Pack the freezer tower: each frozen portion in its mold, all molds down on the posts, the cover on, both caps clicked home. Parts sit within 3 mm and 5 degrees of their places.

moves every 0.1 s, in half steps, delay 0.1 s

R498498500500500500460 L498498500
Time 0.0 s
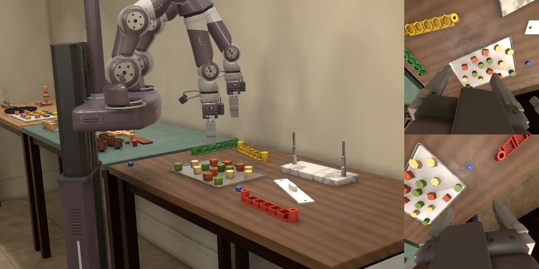C511 R501595698501600500498500400094e477473693 L523588771499600500498500400094e482473774

R496500516500510500460 L498490500
R491502540500526500460 L498476500
R487512568500544500474 L492460514
R484526590500558500500 L483446538
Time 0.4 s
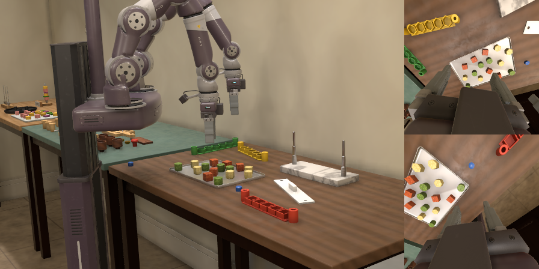C511 R500596703501600500485500401054e477473695 L523584771499600500498500400094e481472774

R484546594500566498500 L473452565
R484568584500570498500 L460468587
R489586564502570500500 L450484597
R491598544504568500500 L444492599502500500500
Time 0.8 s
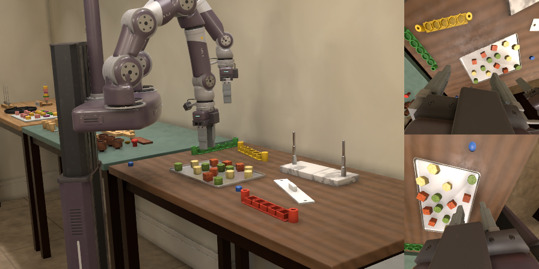C511 R497608722501600499439499421038e480482711 L516576787500600499498499400094e472466781

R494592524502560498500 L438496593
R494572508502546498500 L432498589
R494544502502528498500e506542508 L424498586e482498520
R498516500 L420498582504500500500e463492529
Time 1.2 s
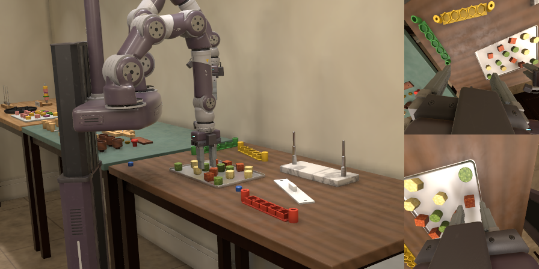C511 R496626727500600500413500450038e487499721 L503575807500600499498499400094e463463789

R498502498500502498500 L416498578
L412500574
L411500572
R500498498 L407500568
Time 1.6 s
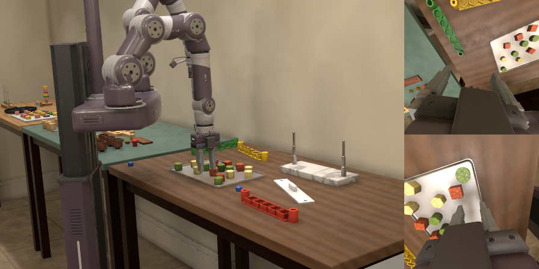C511 R496627727501600500412501453038e486502721 L485575824501600500498500400094e455461795

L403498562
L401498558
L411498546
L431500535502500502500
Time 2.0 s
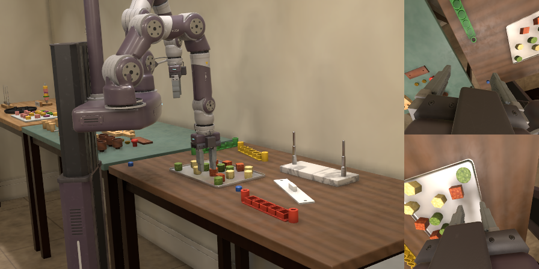C511 R496627727501600500412501453038e486502720 L465575837502600500498500400094e446461800

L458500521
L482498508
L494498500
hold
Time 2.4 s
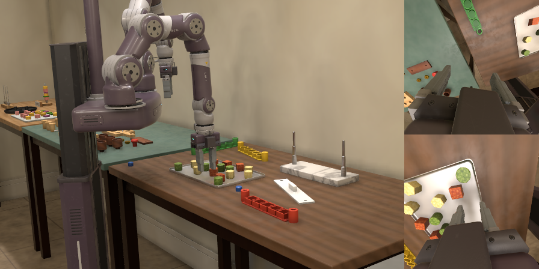C511 R496627727501600500412501453038e486502720 L457575841501600500498500400094e443461802

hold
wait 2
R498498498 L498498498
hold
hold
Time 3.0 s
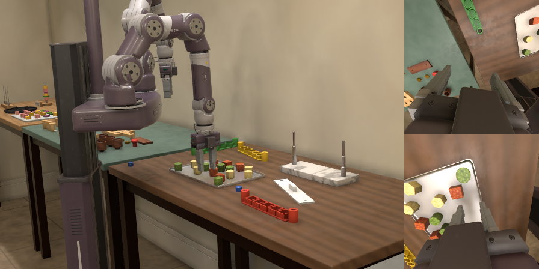C511 R496627727501600500412501453038e486502720 L457575841501600500498500400094e443461802

R500496498
R500490498
R504484496
R528484485e520486486 Le500502500
R551490475
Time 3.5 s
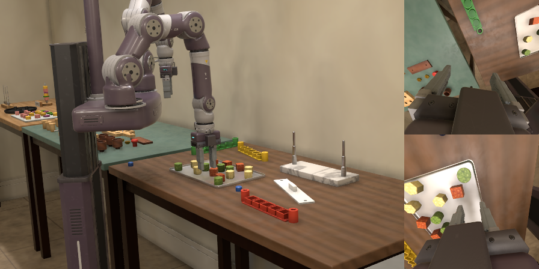C511 R497625727501600500412501452038e485500720 L457575841501600500498500400094e443461802

R551508475502500500500 L500498496
R536522481502500498500
R518516490
R504504496
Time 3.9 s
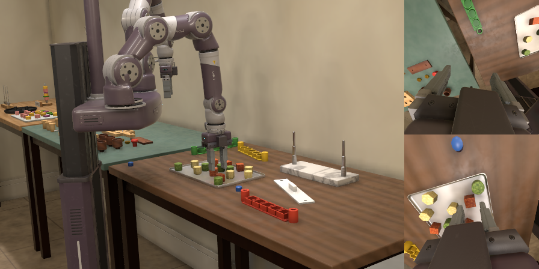C511 R507626722501600501412501452038e492502715 L457575841501600500498500400094e443461801

hold
hold
R498518498500502500500
R496534498
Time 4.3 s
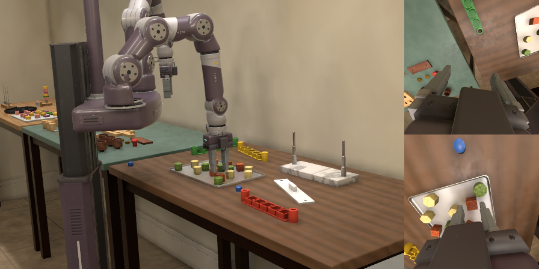C511 R507627722501600501412502453038e493503715 L457575841501600500498500400094e443461802

R496528498500502500500
R498512498 L498498498
R498502498
hold
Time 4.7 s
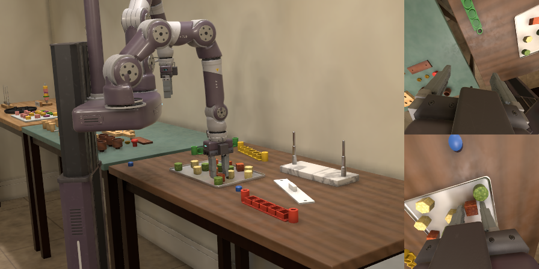C511 R507633722501600500411501454038e494508716 L457575841501600500498500400094e443461801

R498498498500500498484
hold
hold
hold
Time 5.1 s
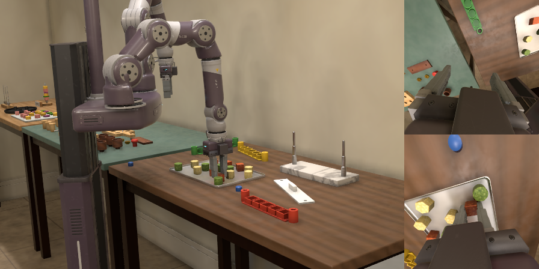C511 R507633722502600500411502454026e494508716 L457575841501600500498500400094e443461801

R500494500500500500495
R500474500
R500452496
R504442480
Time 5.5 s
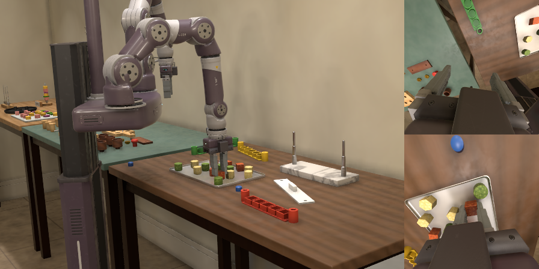C511 R507629722502600500411502454026e493506715 L457575841501600500498500400094e443461801

R513448462
R527468433
R540488407498498502500
R544498397
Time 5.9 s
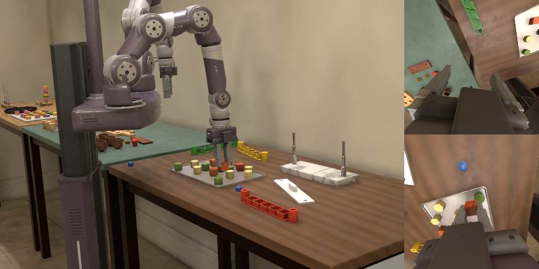C511 R512620711502600501411502454026e493496707 L457575841501600500498500400094e443461801

R544502395500498500500
R542500395
R542500395
R544500397498498498500
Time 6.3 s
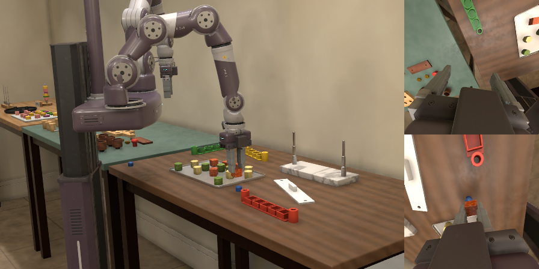C511 R522620689501600501412501453026e498497689 L457575841501600500498500400094e443461801

R544500395
R544500395
R542502397
R544500395498498500500
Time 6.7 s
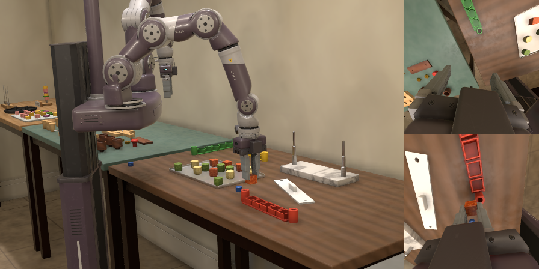C511 R532620666501600501412502452026e501500673 L457575841501600500498500400094e443461802

R544500395
R544502395
R542504397
R542510397498498498500
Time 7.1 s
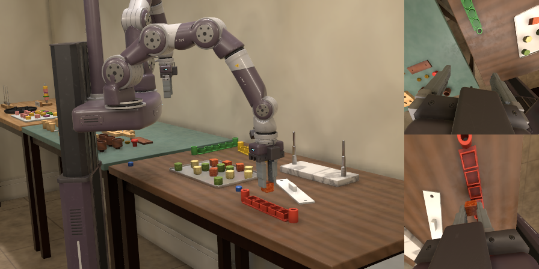C511 R542620644501600501413501451026e502507660 L457575841501600500498500400094e443461801

R540518403
R529528427
R517532456
R506522480
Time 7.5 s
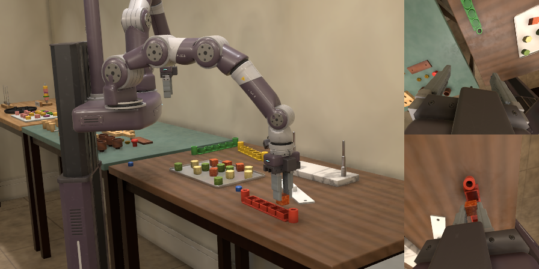C511 R550625626501600501413501450026e503520649 L457575840501600500498500400094e443461801

R500508496
hold
hold
hold
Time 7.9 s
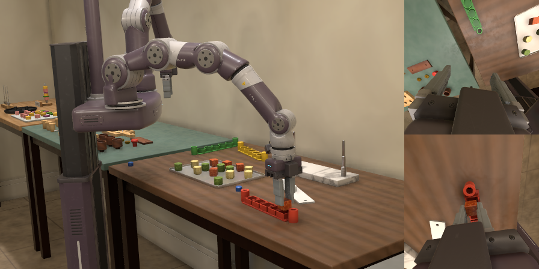C511 R550627624502600500413502450026e503524648 L457575841501600500498500400094e443461801

hold
R498498496500498500500
R498498494
R498500496
R498504498
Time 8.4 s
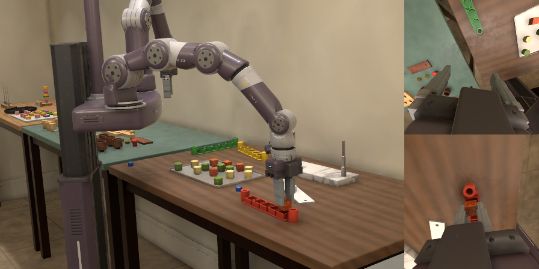C511 R550627624502600500414501449026e503525648 L457575840501600500498500400094e443461801

R498514500
R498524500
R498522500
R498514500
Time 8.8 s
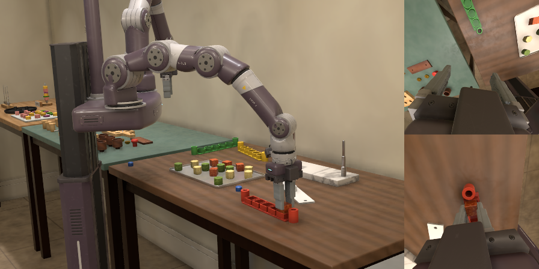C511 R550630624501600500414501450026e503528647 L457575840501600500498500400094e443461801

hold
R498500500500500500512
hold
hold
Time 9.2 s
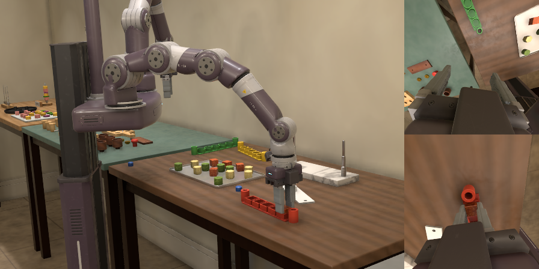C511 R550632624501600500414501450034e503530647 L457575841501600500498500400094e443461801

hold
R498494502
R498478502
R496464504500498500500
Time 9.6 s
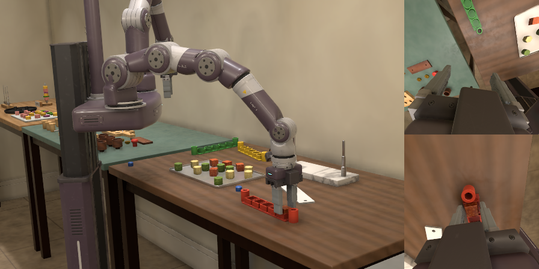C511 R550632624501600500414501450038e503529647 L457575840501600500498500400094e443461801

R485464530500492500500
R475472560500488500500
R466482581500484500500
R462492593500482500500
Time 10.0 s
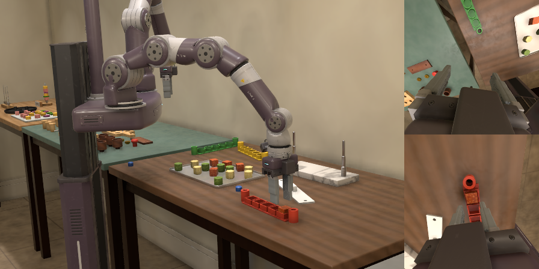C511 R548626630502600500416501445038e503519651 L457575840501600501498501400094e443461801

R460498597500482502500
R460500597502482502500
R460500597502482500500
R458498597502480500500
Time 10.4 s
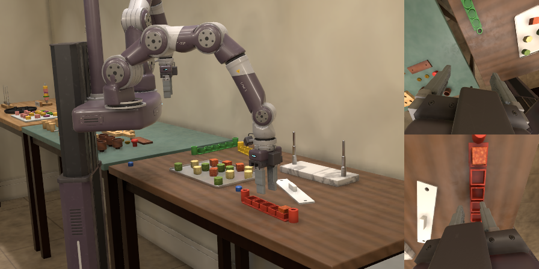C511 R540625651501600500425501434038e503510662 L457575841501600500498500400094e443461801

R458498597502480500500
R460500597500482500500
R460500597500482502500
R460498597502480502500
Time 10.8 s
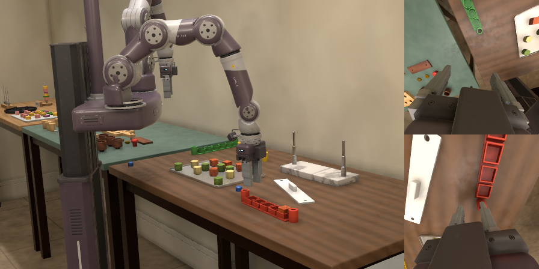C511 R531625672502600499435501424038e502505676 L457575841501600500498500400094e443461801

R458500597502480500500
R460500597502482500500
R460500597502482500500
R462500597502482500500e490494578 Le500500498
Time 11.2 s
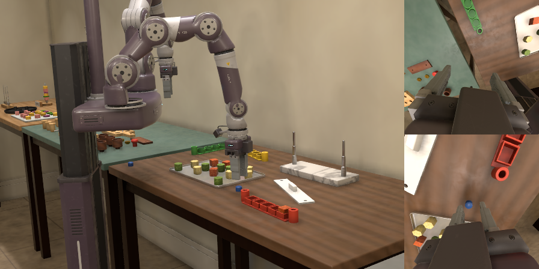C511 R522625693502600500446501416038e500502691 L457575841501600500498500400094e443461801

R460500597500482500500
R462500597500480500500
R460500595502480502500
R460502595502482502500
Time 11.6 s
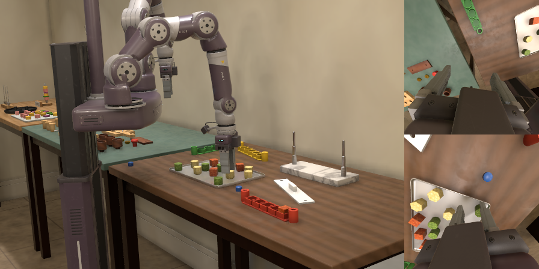C511 R514625715502600499459500409038e496502709 L457575841501600500498500400094e443461801

R460502597502482500500
R462502595502482500500
R468506575502484500500
R477510552502488500500
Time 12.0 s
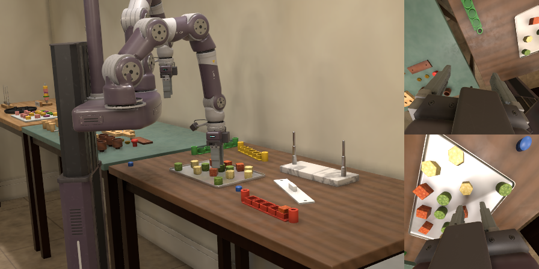C511 R505626736502600500472500404038e488503724 L457575841501600500498500400094e443461801

R489506528
R496502508
hold
hold
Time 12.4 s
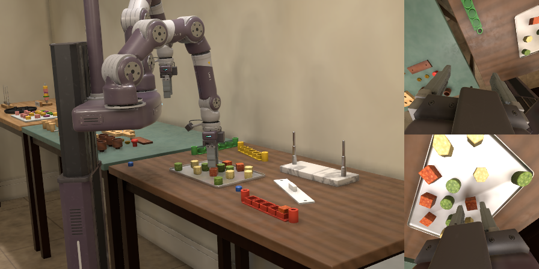C511 R502627743502600500477501403038e485504729 L457575841501600500498500400094e443461801

R500518500
R500534500
R500526500
R500510498
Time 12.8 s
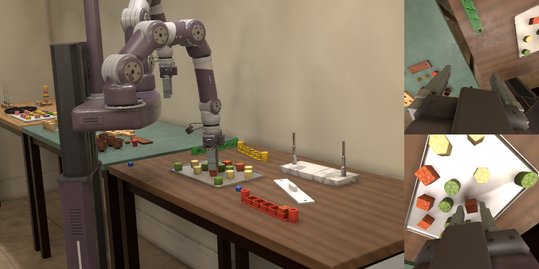C511 R502631743501600501477501403038e486508730 L457575841501600500498500400094e443461801

R498502498
R498500498
R498498498500500500484
hold
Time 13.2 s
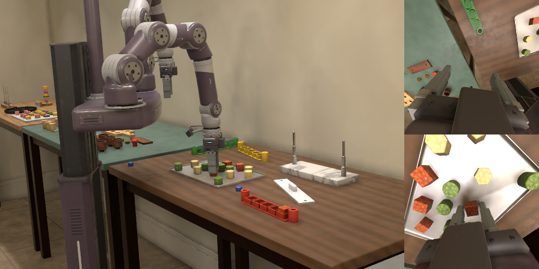C511 R503633744501600501477501403038e487510730 L457575841501600500498500400094e443461801

hold
hold
R500496498
R500484498500500500495
R500470496
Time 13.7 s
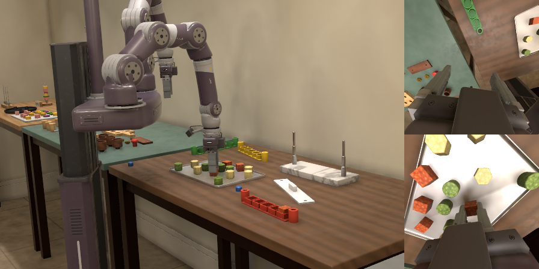C511 R503633743501600501477501403026e487509730 L457575841501600500498500400094e443461801

R506456476500506500500
R517446452500514500500
R526456425500518500500
R534474407500520500500
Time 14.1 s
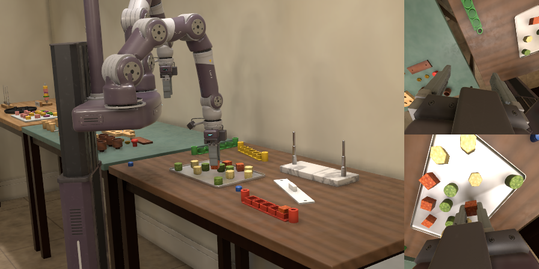C511 R505624738501600501472501404026e487501725 L457575841501600500498500400094e443461801

R536488397500520500500
R536494395498520500500
R538498395498522500500
R538498395498522500500
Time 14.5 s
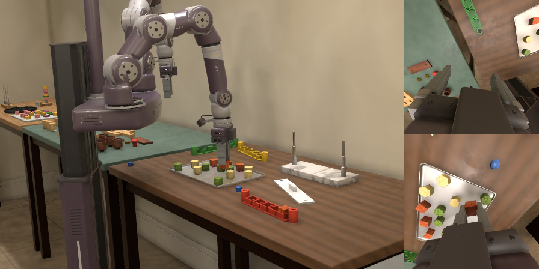C511 R513620717501600501458502409026e493497709 L457575841501600500498500400094e443461801

R536498393500520500500
R536500393500520500500
R538500393498522500500
R538500395498520500500
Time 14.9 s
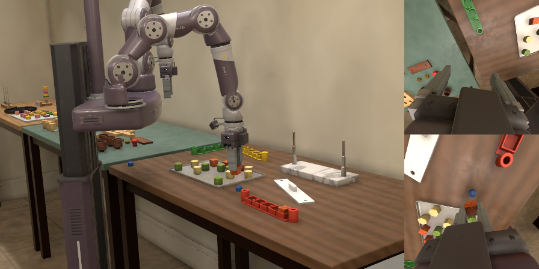C511 R521620695501600502444502417026e499497691 L457575841501600500498500400094e443461801

R538500395498520500500
R538500395498522500500
R538498395498522498500
R536500393498520498500
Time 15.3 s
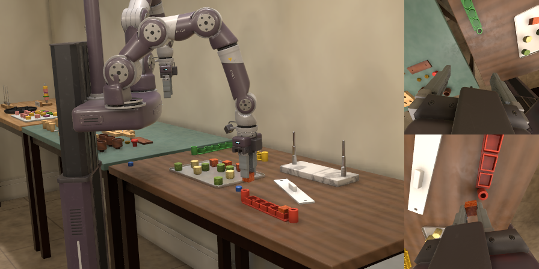C511 R530620672501600501432501427026e501500675 L457575841501600500498500400094e443461801

R538500395498520500500
R538502395498520500500
R538508395498522500500
R536516401498520500500
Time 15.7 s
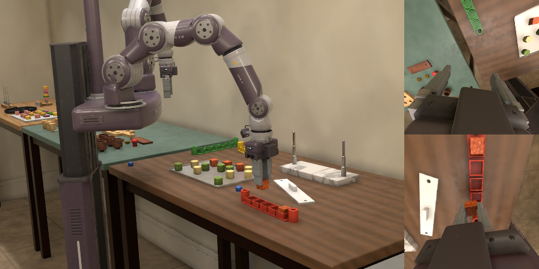C511 R539620649501600501421501438026e502506661 L457575841501600500498500400094e443461801

R525528427498516498500
R515534454498512498500
R506522480
hold
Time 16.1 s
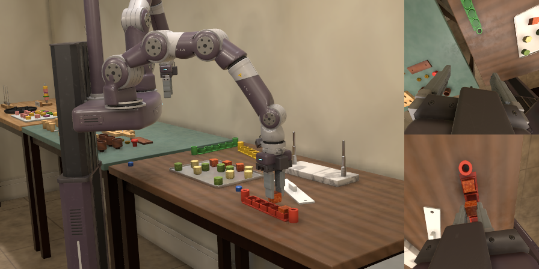C511 R545625633501600501414501448026e503516652 L457575840501600500498500400094e443461801

hold
hold
R498500500
hold
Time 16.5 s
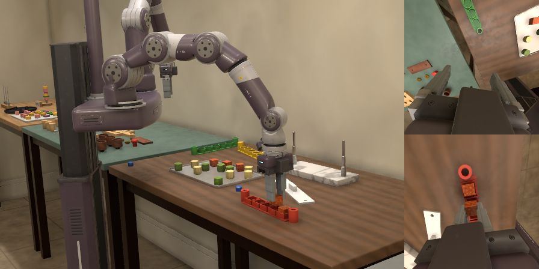C511 R545626632501600500414501449026e503517651 L457575841501600500498500400094e443461801

hold
hold
hold
R496502500500502500500
R496508502
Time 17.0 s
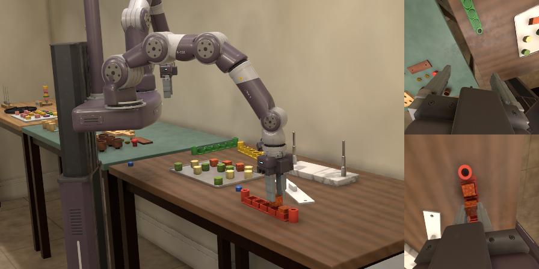C511 R545626632501600500414501449026e503518651 L457575840501600500498500400094e443461801

R498520502500502500500
R498526500
R498522500
R498514500
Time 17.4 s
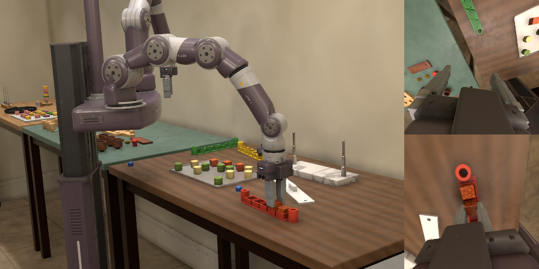C511 R545631632501600500413501450026e504521651 L457575840501600500498500400094e443461801

hold
R498500500500500500512
hold
hold
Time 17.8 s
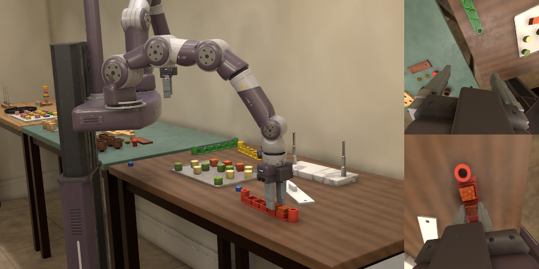C511 R545632632501600500413501450038e504523651 L457575841501600500498500400094e443461801

hold
R498494500
R498474500
R498458506
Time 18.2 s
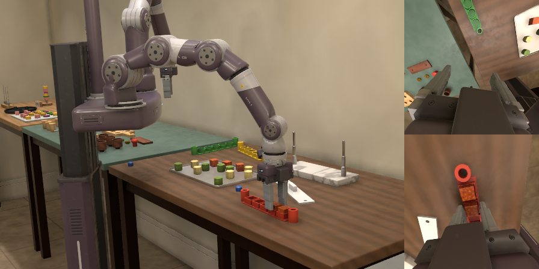C511 R545632632501600500413501450038e504523651 L457575840501600500498500400094e443461801

R493468536500504500500
R489486572500506500500
R486496596500508500500
R484498606500510500500
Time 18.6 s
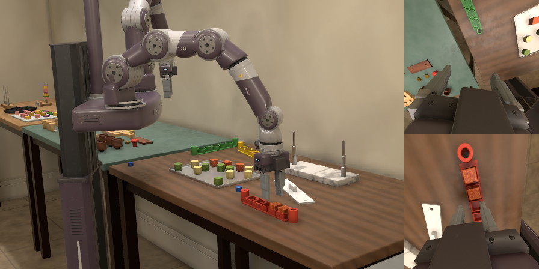C511 R544626643501600500412501453038e504515656 L457575840501600501498501400094e443461801

R482500610500510500500
R482500610502510500500
R482498610502510500500
R484498608502510500500
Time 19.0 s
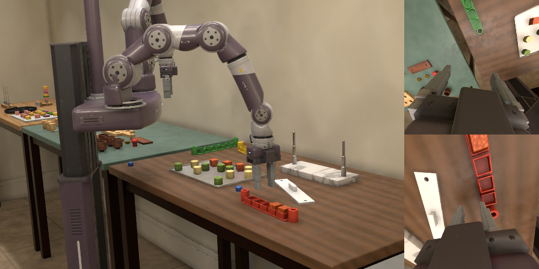C511 R540627667501600500408501460038e505510671 L457575841501600500498500400094e443461801

R484500608502510500500
R484500608502510500500
R484500608502510500500
R484500608502510500500
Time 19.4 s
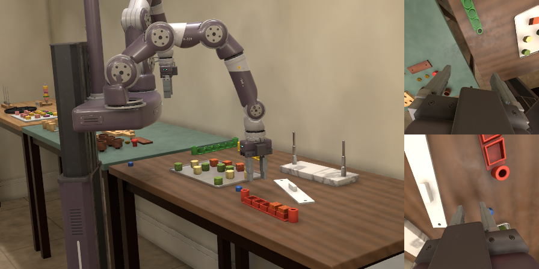C511 R537627691501600500406501467038e505508687 L457575841501600500498500400094e443461801

R484500608502510500500
R484500608502510500500
R484500608502510500500
R484500608502510500500
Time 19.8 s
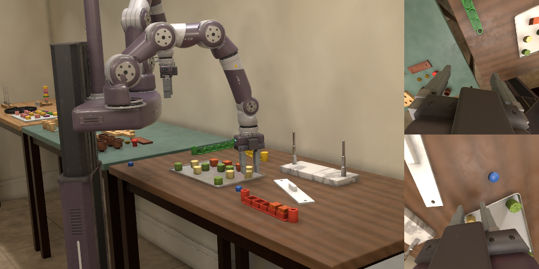C511 R533627715501600500403501474038e502509703 L457575841501600500498500400094e443461801

R486500610502510500500
R484500610502510500500
R486500608502510500500
R486500604502510500500
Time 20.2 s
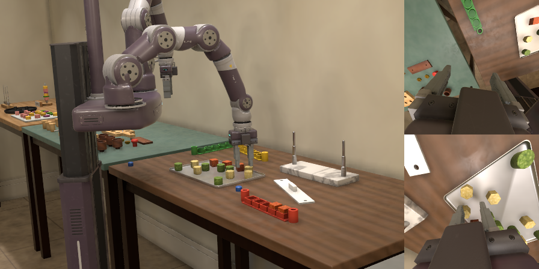C511 R530627739501600500402501482038e497512719 L457575841501600500498500400094e443461801

R486500584502508500500
R491500560
R495498532502502498500
hold
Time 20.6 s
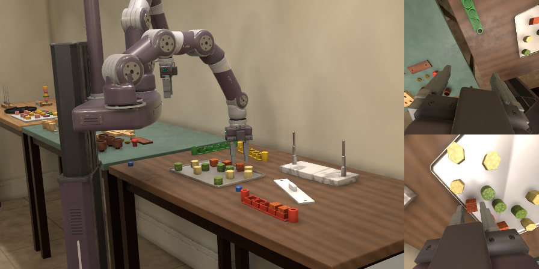C511 R527628756501600500401501487038e493516729 L457575841501600500498500400094e443461801

hold
hold
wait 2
R500498498
hold
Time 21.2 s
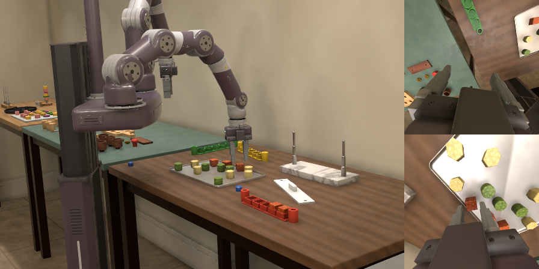C511 R527627756502600501401502487038e492516730 L457575841501600500498500400094e443461801

hold
hold
R498514498500500502500
R498528496
R498524496
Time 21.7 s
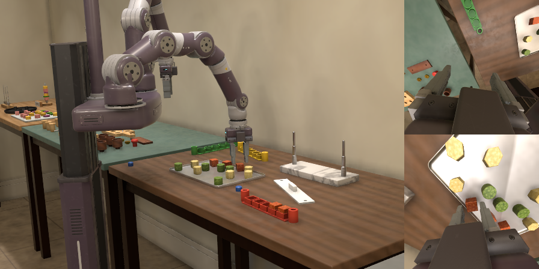C511 R527630756501600500401501487038e493517730 L457575841501600500498500400094e443461801

R500510498
hold
R498498498
R498498498500500500484
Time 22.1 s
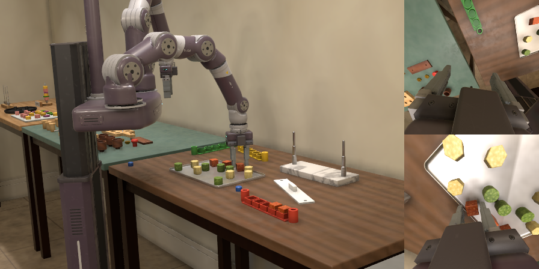C511 R528632756501600501401501487038e493521730 L457575841501600500498500400094e443461801

R498498498
hold
hold
R498494498500500500495
R498474498
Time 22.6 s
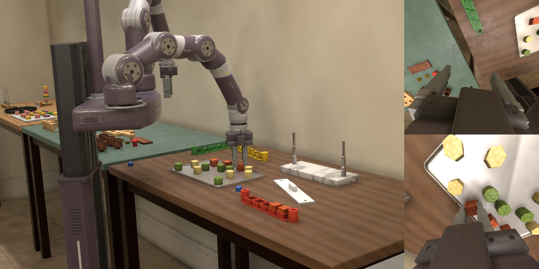C511 R528632756500600500401501487026e493521730 L457575841501600500498500400094e443461801

R498452494
R501450470500498500500
R503462440500494500500
R508476416500492500500
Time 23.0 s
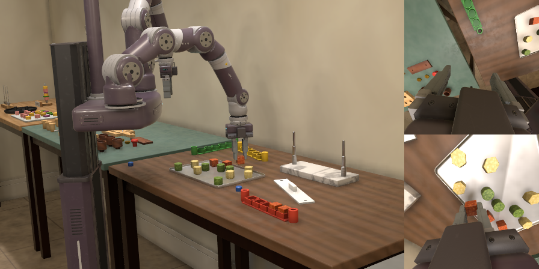C511 R528623752501600501401501486026e493513727 L457575841501600500498500400094e443461801

R508490400500490502500
R508496396498490502500
R508498394498490500500
R508498394498490500500
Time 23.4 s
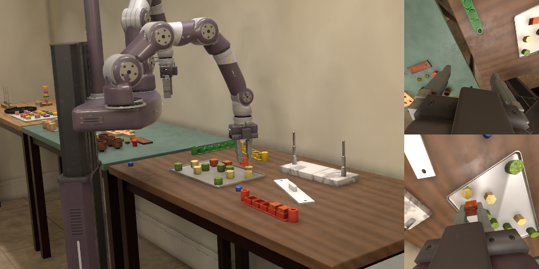C511 R530621730500600501402500479026e496506716 L457575841501600500498500400094e443461801

R508498394498490500500
R508498394498490500500
R510500394500490498500
R510500394500488498500
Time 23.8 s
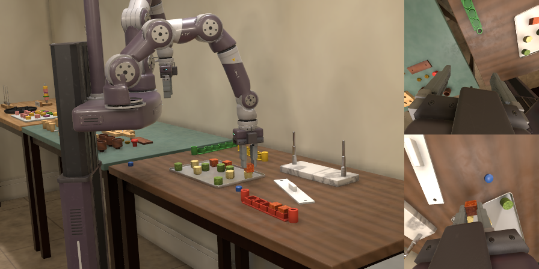C511 R533621708500600501404500471026e500504701 L457575841501600500498500400094e443461801

R510498394498488500500
R508498394498490500500
R508500394498490500500
R508500394498490500500
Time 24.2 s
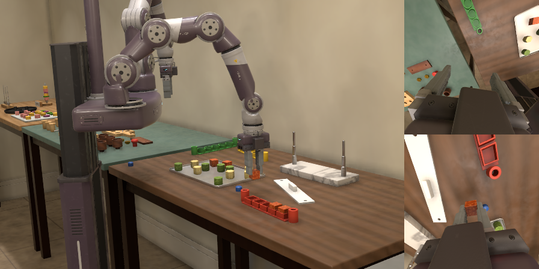C511 R535621685501600501407501464026e502503686 L457575841501600500498500400094e443461801

R510498394498490500500
R510498394498490498500
R510500394500490498500
R508504394500490500500
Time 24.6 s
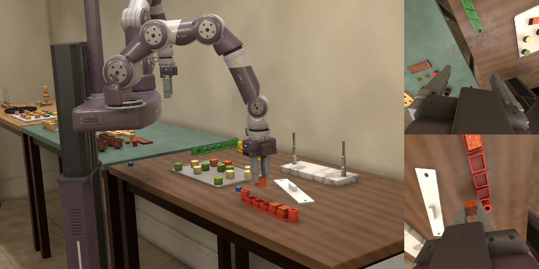C511 R538621662501600501410501457026e502505671 L457575841501600500498500400094e443461801

R510510398498490500500
R508518422498492498500
R503524452498494498500
R502516476
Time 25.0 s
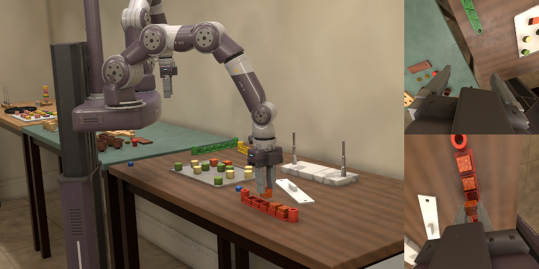C511 R540624643501600501413501451026e502510658 L457575840501600500498500400094e443461801

hold
hold
hold
R498500500
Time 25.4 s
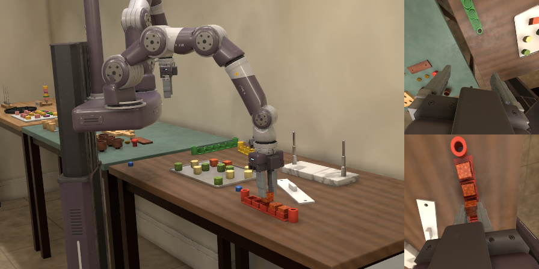C511 R540626641501600500413501450026e502513656 L457575841501600500498500400094e443461801

hold
hold
R498500500
hold
hold
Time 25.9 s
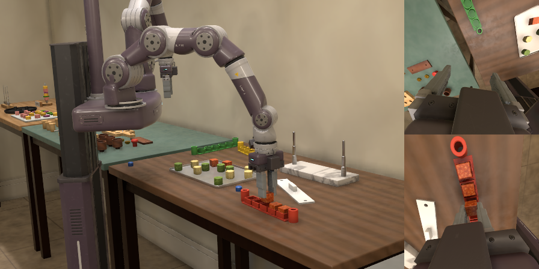C511 R540626641501600500413501450026e502513656 L457575840501600500498500400094e443461801

hold
R498502500
R498508500500500502500
R500518500
R500526500
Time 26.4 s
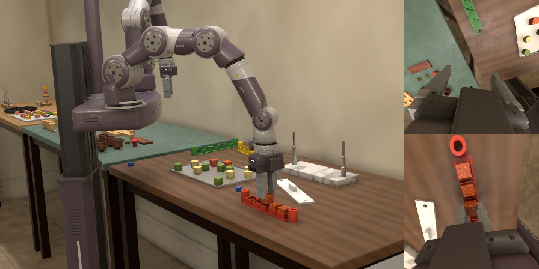C511 R540627641501600500413501450026e502514656 L457575841501600500498500400094e443461801

R498522500
R496512500
R498504500
R498500500500500498512
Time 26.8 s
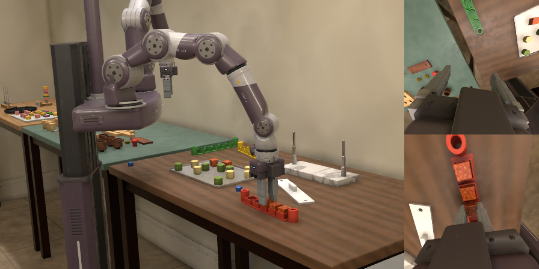C511 R540632641500600500413500450026e503518656 L457575840501600500498500400094e443461801

hold
hold
hold
R498494500
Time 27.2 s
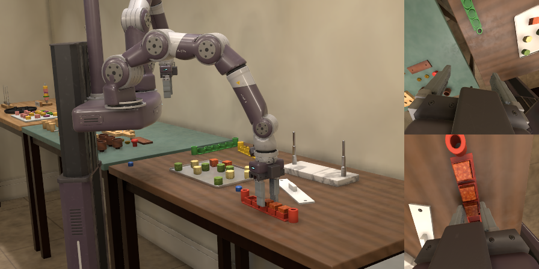C511 R540632641501600500413501450038e503518656 L457575840501600500498500400094e443461801

R498478500
R496464504
R489466532
R483474562500502500500
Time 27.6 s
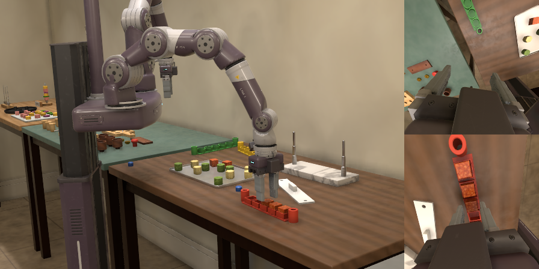C511 R540627642501600500413501450038e502515656 L457575840501600500498500400094e443461801

R478484584500504502500
R472492597500504502500e509472558 Le500500498
R472498601500504500500e507478562
R472500601502504500500e503484566
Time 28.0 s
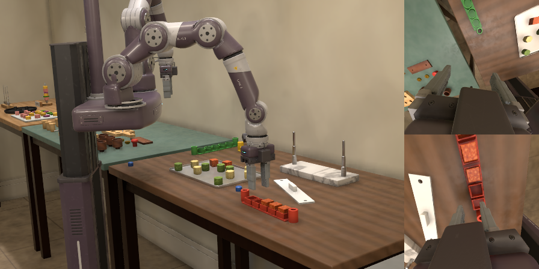C511 R535625661501600499412500452038e503507667 L457575841501600501498501400094e443461801

R470498601502504500500e503486568 Le500502502
R470498601502504500500
R472500601502504500500
R472500601500504500500
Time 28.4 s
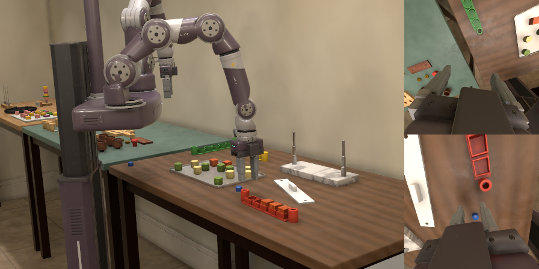C511 R529625684501600500411501455038e503504682 L457575841501600500498500400094e443461801

R472500601500504500500
R472500601502504500500
R472500601502504500500
R472500601502504500500
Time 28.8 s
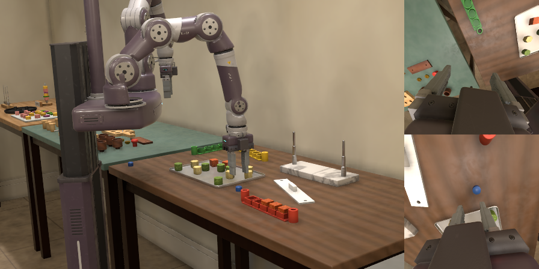C511 R523625706501600499409501458038e500503699 L457575841501600500498500400094e443461801

R472500601502504500500
R472500603502504500500
R472500601502504500500
R474500601502504500500
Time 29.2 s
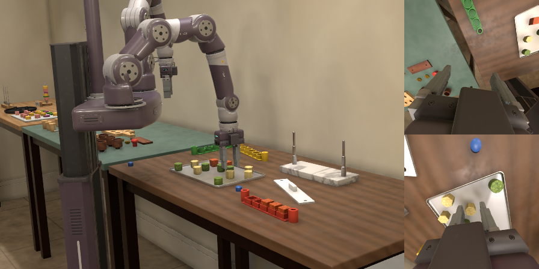C511 R517625729501600499408501460038e495504715 L457575841501600500498500400094e443461801

R474500601502504500500
R472500599502504500500
R472500601502504500500
R474500603502504500500
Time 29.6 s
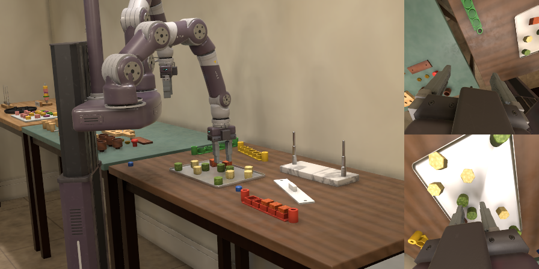C511 R510625751501600499407501463038e487506729 L457575841501600500498500400094e443461801

R474500601502504500500
R474502597502504500500
R478506580502504500500
R485510554
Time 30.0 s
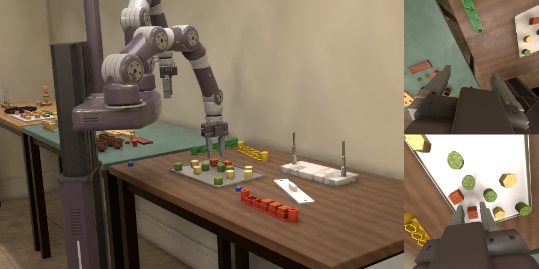C511 R505626773501600499406501466038e480512740 L457575841501600500498500400094e443461801

R491508528
R498502508
R500498500
hold
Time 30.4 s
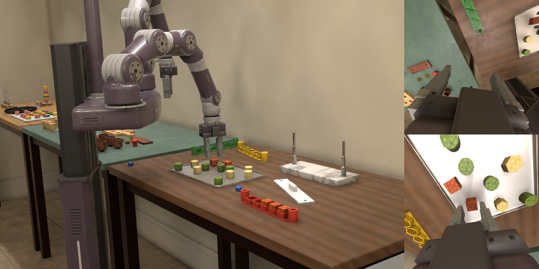C511 R503627778501600500406501467038e477516744 L457575841501600500498500400094e443461801

hold
hold
R500498498
R500496496
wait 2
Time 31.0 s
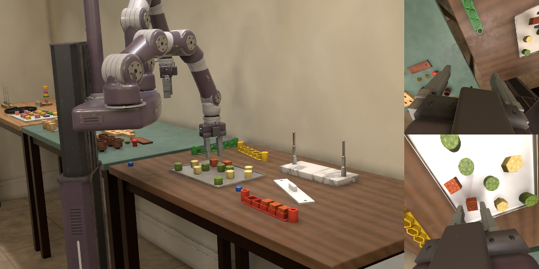C511 R503627778501600500406501467038e478515744 L457575841501600500498500400094e443461801

hold
R498518500502502500500
R498534500
R498528500
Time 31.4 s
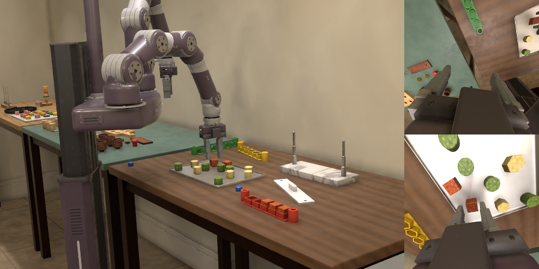C511 R503630778501600501406501467038e478516744 L457575841501600500498500400094e443461801

R498510500500500500500
R498502498
hold
hold
R500498498500500500484
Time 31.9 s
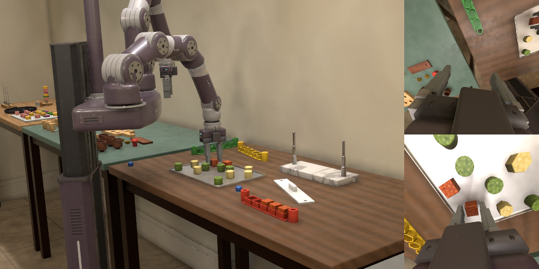C511 R503632778501600500405501467038e478520745 L457575841501600500498500400094e443461801

hold
hold
hold
R498496500
R498484500502500500495
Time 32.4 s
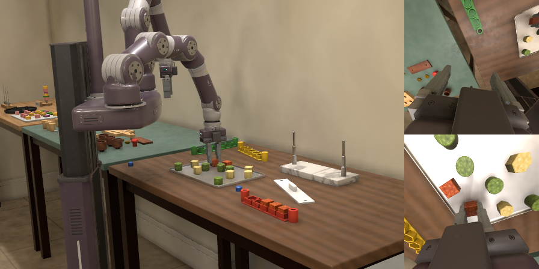C511 R503632778500600500405500467026e478520745 L457575841501600500498500400094e443461801

R500468494
R505454472500498500500
R509446450
R516456422498496500500
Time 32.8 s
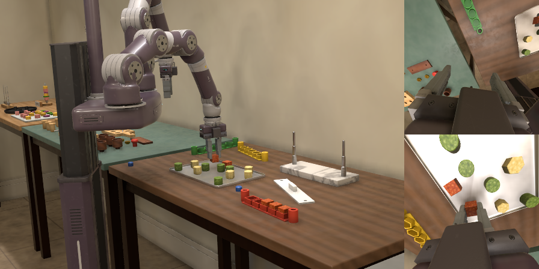C511 R504626776501600501406501467026e478514742 L457575841501600500498500400094e443461801

R522472400498496500500
R524486390498496502500
R524494390498496502500
R524498390498494500500
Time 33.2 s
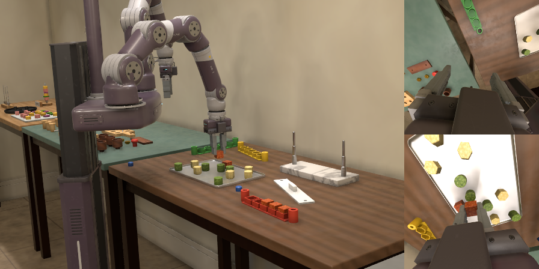C511 R509620757500600501407501464026e483503732 L457575841501600500498500400094e443461801

R522498388
R522498388498496500500
R522498388498496500500
R524498388498496500500
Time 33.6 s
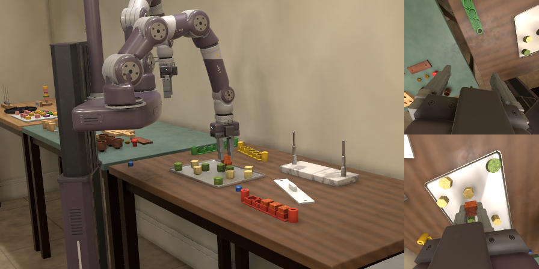C511 R515620733500600501408501461026e490499718 L457575841501600500498500400094e443461801

R524500388500494500500
R524500390
R524498388498496500500
R524498388498496500500
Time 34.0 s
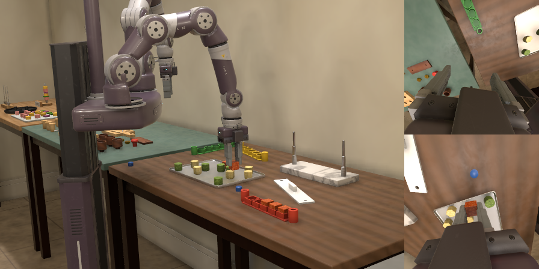C511 R520620709500600502409501458026e496498701 L457575841501600500498500400094e443461801

R524500390498494498500
R524500390
R524500388498496500500
R526500389498496500500
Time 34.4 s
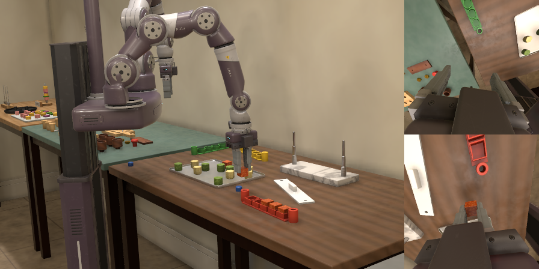C511 R526619685501600501411501455026e499498684 L457575841501600500498500400094e443461801

R526502391498494500500
R524508390
R522516394498496498500
R518528422498496498500
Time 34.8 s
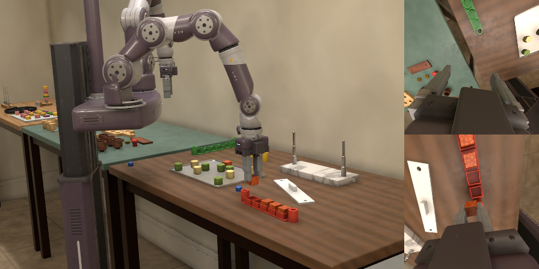C511 R532620661500600501412501452026e501502668 L457575841501600500498500400094e443461801

R511532452
R502522478498498500500
hold
hold
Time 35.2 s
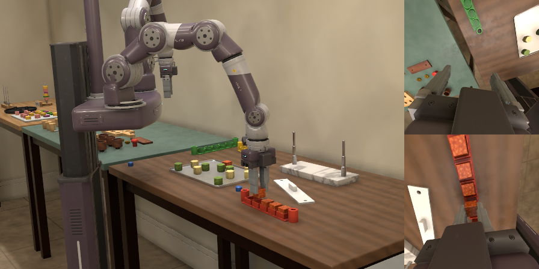C511 R535626650500600500414501450026e502509661 L457575840501600500498500400094e443461801

R498498500
R500500500
R500506500
R498512500500502498500
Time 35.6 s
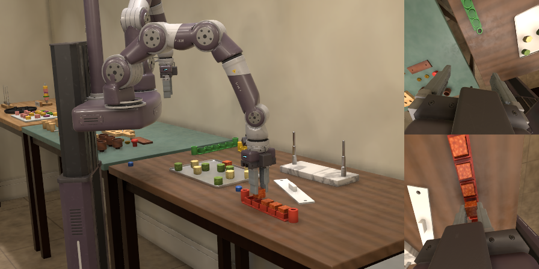C511 R535626650501600500414500450026e502509661 L457575841501600500498500400094e443461801

R498520500
R498526500
R498522500
R498514500
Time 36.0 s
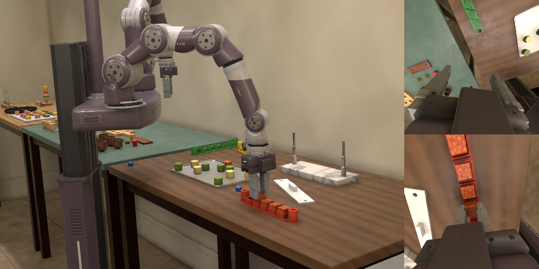C511 R535630650501600500413501450026e503513660 L457575841501600500498500400094e443461801

hold
R496500500500500500512
hold
hold
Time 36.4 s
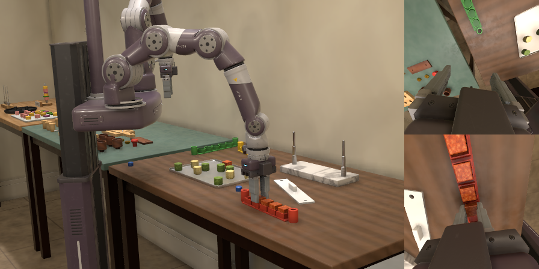C511 R535633650501600500413501450037e503515660 L457575841501600500498500400094e443461801

hold
R500496500
R500480500
R498464506500496500500
R491462532500484500500
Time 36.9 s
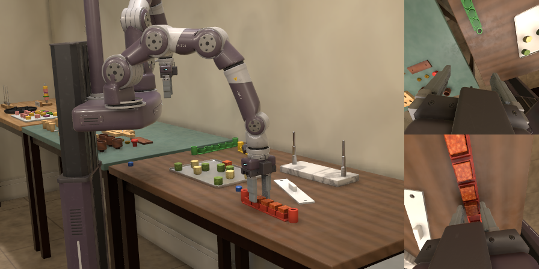C511 R535631650501600500413501450038e503513660 L457575840501600500498500400094e443461801

R487472562500472500500
R486484586500464500500
R484494600500458500500
R482498606502456500500
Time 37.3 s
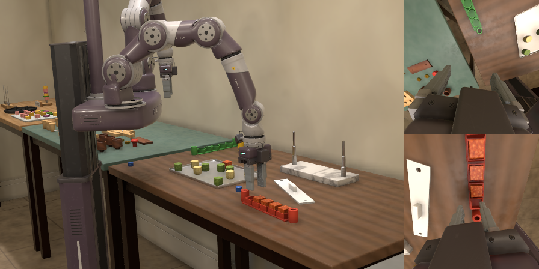C511 R533625662501600500424501435038e502506669 L457575840501600500498500400094e443461801

R482498604502456500500
R482498604502456502500
R482500604500456502500
R482500604502456500500
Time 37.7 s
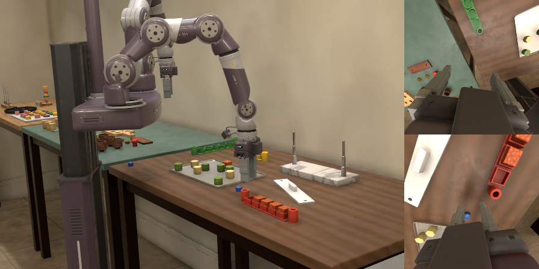C511 R529625685501600500450500414038e502504685 L457575841501600500498500400094e443461801

R482498604502456500500
R482498604502456500500
R484500604502456500500
R484500604502456500500
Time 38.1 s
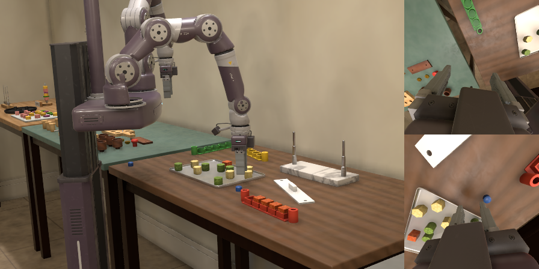C511 R526625708501600500481500402038e499504701 L457575841501600500498500400094e443461801

R482500604502456500500
R482500604502456500500
R484498604502456500500
R484500604502456500500
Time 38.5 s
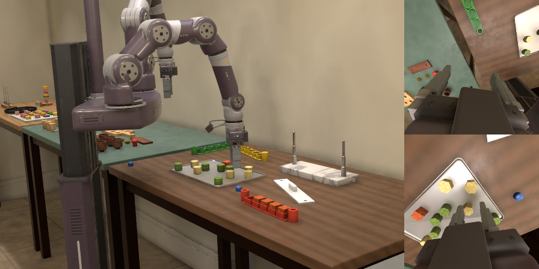C511 R522625731501600500514500401038e494506717 L457575841501600500498500400094e443461801

R484500606502456500500
R484500606502456500500
R484500600502456500500
R486506580502464500500
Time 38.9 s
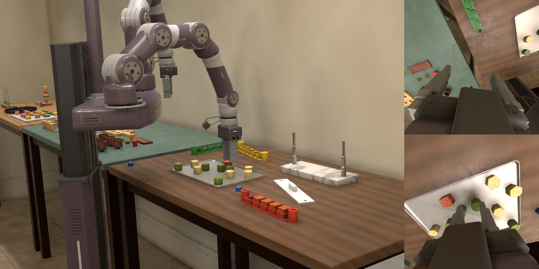C511 R518625754501600500546500411038e488510730 L457575841501600500498500400094e443461801

R491510556502476500500
R495506528502486500500
R498500508
hold
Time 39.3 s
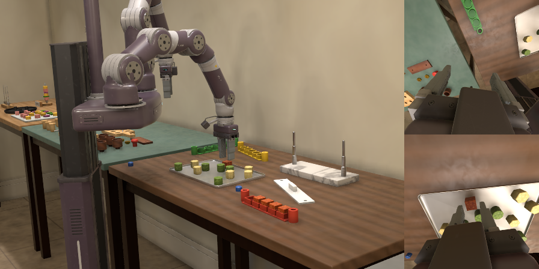C511 R516627767501600500563500422038e485515737 L457575841501600500498500400094e443461801

hold
R498518498500502500500
R498534498
R498528498
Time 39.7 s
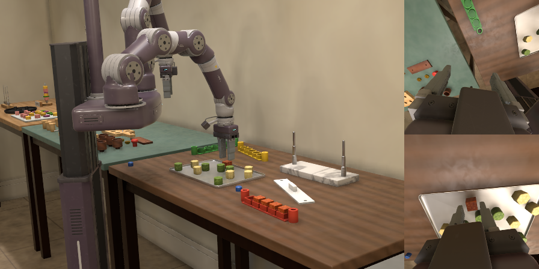C511 R516628768501600500563500422038e485517737 L457575841501600500498500400094e443461801

R498512498502502500484
hold
hold
hold
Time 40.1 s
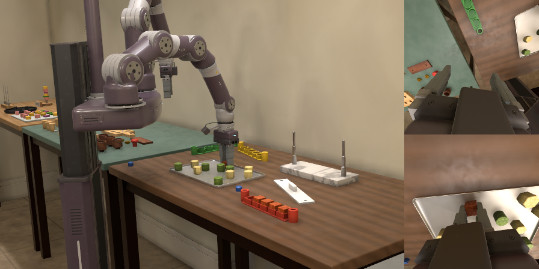C511 R516632768500600501562501421026e486520737 L457575841501600500498500400094e443461801

R500496498
R500484498500500498495
R500468494500502500500
R500454476500514500500
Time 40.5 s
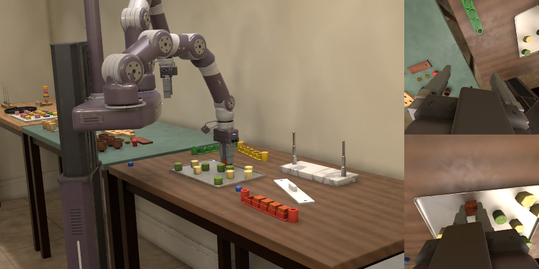C511 R516630768501600501562500421026e486519737 L457575841501600500498500400094e443461801

R503448454500528500500
R505458426500538500500
R510472406498544502500
R510484396498546502500
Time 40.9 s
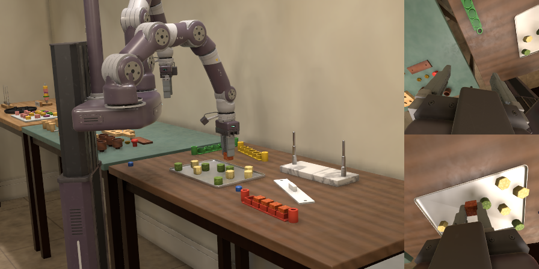C511 R517621756501600502543501410026e487508731 L457575841501600500498500400094e443461801

R512492394498546500500
R512498394498546500500e529478445 Le500502502
R510498394498544500500
R510498394500544500500
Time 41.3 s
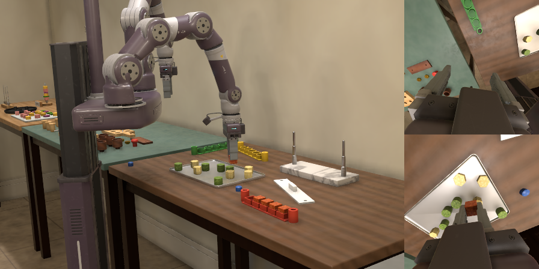C511 R520620733501600501509501400026e492501719 L457575841501600500498500400094e443461801

R510500396500544500500
R510500396498546500500
R510498394498546500500
R510498394498546500500
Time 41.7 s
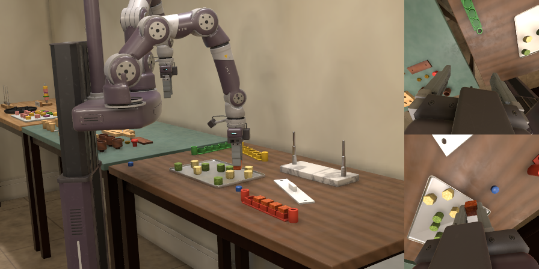C511 R523620710501600501476501403026e497499704 L457575841501600500498500400094e443462801

R510500392498546500500
R512500392498544500500
R512500394500544500500
R512500394500546500500
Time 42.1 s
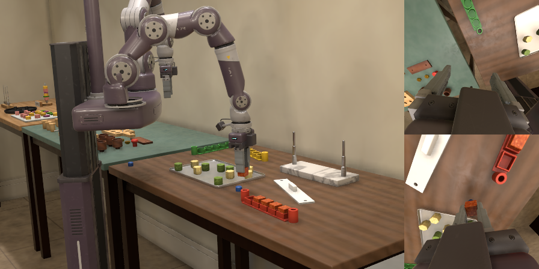C511 R526620688501600501445501417026e500498688 L457575841501600500498500400094e443462801

R510500394498546500500
R510506396498546500500
R510514402498542500500
R507526432498530500500
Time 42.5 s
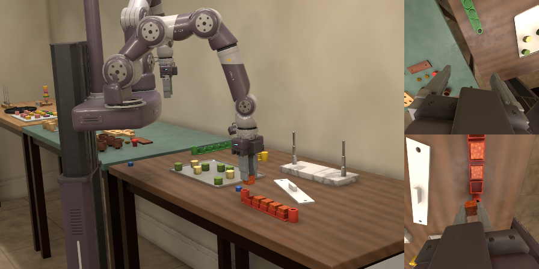C511 R529621665501600501420502440026e500500672 L457575841501600500498500400094e443462801

R503536468498518500500
R498526490
R498508498
hold
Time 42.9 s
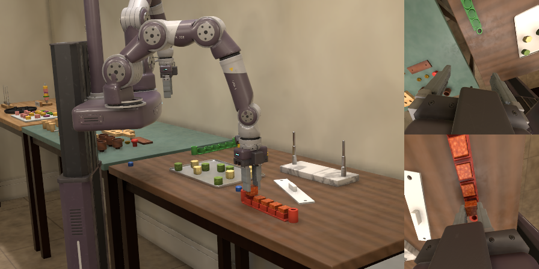C511 R530626658501600500413501450026e502506666 L457575840501600500498500400094e443462801

hold
hold
hold
R498504500
R498510502
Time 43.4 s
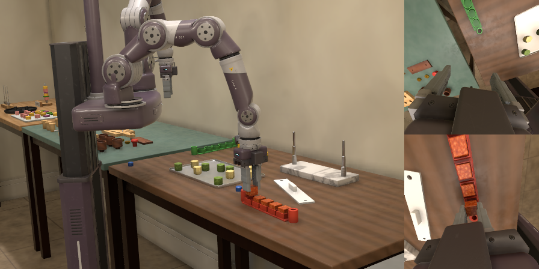C511 R530626658501600500413501450026e502506666 L457575841501600500498500400094e443462801

R498520502
R498526500
R498522498
R498514498
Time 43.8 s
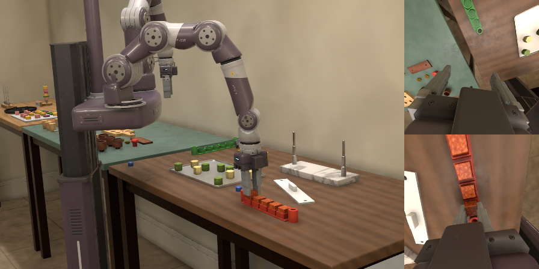C511 R530631659501600500413501450026e503510666 L457575841501600500498500400094e443462801

hold
R498500500500500500512
hold
hold
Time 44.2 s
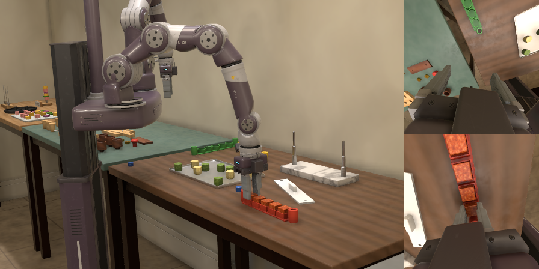C511 R530633658501600500413501450034e504512665 L457575841501600500498500400094e443462801

hold
R498494500 L502500498500500500460
R498472500 L520508494500500500460
R498448500 L540520489500500498460
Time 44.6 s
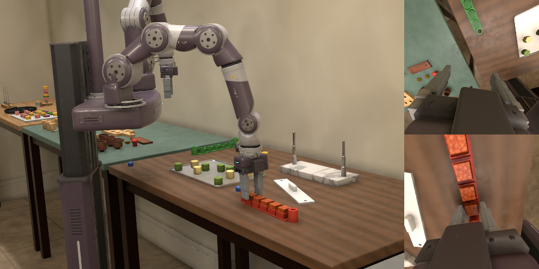C511 R530632659501600500413501450038e504512665 L458575840501600500498500400079e443462801

R500430500 L562534481500502498475
R500420500 L579544472
R498408498 L583550462
R494400496 L577554452
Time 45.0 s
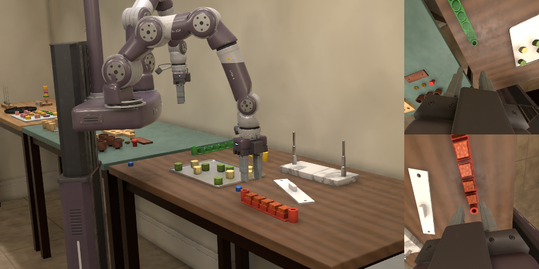C511 R530616659501600500413501450038e499500667 L473584836500600501497501400039e451465805

R486396494 L567556443500502498500
R474398491 L557558435
R462404485 L545558427
R450410481 L534558419500502496500
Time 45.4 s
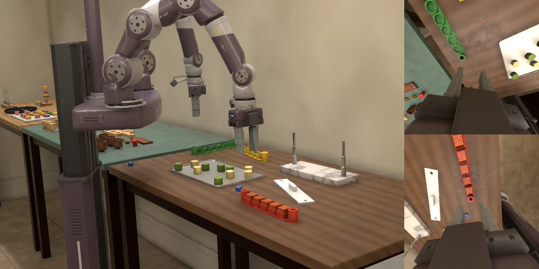C511 R526594657502600500414501450038e488483668 L487597823500600501496501400039e466473806

R436420477 L520556412
R425432472 L508554410498502498500
R417446468 L494552408
R409458466 L484550406500502500500
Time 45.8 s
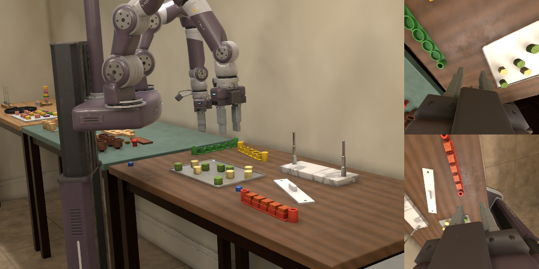C511 R512578652502600500413502450038e472469668 L491609805501600501495501400039e479481801

R403470466 L478546406500502500500
R405480466 L474544405
R419490472 L466542407498502498500
R440496481500500502500 L464540415
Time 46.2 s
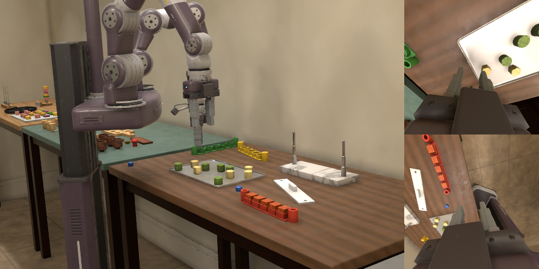C511 R492572645502600500414502450038e457462668 L486620784500600502493502400039e488491787

R468498491 L473542443
R490498498e496502500 L486540476e549550471
L496524494
hold
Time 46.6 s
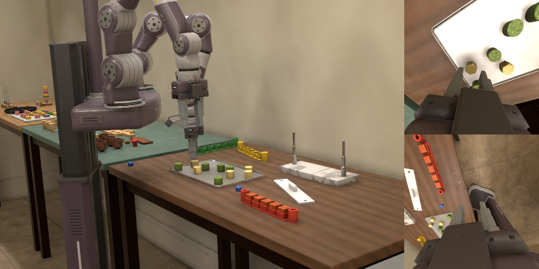C511 R487572643501600500413501450038e452461669 L481628774500600501493501400039e495501773

L498500500
hold
hold
hold
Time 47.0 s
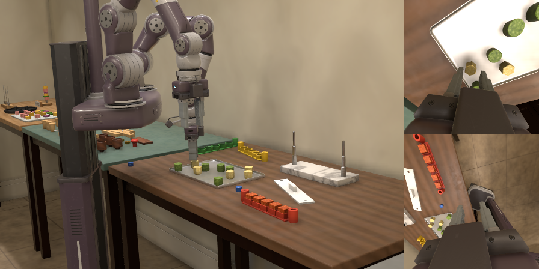C511 R487572643501600500414501450038e452461669 L482629774501600501493501400039e496503773

L500500502
L500500504
hold
hold
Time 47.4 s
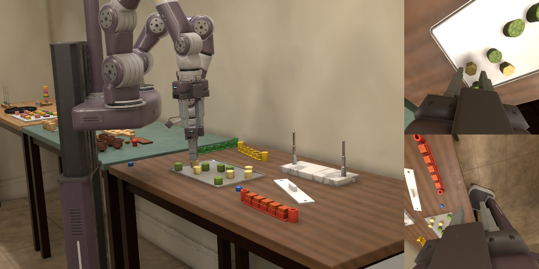C511 R487572643501600500414501450038e452461669 L482629774501600501493501400039e496503773

hold
L500516502
L502532502
L502526502
L500510502
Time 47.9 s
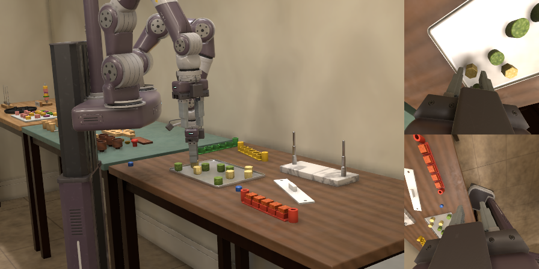C511 R487572643501600500413501450038e452461669 L482632774501600501493501400039e498507774

hold
hold
L498498500500500500484
hold
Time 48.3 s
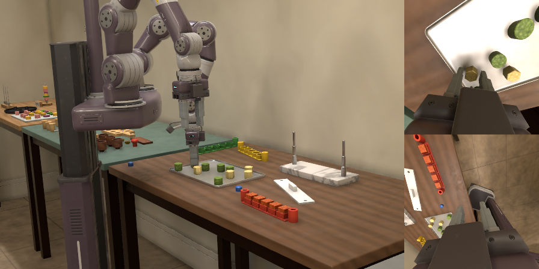C511 R487572643501600500413501450038e452461669 L482634775501600501493501400039e498508774

hold
L498500502
L498496502500500500495
L498480502
L502464502500502500500
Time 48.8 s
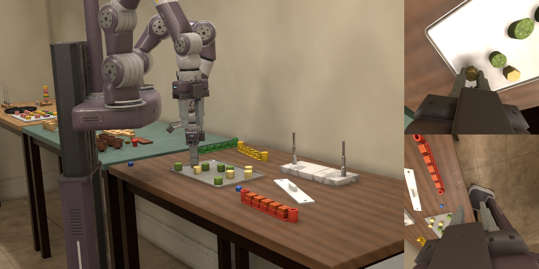C511 R487572643501600500413501450038e452461669 L482634775501600501493501400027e498508774

L528464513500510500500
L558474525500518500500
R498498502 L581486534500522500500
L593494538500524500500
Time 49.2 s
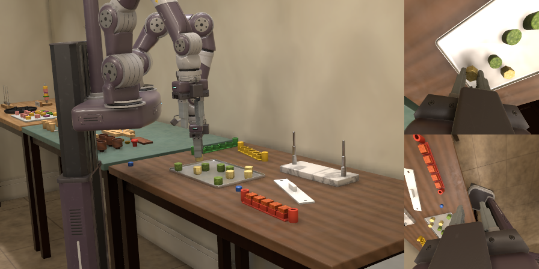C511 R487572643501600500413501450038e452461669 L489627777501600500485500401027e497500778

L593496538502524500500
L587496536502522498500
L567498527500518498500
L548498519500512498500
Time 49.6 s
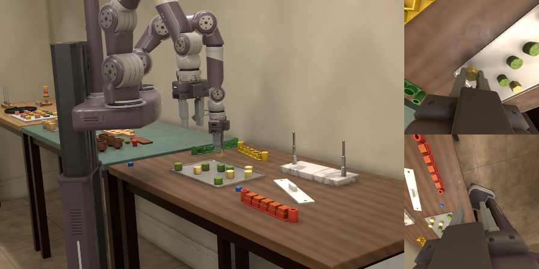C511 R487572643501600500413501450038e452461669 L509626786500600500468500405027e500499785

L534498513500510498500
L528500513502508500500
L530500515502508500500
L534498515500508498500
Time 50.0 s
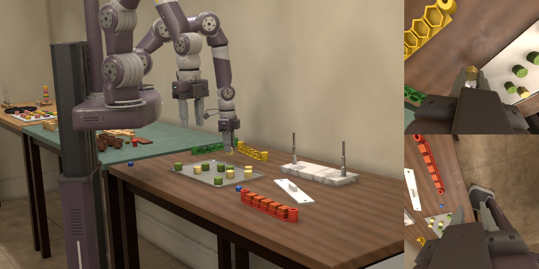C511 R487572643501600500413501450038e452461669 L518626789501600500460500408027e502501787

L554498521500514498500
L579498534500522500500
L593498540500524500500
L597498540502526498500
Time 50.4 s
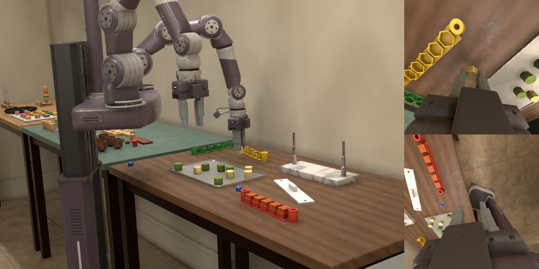C511 R487572643501600500413501450038e452461669 L530626794500600500450500413027e504504790

L579502532502522498500
L556506523500516498500
L530506513500508498500
hold
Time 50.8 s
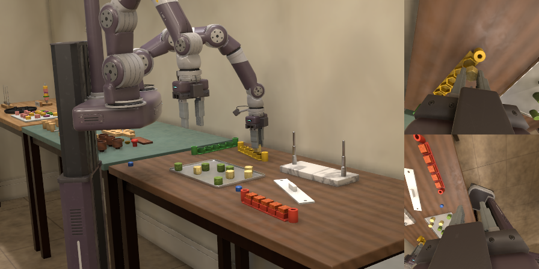C511 R487572643501600500413501450038e452461669 L548628801500600500437500423027e508513794

hold
hold
hold
L498498500
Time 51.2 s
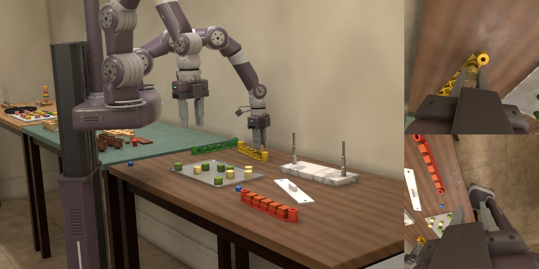C511 R487572643501600500413501450038e452461669 L549628802501600500436501423027e508514794

L498498498
L500500496
L500502494
L500508496
L498514500
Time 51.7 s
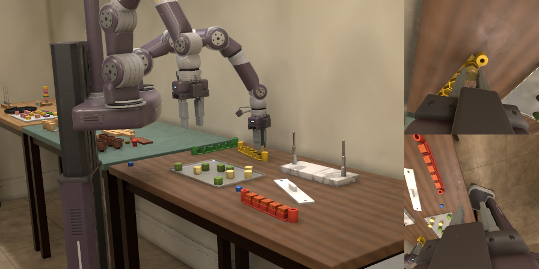C511 R487572643501600500413501450038e452461669 L550629801501600500436501423027e509514793

L498524500
L500526500
L498520500
L498510500
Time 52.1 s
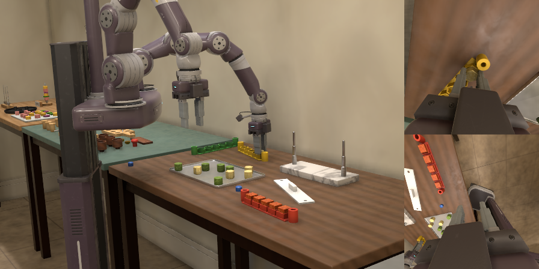C511 R487572643501600500413501450038e452461669 L550634801501600500436501423027e510519793

hold
L498502500500500500512
hold
hold
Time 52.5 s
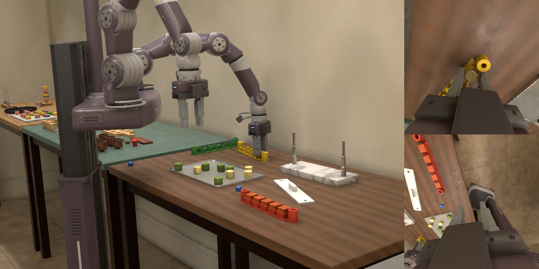C511 R487572643501600500413501450038e452461669 L550635801501600500436501423039e510520793

hold
L496490500
L496472500
L494462488500502500500
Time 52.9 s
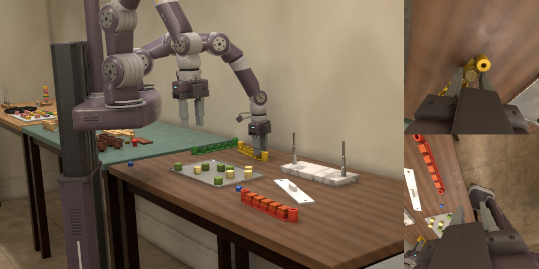C511 R487572643501600500413501450038e452461669 L550634801501600500436501423039e510519793

L487466458500504500500
L477476430500506500500
L472486409500508500500
L468496399500508500500
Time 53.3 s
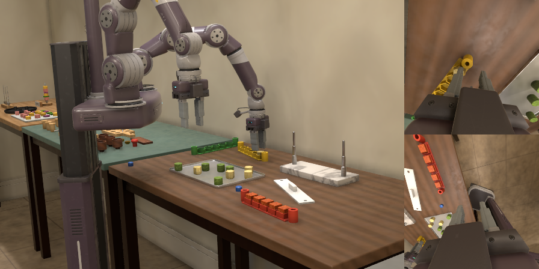C511 R487572643501600500413501450038e452461669 L547627790501600501433501426039e508511788

L468498395500508500500
L468498395498510502500
L466500395498510502500
L466500395498508500500
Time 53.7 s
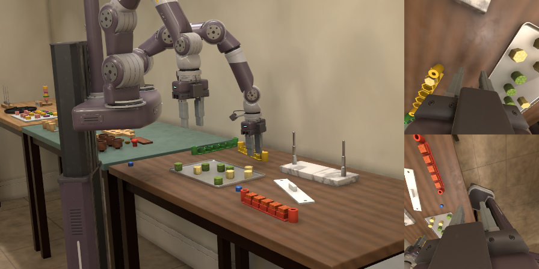C511 R487572643501600500414501450038e452461669 L540627767501600501428501430039e507508773

L468498395498508500500
L470502403498508500500
L476506425498506500500
L483508452498504500500
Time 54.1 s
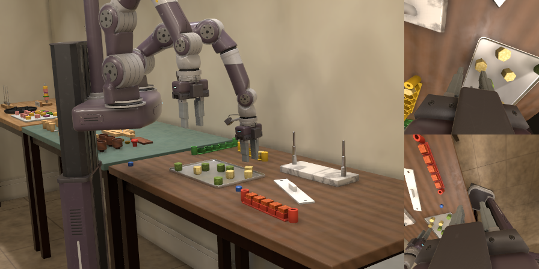C511 R487572643501600500413501450038e452461669 L534628746501600501424502435039e504507757

L492506480
hold
hold
hold
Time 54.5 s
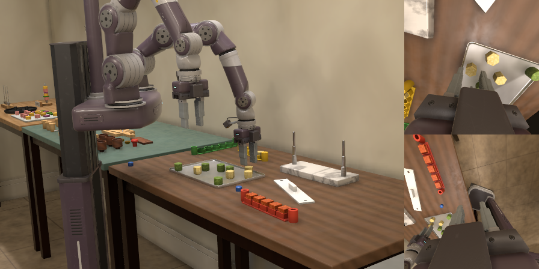C511 R487572643501600500413501450038e452461669 L533629742501600500423501436039e503508753

L498510504500500502500
L498522506498500502500
L498522504
L500518502
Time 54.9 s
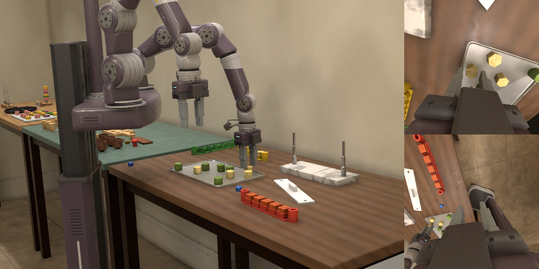C511 R487572643501600500413501450038e452461669 L532632742500600500424500436039e504511753

L500510502
L498506502
hold
hold
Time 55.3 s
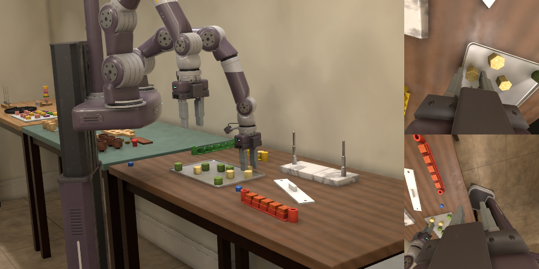C511 R487572643501600500413501450038e452461669 L533634742500600499424500436039e505513753

L498498500500500500485
hold
L498498502500500500495
hold
L498494502
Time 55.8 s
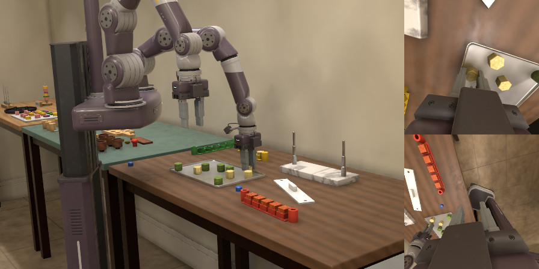C511 R487572643501600500413501450038e452461669 L532634742500600500424500436027e505513753

L498472502
L500452506
L503452532500496500500
L509462560500494500500
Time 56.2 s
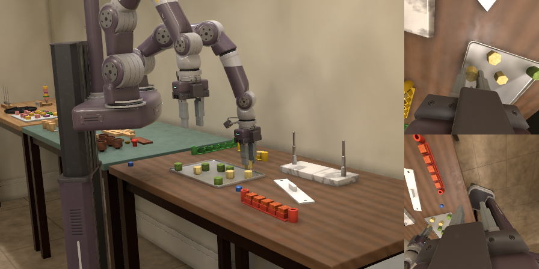C511 R487572643501600500413501450038e452461669 L533628743500600499424500435027e503509754

L516478584500494500500
L520492600502494500500
L520498608502492500500
L520498608502492500500
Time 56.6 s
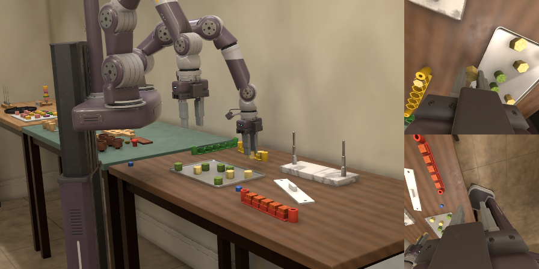C511 R487572643501600500413501450038e452461669 L537624762500600499427500432027e505504766

L520498606502492498500
L520498606502492498500
L520500606502494500500
L520500608502494500500
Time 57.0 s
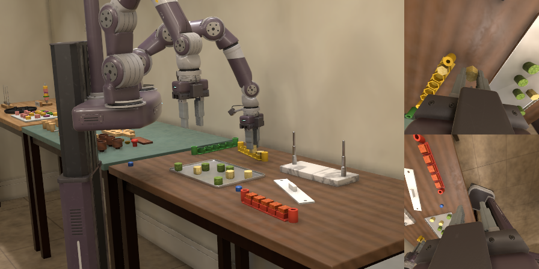C511 R487572643501600500413501450038e452461669 L541624785501600499431500428027e506505782

L522502608502492498500
L520506602502492498500
L513518572502494500500
L507526540
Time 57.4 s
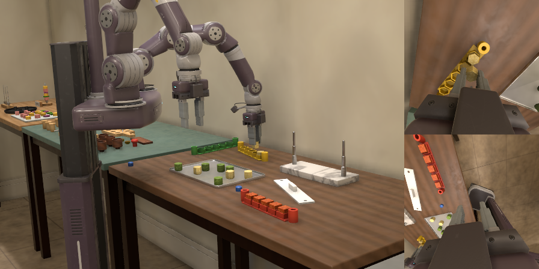C511 R487572643501600500413501450038e452461669 L545625807501600499435500424027e506509796

L504520516
L500506504502500498500
hold
hold
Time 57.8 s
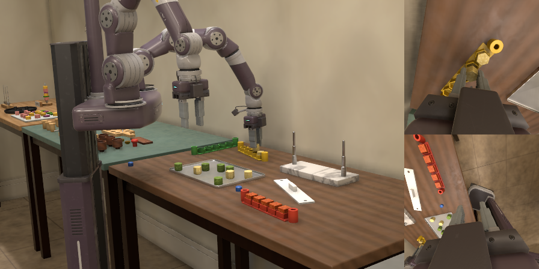C511 R487572643501600500414501450038e452461669 L546629811501600500435501424027e506514799

hold
hold
L500502498
L500508498500498500500
L498520500
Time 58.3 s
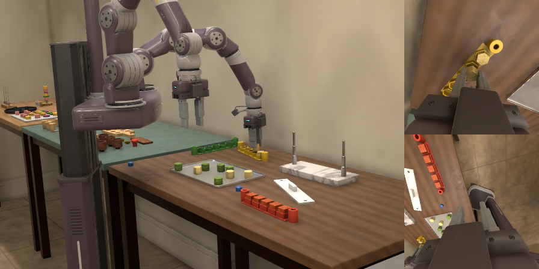C511 R487572643501600500414501450038e452461669 L546629810501600500435501424027e507514799

L498526500
L498522500
L500512500
L498506500
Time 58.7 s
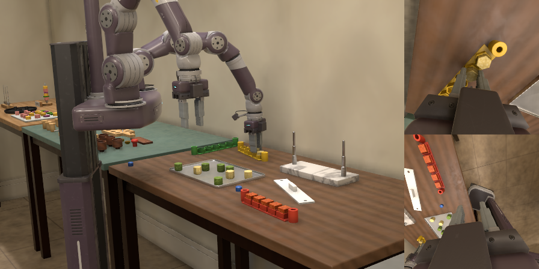C511 R487572643501600500413501450038e452461669 L546634810501600500436501423027e507519800

L498500500500500500512
R498500500
hold
hold
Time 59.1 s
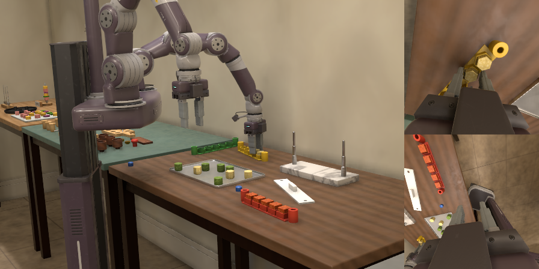C511 R487572643501600500413501450038e452461669 L546635810500600500436500423039e508520800

L498496500
L498476500
L494458496
L470468475500502500500
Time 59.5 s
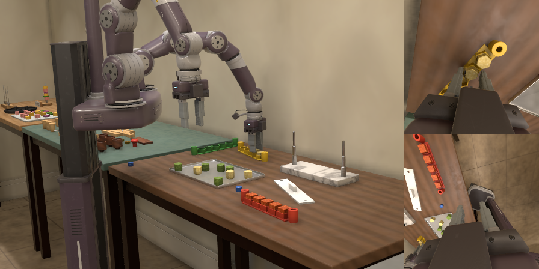C511 R487572643501600500413501450038e452461669 L546632810501600500436501423039e507518799

L447488451
L431496435500504500500
L425498428
L421498426500504500500
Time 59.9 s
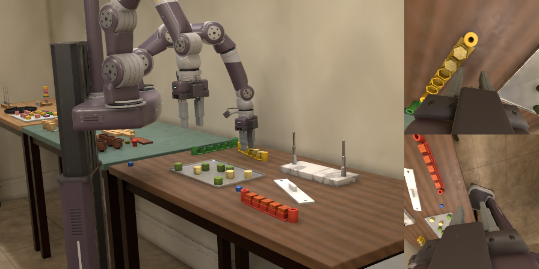C511 R487572643501600500413501450038e452461669 L535629799501600501434501425039e505509794

L419498426500506502500
L421500426
Re500502500 L421500426498504502500e497484448
L421500426498504500500e499486444
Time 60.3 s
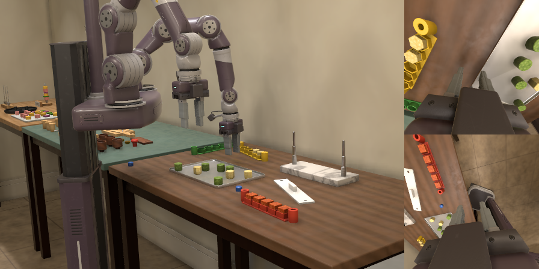C511 R487572643501600500413501450038e452461669 L518629783501600501432501427039e502503784

L421500426500504500500e489492436
L419500426500504500500e483496430
L421500426500504502500
L423500426498504502500
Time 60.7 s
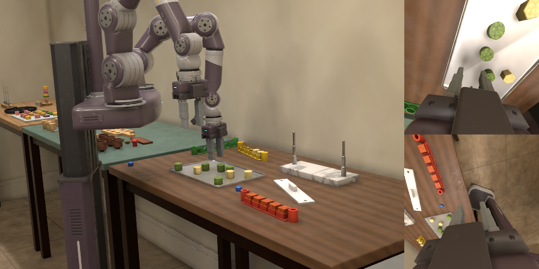C511 R487572643501600500413501450038e452461669 L501628767501600501430502429039e500501769

L425500428498504500500
L437498443498504500500
L455498459
L474500479498502502500
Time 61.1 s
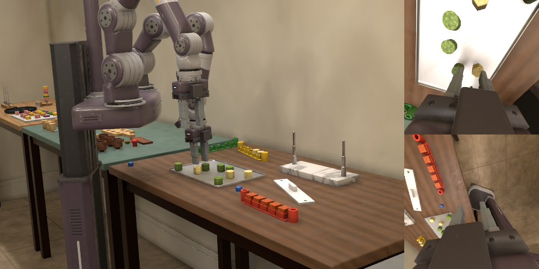C511 R487572643501600500414501450038e452461668 L487628753501600501428502431039e494501752

hold
hold
L500500500
L500500500
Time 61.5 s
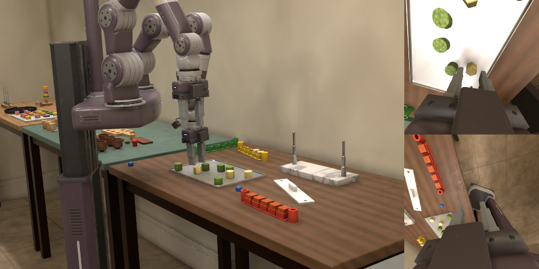C511 R487572643501600500413501450038e452461668 L485628752501600501428501431039e492501748

Re492508506 L500502500
L500520500
L500536502500498500500
L500530502
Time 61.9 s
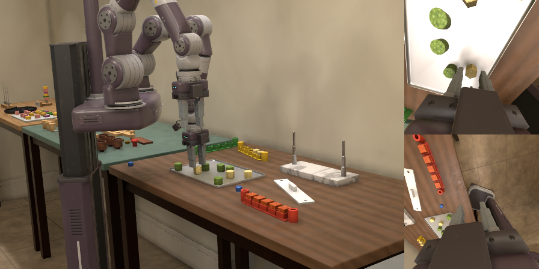C511 R487572643501600500413501450038e451462669 L485632751500600501428501431039e492503748

hold
L500502500
L498500500500500500485
hold
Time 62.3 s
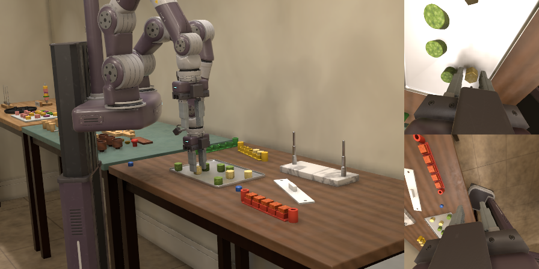C511 R487572643501600500413501450038e451462669 L486635751500600501428501430039e494508747

hold
hold
L498494502
L498474502498500500495
L502454506
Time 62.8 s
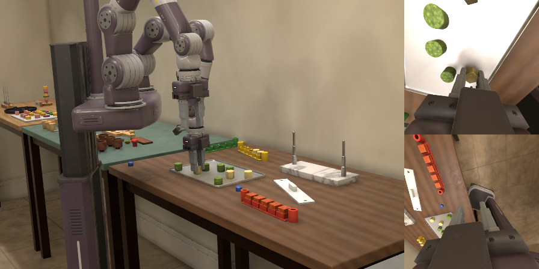C511 R487572643501600500413501450038e451462669 L485634751500600501428501430027e494507747

L516452524
L533462547502498500500
L551478565502496500500
L562490575
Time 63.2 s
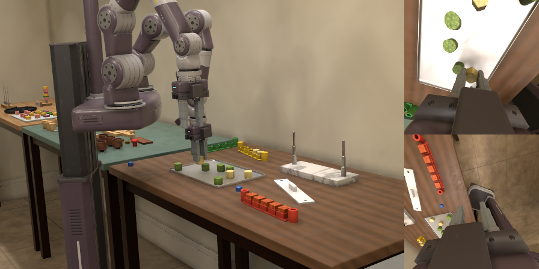C511 R487572643501600500413501450038e451462669 L489625756500600500429500430027e493498756

L566498581502496498500
L566500581502496498500
L564498577500496498500
Re500498500 L562500577e507510566
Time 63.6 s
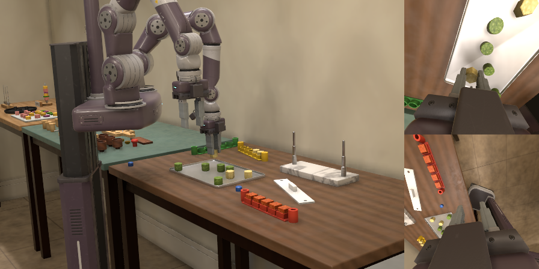C511 R487572643501600500413501450038e451462669 L504624773500600500431500428027e498497774

L562500579500496500500e505514564
Re498502502 L564500583e507516558
L564498583502496498500
L566498581502496498500
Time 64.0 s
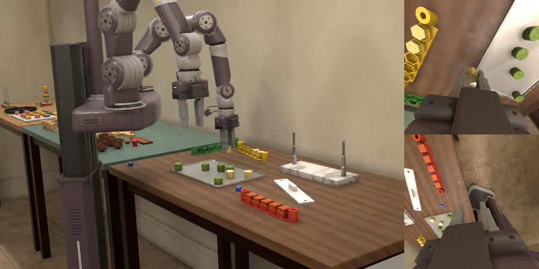C511 R487572643501600500413501450038e451462669 L518624790500600499432499426027e499499788

L566498579
L564498577502498498500
L566500579502496498500
L562506575
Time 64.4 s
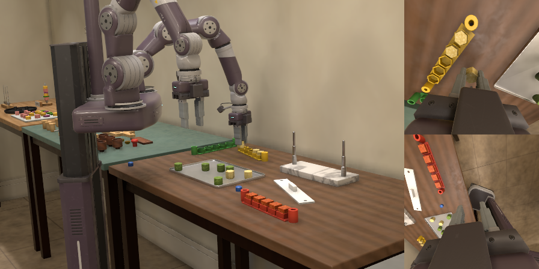C511 R487572643501600500413501450038e451462669 L532624807500600500434500425027e501504799

L545518555500498498500
L525528531500498498500
L510520510
hold
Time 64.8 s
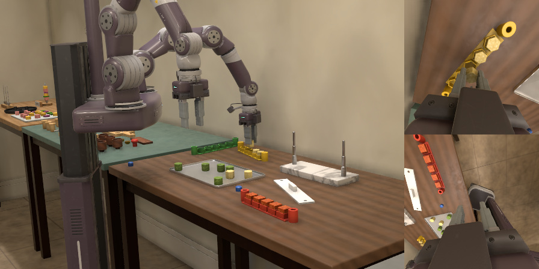C511 R487572643501600500413501450038e451462669 L543628820501600500436500423027e503514805

hold
hold
hold
hold
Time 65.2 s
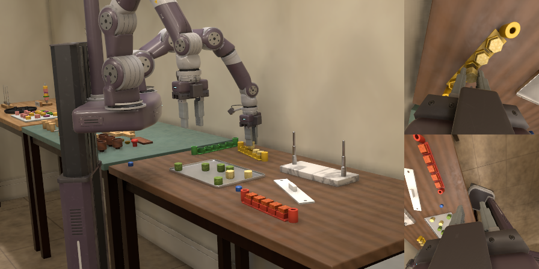C511 R487572643501600500413501450038e451462669 L543629820501600500436501423027e504514805

L500504500
L500510500
L498518500
L498524500
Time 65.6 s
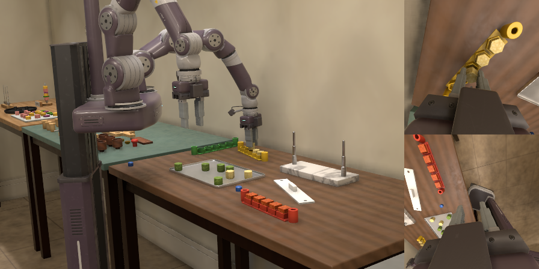C511 R487572643501600500414501450038e451462669 L543631820501600500436500423027e504516805

L498522500
L498514500
hold
L498500500500500500512
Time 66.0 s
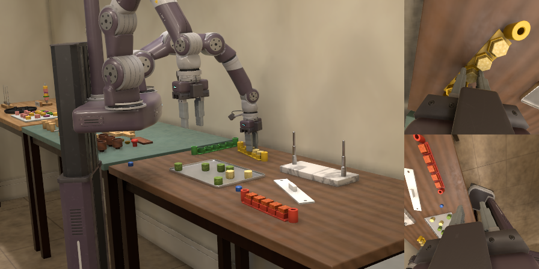C511 R487572643501600500413501450038e451462669 L543635820501600500436500423027e505520806

hold
hold
hold
L498496500
L498478500
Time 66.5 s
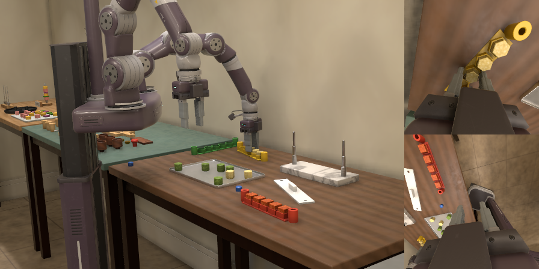C511 R487572643501600500413501450038e451462669 L543635820501600500436500423039e505520806

L498460494
L493468464500498500500
L489484432500496500500
L488496410500496500500
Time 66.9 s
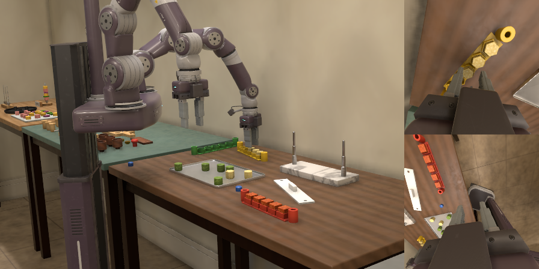C511 R487572643501600500413501450038e451462669 L542629815501600500437501423039e504514804

L486498400500496502500
L484498398500496502500
L484498398498496500500
L484500398498494500500
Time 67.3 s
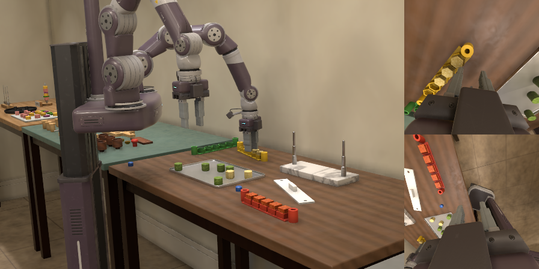C511 R487572643501600500414501450038e451462669 L539629793500600501439501421039e506510790

L484498398
L484498398498496500500
L486498398498494500500
L484500398
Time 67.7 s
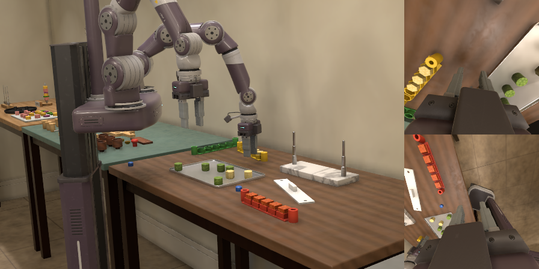C511 R487572643501600500414501450038e451462669 L537629771500600501442501418039e505508775

L484500398496496500500
L484498398496494500500
L484498398
L484500398498496502500
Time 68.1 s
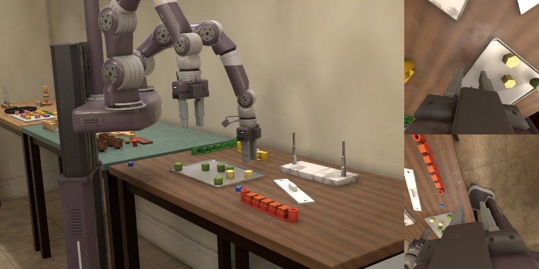C511 R487572643501600500413501450038e451462669 L534629749501600500445500416039e503509760

L486498402498496502500
L490498420498496500500
L489500442
L495498470498498500500
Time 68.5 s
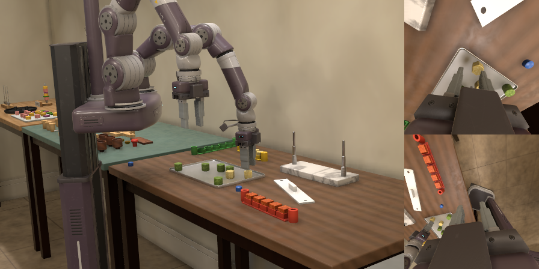C511 R487572643501600500414501450038e451462669 L531629730500600500447500415039e500511747

L498498492
hold
hold
hold
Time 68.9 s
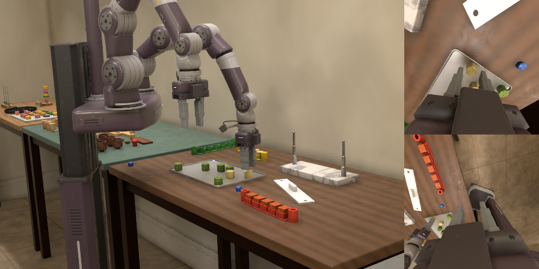C511 R487572643501600500414501450038e451462669 L531629727500600500448500414039e499511744

hold
L498518502
L498534504498500498500
L498526504
L498510502
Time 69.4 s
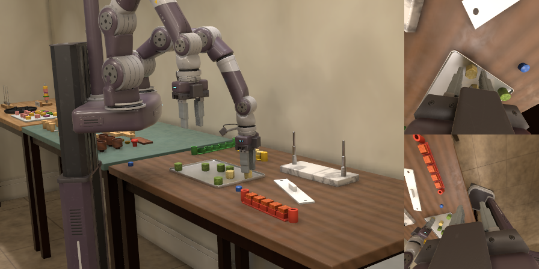C511 R487572643501600500413501450038e451462669 L531633727500600499448500415039e500514744

hold
hold
L498498502500500500485
hold
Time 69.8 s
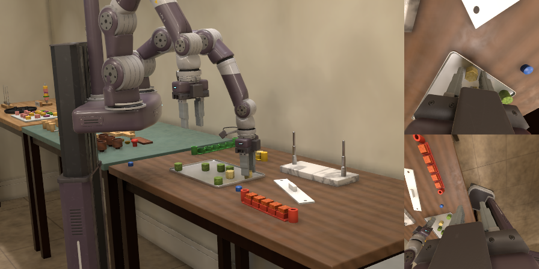C511 R487572643501600500413501450038e451462669 L531634727501600499448499415039e500516744

hold
hold
L498496502
L498484502500500500495
L498470506
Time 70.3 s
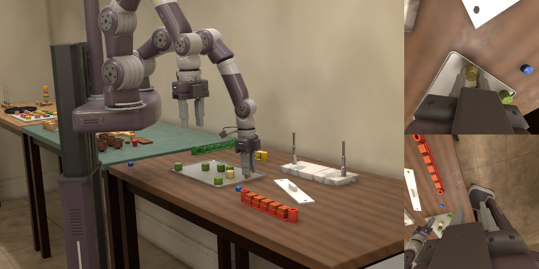C511 R487572643501600500413501450038e451462669 L531634727501600499448499415027e500515744

L499454526500502500500
L501448550500504500500
L504458578500504500500
L506474600502504500500
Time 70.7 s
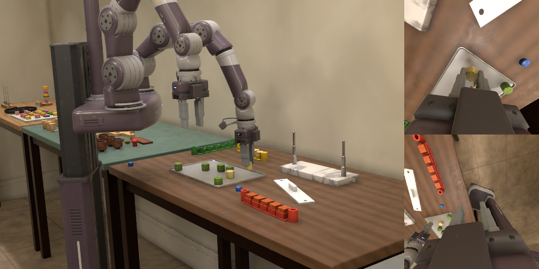C511 R487572643501600500413501450038e451462669 L531625732501600499447499415027e499507748

L508486608502504500500
L508494610502504500500
L508498610502504500500
L508500610502504500500
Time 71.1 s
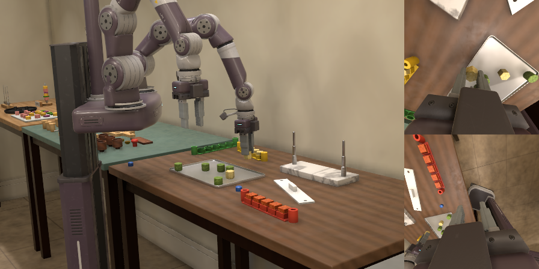C511 R487572643501600500413501450038e451462669 L533622755501600499444499417027e501502763

L506500610502504500500
L506498610504504500500
L508498610504504500500
L508500610502504500500
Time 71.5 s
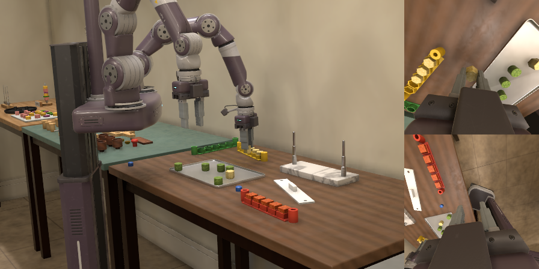C511 R487572643501600500413501450038e451462669 L535622778501600499442500419027e502502779

L508500610502504500500
L508500610502504500500
L508498610502504498500
L506500610502504498500
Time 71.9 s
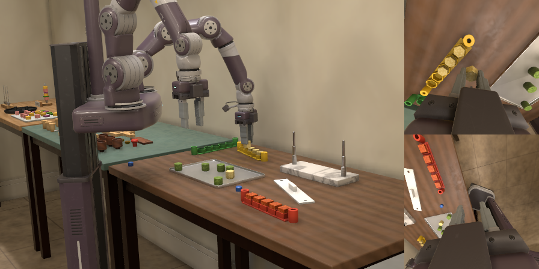C511 R487572643501600500413501450038e451462669 L537622802500600499439499421027e502504794

L508504608502504500500
L508512602502504500500
L505526570
L501536534
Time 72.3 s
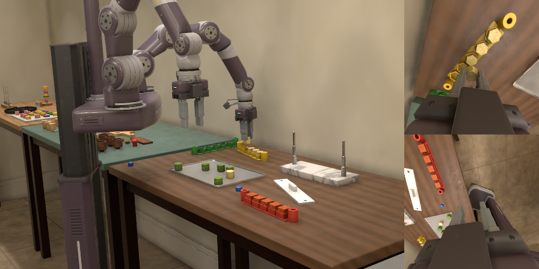C511 R487572643501600500413501450038e451462669 L538623825500600499437499423027e500510808

L500526510
L498508502502502500500
hold
hold
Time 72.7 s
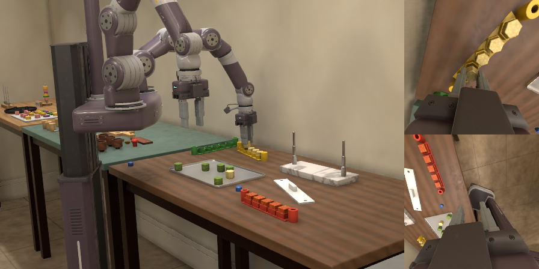C511 R487572643501600500414501450038e451462669 L539629829500600500436500423027e501515811

hold
hold
L500502498
L502508498
L502518498
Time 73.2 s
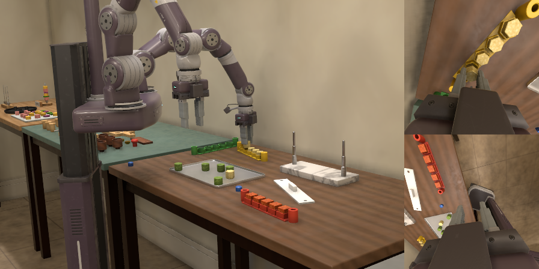C511 R487572643501600500414501450038e451462669 L539629829500600500436500423027e501515811

L500526498500498498500
L498520500
L498512500
L498504500
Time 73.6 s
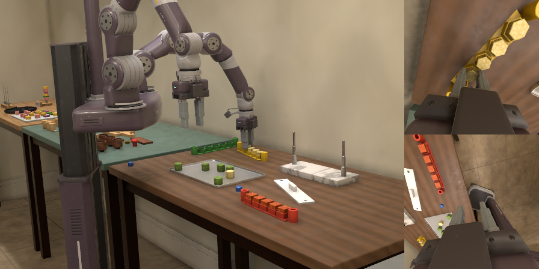C511 R487572643501600500413501450038e451462669 L539634829501600500436501423027e502520811

L498502498500500500512
hold
L498500500
hold
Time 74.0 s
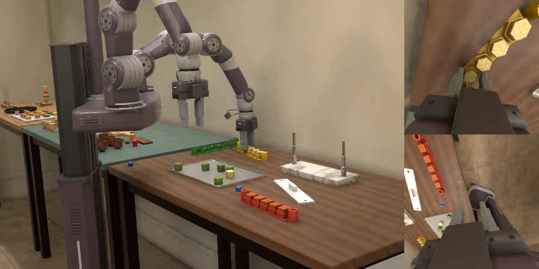C511 R487572643501600500413501450038e451462669 L539635829501600500436501423039e502520811

L498494500
L498476500
L496460494
L489468462500504500500
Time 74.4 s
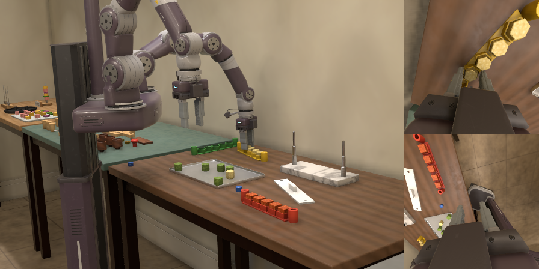C511 R487572643501600500413501450038e451462669 L539633829501600500436501423039e501519811

L479486428500506500500
L476496405500506500500
L472498395500508502500
L470498391500508502500
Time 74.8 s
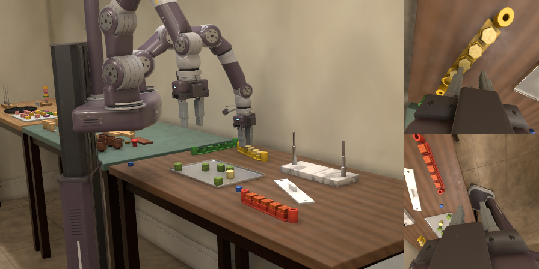C511 R487572643501600500413501450038e451462669 L536629816501600500434501425039e502511803

L470498391498508500500
L470500393498508500500
L472500393498508500500
L472500391498508500500
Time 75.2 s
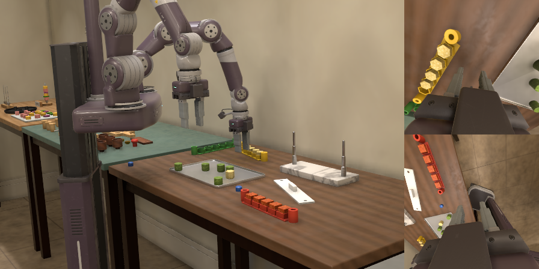C511 R487572643501600500414501450038e451462669 L530629792501600501429501429039e503507788

L470500391498508500500
L470498389498508500500
L470498391498508500500e494496420
Re502500498 L470500391498508502500e494498420
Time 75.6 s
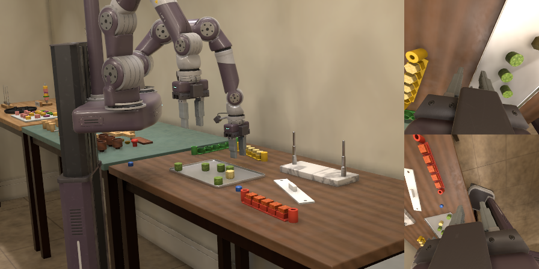C511 R487572643501600500413501450038e451462669 L524629769501600501425501434039e501505771

L472500389496508502500
L470500389496508500500
L472498395498508500500
L478498416498506500500
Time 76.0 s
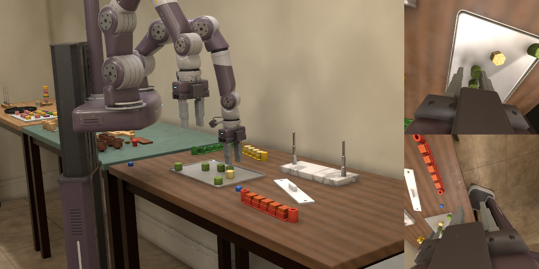C511 R487572643501600500413501450038e451462669 L518629745501600500421500438039e498504753

L483498440
L491500468498502500500
L496500490
hold
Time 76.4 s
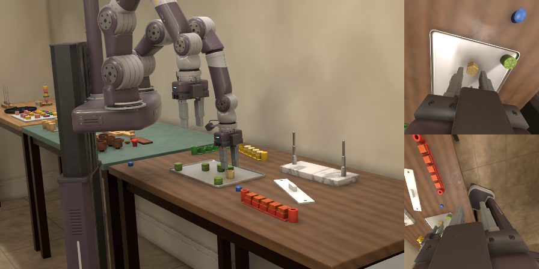C511 R487572642501600500413501450038e451462669 L515629731501600500420501441039e495505743

hold
L500516502
L500534502498498500500
L498528502
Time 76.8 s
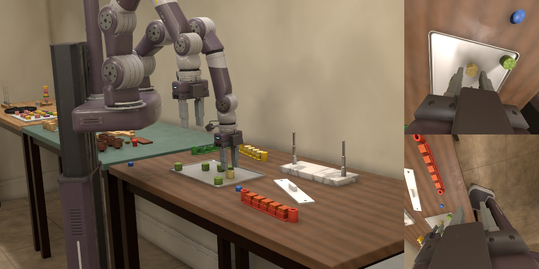C511 R487572643501600500413501450038e451462669 L515630731501600500419500441039e495507743

L498510502
L498502502500500500500
hold
hold
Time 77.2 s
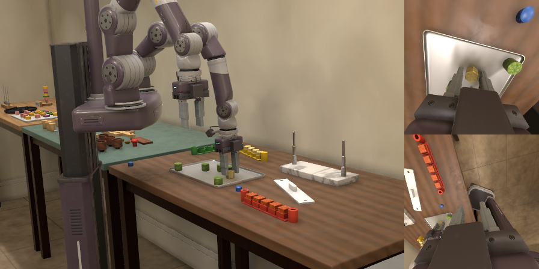C511 R487572643501600500413501450038e451462669 L515634731500600499420500440039e496510743

L498498502500500500485
hold
hold
hold
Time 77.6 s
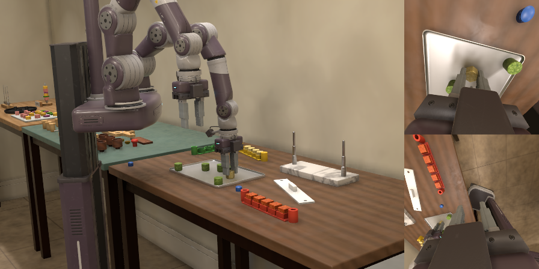C511 R487572643501600500414501450038e451462669 L515634731500600499420500440027e496510743

L498494502500500500495
L498472502
L498452504
L502452522
L507460546500498500500
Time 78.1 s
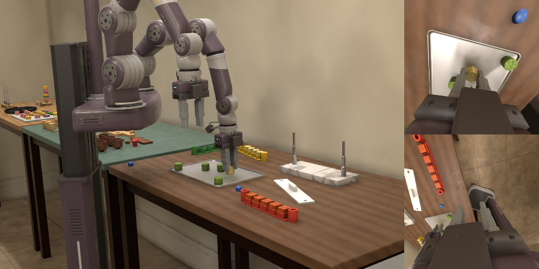C511 R487572643501600500413501450038e451462669 L515629731500600499420500440027e495505744

L512478574500494500500
L518492594502494500500
L520498602502494500500
L520500602502494500500
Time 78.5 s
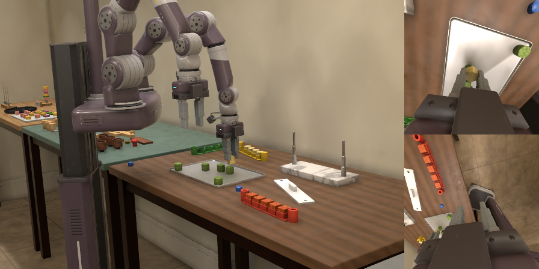C511 R487572643501600500413501450038e451462669 L517624746500600499422499438027e497500755

L518500604502494498500
L518500604502492498500
L518500604502492500500
L518500602502494500500
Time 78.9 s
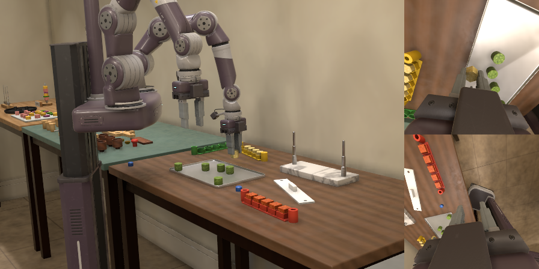C511 R487572643501600500413501450038e451462669 L522624767500600499425500434027e500500771

L518498602502494500500
L518498602502494500500
L520500604502494498500
L520500604502494498500
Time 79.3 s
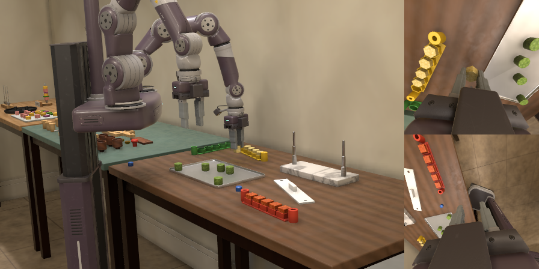C511 R487572643501600500413501450038e451462669 L526624789500600499428499431027e501501787

L518498602502492500500
L520498602502492500500
L518498602502494500500
L518498602504494498500
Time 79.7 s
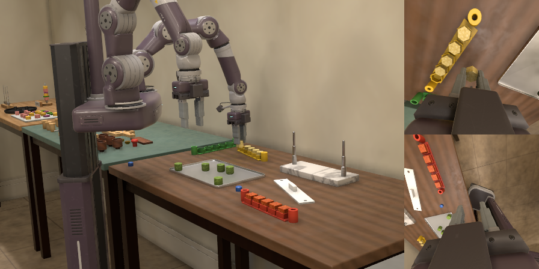C511 R487572643501600500413501450038e451462669 L530624811500600499432499427027e499504802

L520502602504494498500
L518506596502494500500
L513518570
L507526538502496498500
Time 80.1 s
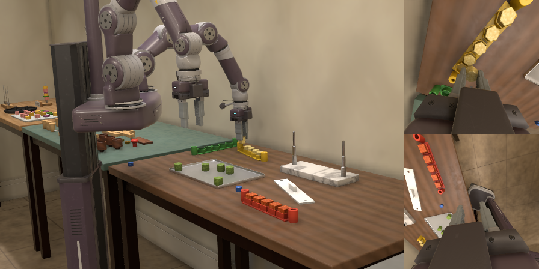C511 R487572643501600500413501450038e451462669 L534625833500600499435500424027e498511814

L504518516502498498500
hold
L498498498
hold
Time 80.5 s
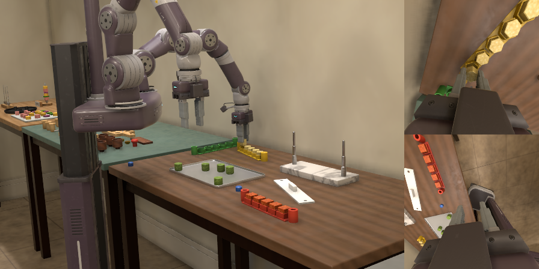C511 R487572643501600500414501450038e451462669 L535629839501600500436500423027e498516817

hold
hold
L500502500
L500508500
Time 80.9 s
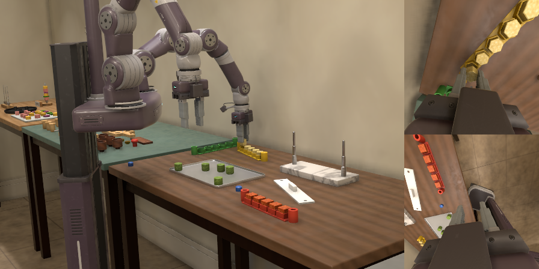C511 R487572643501600500414501450038e451462669 L535629838501600500436500423027e498516817

L500518500
L498526498
L498522498
L498514500
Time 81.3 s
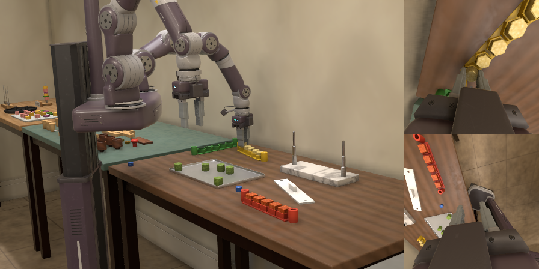C511 R487572643501600500413501450038e451462669 L536633838500600500436500423027e499519817

hold
L498500500500500500512
L498498498
hold
hold
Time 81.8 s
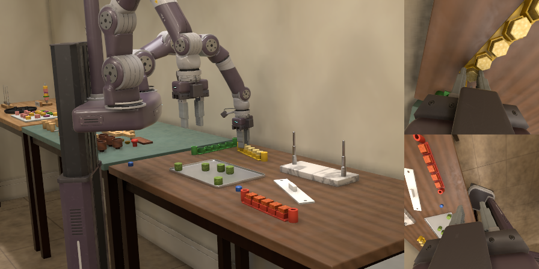C511 R487572643501600500413501450038e451462669 L536635838501600500436500423027e499521817

L498498500
hold
L498494500
L498476500
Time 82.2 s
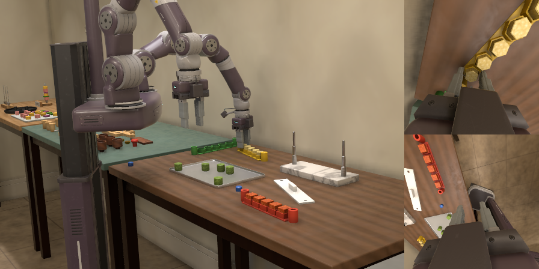C511 R487572643501600500413501450038e451462669 L536635838500600500436500423039e499521817

L496460494
L485468464
L473486431500500500503
L468494409
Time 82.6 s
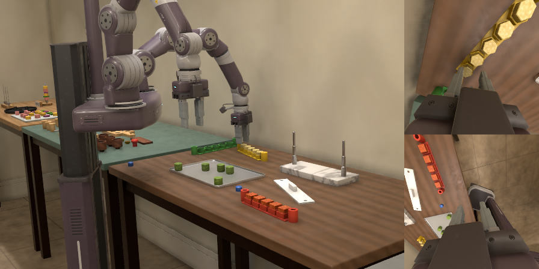C511 R487572643501600500413501450038e451462669 L534629833501600500436500423040e498515815

L466498399
L464500397
L462500397
L462498397
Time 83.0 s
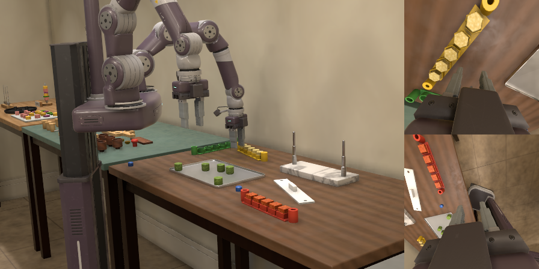C511 R487572643501600500414501450038e451462669 L527629812501600501436501423042e499508804

L462500397
L462500395
L464500395
L464500397
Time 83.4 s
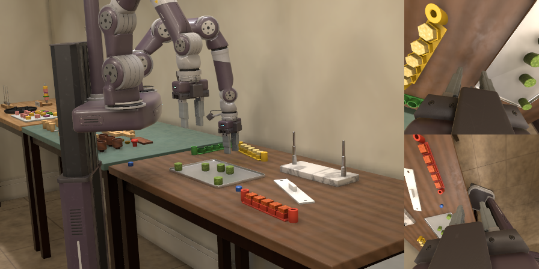C511 R487572643501600500414501450038e451462669 L519629789501600501436501423042e500504789

L462500397
L462498395
L464500399498500502500
L472500417
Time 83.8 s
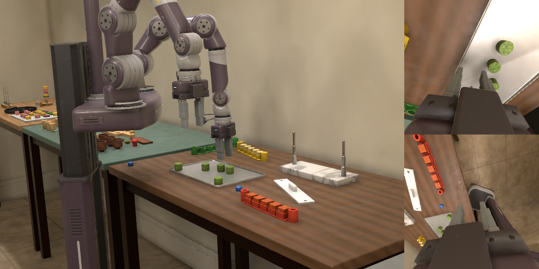C511 R487572643501600500413501450038e451462669 L511629767501600500436501423042e499502771

L477500442
L489498470
L498498490
hold
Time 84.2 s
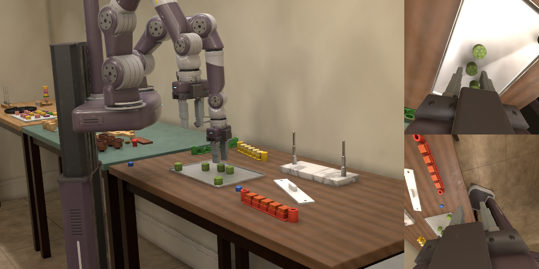C511 R487572643501600500414501450038e451462669 L507629756500600500436500423042e497502760

hold
L500518502
Re500498500 L500534502e498536502
L500526500
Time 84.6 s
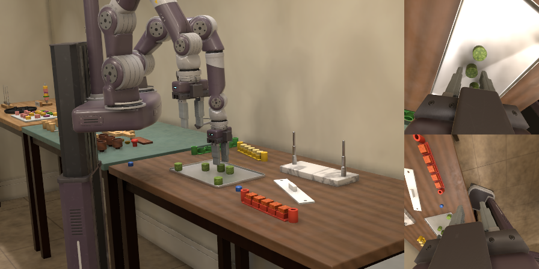C511 R487572643501600500413501450038e451462669 L507632756500600500436500423042e498504760

L498510500498500498500
hold
hold
hold
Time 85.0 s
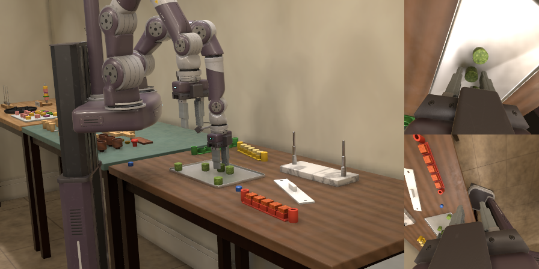C511 R487572643501600500413501450038e451462669 L508634756501600500436500423042e497508760

L498498502500500500484
hold
hold
hold
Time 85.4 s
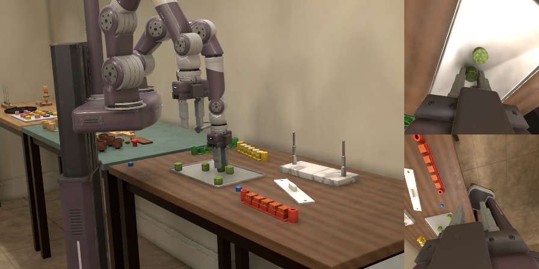C511 R487572643501600500413501450038e451462669 L508634756501600500436500423029e497508760

L498496502
L498480502500500500494
Re500500500 L500464506e500466506
L501464534500492500500e501466528
L507474568500484500500e503478556
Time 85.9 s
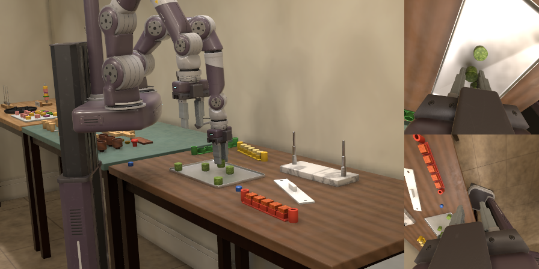C511 R487572643501600500414501450038e451462669 L508629758501600500437500423029e496504761

L510486594500478500500e506490576
L512496608500476500500e510498586
L512500612500476500500e508504590
L510500612500476500500e504504588
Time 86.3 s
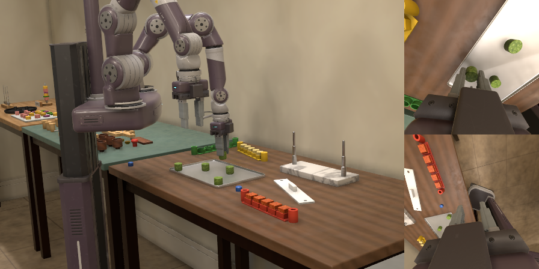C511 R487572643501600500413501450038e452462669 L511627778500600499450499413029e496500776

L510500612502476500500
L510500612502476500500
L510500612502476500500
L510498612502476500500
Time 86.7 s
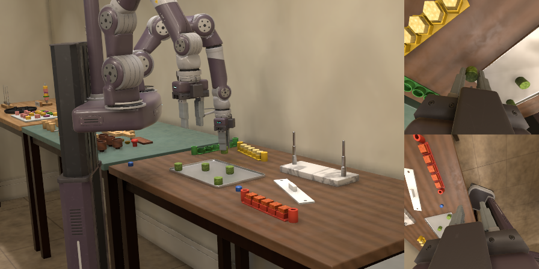C511 R487572643501600500413501450038e451462669 L513627801500600499466499406029e496501795

L510498610502476500500
L512498610502476500500
L512498610502474500500
L512498612502474500500
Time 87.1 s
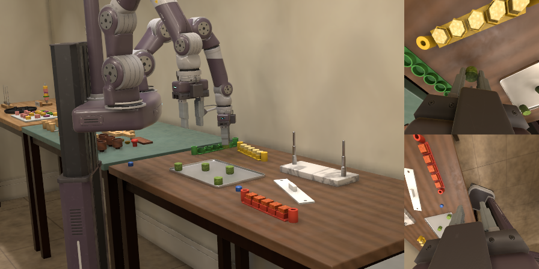C511 R487572643501600500413501450038e451462669 L516627825500600499484499401029e493504811

L512498610502476500500
L512498610504476500500
L514498610504476500500
L512500604502476498500
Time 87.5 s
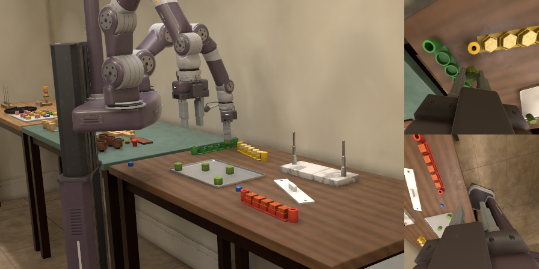C511 R487572643501600500413501450038e451462669 L519627849500600499502499400029e489510823

L508506584502480498500
L505508558502486500500
L503504530
hold
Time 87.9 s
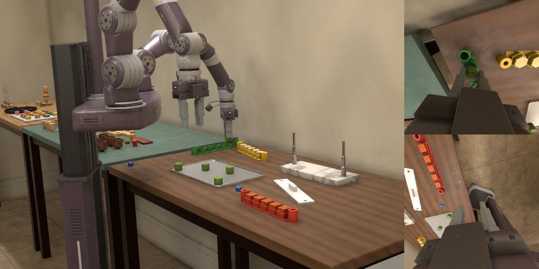C511 R487572643501600500413501450038e451462669 L521628865500600499515500401029e487519831

L498498498
hold
hold
hold
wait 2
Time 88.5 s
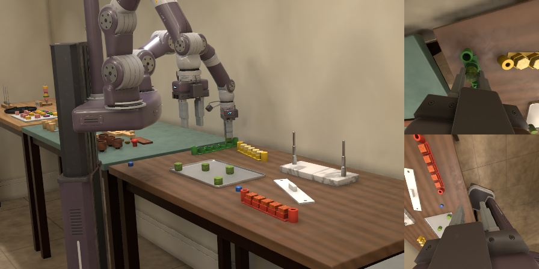C511 R487572643501600500414501450038e451462669 L521629866500600500515500401029e487520832

hold
L500502498
L502508498500500498500
L502518498
L498526498
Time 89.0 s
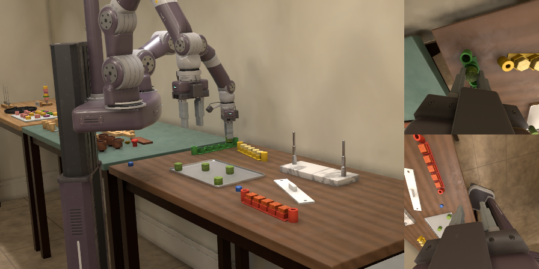C511 R487572643501600500413501450038e451462669 L522630866501600500516500401029e487521832

L498522498
L498512500
hold
L496500498500500500512
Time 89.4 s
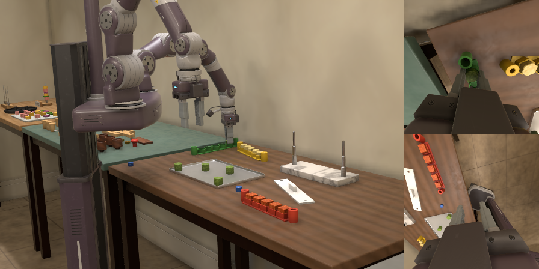C511 R487572643501600500413501450038e451462669 L522635866501600500515500401029e488525832

hold
hold
hold
L498492498
L498474498
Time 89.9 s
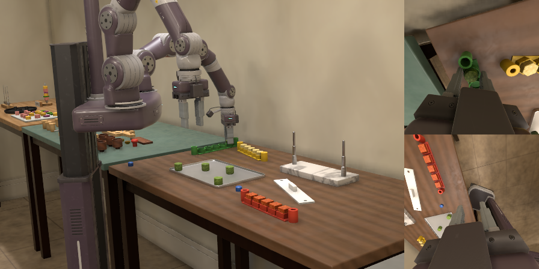C511 R487572643501600500413501450038e451462669 L521635865501600500515500401041e488526832

L498458492
L497468464
L493486430
L494494408
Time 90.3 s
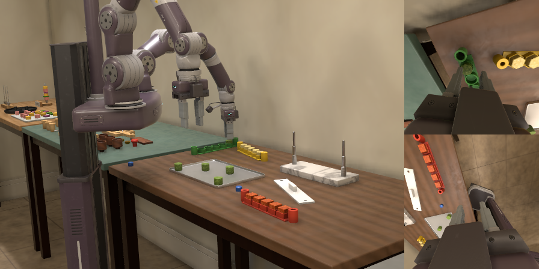C511 R487572643501600500413501450038e451462669 L521629860501600500515500401041e488519830

L494498398
L492498394
L492498394
L492498394
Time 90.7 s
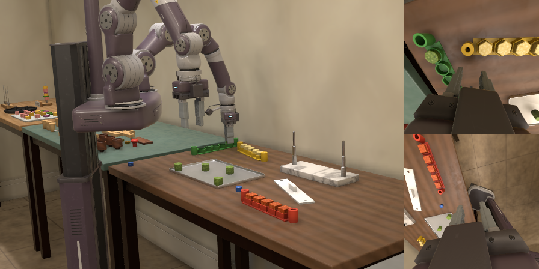C511 R487572643501600500414501450038e452462669 L520629838501600501515501401041e491511820

L492500394
L492500394
L492500394
L492498394
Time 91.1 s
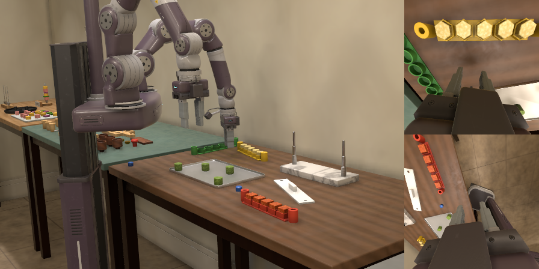C511 R487572643501600500413501450038e452462669 L519629815501600501515501401041e495506807

L492498394
L492500394
L494500394
L492500394
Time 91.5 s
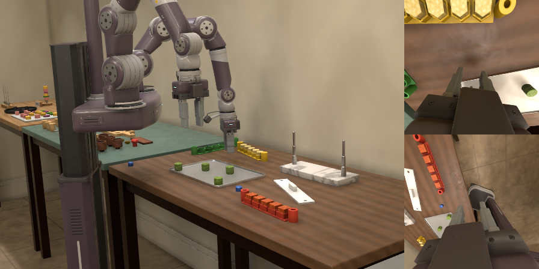C511 R487572643501600500413501450038e451462669 L518629792501600501515501401041e498504791

L492498394496500500500
L494498392
L494498392
L494498394
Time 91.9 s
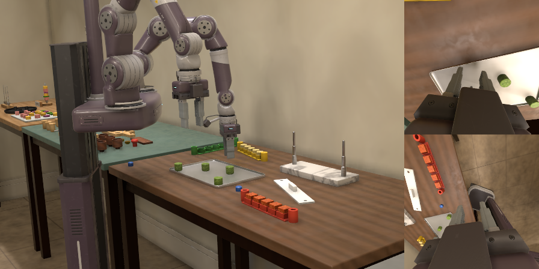C511 R487572643501600500413501450038e451462669 L516629769501600500515500401041e499503774

L494500398
L494500416
L495498438
L499498466
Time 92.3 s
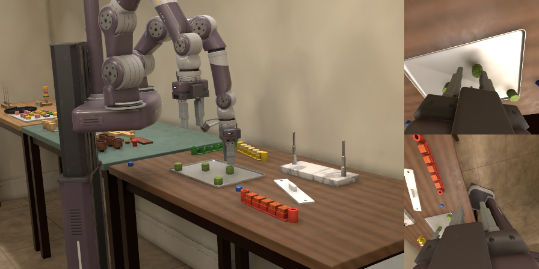C511 R487572643501600500414501450038e451462669 L515629750501600500515500401041e497504757

hold
hold
hold
hold
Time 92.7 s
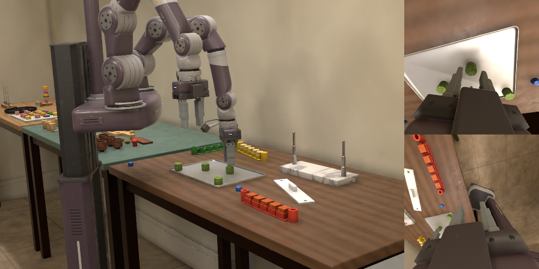C511 R487572643501600500413501450038e451462669 L515629747501600500515500401041e497504755

hold
hold
L500500504
hold
L498498502
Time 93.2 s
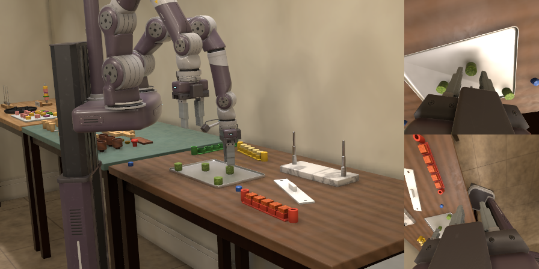C511 R487572643501600500413501450038e451462669 L515629747501600500515499401041e497504755

hold
hold
L498518500
L496534500502500502500
L496526502
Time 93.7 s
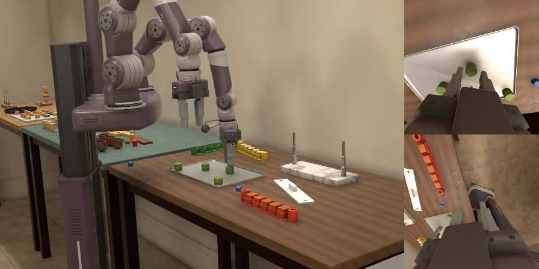C511 R487572643501600500413501450038e451462669 L515630747501600500515500401041e497505755

L498510502
hold
hold
L498498502500500498484
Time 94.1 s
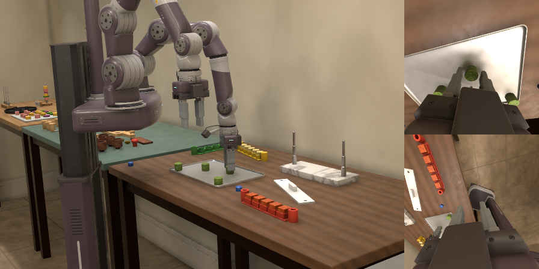C511 R487572643501600500413501450038e451462669 L515634747500600501515501401041e498509754

hold
hold
hold
L498496500
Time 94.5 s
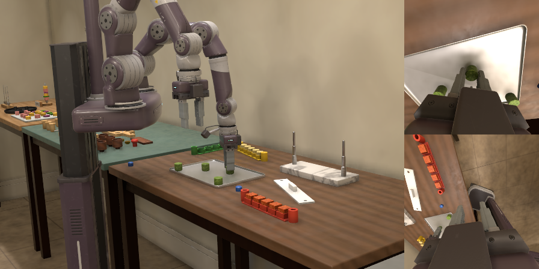C511 R487572643501600500414501450038e451462669 L515634747500600501515501401029e498509754

L498480500498500500495
L498464508
L497464536
L499472570
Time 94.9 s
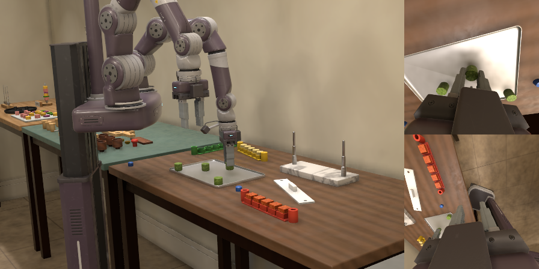C511 R487572643501600500413501450038e451462669 L515629748501600500515500401029e497505755

L498484596
L498496610502500500500
L498500614
L498500616
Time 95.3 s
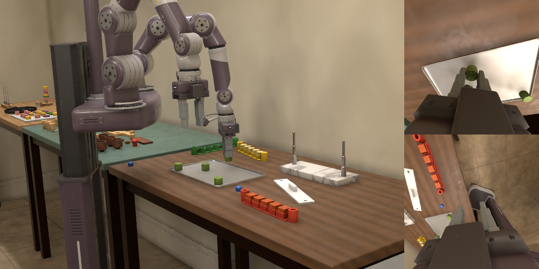C511 R487572643501600500413501450038e452462669 L515627769500600499515499401029e498501769

L496500616
L496500616
L498498616
L498498616
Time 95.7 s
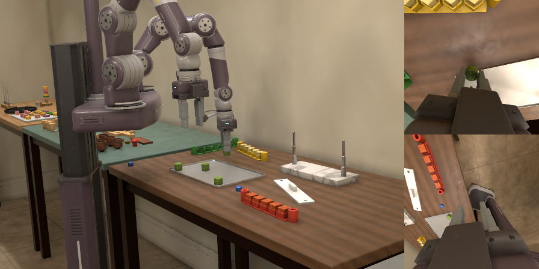C511 R487572643501600500413501450038e451462669 L514627793500600499515499401029e497501789

L496500614
L496500614
L496498614
L496498616
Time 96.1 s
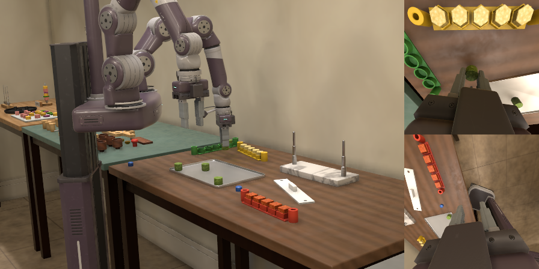C511 R487572643501600500413501450038e451462669 L514627818501600499515499401029e493503806

L498498616
L496500614
L496500614
L496500608
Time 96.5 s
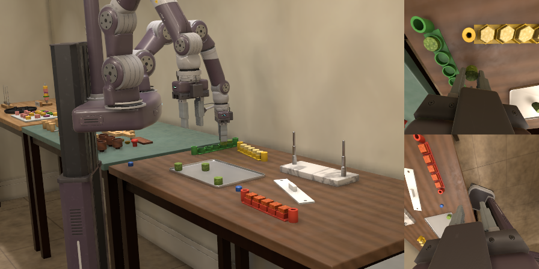C511 R487572643501600500413501450038e451462669 L513627842500600499515499401029e488507821

L496504586
L497508560
L497506532
hold
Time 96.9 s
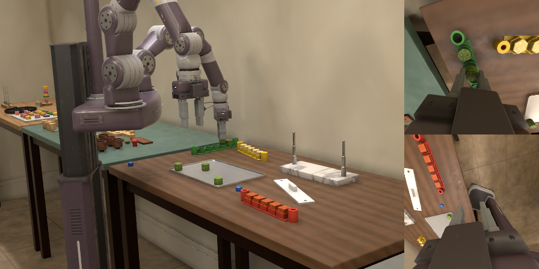C511 R487572643501600500413501450038e451462669 L513628859500600499515499401029e485513830

hold
hold
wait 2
L498498496
hold
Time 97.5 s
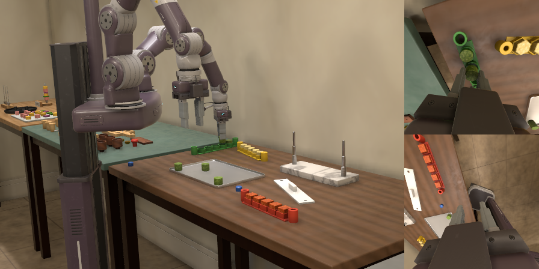C511 R487572643501600500414501450038e451462669 L513628860500600500515500401029e484514831

hold
hold
L498504500
L498510500
L498520498
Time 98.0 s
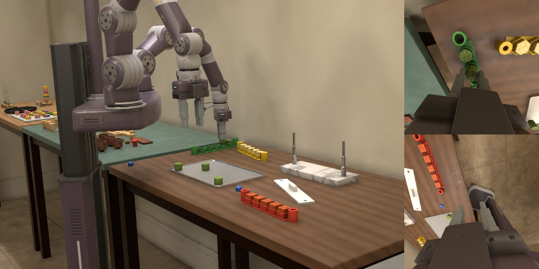C511 R487572643501600500413501450038e451462669 L513629859500600500515500401029e485514831

L498526498
L500522500
L500510500
L498504498
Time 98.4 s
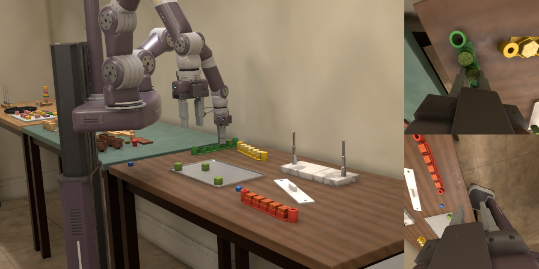C511 R487572643501600500413501450038e451462669 L513634859500600499515499401029e485519831

L498502498500498498512
hold
L498502498500500500500
L498498500
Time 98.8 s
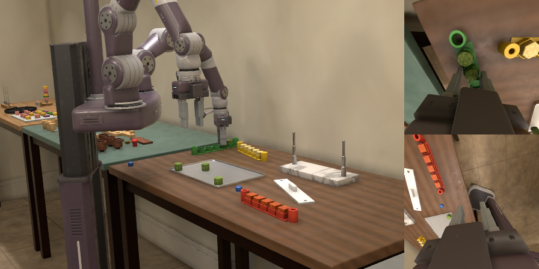C511 R487572643501600500413501450038e452462669 L513635859501600500516499401041e485519832

L498492500
L498474498
L498458492
L495468462
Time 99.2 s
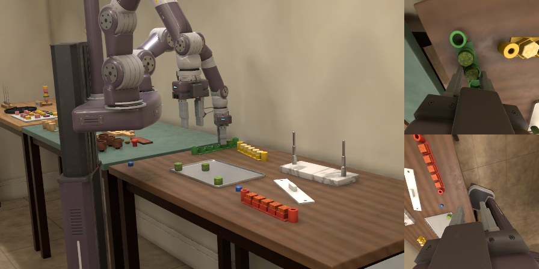C511 R487572643501600500413501450038e451462669 L513633859501600500516500401041e485517831

L493486426
L492496402
L490498392
L490498388
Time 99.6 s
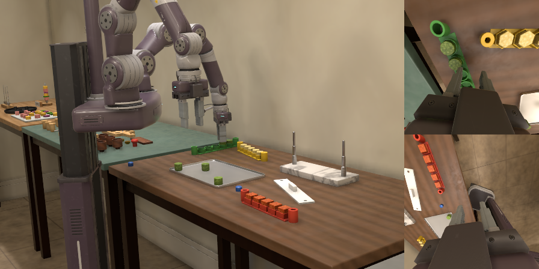C511 R487572643501600500413501450038e451462669 L512629846501600500516500401041e487509824

L490498388
L490500388
L490500388
L490500388
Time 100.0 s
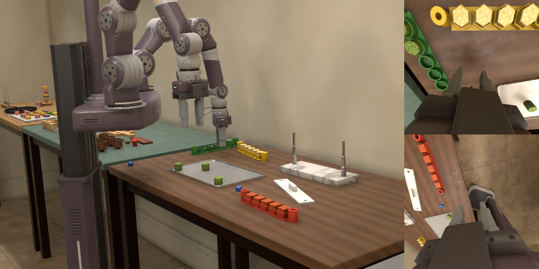C511 R487572643501600500413501450038e452462669 L511629822501600501516500401041e491504811

L490500388
L492498388
L492498390
L492498390
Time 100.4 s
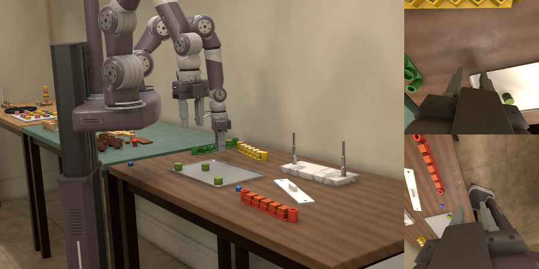C511 R487572643501600500413501450038e451462669 L509629797501600500516500401041e496502795

L494498388
L494498386498502502500
L496496386
L496496388
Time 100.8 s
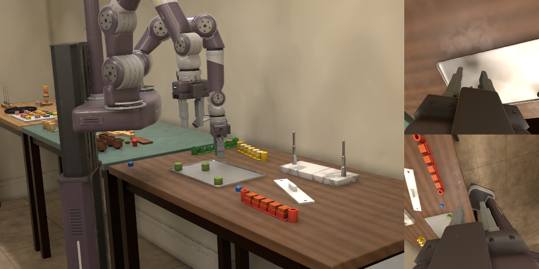C511 R487572643501600500413501450038e451462669 L507629773500600501515500401041e499502774

L494498388
L496496388
L498496390
L498496408
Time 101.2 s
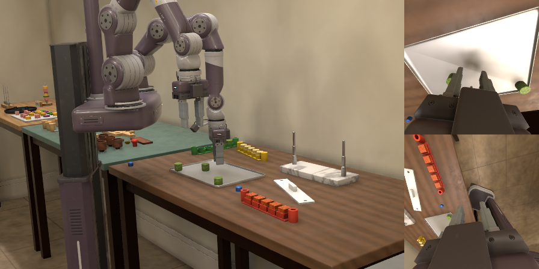C511 R487572643501600500413501450038e451462669 L505629750500600501515501401041e498502753

L499496428
L501496438
L499498434498500500500
L496496414
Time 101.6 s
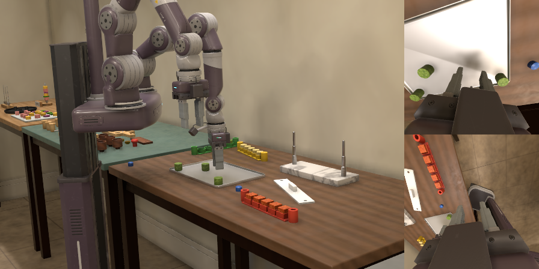C511 R487572643501600500413501450038e451462669 L504629733500600500515500401041e496502739

L494496404
L496496416
L495498442
L497498474
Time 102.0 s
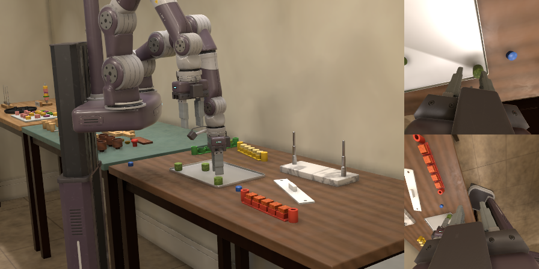C511 R487572642501600500413501450038e451462669 L504629714500600500515500401041e490504728

hold
hold
hold
hold
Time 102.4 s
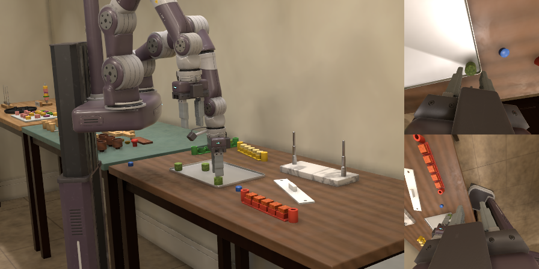C511 R487572643501600500414501450038e451462669 L504629711500600500515500401041e489504726

hold
L498500504
hold
hold
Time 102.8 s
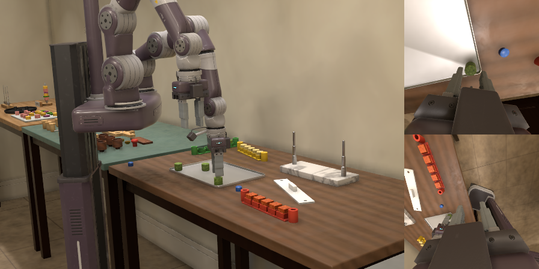C511 R487572643501600500413501450038e451462669 L503629711500600500515499401041e489504726

L500518504
L500534506
L500528504
L498512502
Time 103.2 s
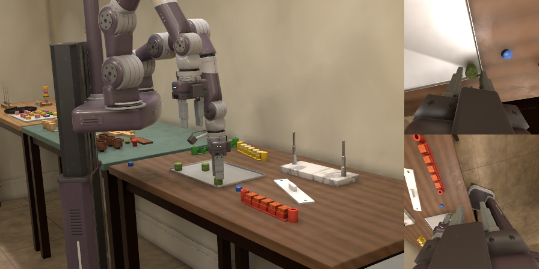C511 R487572643501600500413501450038e451462669 L504633712500600500515500401041e490508726

hold
L498498502
hold
L500498502500500500484
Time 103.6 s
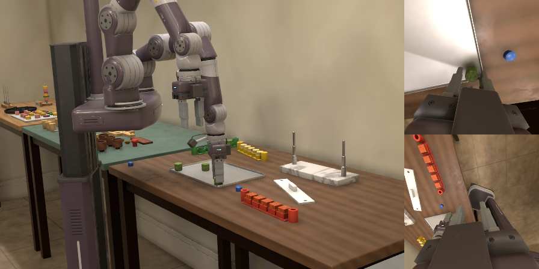C511 R487572643501600500413501450038e451462669 L503634712500600500515499401041e490509725

hold
hold
hold
L498488502500500500494
L498470502
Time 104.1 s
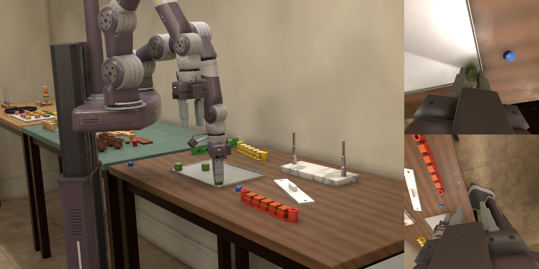C511 R487572643501600500413501450038e451462669 L504634712500600500515500401029e490509725

L498462520
L499468552
L500480580
L500492598
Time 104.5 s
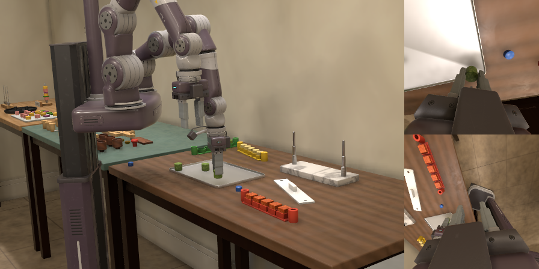C511 R487572642501600500413501450038e451462669 L504628716500600499515499401029e491503729

L502498606
L500500610
L498500610500500500500
L500498608
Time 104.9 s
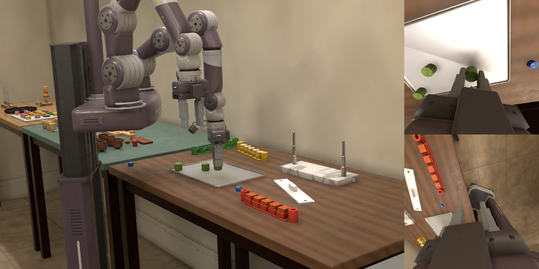C511 R487572643501600500413501450038e451462669 L504627738500600500515500401029e498500743

L502498610
L502500610
L500500608
L500500610
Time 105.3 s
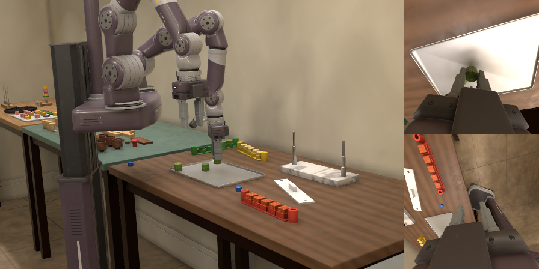C511 R487572643501600500413501450038e451462669 L504627762500600498515498401029e505499763

L500498610
L502498608
L502500608504498500500
L500500608
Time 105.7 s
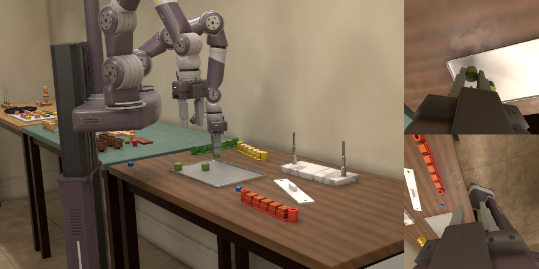C511 R487572643501600500413501450038e451462669 L505627785500600498515498401029e505499787

L500498608
L502498608
L502498590
L501498562
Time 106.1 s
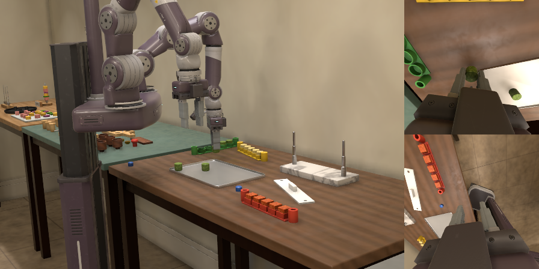C511 R487572643501600500413501450038e451462669 L505627808500600499516499401029e499500807

L503498542
L503496538
L501498536
L501498536
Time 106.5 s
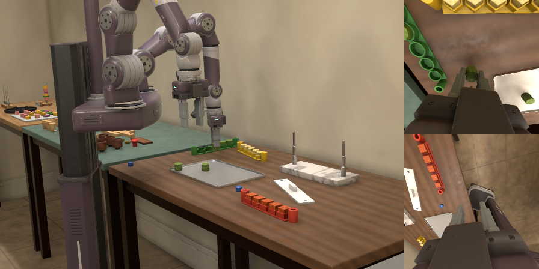C511 R487572643501600500414501450038e451462669 L505627819500600500516500401029e496500815

L501498554
L500498584
L498498602
L498498606
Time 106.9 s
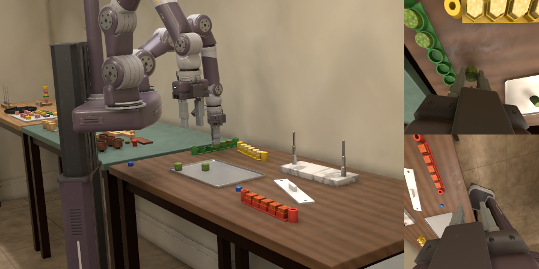C511 R487572643501600500414501450038e451462669 L505627832500600499516499401029e492502823

L498502590
L499506568
L499506540
hold
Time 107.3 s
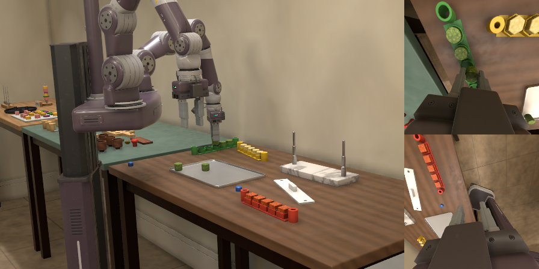C511 R487572643501600500413501450038e451462669 L505628852500600499516499401029e486506832

L498498500
hold
hold
hold
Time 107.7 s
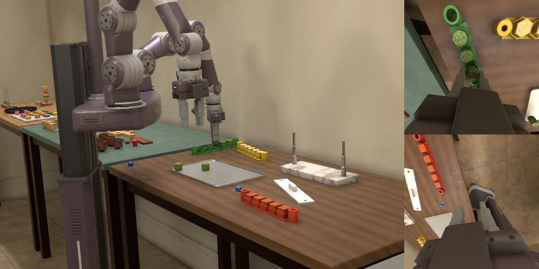C511 R487572643501600500414501450038e451462669 L505629854500600500516500401029e485507833

hold
L498498496
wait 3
L498502500
L498506500
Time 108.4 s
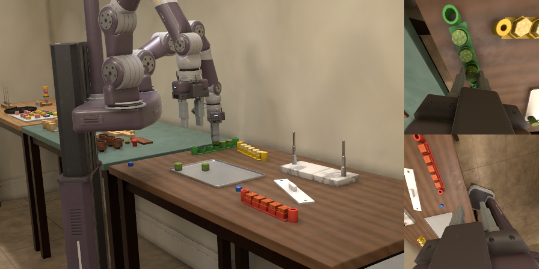C511 R487572643501600500413501450038e451462669 L505629853500600500516500401029e485507833

L498516498
L498526498
L498522500
L498512500
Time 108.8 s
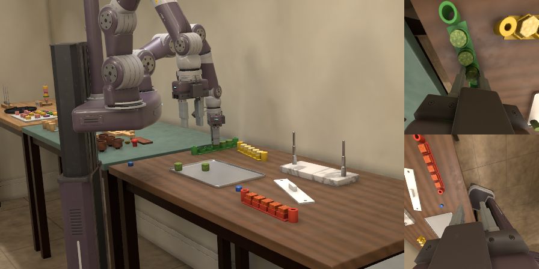C511 R487572643501600500413501450038e451462669 L505633853500600500516499401029e486511834

L500504500
L498500498500500498512
L498498498
hold
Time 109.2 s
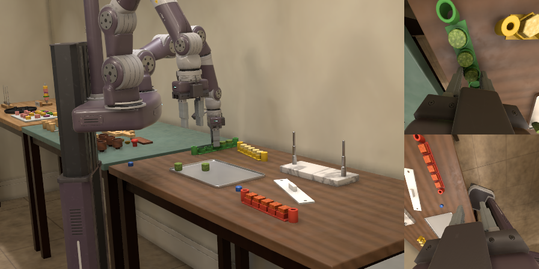C511 R487572643501600500413501450038e451462669 L505635853501600499516499401041e486512834

hold
R496498496 L498494500
R484498484 L498472498
R471500467 L494452494
R455500449 L472454477
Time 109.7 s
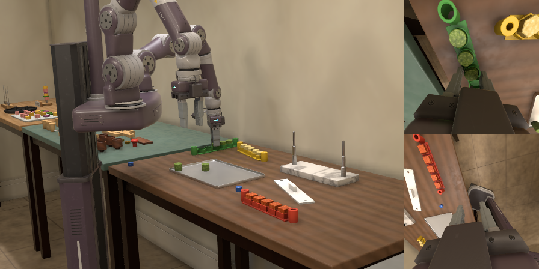C511 R486572642501600500414501450038e451462669 L506632853501600500516499401041e486510834

R445500439 L449466457
R453504447500500500500 L431480443
R465506461 L423492436500500502500
R480504480 L431498443
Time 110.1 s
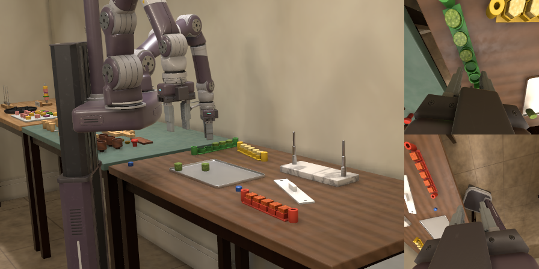C511 R476572631501600501414502450038e448462664 L496625845501600500516500401041e482500831

L443500453
L449500459
L441500453
L429500443
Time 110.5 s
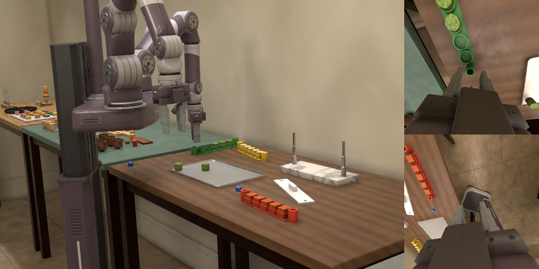C511 R474573628501600500413501450038e448462663 L483625834500600500516500401041e479497831

L421500434
L417498430
L425498438
L443500455
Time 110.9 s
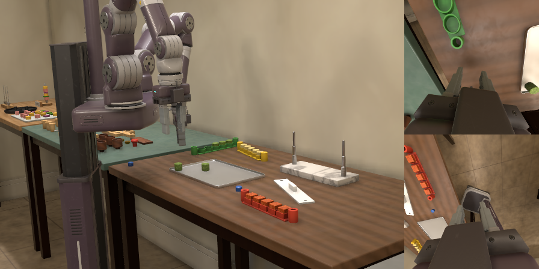C511 R474573628501600500413501450038e448462663 L467624820501600500516499401041e474499833

L465500471
L484500488
Le442472411
Re500498498 L500500500e390460326
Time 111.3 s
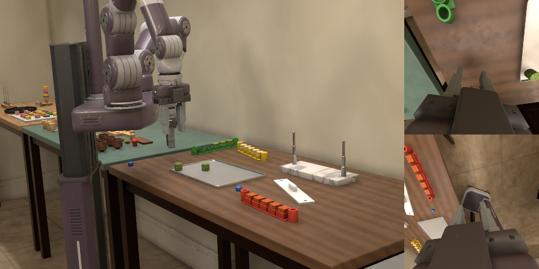C511 R474573628501600500413501450038e448462663 L458624813501600500516499401041e471502836

Le364476287
Le401496346
Le442508407
Le455504431
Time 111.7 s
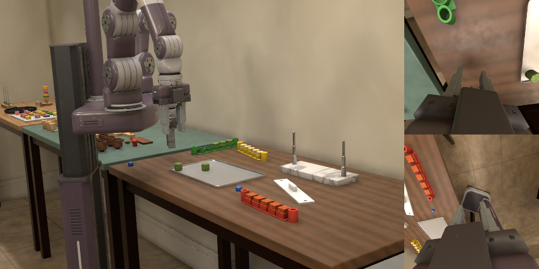C511 R474573628501600500414501450038e448462663 L458625813501600500516500401041e458497814

Le457506431
L500500500500500500500e455506431
hold
hold
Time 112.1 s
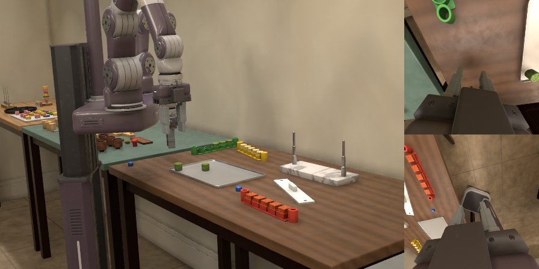C511 R474573629501600500413501450038e448462663 L458625814501600500516500401041e457497812

B500499500
L500500502 B504494500
B511485500
B518474500
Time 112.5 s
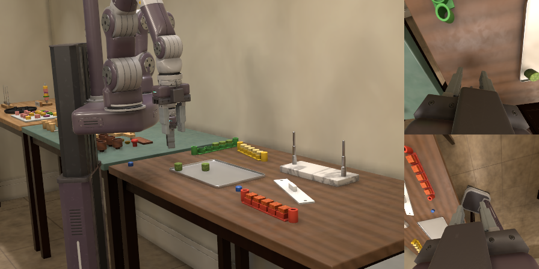C511 R474573628501600500413501450038e449462662 L458625813501600500516500401041e457497811

B524465500
B529457500
B533452500
B535449500
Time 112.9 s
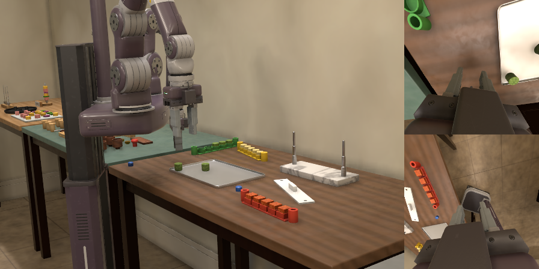C511 R484573613501600500414501450038e459462647 L468625798501600500516500401041e467497796

B535449500
B533451500
B530456499
B526462499
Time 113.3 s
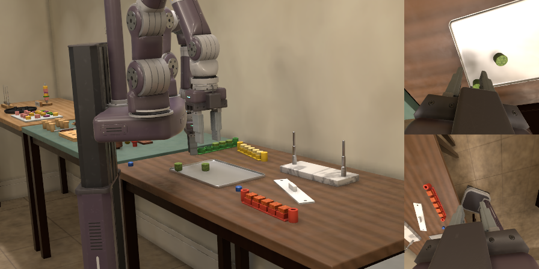C511 R499573590501600500413501450038e473462625 L484625775501600500516500401041e481497774

B520471500
B513482500
B506492500
hold
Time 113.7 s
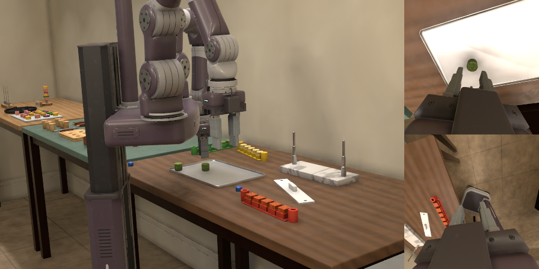C511 R509574576501600501413501450038e482462612 L493624761500600500516500401041e490497761

hold
hold
hold
hold
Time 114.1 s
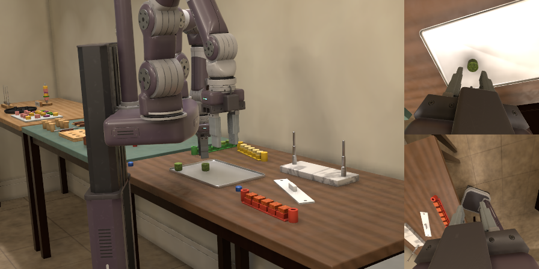C511 R508573577501600500413501450038e482462611 L492625762501600500516500401041e491497760

hold
hold
hold
Re506490490 L502514500
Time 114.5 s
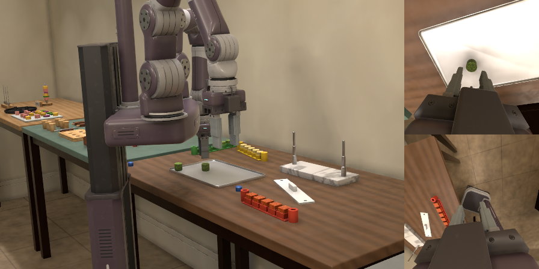C511 R508573576501600500413501450038e482462611 L493625761501600500516500401041e491497760

L504526500
L504520500
hold
hold
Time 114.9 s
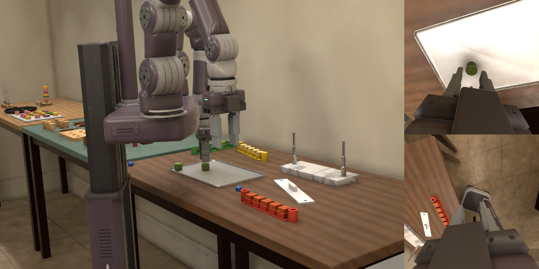C511 R508573576501600500413501450038e483461610 L493629761501600500516500401041e493501762

hold
hold
hold
L500500502
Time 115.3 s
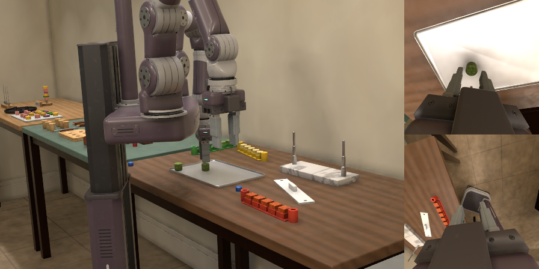C511 R508573576501600500413501450038e483461610 L493629761501600500516500401041e493501762

hold
hold
L500500500
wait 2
L500518500
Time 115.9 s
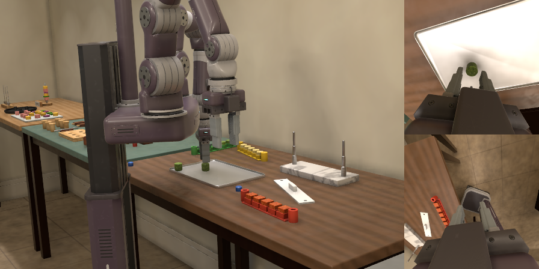C511 R508573576501600500413501450038e483461610 L493629762501600500516500401041e493501762

L502534498
L502526500
L500510500
hold
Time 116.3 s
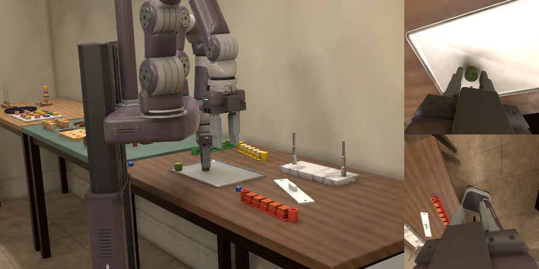C511 R508573576501600500413501450038e483461610 L494634762501600500516500401041e494506764

hold
L500500500500500500484
L500500500
hold
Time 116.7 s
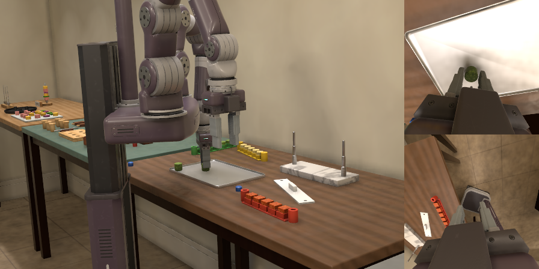C511 R508573576501600500413501450038e483461610 L494634761501600500516500401029e494507764

hold
L498496500
L498480500500500500494
L500464506
L501464532
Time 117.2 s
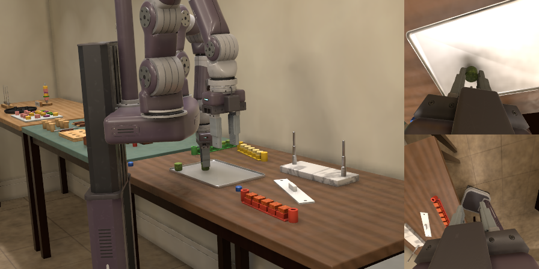C511 R508573576501600500413501450038e483461610 L494632762501600500516500401029e494505764

L503474564
L504486590
L506494606
L506498608502500502500
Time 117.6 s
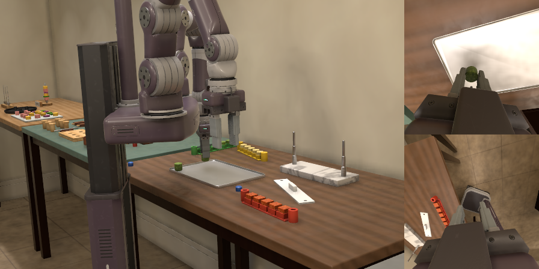C511 R508573576501600500413501450038e483461610 L494627774501600499515499401029e491500770

L506500602
Re500502500 L504496578e505500566
Re500502500 L503496548e505498550
L503498536
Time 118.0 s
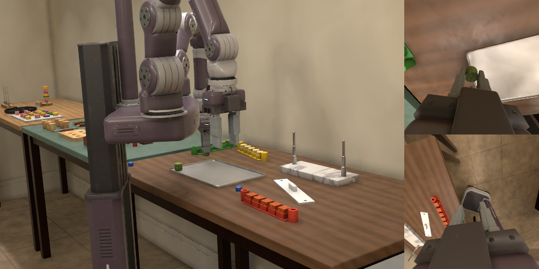C511 R508573577501600500413501450038e483461610 L495627794500600500515500401029e492500787

L501498534
L501498532
L499498530
L501500534
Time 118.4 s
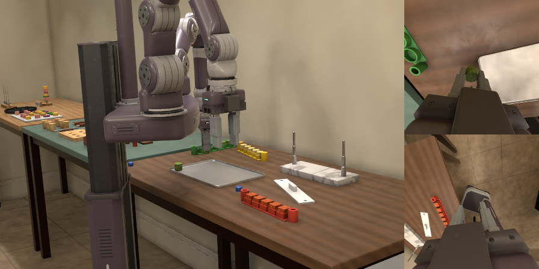C511 R508573576501600500413501450038e483461610 L495627802500600500515500401029e491500791

L505498562
L506498592
L504498604
L504498606
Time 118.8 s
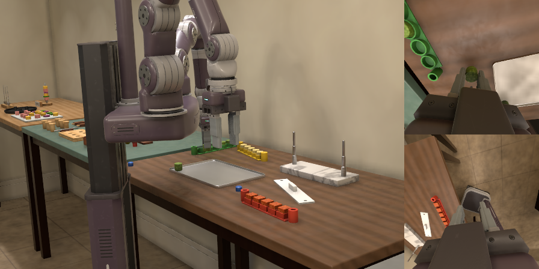C511 R508573576501600500413501450038e483461610 L496627816500600500515500401029e489503795

L506498608
L506498602
L504504580502500498500
L503508556
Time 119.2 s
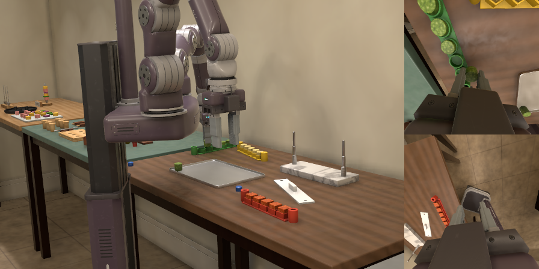C511 R508573577501600500413501450038e483461610 L497627839500600499515499401029e487513800

L501506528
hold
hold
hold
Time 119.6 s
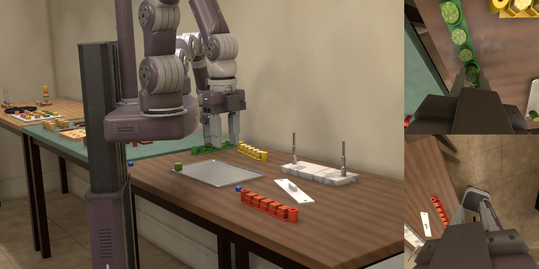C511 R508573577501600500413501450038e483461610 L498629847501600500515500401029e486519802

hold
hold
L502502500
L502508502
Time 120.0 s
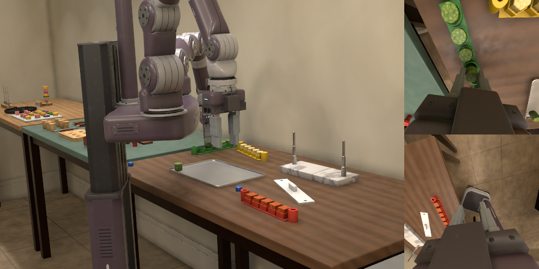C511 R508573577501600500413501450038e483461610 L498629847501600500515500401029e486519802

L502518502
L500526498
L500520498
L500514498
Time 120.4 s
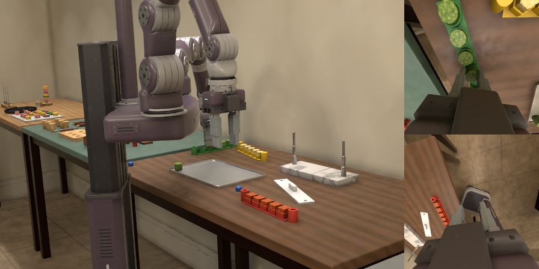C511 R508573577501600500413501450038e483461610 L498634847501600500515500401029e486523803

hold
L498500498500500500512
hold
L500498498
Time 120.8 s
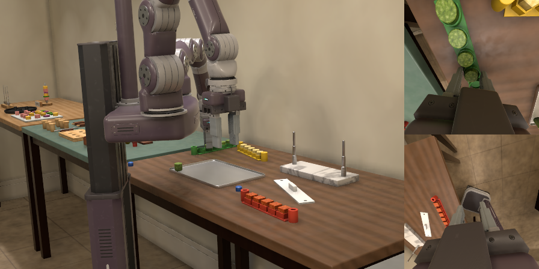C511 R508573577501600500413501450038e483461610 L498635847501600500515500401041e487525803

hold
L500494498
L500478498
L496462492
L487462468
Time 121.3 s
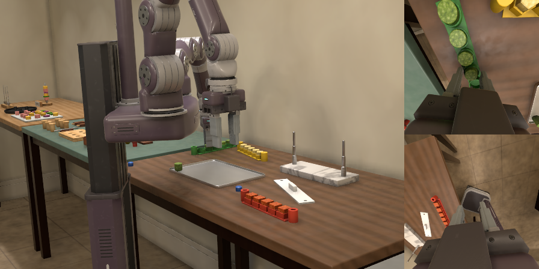C511 R508573577501600500413501450038e483461610 L498632847501600500515500401041e487523803

L475472437
L466484415
L460494403
L460498397
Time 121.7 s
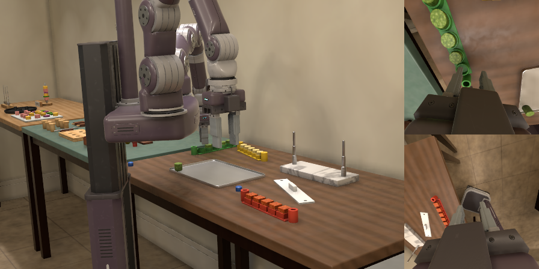C511 R508573577501600500413501450038e483461610 L492627833501600501515500401041e485510800

L460500397
L460500397498500502500
L458500397
L460500399
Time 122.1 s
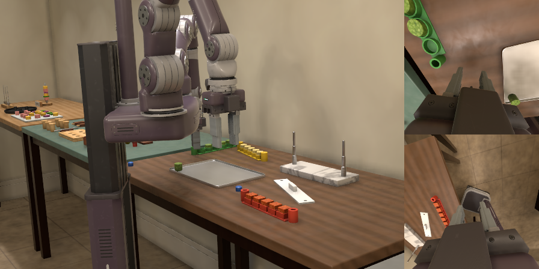C511 R508573577501600500413501450038e483461610 L484627811500600500515500401041e481502795

L460500399
Re500502500 L460500397e474498499
L460500397
L460500399
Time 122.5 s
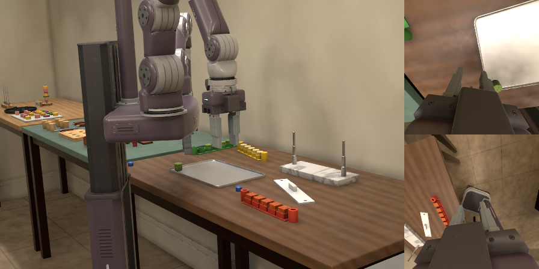C511 R508573576501600500413501450038e483461610 L475627788501600500515500401041e476500793

L462502403500500502500
L470506421
L479508446
L491506472498500500500
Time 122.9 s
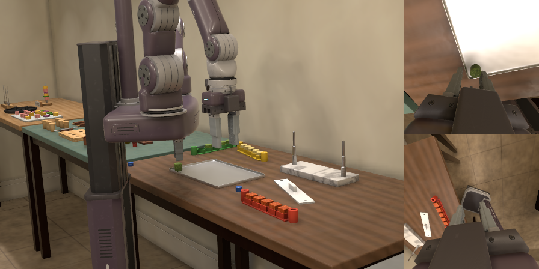C511 R508573576501600500413501450038e483461610 L468628769500600500515500401041e468504793

L498502492
L500500500500500500500
hold
hold
L502510500
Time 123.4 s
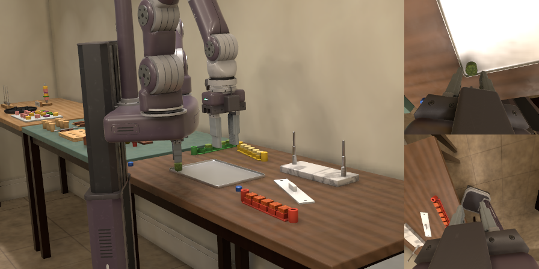C511 R508573576501600500413501450038e483461610 L467629767501600500515500401041e465506794

L504522500
L504522500
L502518502
L500512500
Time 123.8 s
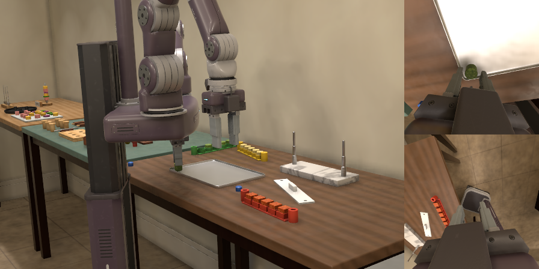C511 R508573576501600500413501450038e483461610 L468632767501600500515500401041e466511795

L500506500
hold
hold
L500498498500500500484
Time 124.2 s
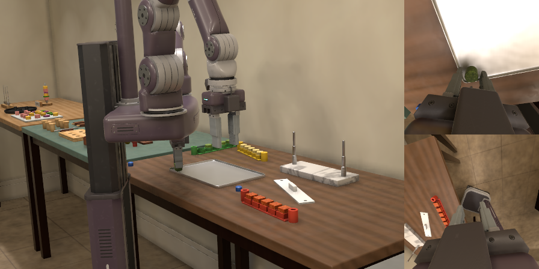C511 R508573576501600500413501450038e483461610 L468634768501600500515500401041e466513795

hold
hold
hold
L500496500500500500494
L500484500
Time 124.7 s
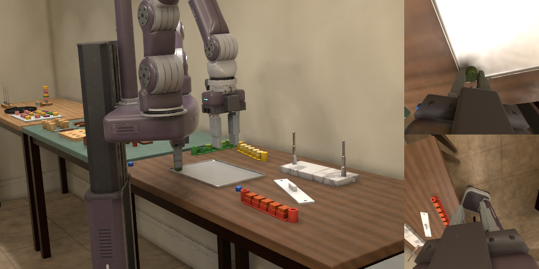C511 R508573576501600500413501450038e483461610 L468634768501600500515500401029e466513795

L502470502
L508456520
L513448544
L523458570
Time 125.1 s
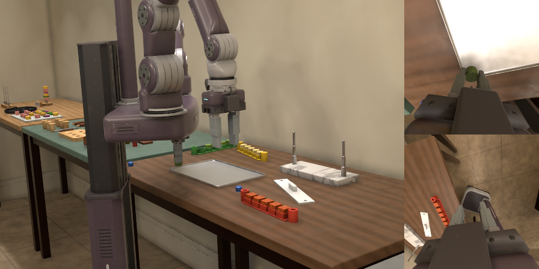C511 R508573576501600500413501450038e483461610 L469628770501600500515500401029e467505793

L528474589
L532486599
L532494601
L530498603
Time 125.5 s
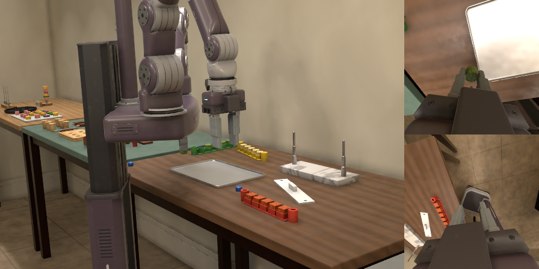C511 R508573576501600500413501450038e483461610 L474622788500600499515499401029e474494791

Re500498500 L530498601e516512504
L530498599
L532496599
L532496599
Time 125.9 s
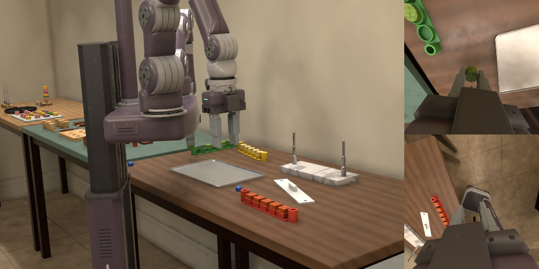C511 R508573577501600500413501450038e483461610 L481622810500600499515499401029e477497793

L532500599
L530504599
L528512593502500498500
L519526560
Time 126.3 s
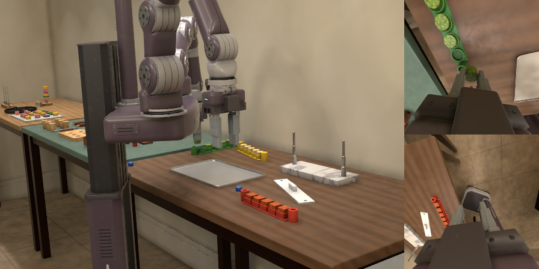C511 R508573577501600500413501450038e483461610 L487622832500600499515499401029e481505798

L509536526
L504524506
L500508498
hold
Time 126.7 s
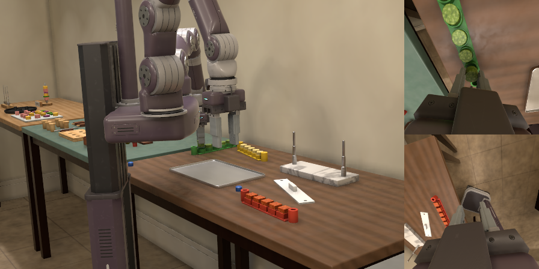C511 R508573577501600500413501450038e483461610 L490629841501600499515499401029e482514801

hold
hold
hold
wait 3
L498502498
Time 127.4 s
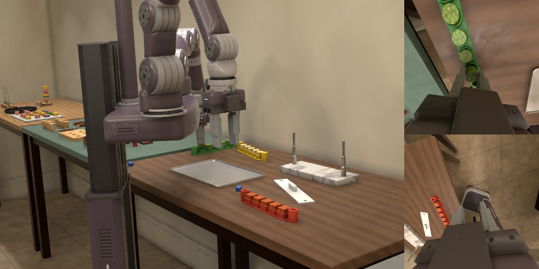C511 R508573577501600500413501450038e483461610 L490629841501600500515500401029e482514801

L498508498
L498518498
L498526498
L500522498
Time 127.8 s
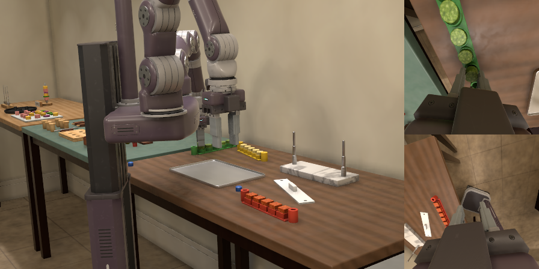C511 R508573577501600500413501450038e483461610 L490632841501600500515500401029e482516801

L500512498
hold
L500500498500500500512
L500498498
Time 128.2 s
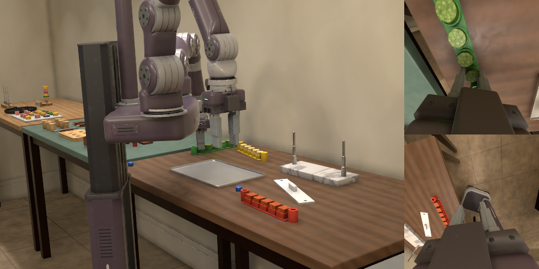C511 R508573577501600500413501450038e483461610 L490635841501600500515500401029e482520802

hold
hold
L500494498
L500482498
L502470500500496500500
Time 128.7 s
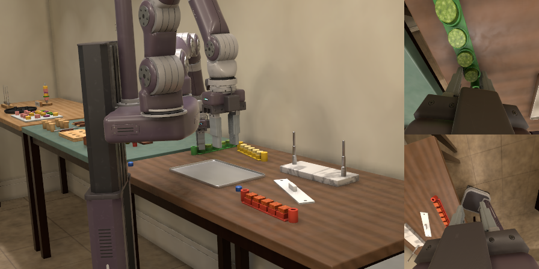C511 R508573577501600500413501450038e483461610 L490634841501600500515500401041e482519802

L520470512500480500500
L539476529500464500512
L555486539500452500500
L561494543500450498500
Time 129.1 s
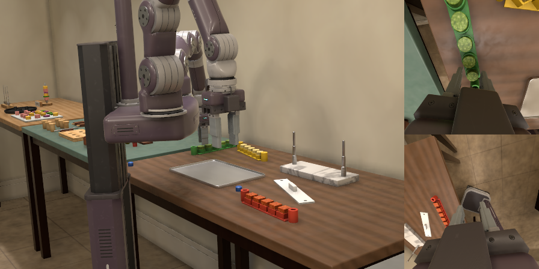C511 R508573576501600500413501450038e483461610 L494629844501600500529500404043e484517801

L553498537500458498500
L538498525500468498500
L518498510
L504496502500496500500
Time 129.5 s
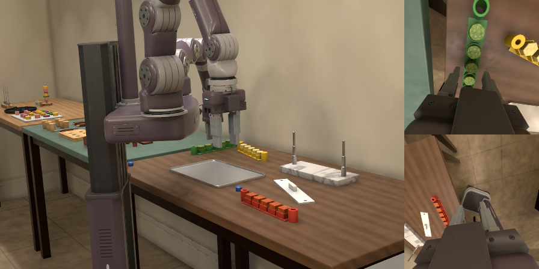C511 R508573577501600500413501450038e483461610 L505629853501600500558499419053e490525802

hold
hold
L498510500
L496524500
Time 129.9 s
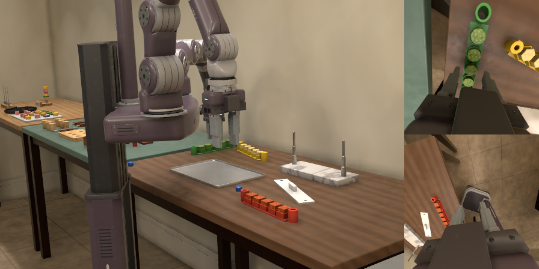C511 R508573577501600500413501450038e483461610 L506628853501600499560499420053e490526802

L498538498
L500542498
L500534498502500500500
L498522498
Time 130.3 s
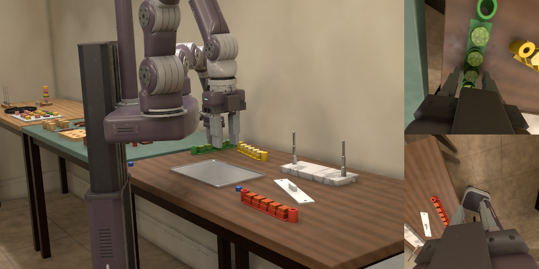C511 R508573577501600500413501450038e483461610 L506636853501600499560499420053e490534802

L498512498
L500506500
hold
hold
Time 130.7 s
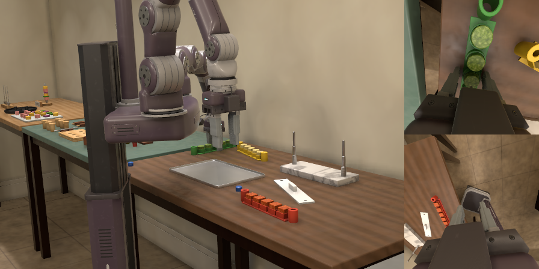C511 R508573577501600500413501450038e483461610 L506640853501600500560500420053e490537802

hold
L500498498500500500460
L500498498500500500460
L500498498500500500460
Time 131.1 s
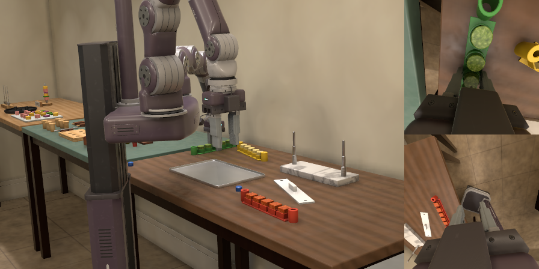C511 R508573577501600500413501450038e483461610 L506640853500600500560500420041e490537802

hold
L498484498
L498460498
L500434498500502500500
L500416494500506500500
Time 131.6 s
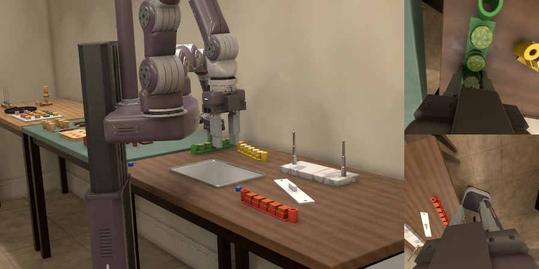C511 R508573577501600500413501450038e483461610 L506636853500600500560500420041e490533802

L506408484500514500500
L519404468500524500500
L533410449498528500500
L545424431498530500500
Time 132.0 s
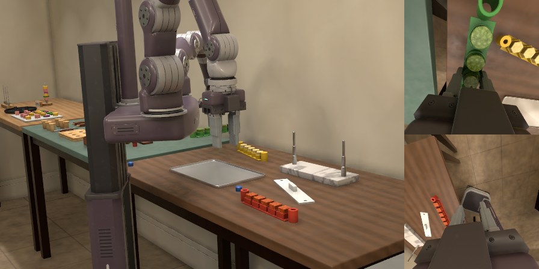C511 R508573577501600500413501450038e483461610 L508618850501600501551501414041e491514799

L554442419498532500500
L558456413498532500500
L560466409498530500500
L560472409500530500500
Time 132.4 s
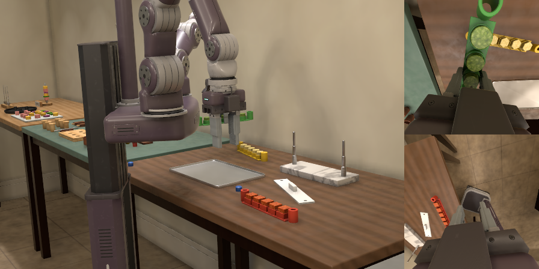C511 R508573577501600500413501450038e483461610 L519605834501600501530500405041e498498790

L562478407500532500500
L562484405498532500500
L562488405498530500500
L562492405498530500500
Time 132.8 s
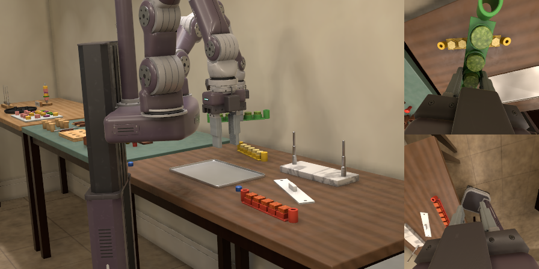C511 R508573577501600500413501450038e483461610 L532601815501600501507501400041e506489779

L562494407498532500500
L562496405498532498500
L564496405500532498500
L562498405500530500500
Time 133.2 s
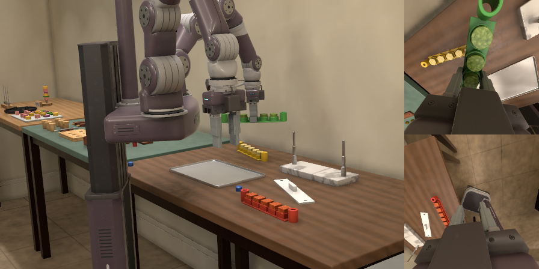C511 R508573577501600500413501450038e483461610 L546600795500600500484500401041e515486767

L562496405498530500500
L562496407498532498500
L562498407498532498500
L562498407500530498500
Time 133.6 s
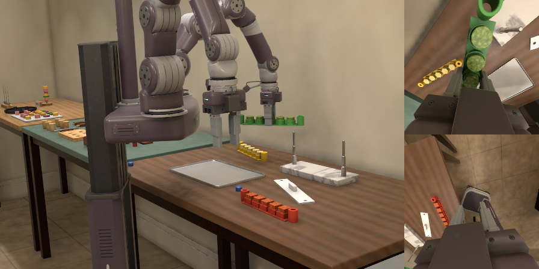C511 R508573576501600500413501450038e483461610 L560600775500600500462501408041e523486755

L562496405500530498500
L560496405498532500500
L562498405498532500500
L562498407498530498500
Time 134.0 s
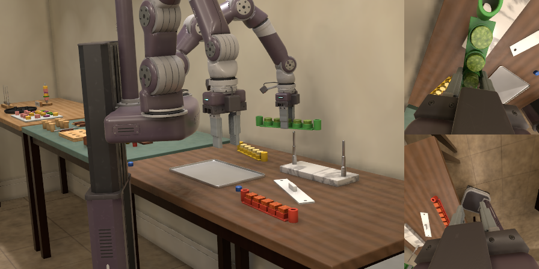C511 R508573576501600500413501450038e483461610 L574600755500600501441501419041e530488743

L562498407498532498500
L562498407500532498500
L556500417500528498500
L541506437498520500500
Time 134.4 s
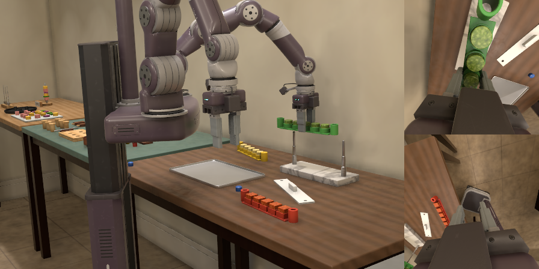C511 R508573576501600500413501450038e483461610 L587600735500600501424501435041e537494731

L525506462498514498500
L508502486
hold
hold
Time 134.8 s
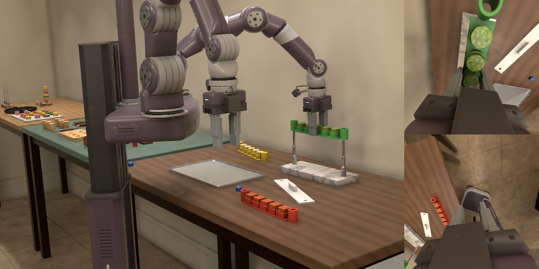C511 R509573576501600500413501450038e483461610 L594601726501600500418501443041e540498727

L498498500
L498498502
L498498504500500502500
L496500506
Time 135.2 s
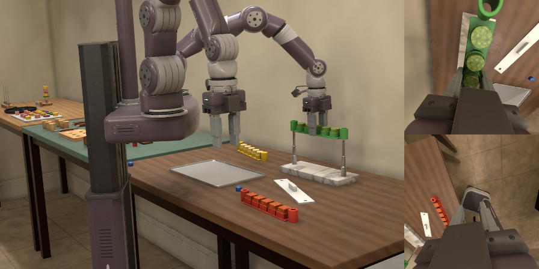C511 R508573576501600500413501450038e483461610 L593601726501600500418501443041e540498727

L496502504
L498504502
L498508500
L498514500
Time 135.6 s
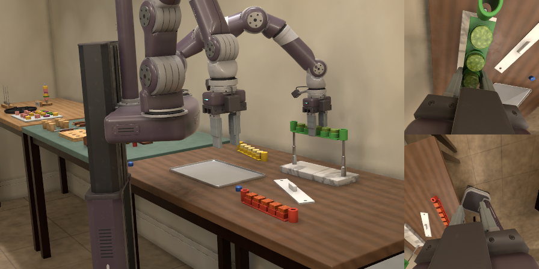C511 R508573576501600500413501450038e483461610 L593602727500600500418500443041e540499727

L498522500
L498532502
L498544502
L498550502
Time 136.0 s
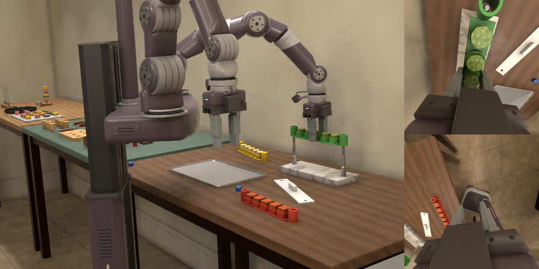C511 R508573576501600500413501450038e483461610 L593608727500600500418500443041e542503727

L498552500
L498552500
L500550500
L498550502
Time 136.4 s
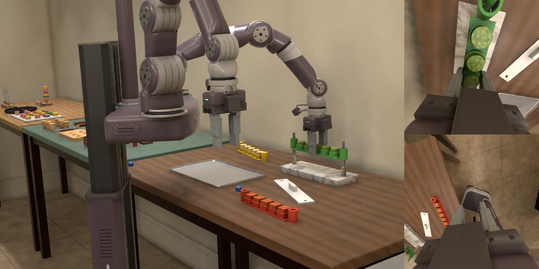C511 R508573576501600500413501450038e483461610 L593620727500600500418500443041e545512727

L498552502
L500544502
L500528500
L500514500
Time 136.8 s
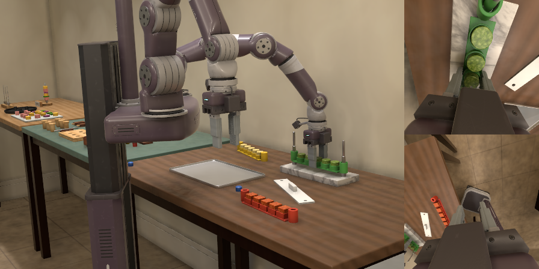C511 R508573576501600500413501450038e483461610 L593631727500600500418500443041e547522727

L500506502
L500502502
hold
hold
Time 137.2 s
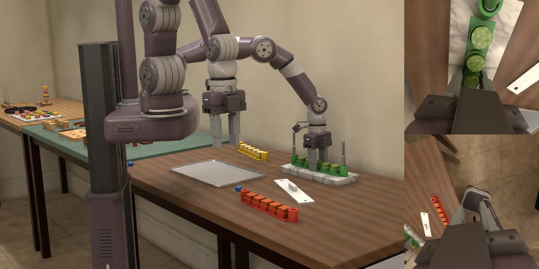C511 R508573576501600500413501450038e483461610 L593634727500600499418500443041e547524727

L500500502502500500512
hold
hold
hold
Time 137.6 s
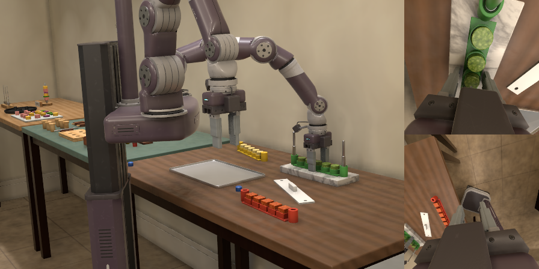C511 R508573576501600500413501450038e483461610 L594634727500600500418500443053e547524727

L496496500
L496476500
L496452500
L490438490
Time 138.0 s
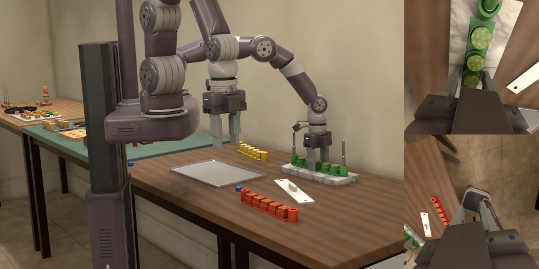C511 R508573576501600500413501450038e483461610 L593632727500600500418500443053e547522727

L480440476
L463462447
Re500502500 L448486421500502500500e489458450
L440498411
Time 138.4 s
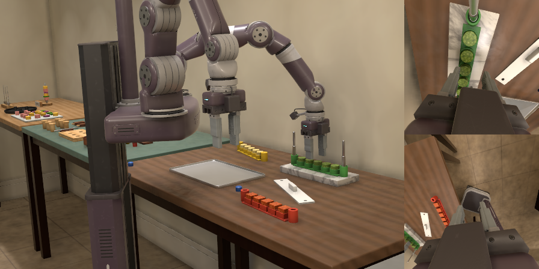C511 R508573576501600500413501450038e483461610 L589621721501600500418501443053e544510723

L440500409498502500500
L438500411498504502500
L438500411
L440500411498502500500
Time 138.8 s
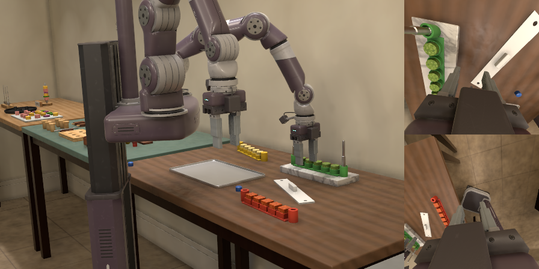C511 R508573576501600500413501450038e483461610 L577621701501600500416501445053e540504709

L438500409498504500500
L440500409
L438500409498502502500
L438500411498502502500
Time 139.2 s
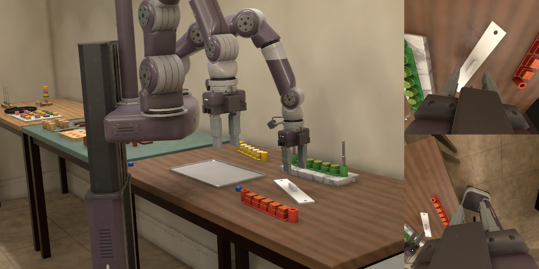C511 R508573576501600500413501450038e483461610 L564621680501600500415501447053e534501695

L440500411498504502500
L440502411
L440504409498502500500
L440510411498502500500
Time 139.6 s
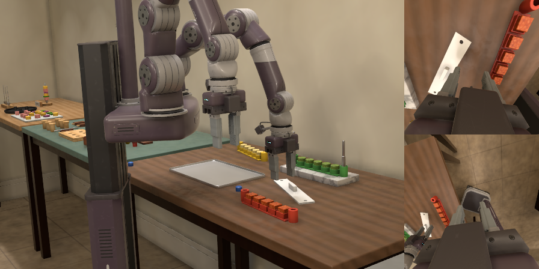C511 R508573576501600500413501450038e483461610 L551621661500600500414501448053e525502682

L444520415
L457532439498502502500
L475536465
L488524486498502500500
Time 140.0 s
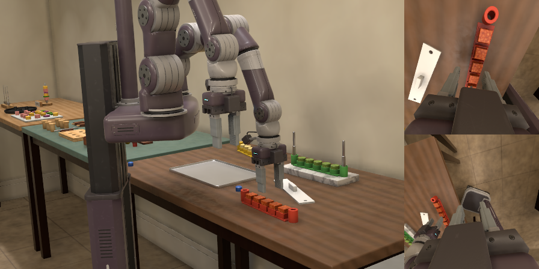C511 R508573576501600500413501450038e483461610 L540626643501600500414501449053e518507670

hold
hold
hold
hold
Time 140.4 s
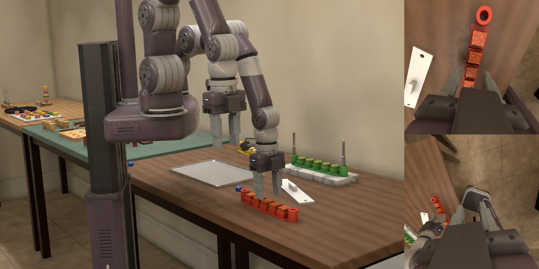C511 R508573576501600500413501450038e483461610 L539629641501600500413500450053e517510668

hold
hold
L498498504
hold
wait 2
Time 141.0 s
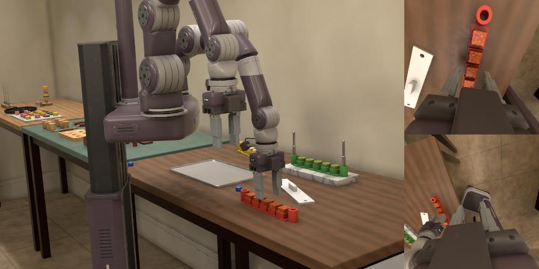C511 R508573576501600500413501450038e483461610 L539629642501600499413500450053e517510668

L496504506
L494512508500500502500
L496530506
L498546504
L498540502
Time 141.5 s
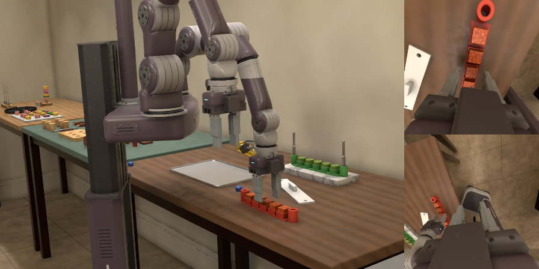C511 R508573576501600500413501450038e483461610 L538632642500600500413499450053e518513668

L500524500
L498512502
L498506502
hold
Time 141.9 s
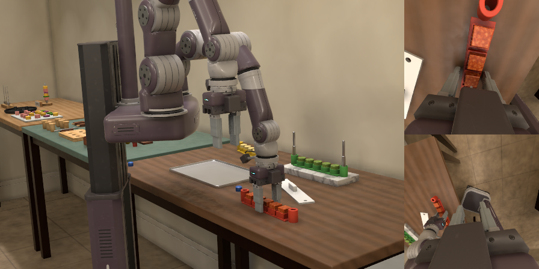C511 R508573576501600500413501450038e483461610 L538639642499600500413499450053e519519667

hold
L500498502500500500460
L500498502500500500460
L498498502500500500460
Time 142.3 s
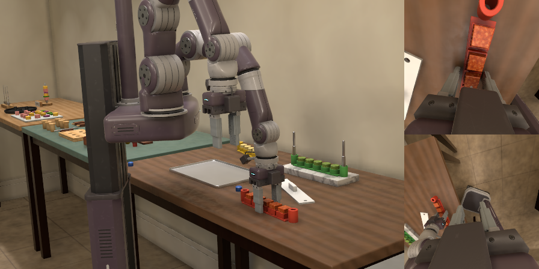C511 R508573576501600500413501450038e483461610 L538639642500600500413499450045e519519667

L498498502500500500490
L498494502500500500490
L498474502500500500490
L498448502
L498428502
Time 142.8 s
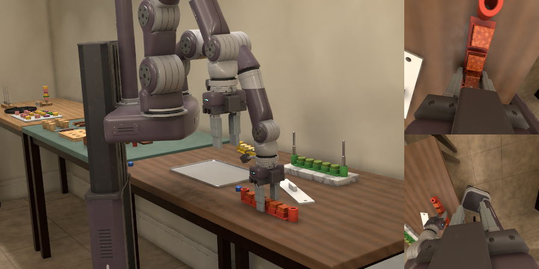C511 R508573576501600500413501450038e483461610 L538637643499600500413499450041e519517667

L502416506
L512408522
L521408538500498500500
L535420557
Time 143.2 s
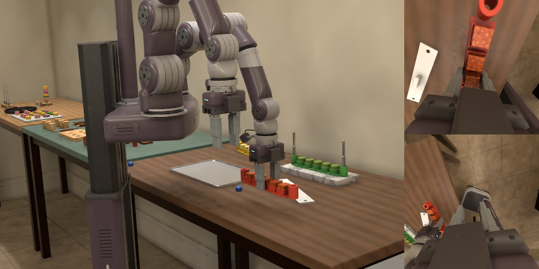C511 R508573576501600500413501450038e483461610 L539620644500600499413499450041e517502672

L545434571500498500500
L550448579502496500500
L552460585
L554470587
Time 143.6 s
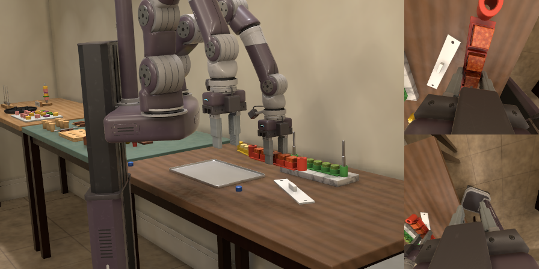C511 R508573576501600500413501450038e483461610 L548606658500600499414499448041e519490684

L556476589502498498500
L556482591
L556486591500498498500
L556490591500496498500
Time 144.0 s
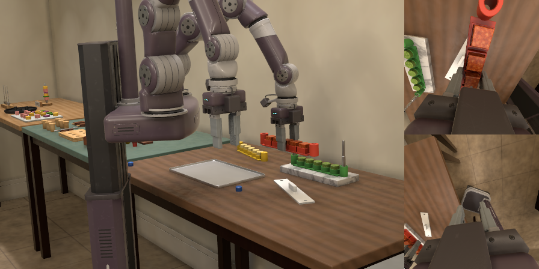C511 R508573576501600500413501450038e483461610 L560601677500600499415499447041e525486697

L558492593
L558494593502498498500
L556496591
L558498593502498500500
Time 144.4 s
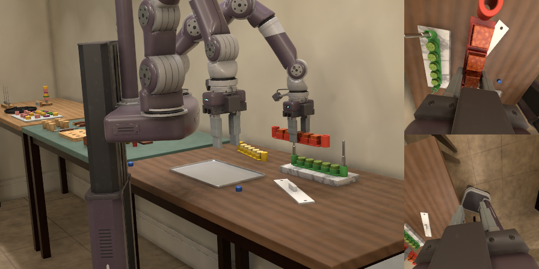C511 R508573576501600500413501450038e483461610 L573599696500600499416499446041e531487709

L558498593502496498500
L558498591
L554498589502498498500
L543504573
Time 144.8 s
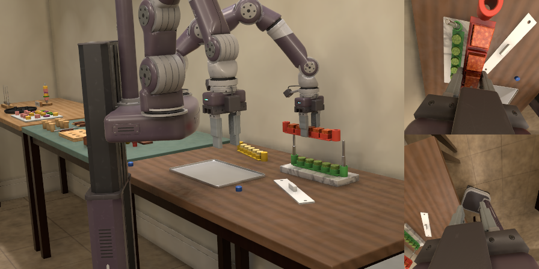C511 R508573576501600500413501450038e483461610 L586599716500600499417500444041e536492721

L531506551
L515504526
L504500508500498498500
hold
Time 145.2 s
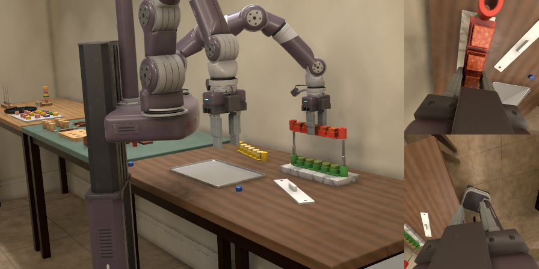C511 R508573576501600500413501450038e483461610 L593601727500600500417500444041e540497727

hold
hold
hold
L502498500498500500500
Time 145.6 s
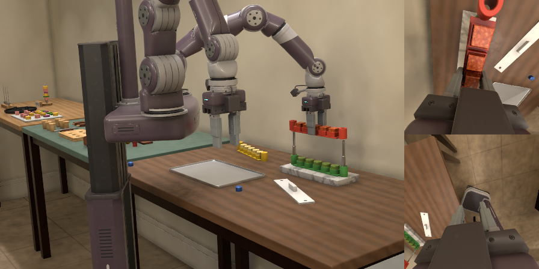C511 R508573576501600500413501450038e483461610 L593601727501600500418501443041e540497727

L502500500
L500504500498502500500
L498508500
L498508502500500500500
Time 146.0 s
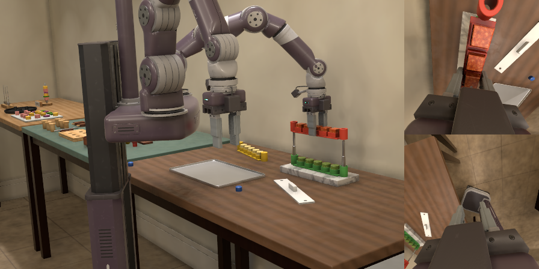C511 R508573576501600500413501450038e483461610 L593602727500600499417500444041e540498727

L498510502
L498518500
L498526500
L498534500
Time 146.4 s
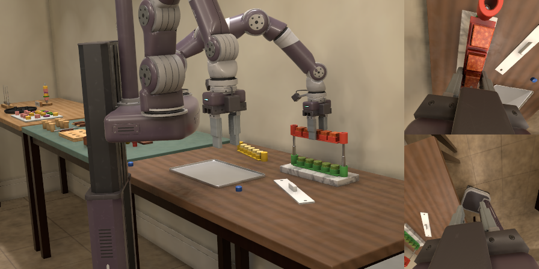C511 R508573576501600500413501450038e483461610 L593606727500600499418500443041e541501727

L500540502
L498544502
L498542502
L498542500
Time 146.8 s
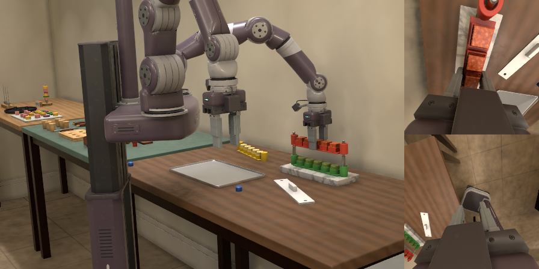C511 R508573576501600500413501450038e483461610 L594616727500600499417499443041e544508728

L500542502
L500534502
L500520500
L500508500
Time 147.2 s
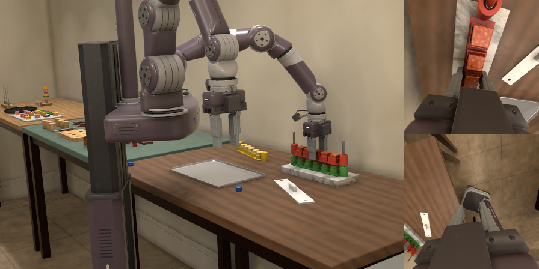C511 R508573576501600500413501450038e483461610 L593624727500600499418499443041e546515728

L500504502
hold
hold
hold
L500504500500500500512
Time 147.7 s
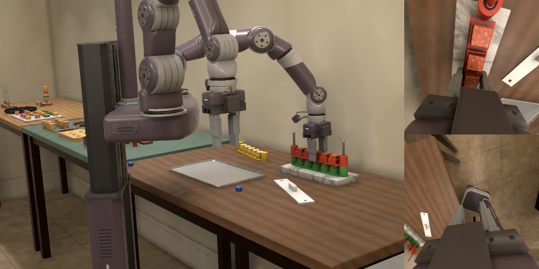C511 R508573576501600500413501450038e483461610 L593625727501600498418499443041e546516728

hold
hold
hold
L496482502
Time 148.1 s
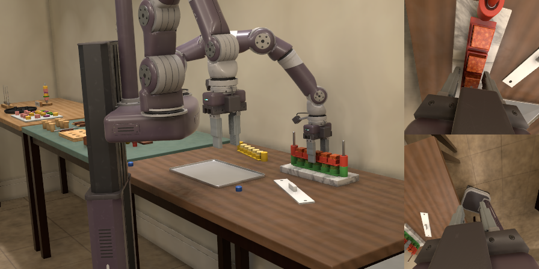C511 R509573576501600500413501450038e483461610 L594626727500600498418499443053e546517728

L496458502
L496436502
L498422500
L490418514
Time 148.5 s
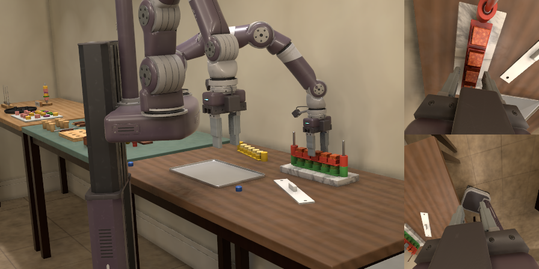C511 R508573576501600500413501450038e483461610 L593618727501600498418500443053e544510728

L477422538502504502500
L465438563502506502500
L454462583500506500500
L448482593500506500500
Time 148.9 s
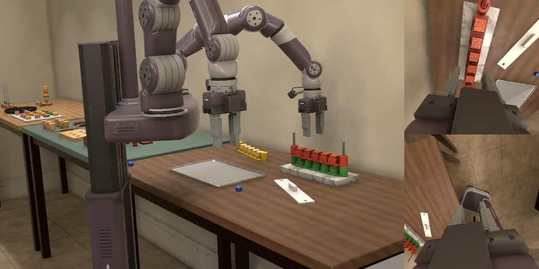C511 R508573576501600500413501450038e483461610 L590602734501600499416500445053e538496732

L448494595500506502500
L448498597502506502500
L448500595502506500500
L446502595502506500500
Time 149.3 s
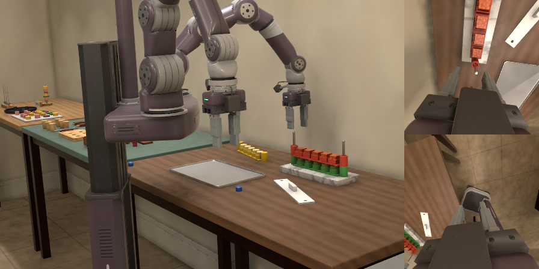C511 R508573576501600500413501450038e483461610 L579599754501600499414500449053e532490743

L446502597502506500500
L444506597502506502500
L446508595502506502500
L448512595502506500500
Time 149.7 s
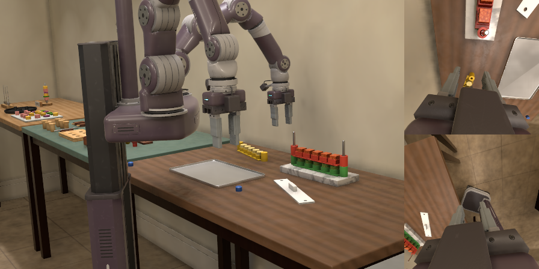C511 R508573576501600500413501450038e483461610 L567600775501600499412500453053e526489755

L448516595502506500500
L448522595502506500500
L448528593502506500500
L448536589502506500500
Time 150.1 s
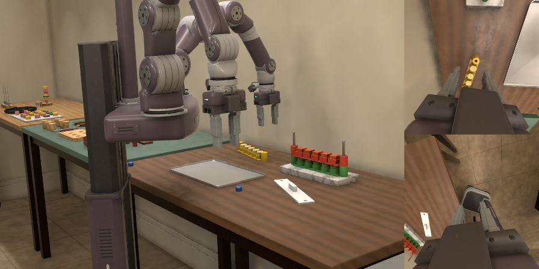C511 R508573576501600500413501450038e483461610 L557604795501600499409500457053e521493768

L452546585502506500500
L458560577502506500500
L465576563502506500500
L473580543502506500500
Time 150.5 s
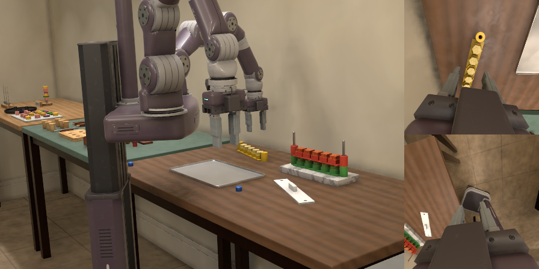C511 R508573576501600500413501450038e483461610 L547614813501600499408500462053e516503780

L484568524
L492544508504502500500
L496518502
L498502498
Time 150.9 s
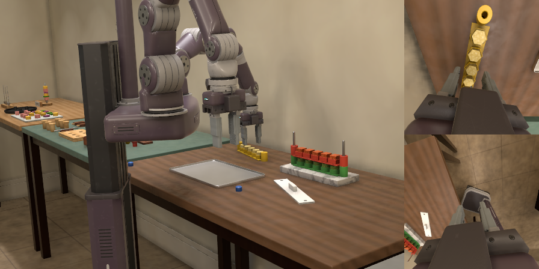C511 R508573577501600500413501450038e483461610 L543628819501600499406500465053e515516786

hold
hold
hold
hold
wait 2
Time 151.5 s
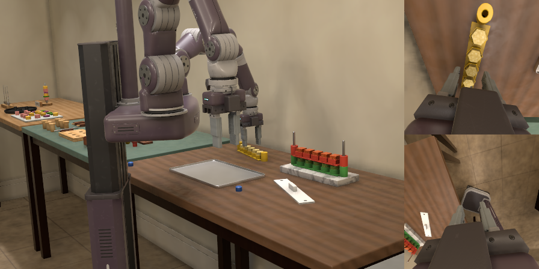C511 R508573577501600500413501450038e483461610 L543629819501600500406501465053e516516786

L498506500500502500500
L496518500500504500500
Re500502500 L496534500e506526510
L498540502500500500500
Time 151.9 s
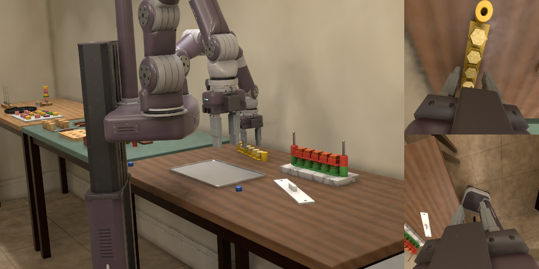C511 R508573576501600500413501450038e483461610 L543632819501600500406501466053e516518786

L498534500
L500522500
L498512498
L498506498
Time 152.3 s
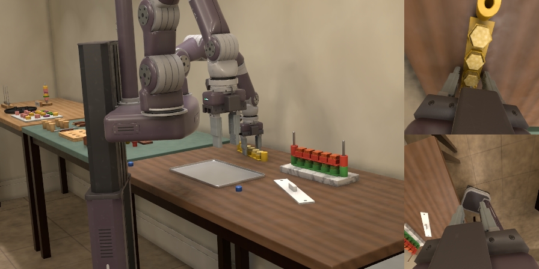C511 R508573577501600500413501450038e483461610 L543639820500600500406500466053e517524788

hold
hold
L498498498500500500460
L498498498500500500460
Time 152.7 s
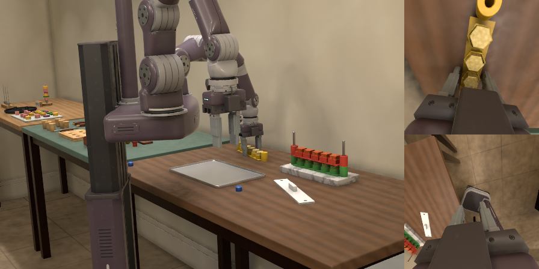C511 R508573577501600500413501450038e483461610 L543640820500600500406500466053e517525788

L498498498500500500460
L498498500500500500490
L498494500500500500490
L498472498500500500490
L500446498
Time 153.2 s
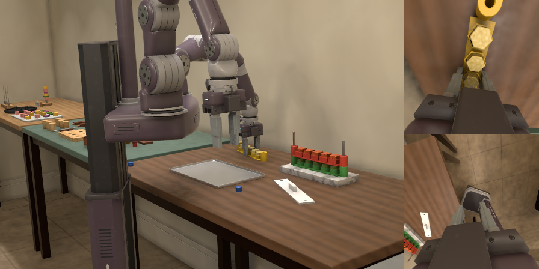C511 R508573577501600500413501450038e483461610 L543639820500600500406500466041e517525788

L500424496
L504410492500498500500
L518404480500496500500
L535404465498494500500
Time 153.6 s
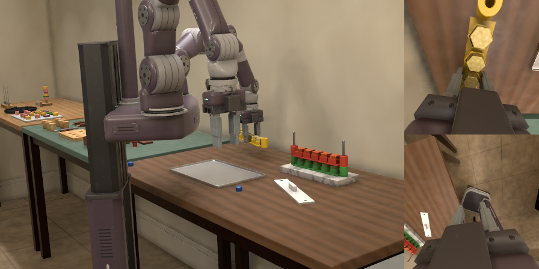C511 R508573577501600500413501450038e483461610 L544623819501600500406501465041e516512786

L551418447498492500500
L563434433500494500500
L570450423500494500500
L568460417498492500500
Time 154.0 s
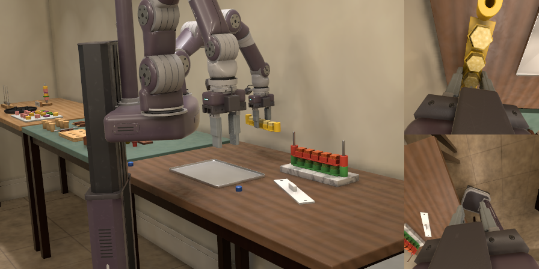C511 R508573577501600500413501450038e483461610 L556607807500600501408501460041e519499776

L568468413498492500500
L564476409498494500500
L560482405498494498500
L558486403498494498500
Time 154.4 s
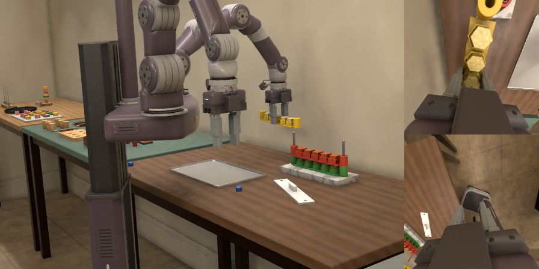C511 R508573576501600500413501450038e483461610 L570601788500600500410500455041e527495764

L552488401498494498500
L548492399498494500500
L544494395498492500500
L540496393500492498500
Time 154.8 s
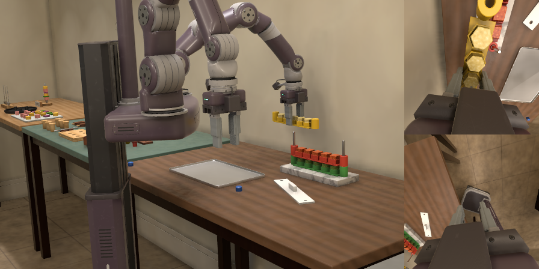C511 R508573576501600500413501450038e483461610 L582600767500600500413500451041e533494752

L536496391500494498500
L530496391498494500500
L526498391498494500500
L520500394498494498500
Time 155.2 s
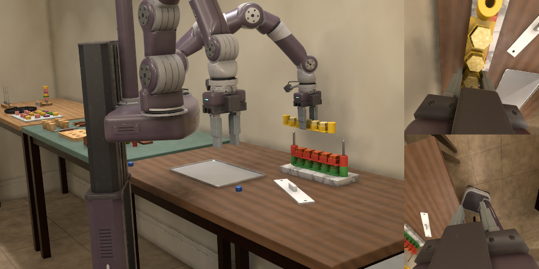C511 R508573576501600500413501450038e483461610 L590599744500600501416500446041e537495738

L514504412498494498500
L509506438
L505504468498498500500
hold
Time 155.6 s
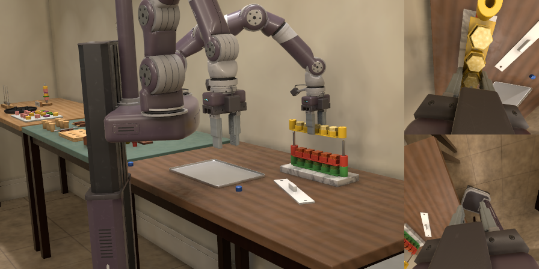C511 R508573576501600500413501450038e483461610 L593601727501600500418501443041e540497728

L498498500
hold
hold
L500502500
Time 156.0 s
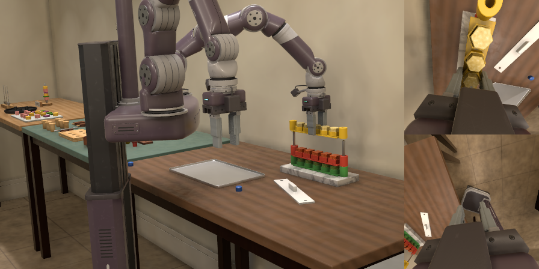C511 R508573576501600500413501450038e483461610 L593601727501600500418500443041e540498727

L500508502
L500510502502502500500
L498512502
L498518500
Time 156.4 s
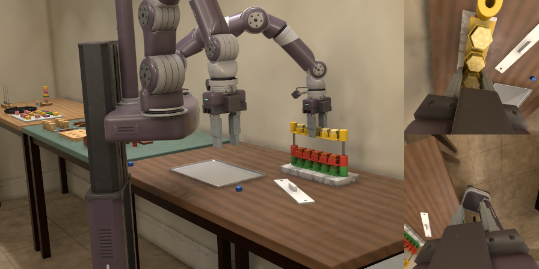C511 R508573576501600500413501450038e483461610 L593603727500600501417501444041e541499727

L498528500
L498538502
L498544502
L498536502
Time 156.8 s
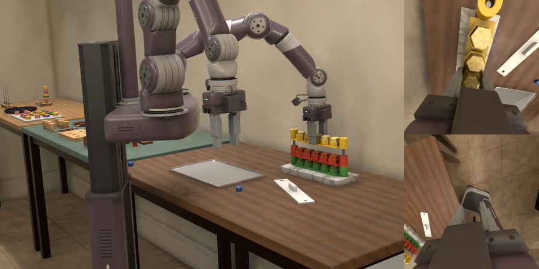C511 R508573576501600500413501450038e483461610 L593611727500600501417500444041e542504727

L498522500
L498510500
L496506502
hold
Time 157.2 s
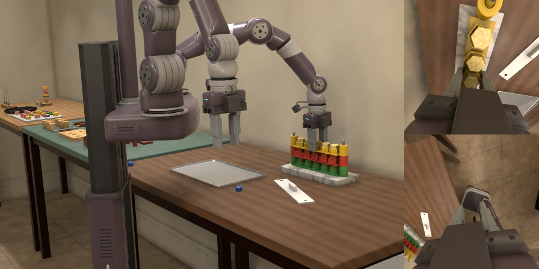C511 R508573576501600500413501450038e483461610 L593616727500600501417501444041e544508727

hold
hold
L498502502498500500512
hold
hold
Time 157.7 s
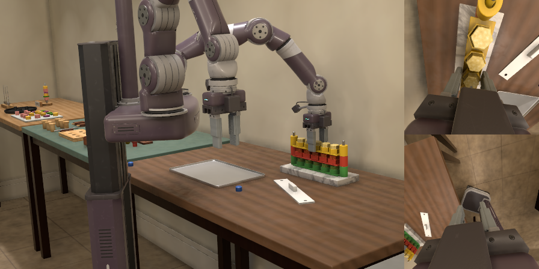C511 R508573576501600500413501450038e483461610 L593616727500600500417500444053e544509727

hold
L498484500
L498460500
L492442492500502500500
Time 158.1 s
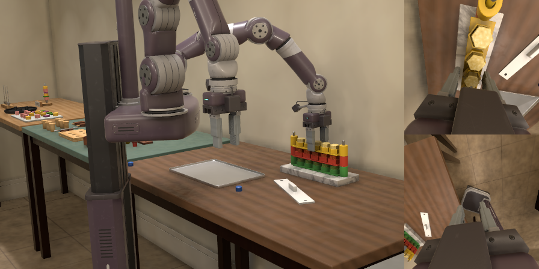C511 R508573576501600500413501450038e483461610 L593614727500600500417500444053e544508727

L482436480500506500500
L469450461500512500500
L453474437500516500500
L444494421500518500472
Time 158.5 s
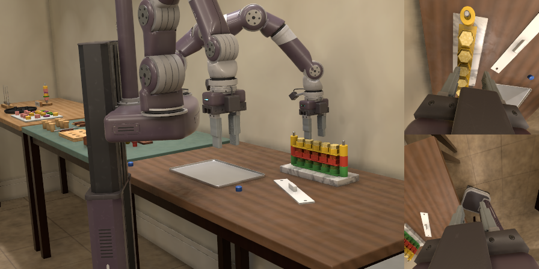C511 R508573576501600500413501450038e483461610 L589603720501600500414501449053e539497724

L438506415500518502500
L440516417500518502500
L440526419498520502500
L444538425498520502500
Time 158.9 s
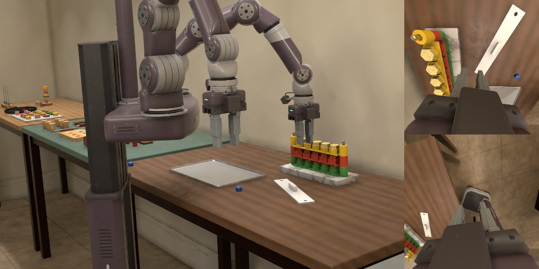C511 R508573576501600500413501450038e483461610 L576605702501600501408501462025e534492713

L447552431498518500500
L457568443498518500500
L467582457498520500500
L479580472498516500500
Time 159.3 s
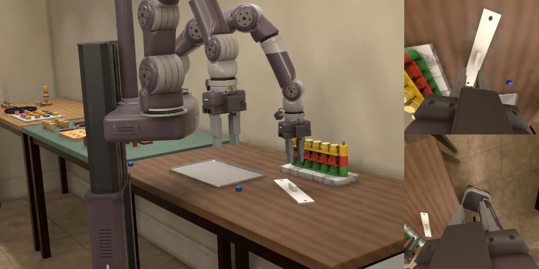C511 R508573576501600500413501450038e483461610 L566618688500600500403500475025e534497702

L488568488498512500500
L496544498498508500500
hold
L498502502
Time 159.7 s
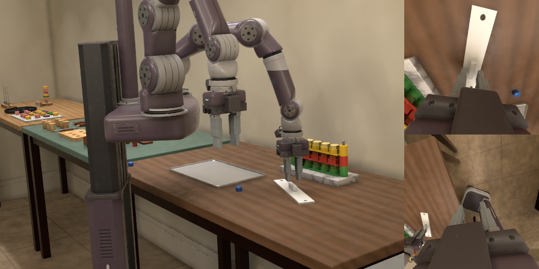C511 R508573576501600500413501450038e483461610 L564630685499600499401499483025e537509698

L498498500500500498500
hold
hold
hold
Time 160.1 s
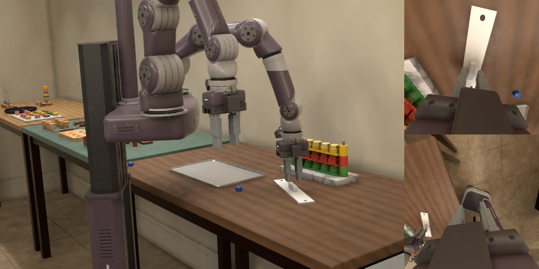C511 R508573576501600500413501450038e483461610 L564630685500600500401500484025e537509697

hold
L498498504
L498498506
hold
hold
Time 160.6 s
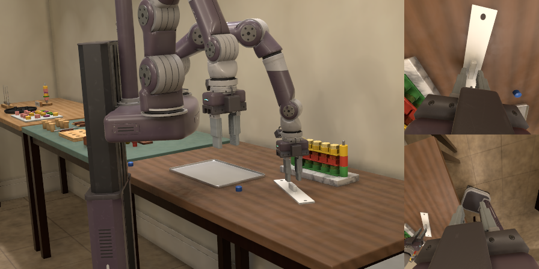C511 R508573576501600500413501450038e483461610 L564630685500600499401500484025e537509698

hold
L496510502
L494522504
L496530502
L498530502500500500500
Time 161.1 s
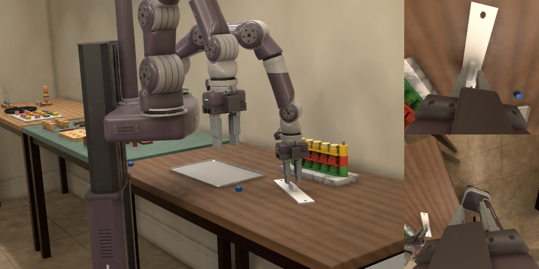C511 R508573576501600500413501450038e483461610 L564633685500600500401500484025e537511698

L498522502
L498508502
L498502502
hold
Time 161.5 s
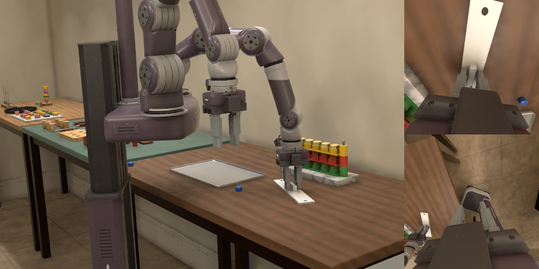C511 R508573576501600500413501450038e483461610 L564638685500600500401500484025e538516697

hold
L498498502500500500475
hold
hold
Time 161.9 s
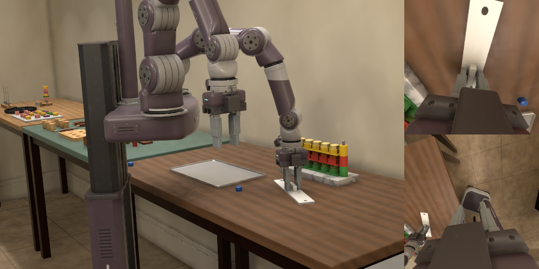C511 R508573576501600500413501450038e483461610 L563638686500600500401500484017e538516697

hold
L498494502
L498472502
L498448502
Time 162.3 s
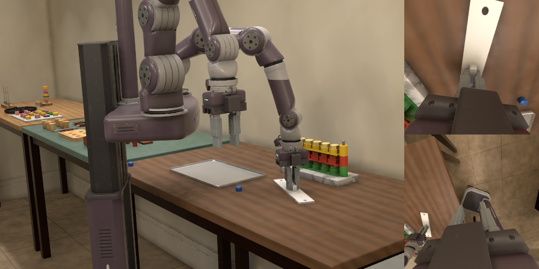C511 R508573576501600500413501450038e483461610 L563637686500600500401500484013e538516697

L498430502500498500500
L500418504500494502500
L508408514500488502500
L517406528500482500500
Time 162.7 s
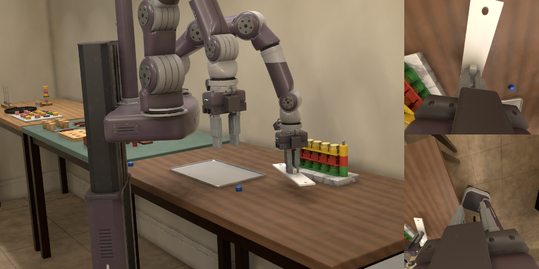C511 R508573576501600500413501450038e483461610 L564621686500600500402500480013e535503699

L529414547500480500500
L539426561500480502500
L549442573500480500500
L554456579502480500500
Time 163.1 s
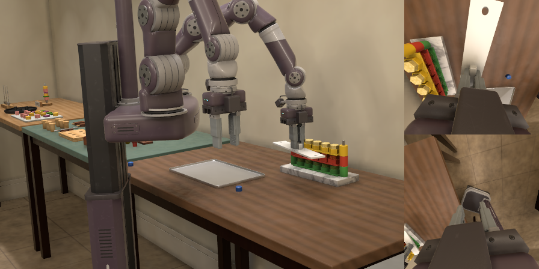C511 R508573576501600500413501450038e483461610 L571604696500600499406500466013e531491707

L556470583502480500500
L558480587502480498500
L558486587500480498500
L556492583500480498500
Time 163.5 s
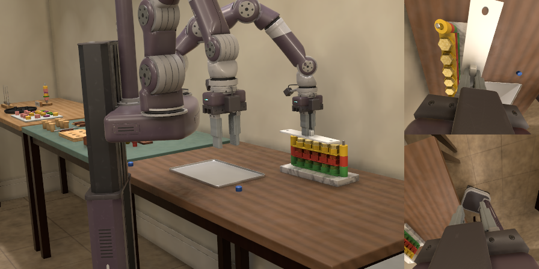C511 R508573576501600500413501450038e483461610 L584598714500600500412500453013e534490718

L545502567502484498500
L531508547502490498500
L516506524500494498500
hold
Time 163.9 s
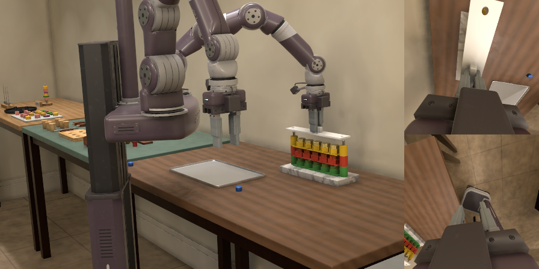C511 R508573576501600500413501450038e483461610 L593599727500600500417500444013e539496726

hold
hold
hold
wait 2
L500498500
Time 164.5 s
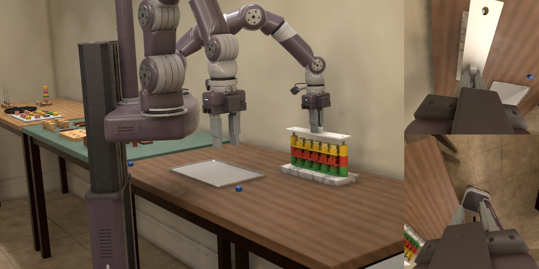C511 R508573576501600500413501450038e483461610 L593599727501600500418500443013e539496727

hold
L498498500
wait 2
L498498500502500502500
L500500500
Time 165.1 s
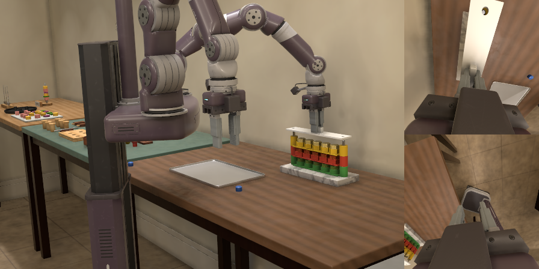C511 R508573576501600500413501450038e483461610 L593599727501600500418500443013e539497727

L500504500
L500506502
L498508502
L498510502
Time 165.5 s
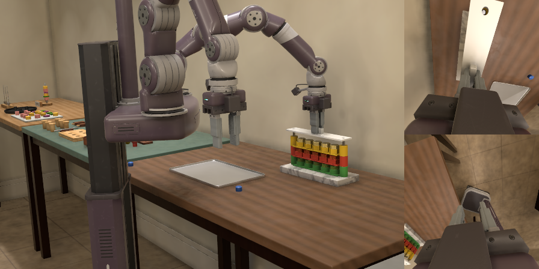C511 R508573576501600500413501450038e483461610 L593600727500600501418500443013e540498727

L498516500
L498518500
L498514500
L498506502
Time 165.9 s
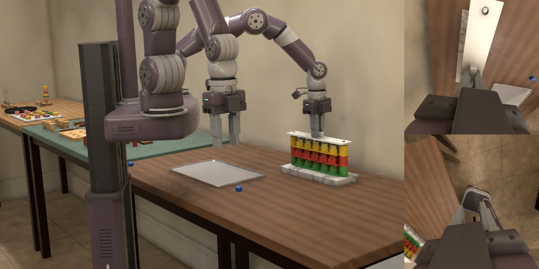C511 R508573576501600500413501450038e483461610 L593604727500600501418500443013e541500727

L498502502500500500500
hold
hold
L498500502502500502512
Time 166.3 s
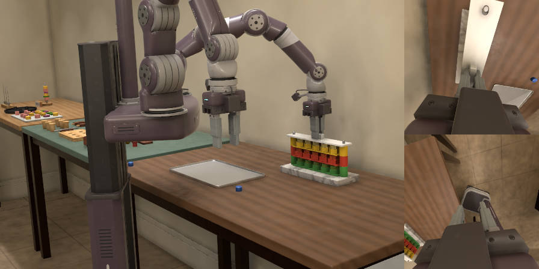C511 R508573576501600500413501450038e483461610 L593605727500600500418500443013e541501727

hold
hold
L496498500
L496494500
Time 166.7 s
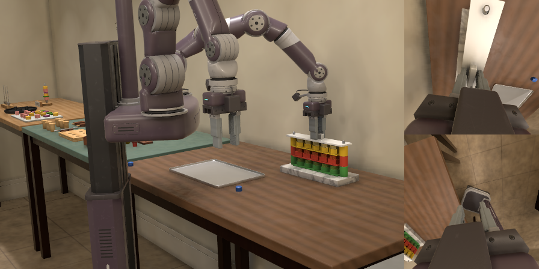C511 R508573576501600500413501450038e483461610 L593605727499600501418500443025e541502727

L498472500
L494452500
L470448489
L444458477500500500508
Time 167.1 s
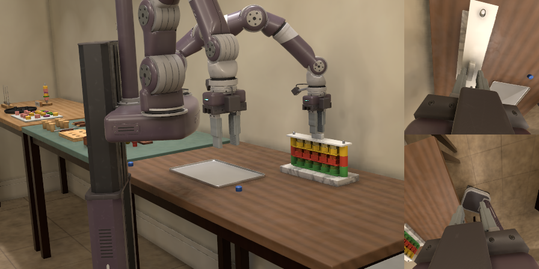C511 R508573576501600500413501450038e483461610 L592599726499600501418500443025e540498726

L419476466
L403492458
Re500502500 L397504456e462450475
L397508456498500500500
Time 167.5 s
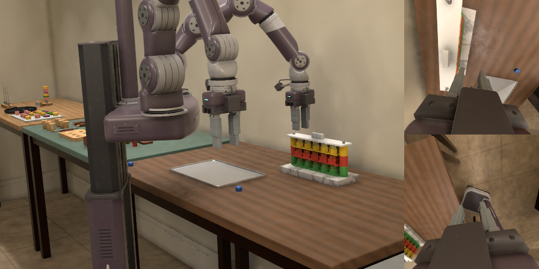C511 R508573576501600500413501450038e483461610 L574594718500600501418501443033e530485722

L397514456
L397518458
L397524458
L397530456
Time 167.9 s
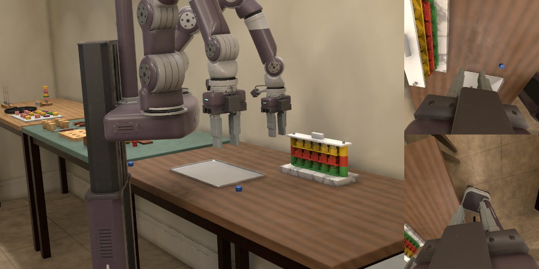C511 R508573576501600500413501450038e483461610 L553598709501600501418501443033e523478716

L401540458
L407550460
L417564464
L427576469
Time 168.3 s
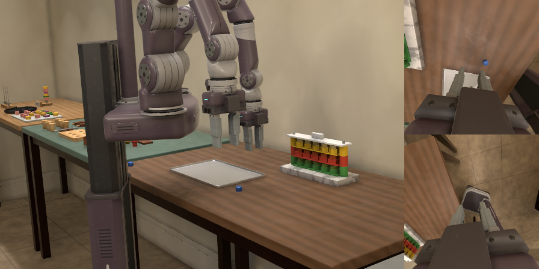C511 R508573576501600500413501450038e483461610 L532607699500600501418501443033e520480706

L440590477
L456596485
L474584491
L488562498
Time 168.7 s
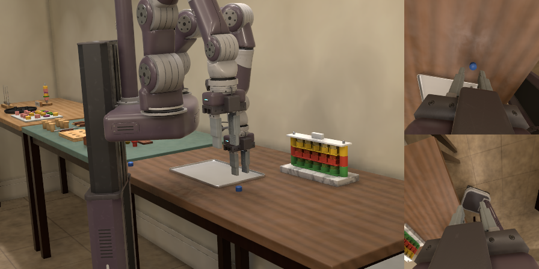C511 R508573576501600500413501450038e483461610 L521627694500600501418501443033e524497693

L494532500
L498510502
hold
L498498502
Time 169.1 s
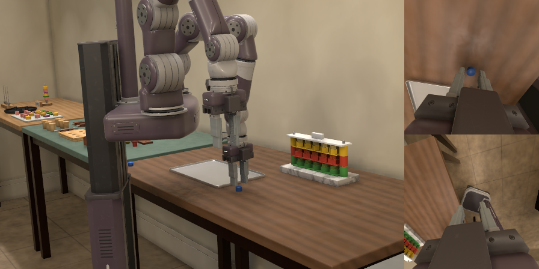C511 R508573576501600500413501450038e483461610 L520633694500600501418500443033e526506691

hold
hold
Re494508508 L498508506
L496518508
L496522506
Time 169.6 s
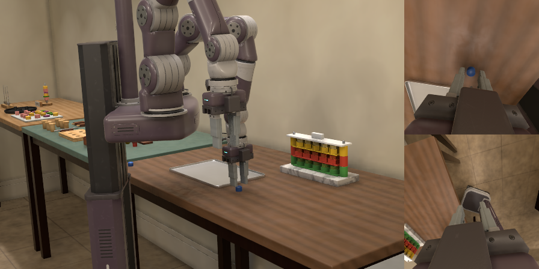C511 R508573576501600500413501450038e483462611 L520634694500600500418500443033e526507691

L500522504
L500518502
hold
L498502502
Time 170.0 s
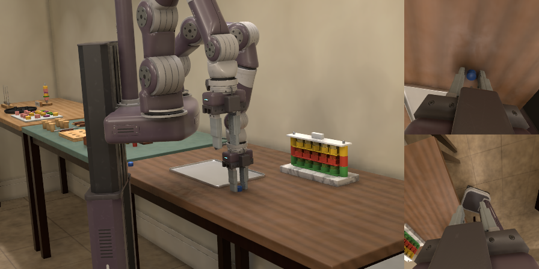C511 R508573576501600500413501450038e482462611 L520639695500600500418500443033e528511691

L498500502498500500467
hold
hold
hold
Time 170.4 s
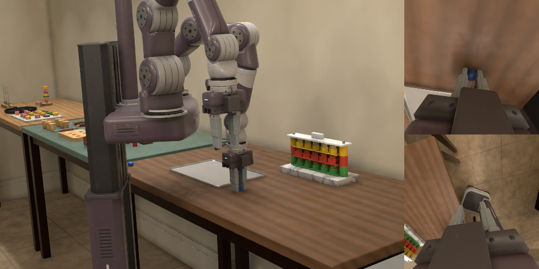C511 R508573576501600500413501450038e482462611 L520639695500600500418500443021e528512691

L500494502
L498474502
L498450502
L498432504
L502418506
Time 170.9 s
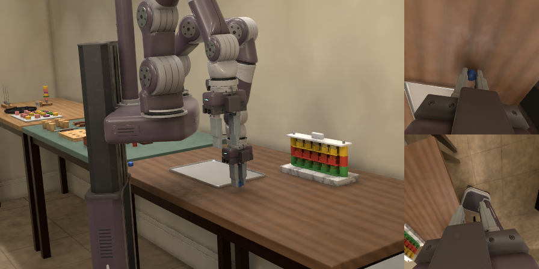C511 R508573576501600500413501450038e482462611 L520633695500600500418500443021e526506692

L516412520502498500500
L531414537
L547426551
L559442561
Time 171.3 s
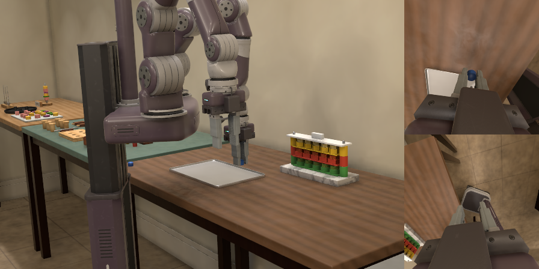C511 R508573576501600500413501450038e482462611 L524615699500600500418500443021e520487701

L565456567
L569466573500498500500
L574472578
L574480578
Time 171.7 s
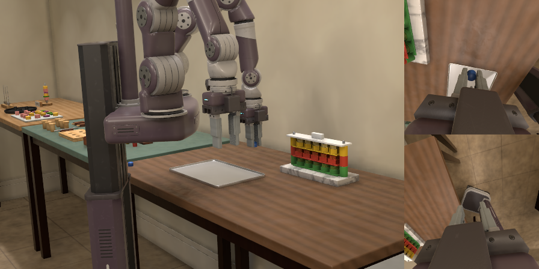C511 R508573576501600500413501450038e482462611 L538604712500600499418500442021e520479717

L574486578
L574490578502498498500
L576492578
L576494578
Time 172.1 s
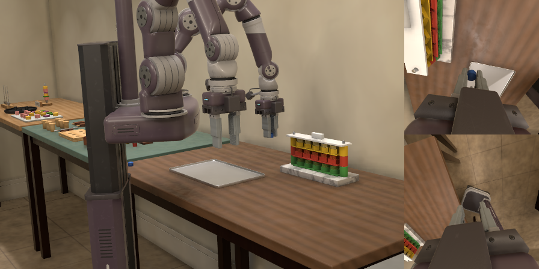C511 R508573576501600500413501450038e482462611 L554601729500600499419499442021e524480728

L574496578
L570498575
L559500563
L543500545
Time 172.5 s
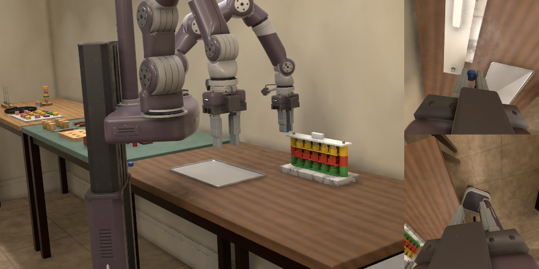C511 R508573576501600500413501450038e482462611 L570601745500600499419499441021e530486738

L522498524
L504498508
hold
hold
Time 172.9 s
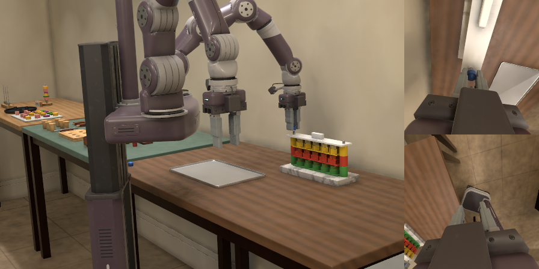C511 R508573576501600500413501450038e482462611 L576601751501600500419500441021e532490741

L502500498
L506502496500498502500
L504502498
L500504500
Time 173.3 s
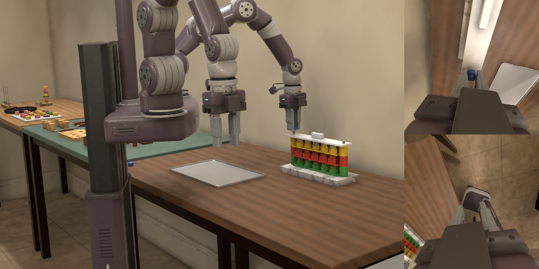C511 R508573576501600500413501450038e482462611 L577601751500600500419500441021e532490741

L498506500
L496510500
L498512500
L498514500
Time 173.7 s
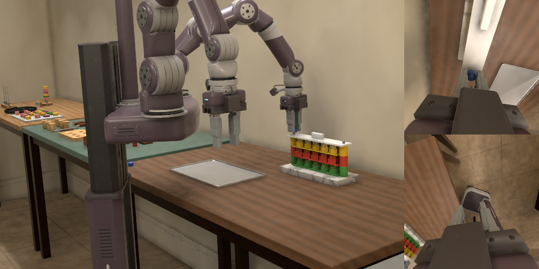C511 R508573576501600500413501450038e482462611 L577602751500600500420500441021e533491741

L498514500
hold
hold
L498506500
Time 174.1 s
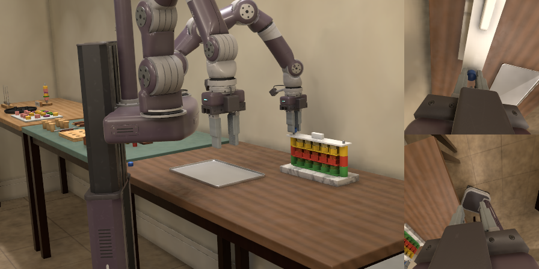C511 R508573576501600500413501450038e482462611 L577603751500600500420500441021e533492741

L498498500
L498492500
L498490500
L496492500
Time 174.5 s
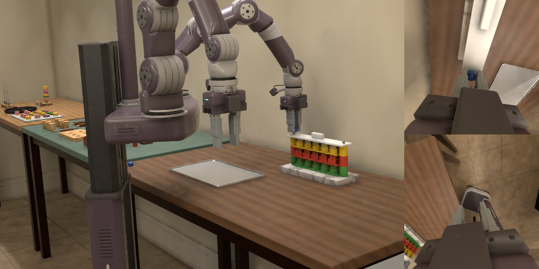C511 R509573576501600500413501450038e482462611 L577602751500600500420500441021e533491741

hold
hold
hold
L500498502
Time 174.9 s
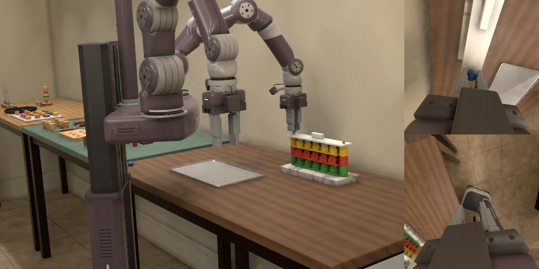C511 R508573576501600500413501450038e482462611 L577601751500600500420500441021e533491741

hold
L498498502498500502500
L498502502
L498506502
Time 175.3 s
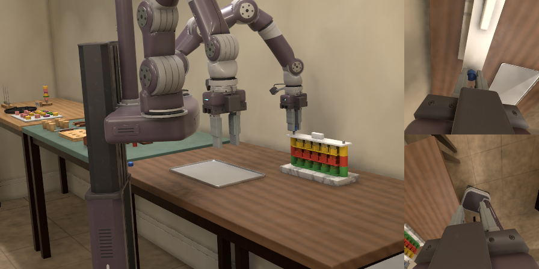C511 R508573576501600500413501450038e482462611 L577601751499600499420499441021e533491741

L498510500
L498512500
L498514500
hold
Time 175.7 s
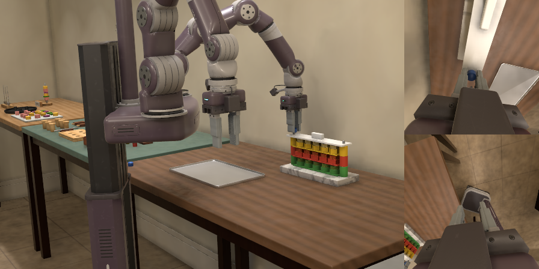C511 R508573576501600500413501450038e482462611 L577603751499600499420498441021e533492742

hold
hold
hold
L498500502500500498512
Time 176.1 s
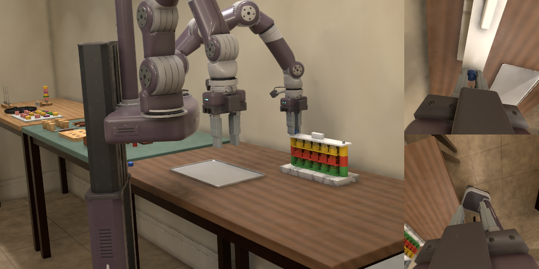C511 R508573576501600500413501450038e482462611 L577604751499600499420498441021e534493742

hold
hold
L498498500
L498494500
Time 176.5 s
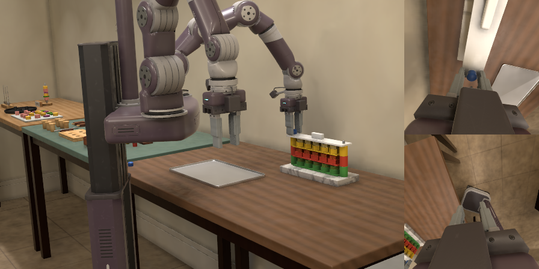C511 R508573576501600500413501450038e482462611 L577605751499600499420499441033e534493742

L498476500
L496460500
L496470500
L498488500
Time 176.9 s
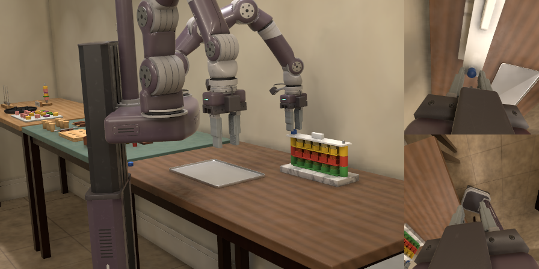C511 R508573576501600500413501450038e482462611 L577600751499600499420499441033e532490741

hold
L500498500500500500467
hold
hold
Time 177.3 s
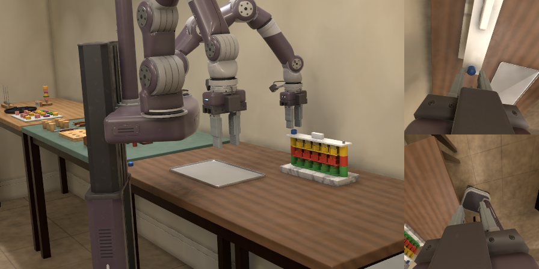C511 R508573576501600500413501450038e482462611 L577599751499600499420499441018e532489741

hold
L498502502
L498512502
L498520500
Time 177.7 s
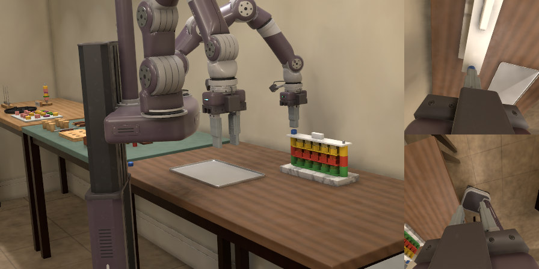C511 R508573576501600500413501450038e482462611 L577599751499600499420499441000e532489741

L498524500
L498526500
L498528500
hold
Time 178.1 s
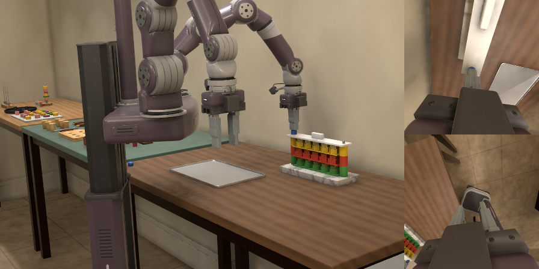C511 R508573576501600500413501450038e482462611 L577601751500600500420500441000e533491742

hold
L498504500
L498484500
L498472500
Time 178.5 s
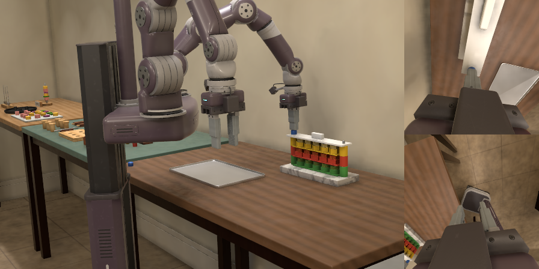C511 R508573576501600500413501450038e482462611 L577601751500600499420499441000e533491741

L490470502500500500500
L460476511
L430484521500496500533
L409492528500494500500
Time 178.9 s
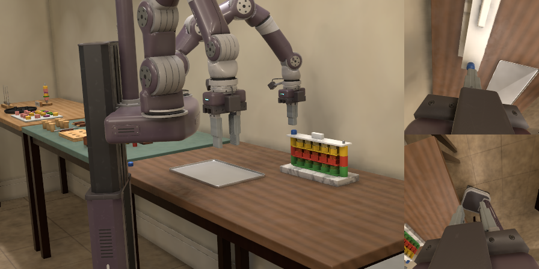C511 R508573576501600500413501450038e482462611 L574596752499600499419499441000e529486741

L399498532500494500500
L395500532500492502500
L391500532502492502500
L391500534502494500500
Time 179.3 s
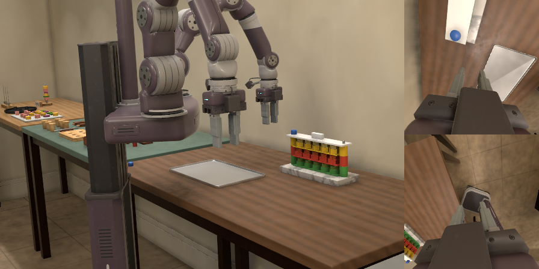C511 R508573576501600500413501450038e482462611 L553595758500600499423499437033e518478746

L391500534500494502500
L391500532500492502500
L391500532502492502500
L391500534502494502500
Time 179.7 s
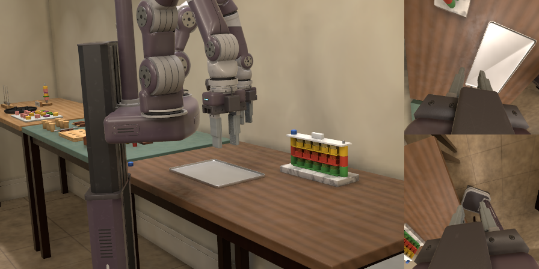C511 R508573576501600500413501450038e482462611 L530595765500600499426499433033e507473751

L391500532500494502500
Re500502500 L391500532500492502500e445488535
L391500534502492502500
L393502534502494502500
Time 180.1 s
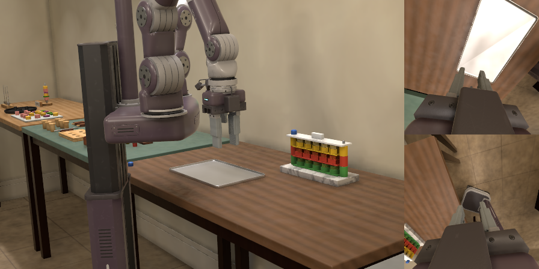C511 R508573576501600500413501450038e482462611 L507595772500600499429500429033e494470758

L391502534502494502500
L391504532502492502500e426502520
L391506532500492502500e424506518
Re502498498 L389508532500494502500e424512518
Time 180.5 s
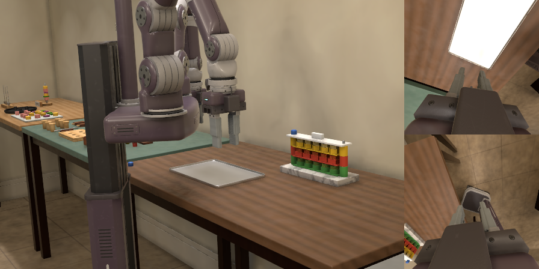C511 R508573576501600500413501450038e482463612 L484596778501600500433500426033e479470764

L391510532502494502500
L393514532500492502500
L393518532500492502500
L393524532502494504500
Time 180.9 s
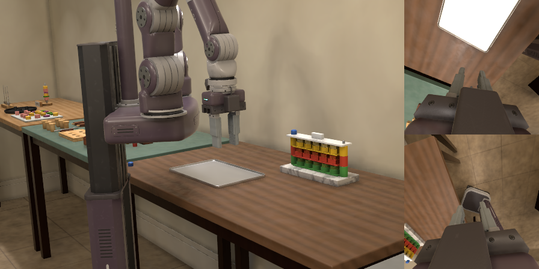C511 R508573576501600500413501450038e482462611 L461598785502600499437501422033e462473768

L395530530502494504500
L397536530500492502500
L401544528500492502500
L409556526500494502500
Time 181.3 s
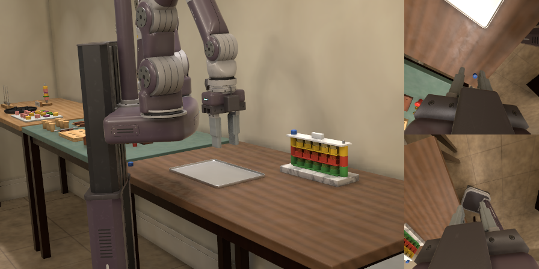C511 R508573576501600500413501450038e482462611 L439605792502600500441501419033e446480773

L419568524502494502500
L434580521502492504500
L450588515500492504500
L470578507500494502500
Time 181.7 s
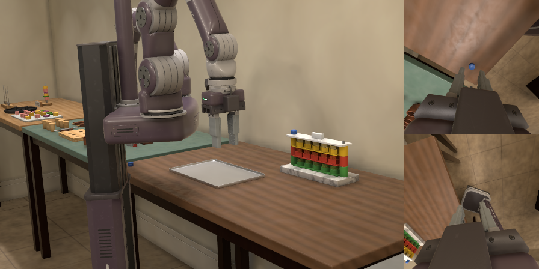C511 R508573576501600500413501450038e482462611 L421620797502600500445501416033e433496778

L486560504502496502500
L496532502
hold
hold
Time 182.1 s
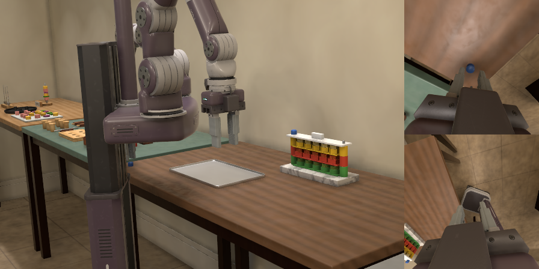C511 R508573577501600500413501450038e482462611 L417633798501600499448500415033e428508782

L502498498
hold
hold
hold
L504498498
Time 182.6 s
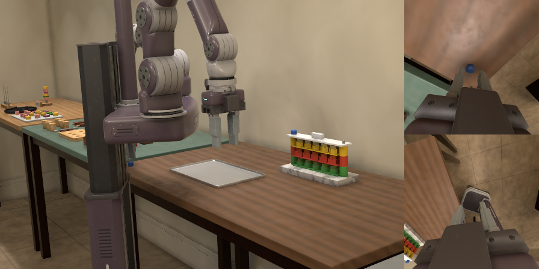C511 R508573577501600500413501450038e482462611 L417633798501600500448500415033e428508782

hold
hold
hold
L506508502
L508518502
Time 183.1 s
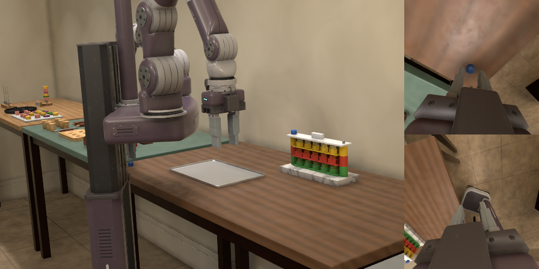C511 R508573576501600500413501450038e482462611 L417633798501600500448500415033e428508782

L508526502
L504530500
L502522498
L500508500
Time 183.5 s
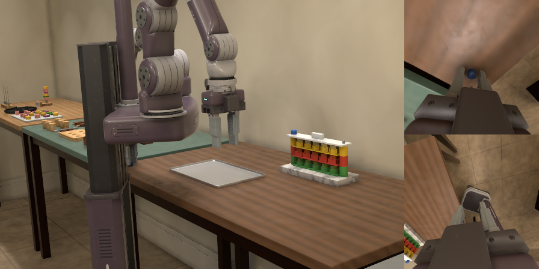C511 R508573577501600500413501450038e482462611 L419638798501600500448500415033e428513784

hold
hold
L502500500500500500467
hold
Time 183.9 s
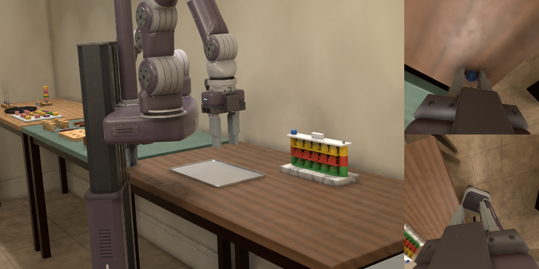C511 R508573576501600500413501450038e482462611 L418640798501600500448500415033e427514784

hold
hold
L502496500
L502474498
L506452496
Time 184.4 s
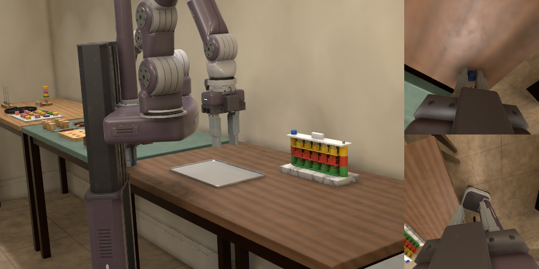C511 R508573576501600500413501450038e482462611 L418639798501600500448500415021e428514784

L536452489500502500500
L568462481500504500500
L588464478500506500500
Re500498500 L601460474498506498500e572458491
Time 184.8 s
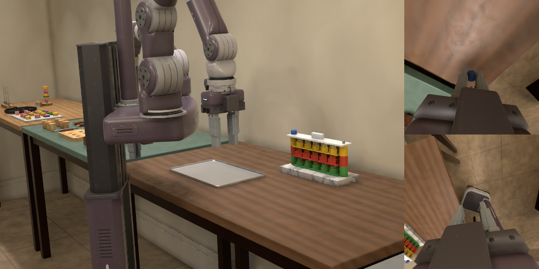C511 R508573576501600500413501450038e482462611 L426630796500600500447500415021e433504783

Re500498500 L603460472498508498500e583460476
L603460472500508498500e583460472
L603458470500506498500e583458474
L603458470498506498500e585456470
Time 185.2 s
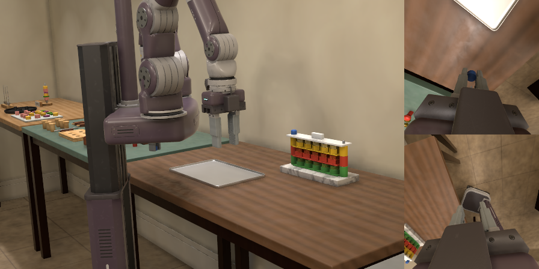C511 R508573577501600500413501450038e482462611 L447622791500600501442501418021e450495780

L603458470498506498500e583460464
L601458470498506498500
L601456468498506498500
L601456468498508498500
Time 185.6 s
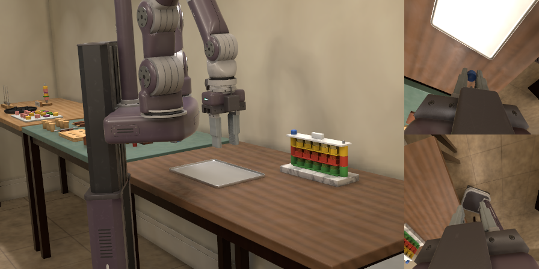C511 R508573576501600500413501450038e482462611 L469613784500600500439500421021e469486775

L601454468500508498500
L599454468498506498500
L595456470498506496500
L591458470498506496500
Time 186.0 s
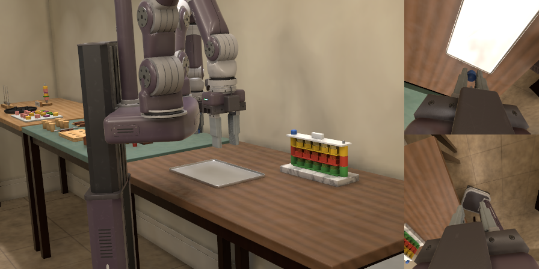C511 R508573576501600500413501450038e482462611 L490603777499600501435500424021e487476770

L581462472498506498500
L573466473
L569466475498504500500
L577472472500506500500
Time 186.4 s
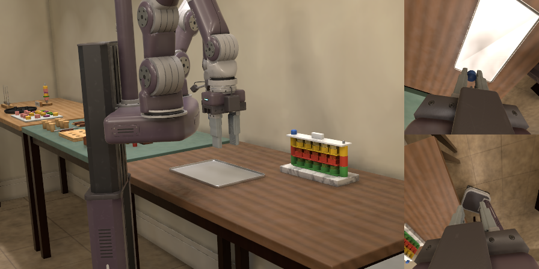C511 R508573576501600500413501450038e482462611 L507596770501600500432501427021e499470762

L593482464500506500500
L601492456498506498500
L605498454498506498500
L603500452498506498500
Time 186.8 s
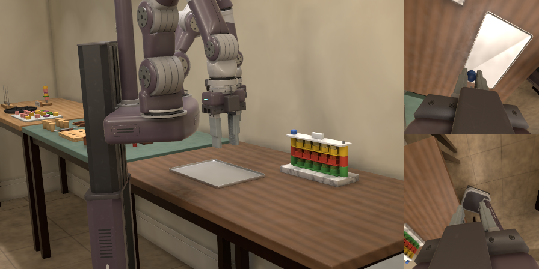C511 R508573576501600500413501450038e482462611 L526592763500600501429500430021e508468751

L601498452498508498500
L601498450498508498500
L601498448498506498500
L599498448498506498500
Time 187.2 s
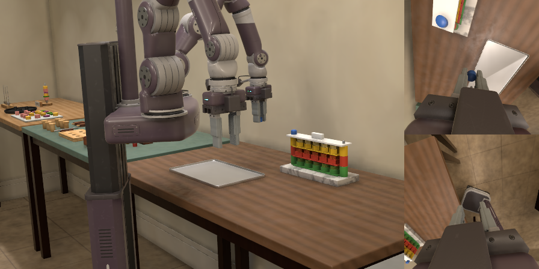C511 R508573576501600500413501450038e482462611 L548592753500600500425500434021e518472743

L599498448498506498500
L597500446498506498500
L597500444500506498500
L597498442500508498500
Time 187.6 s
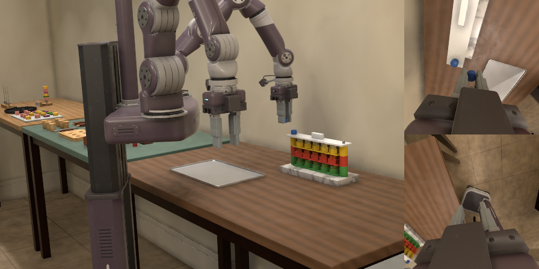C511 R508573576501600500413501450038e482462611 L570592742500600500422500437021e527479735

L593498442498508498500
L579498450498506498500
L559498461
L534498479
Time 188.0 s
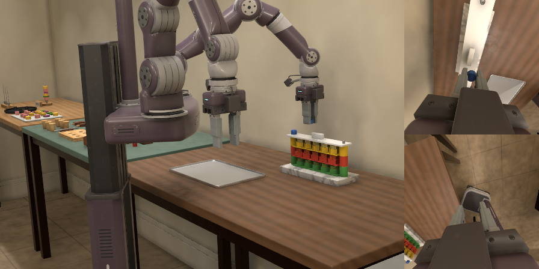C511 R508573576501600500413501450038e482462611 L590592730499600500419500441021e536490728

L512500492
hold
hold
L498498502500502500500
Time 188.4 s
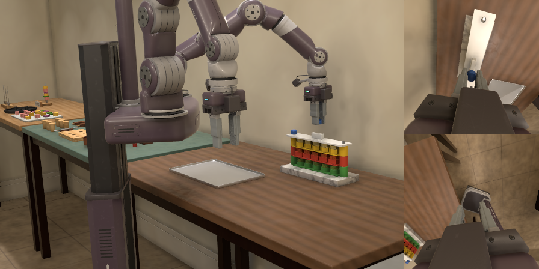C511 R508573576501600500413501450038e482462611 L594592727500600500419500441021e538493727

hold
B501498500
B507490500
B515477500
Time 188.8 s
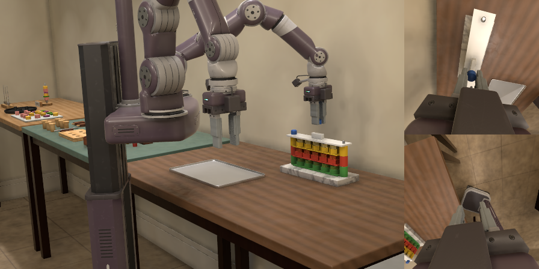C511 R508573576501600500413501450038e482462611 L594592727500600500419500442021e538493727

B523465500
B527459499
B527459499
B523466500
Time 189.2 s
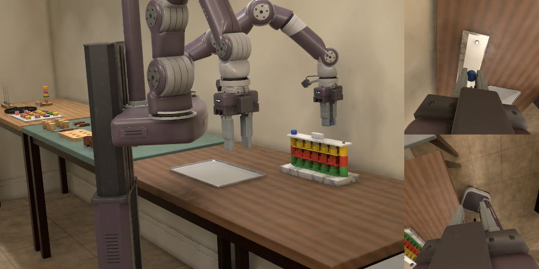C511 R517573563501600500413501450038e491462597 L603592713500600500419500442021e547493713

B515478500
B506491500
hold
hold
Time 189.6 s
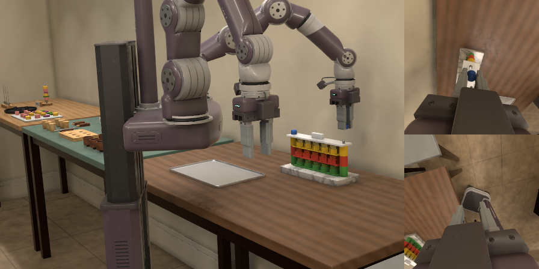C511 R525574551501600501413501450038e497462587 L611592701500600500419500442021e554492703

hold
hold
hold
hold
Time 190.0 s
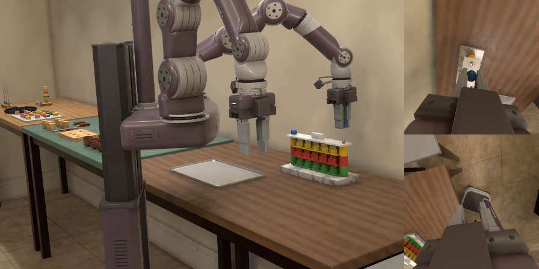C511 R523573552501600500413501450038e498462587 L610592703500600500419500442021e554493703

hold
hold
hold
L498516502
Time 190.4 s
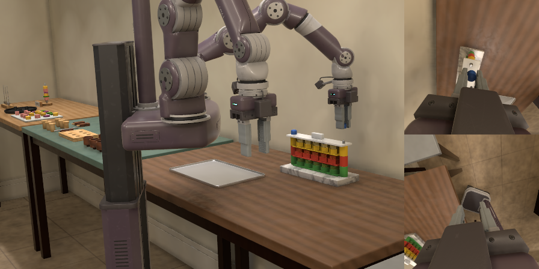C511 R524573552501600500413501450038e498462587 L610592702500600500419500442021e554493703

L498532502
L498538502
L498532502
L498520502
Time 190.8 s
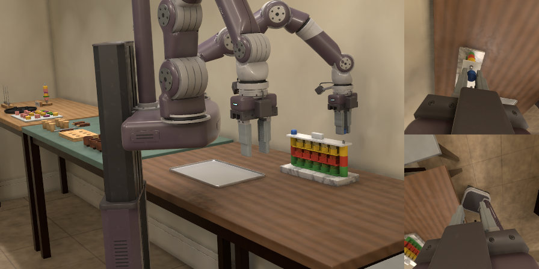C511 R524573552501600500413501450038e498462587 L610598703500600500419500442021e556496703

hold
hold
hold
hold
hold
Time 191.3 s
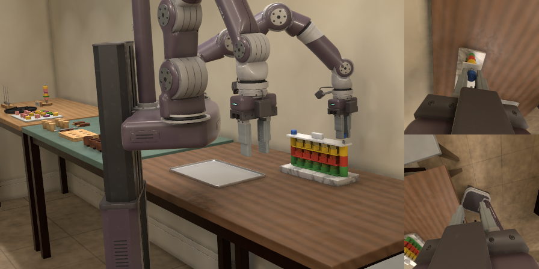C511 R524573552501600500413501450038e498462587 L610601703500600500419500442021e556498703

L494498502
hold
hold
hold
L502504500
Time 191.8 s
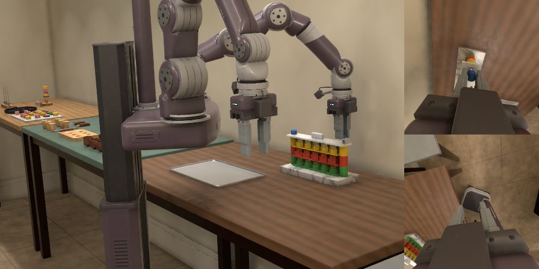C511 R524573552501600500413501450038e498462587 L609601703500600500419500442021e556497703

L506508500
hold
L500500500
hold
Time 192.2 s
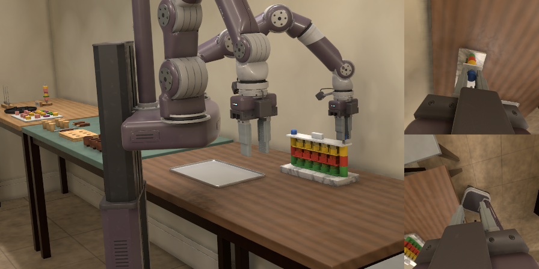C511 R524573552501600500413501450038e498462587 L610602703500600500419500442021e557499703

hold
L496500500
L498502500
L498506500
L498510500
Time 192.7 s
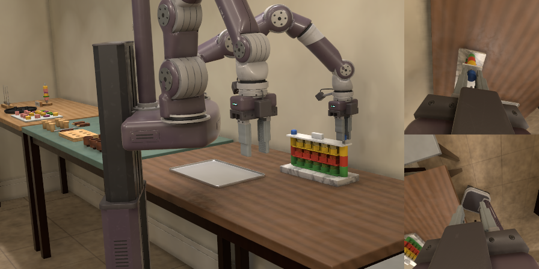C511 R524573552501600500413501450038e498462587 L610602702500600500419500442021e557499703

L498512502
L498512502
L498506500
hold
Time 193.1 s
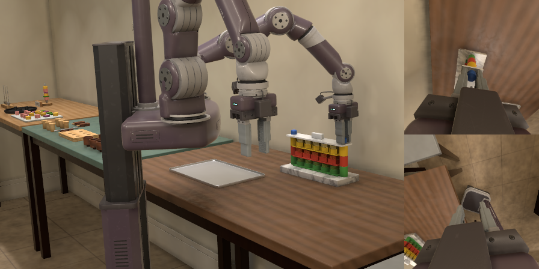C511 R524573552501600500413501450038e498462587 L610605703500600500419500442021e558501703

hold
L498502502500500500512
hold
hold
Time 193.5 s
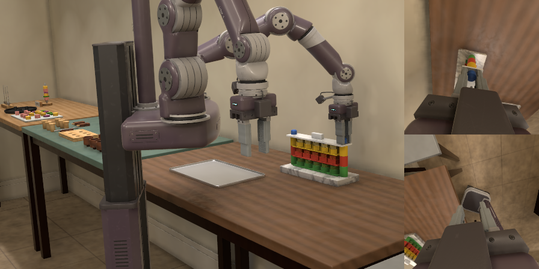C511 R524573552501600500413501450038e498462587 L610605702500600500419500442032e558501703

L498498500
L498494500
L498474502
L498456502
L496466500
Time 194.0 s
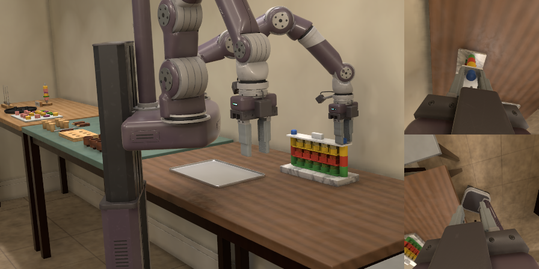C511 R524573552501600500413501450038e498462587 L610603703500600500419500442033e557500703

L496486500
hold
hold
hold
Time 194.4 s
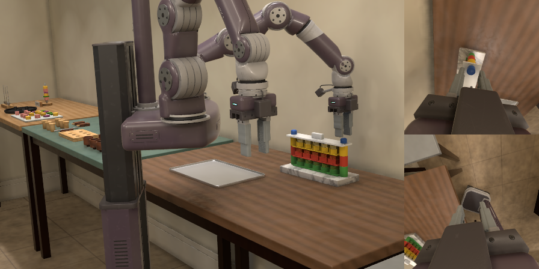C511 R524573552501600500413501450038e498462587 L610599702500600500419500442033e556497703

L498498502500500500467
hold
hold
L498500500
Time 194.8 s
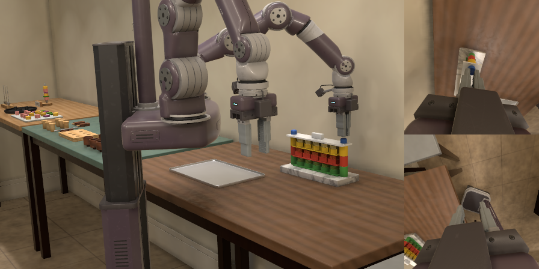C511 R524573552501600500413501450038e498462587 L610599703500600500419500442000e556497703

L498502500
L498510500
L498520502
L498524502
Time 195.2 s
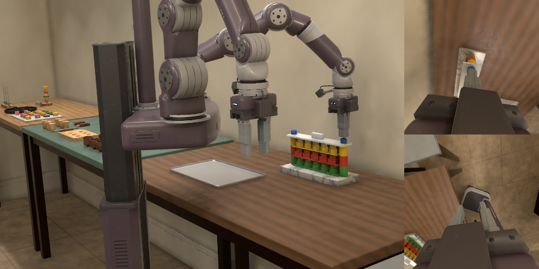C511 R524573552501600500413501450038e498462587 L610600702500600500419500442000e556498703

L498528502
L498530502
hold
hold
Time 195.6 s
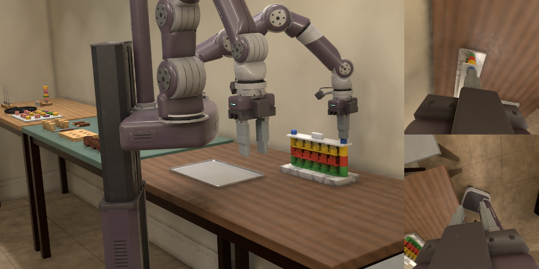C511 R523573552501600500413501450038e498462587 L610601702501600500419501442000e557499703

L498506502
L498484502
L498466502
L494452500
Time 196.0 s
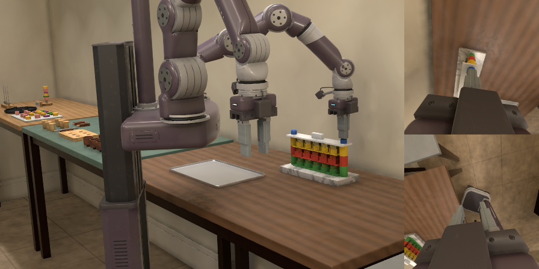C511 R524573552501600500413501450038e498462587 L610600703500600500419500442000e556498703

L472444499
L448440501500500500540
L424454504500500502540
L404470504498500502540
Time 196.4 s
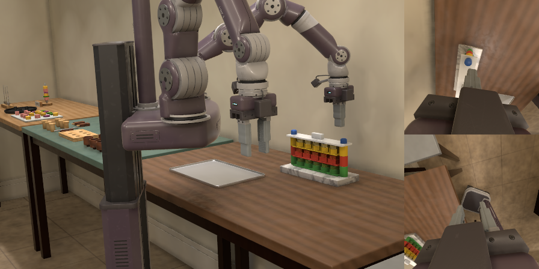C511 R524573552501600500413501450038e498462587 L605589702501600500419501442006e550488703

L394484504498500502523
L390492506500500502500
L390496506
L394498504
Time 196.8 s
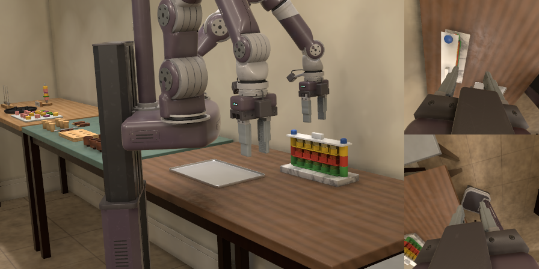C511 R524573552501600500413501450038e498462587 L583585703501600499419500442060e538474703

L412500502
L434500503
L464500503
hold
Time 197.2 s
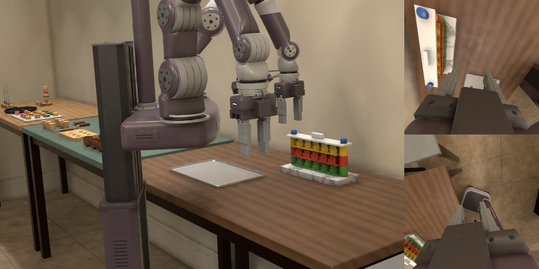C511 R524573552501600500413501450038e498462587 L565584703500600499419500442060e529467703

hold
hold
hold
hold
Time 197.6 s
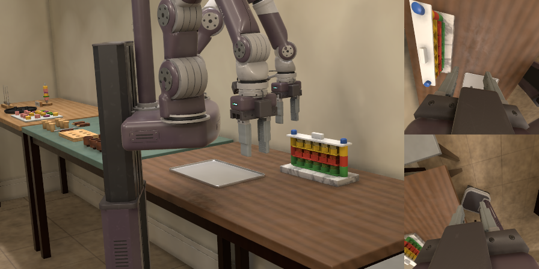C511 R524573552501600500413501450038e498462587 L563585703500600499419499442060e528467703

hold
hold
hold
hold
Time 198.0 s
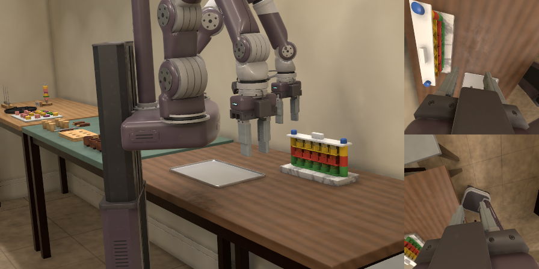C511 R524573552501600500413501450038e498462587 L563585703500600500419499442060e528467703

hold
hold
hold
hold
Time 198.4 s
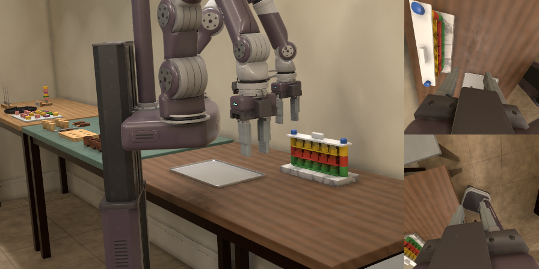C511 R524573552501600500413501450038e498462587 L563585703500600500419499442060e528467703

done
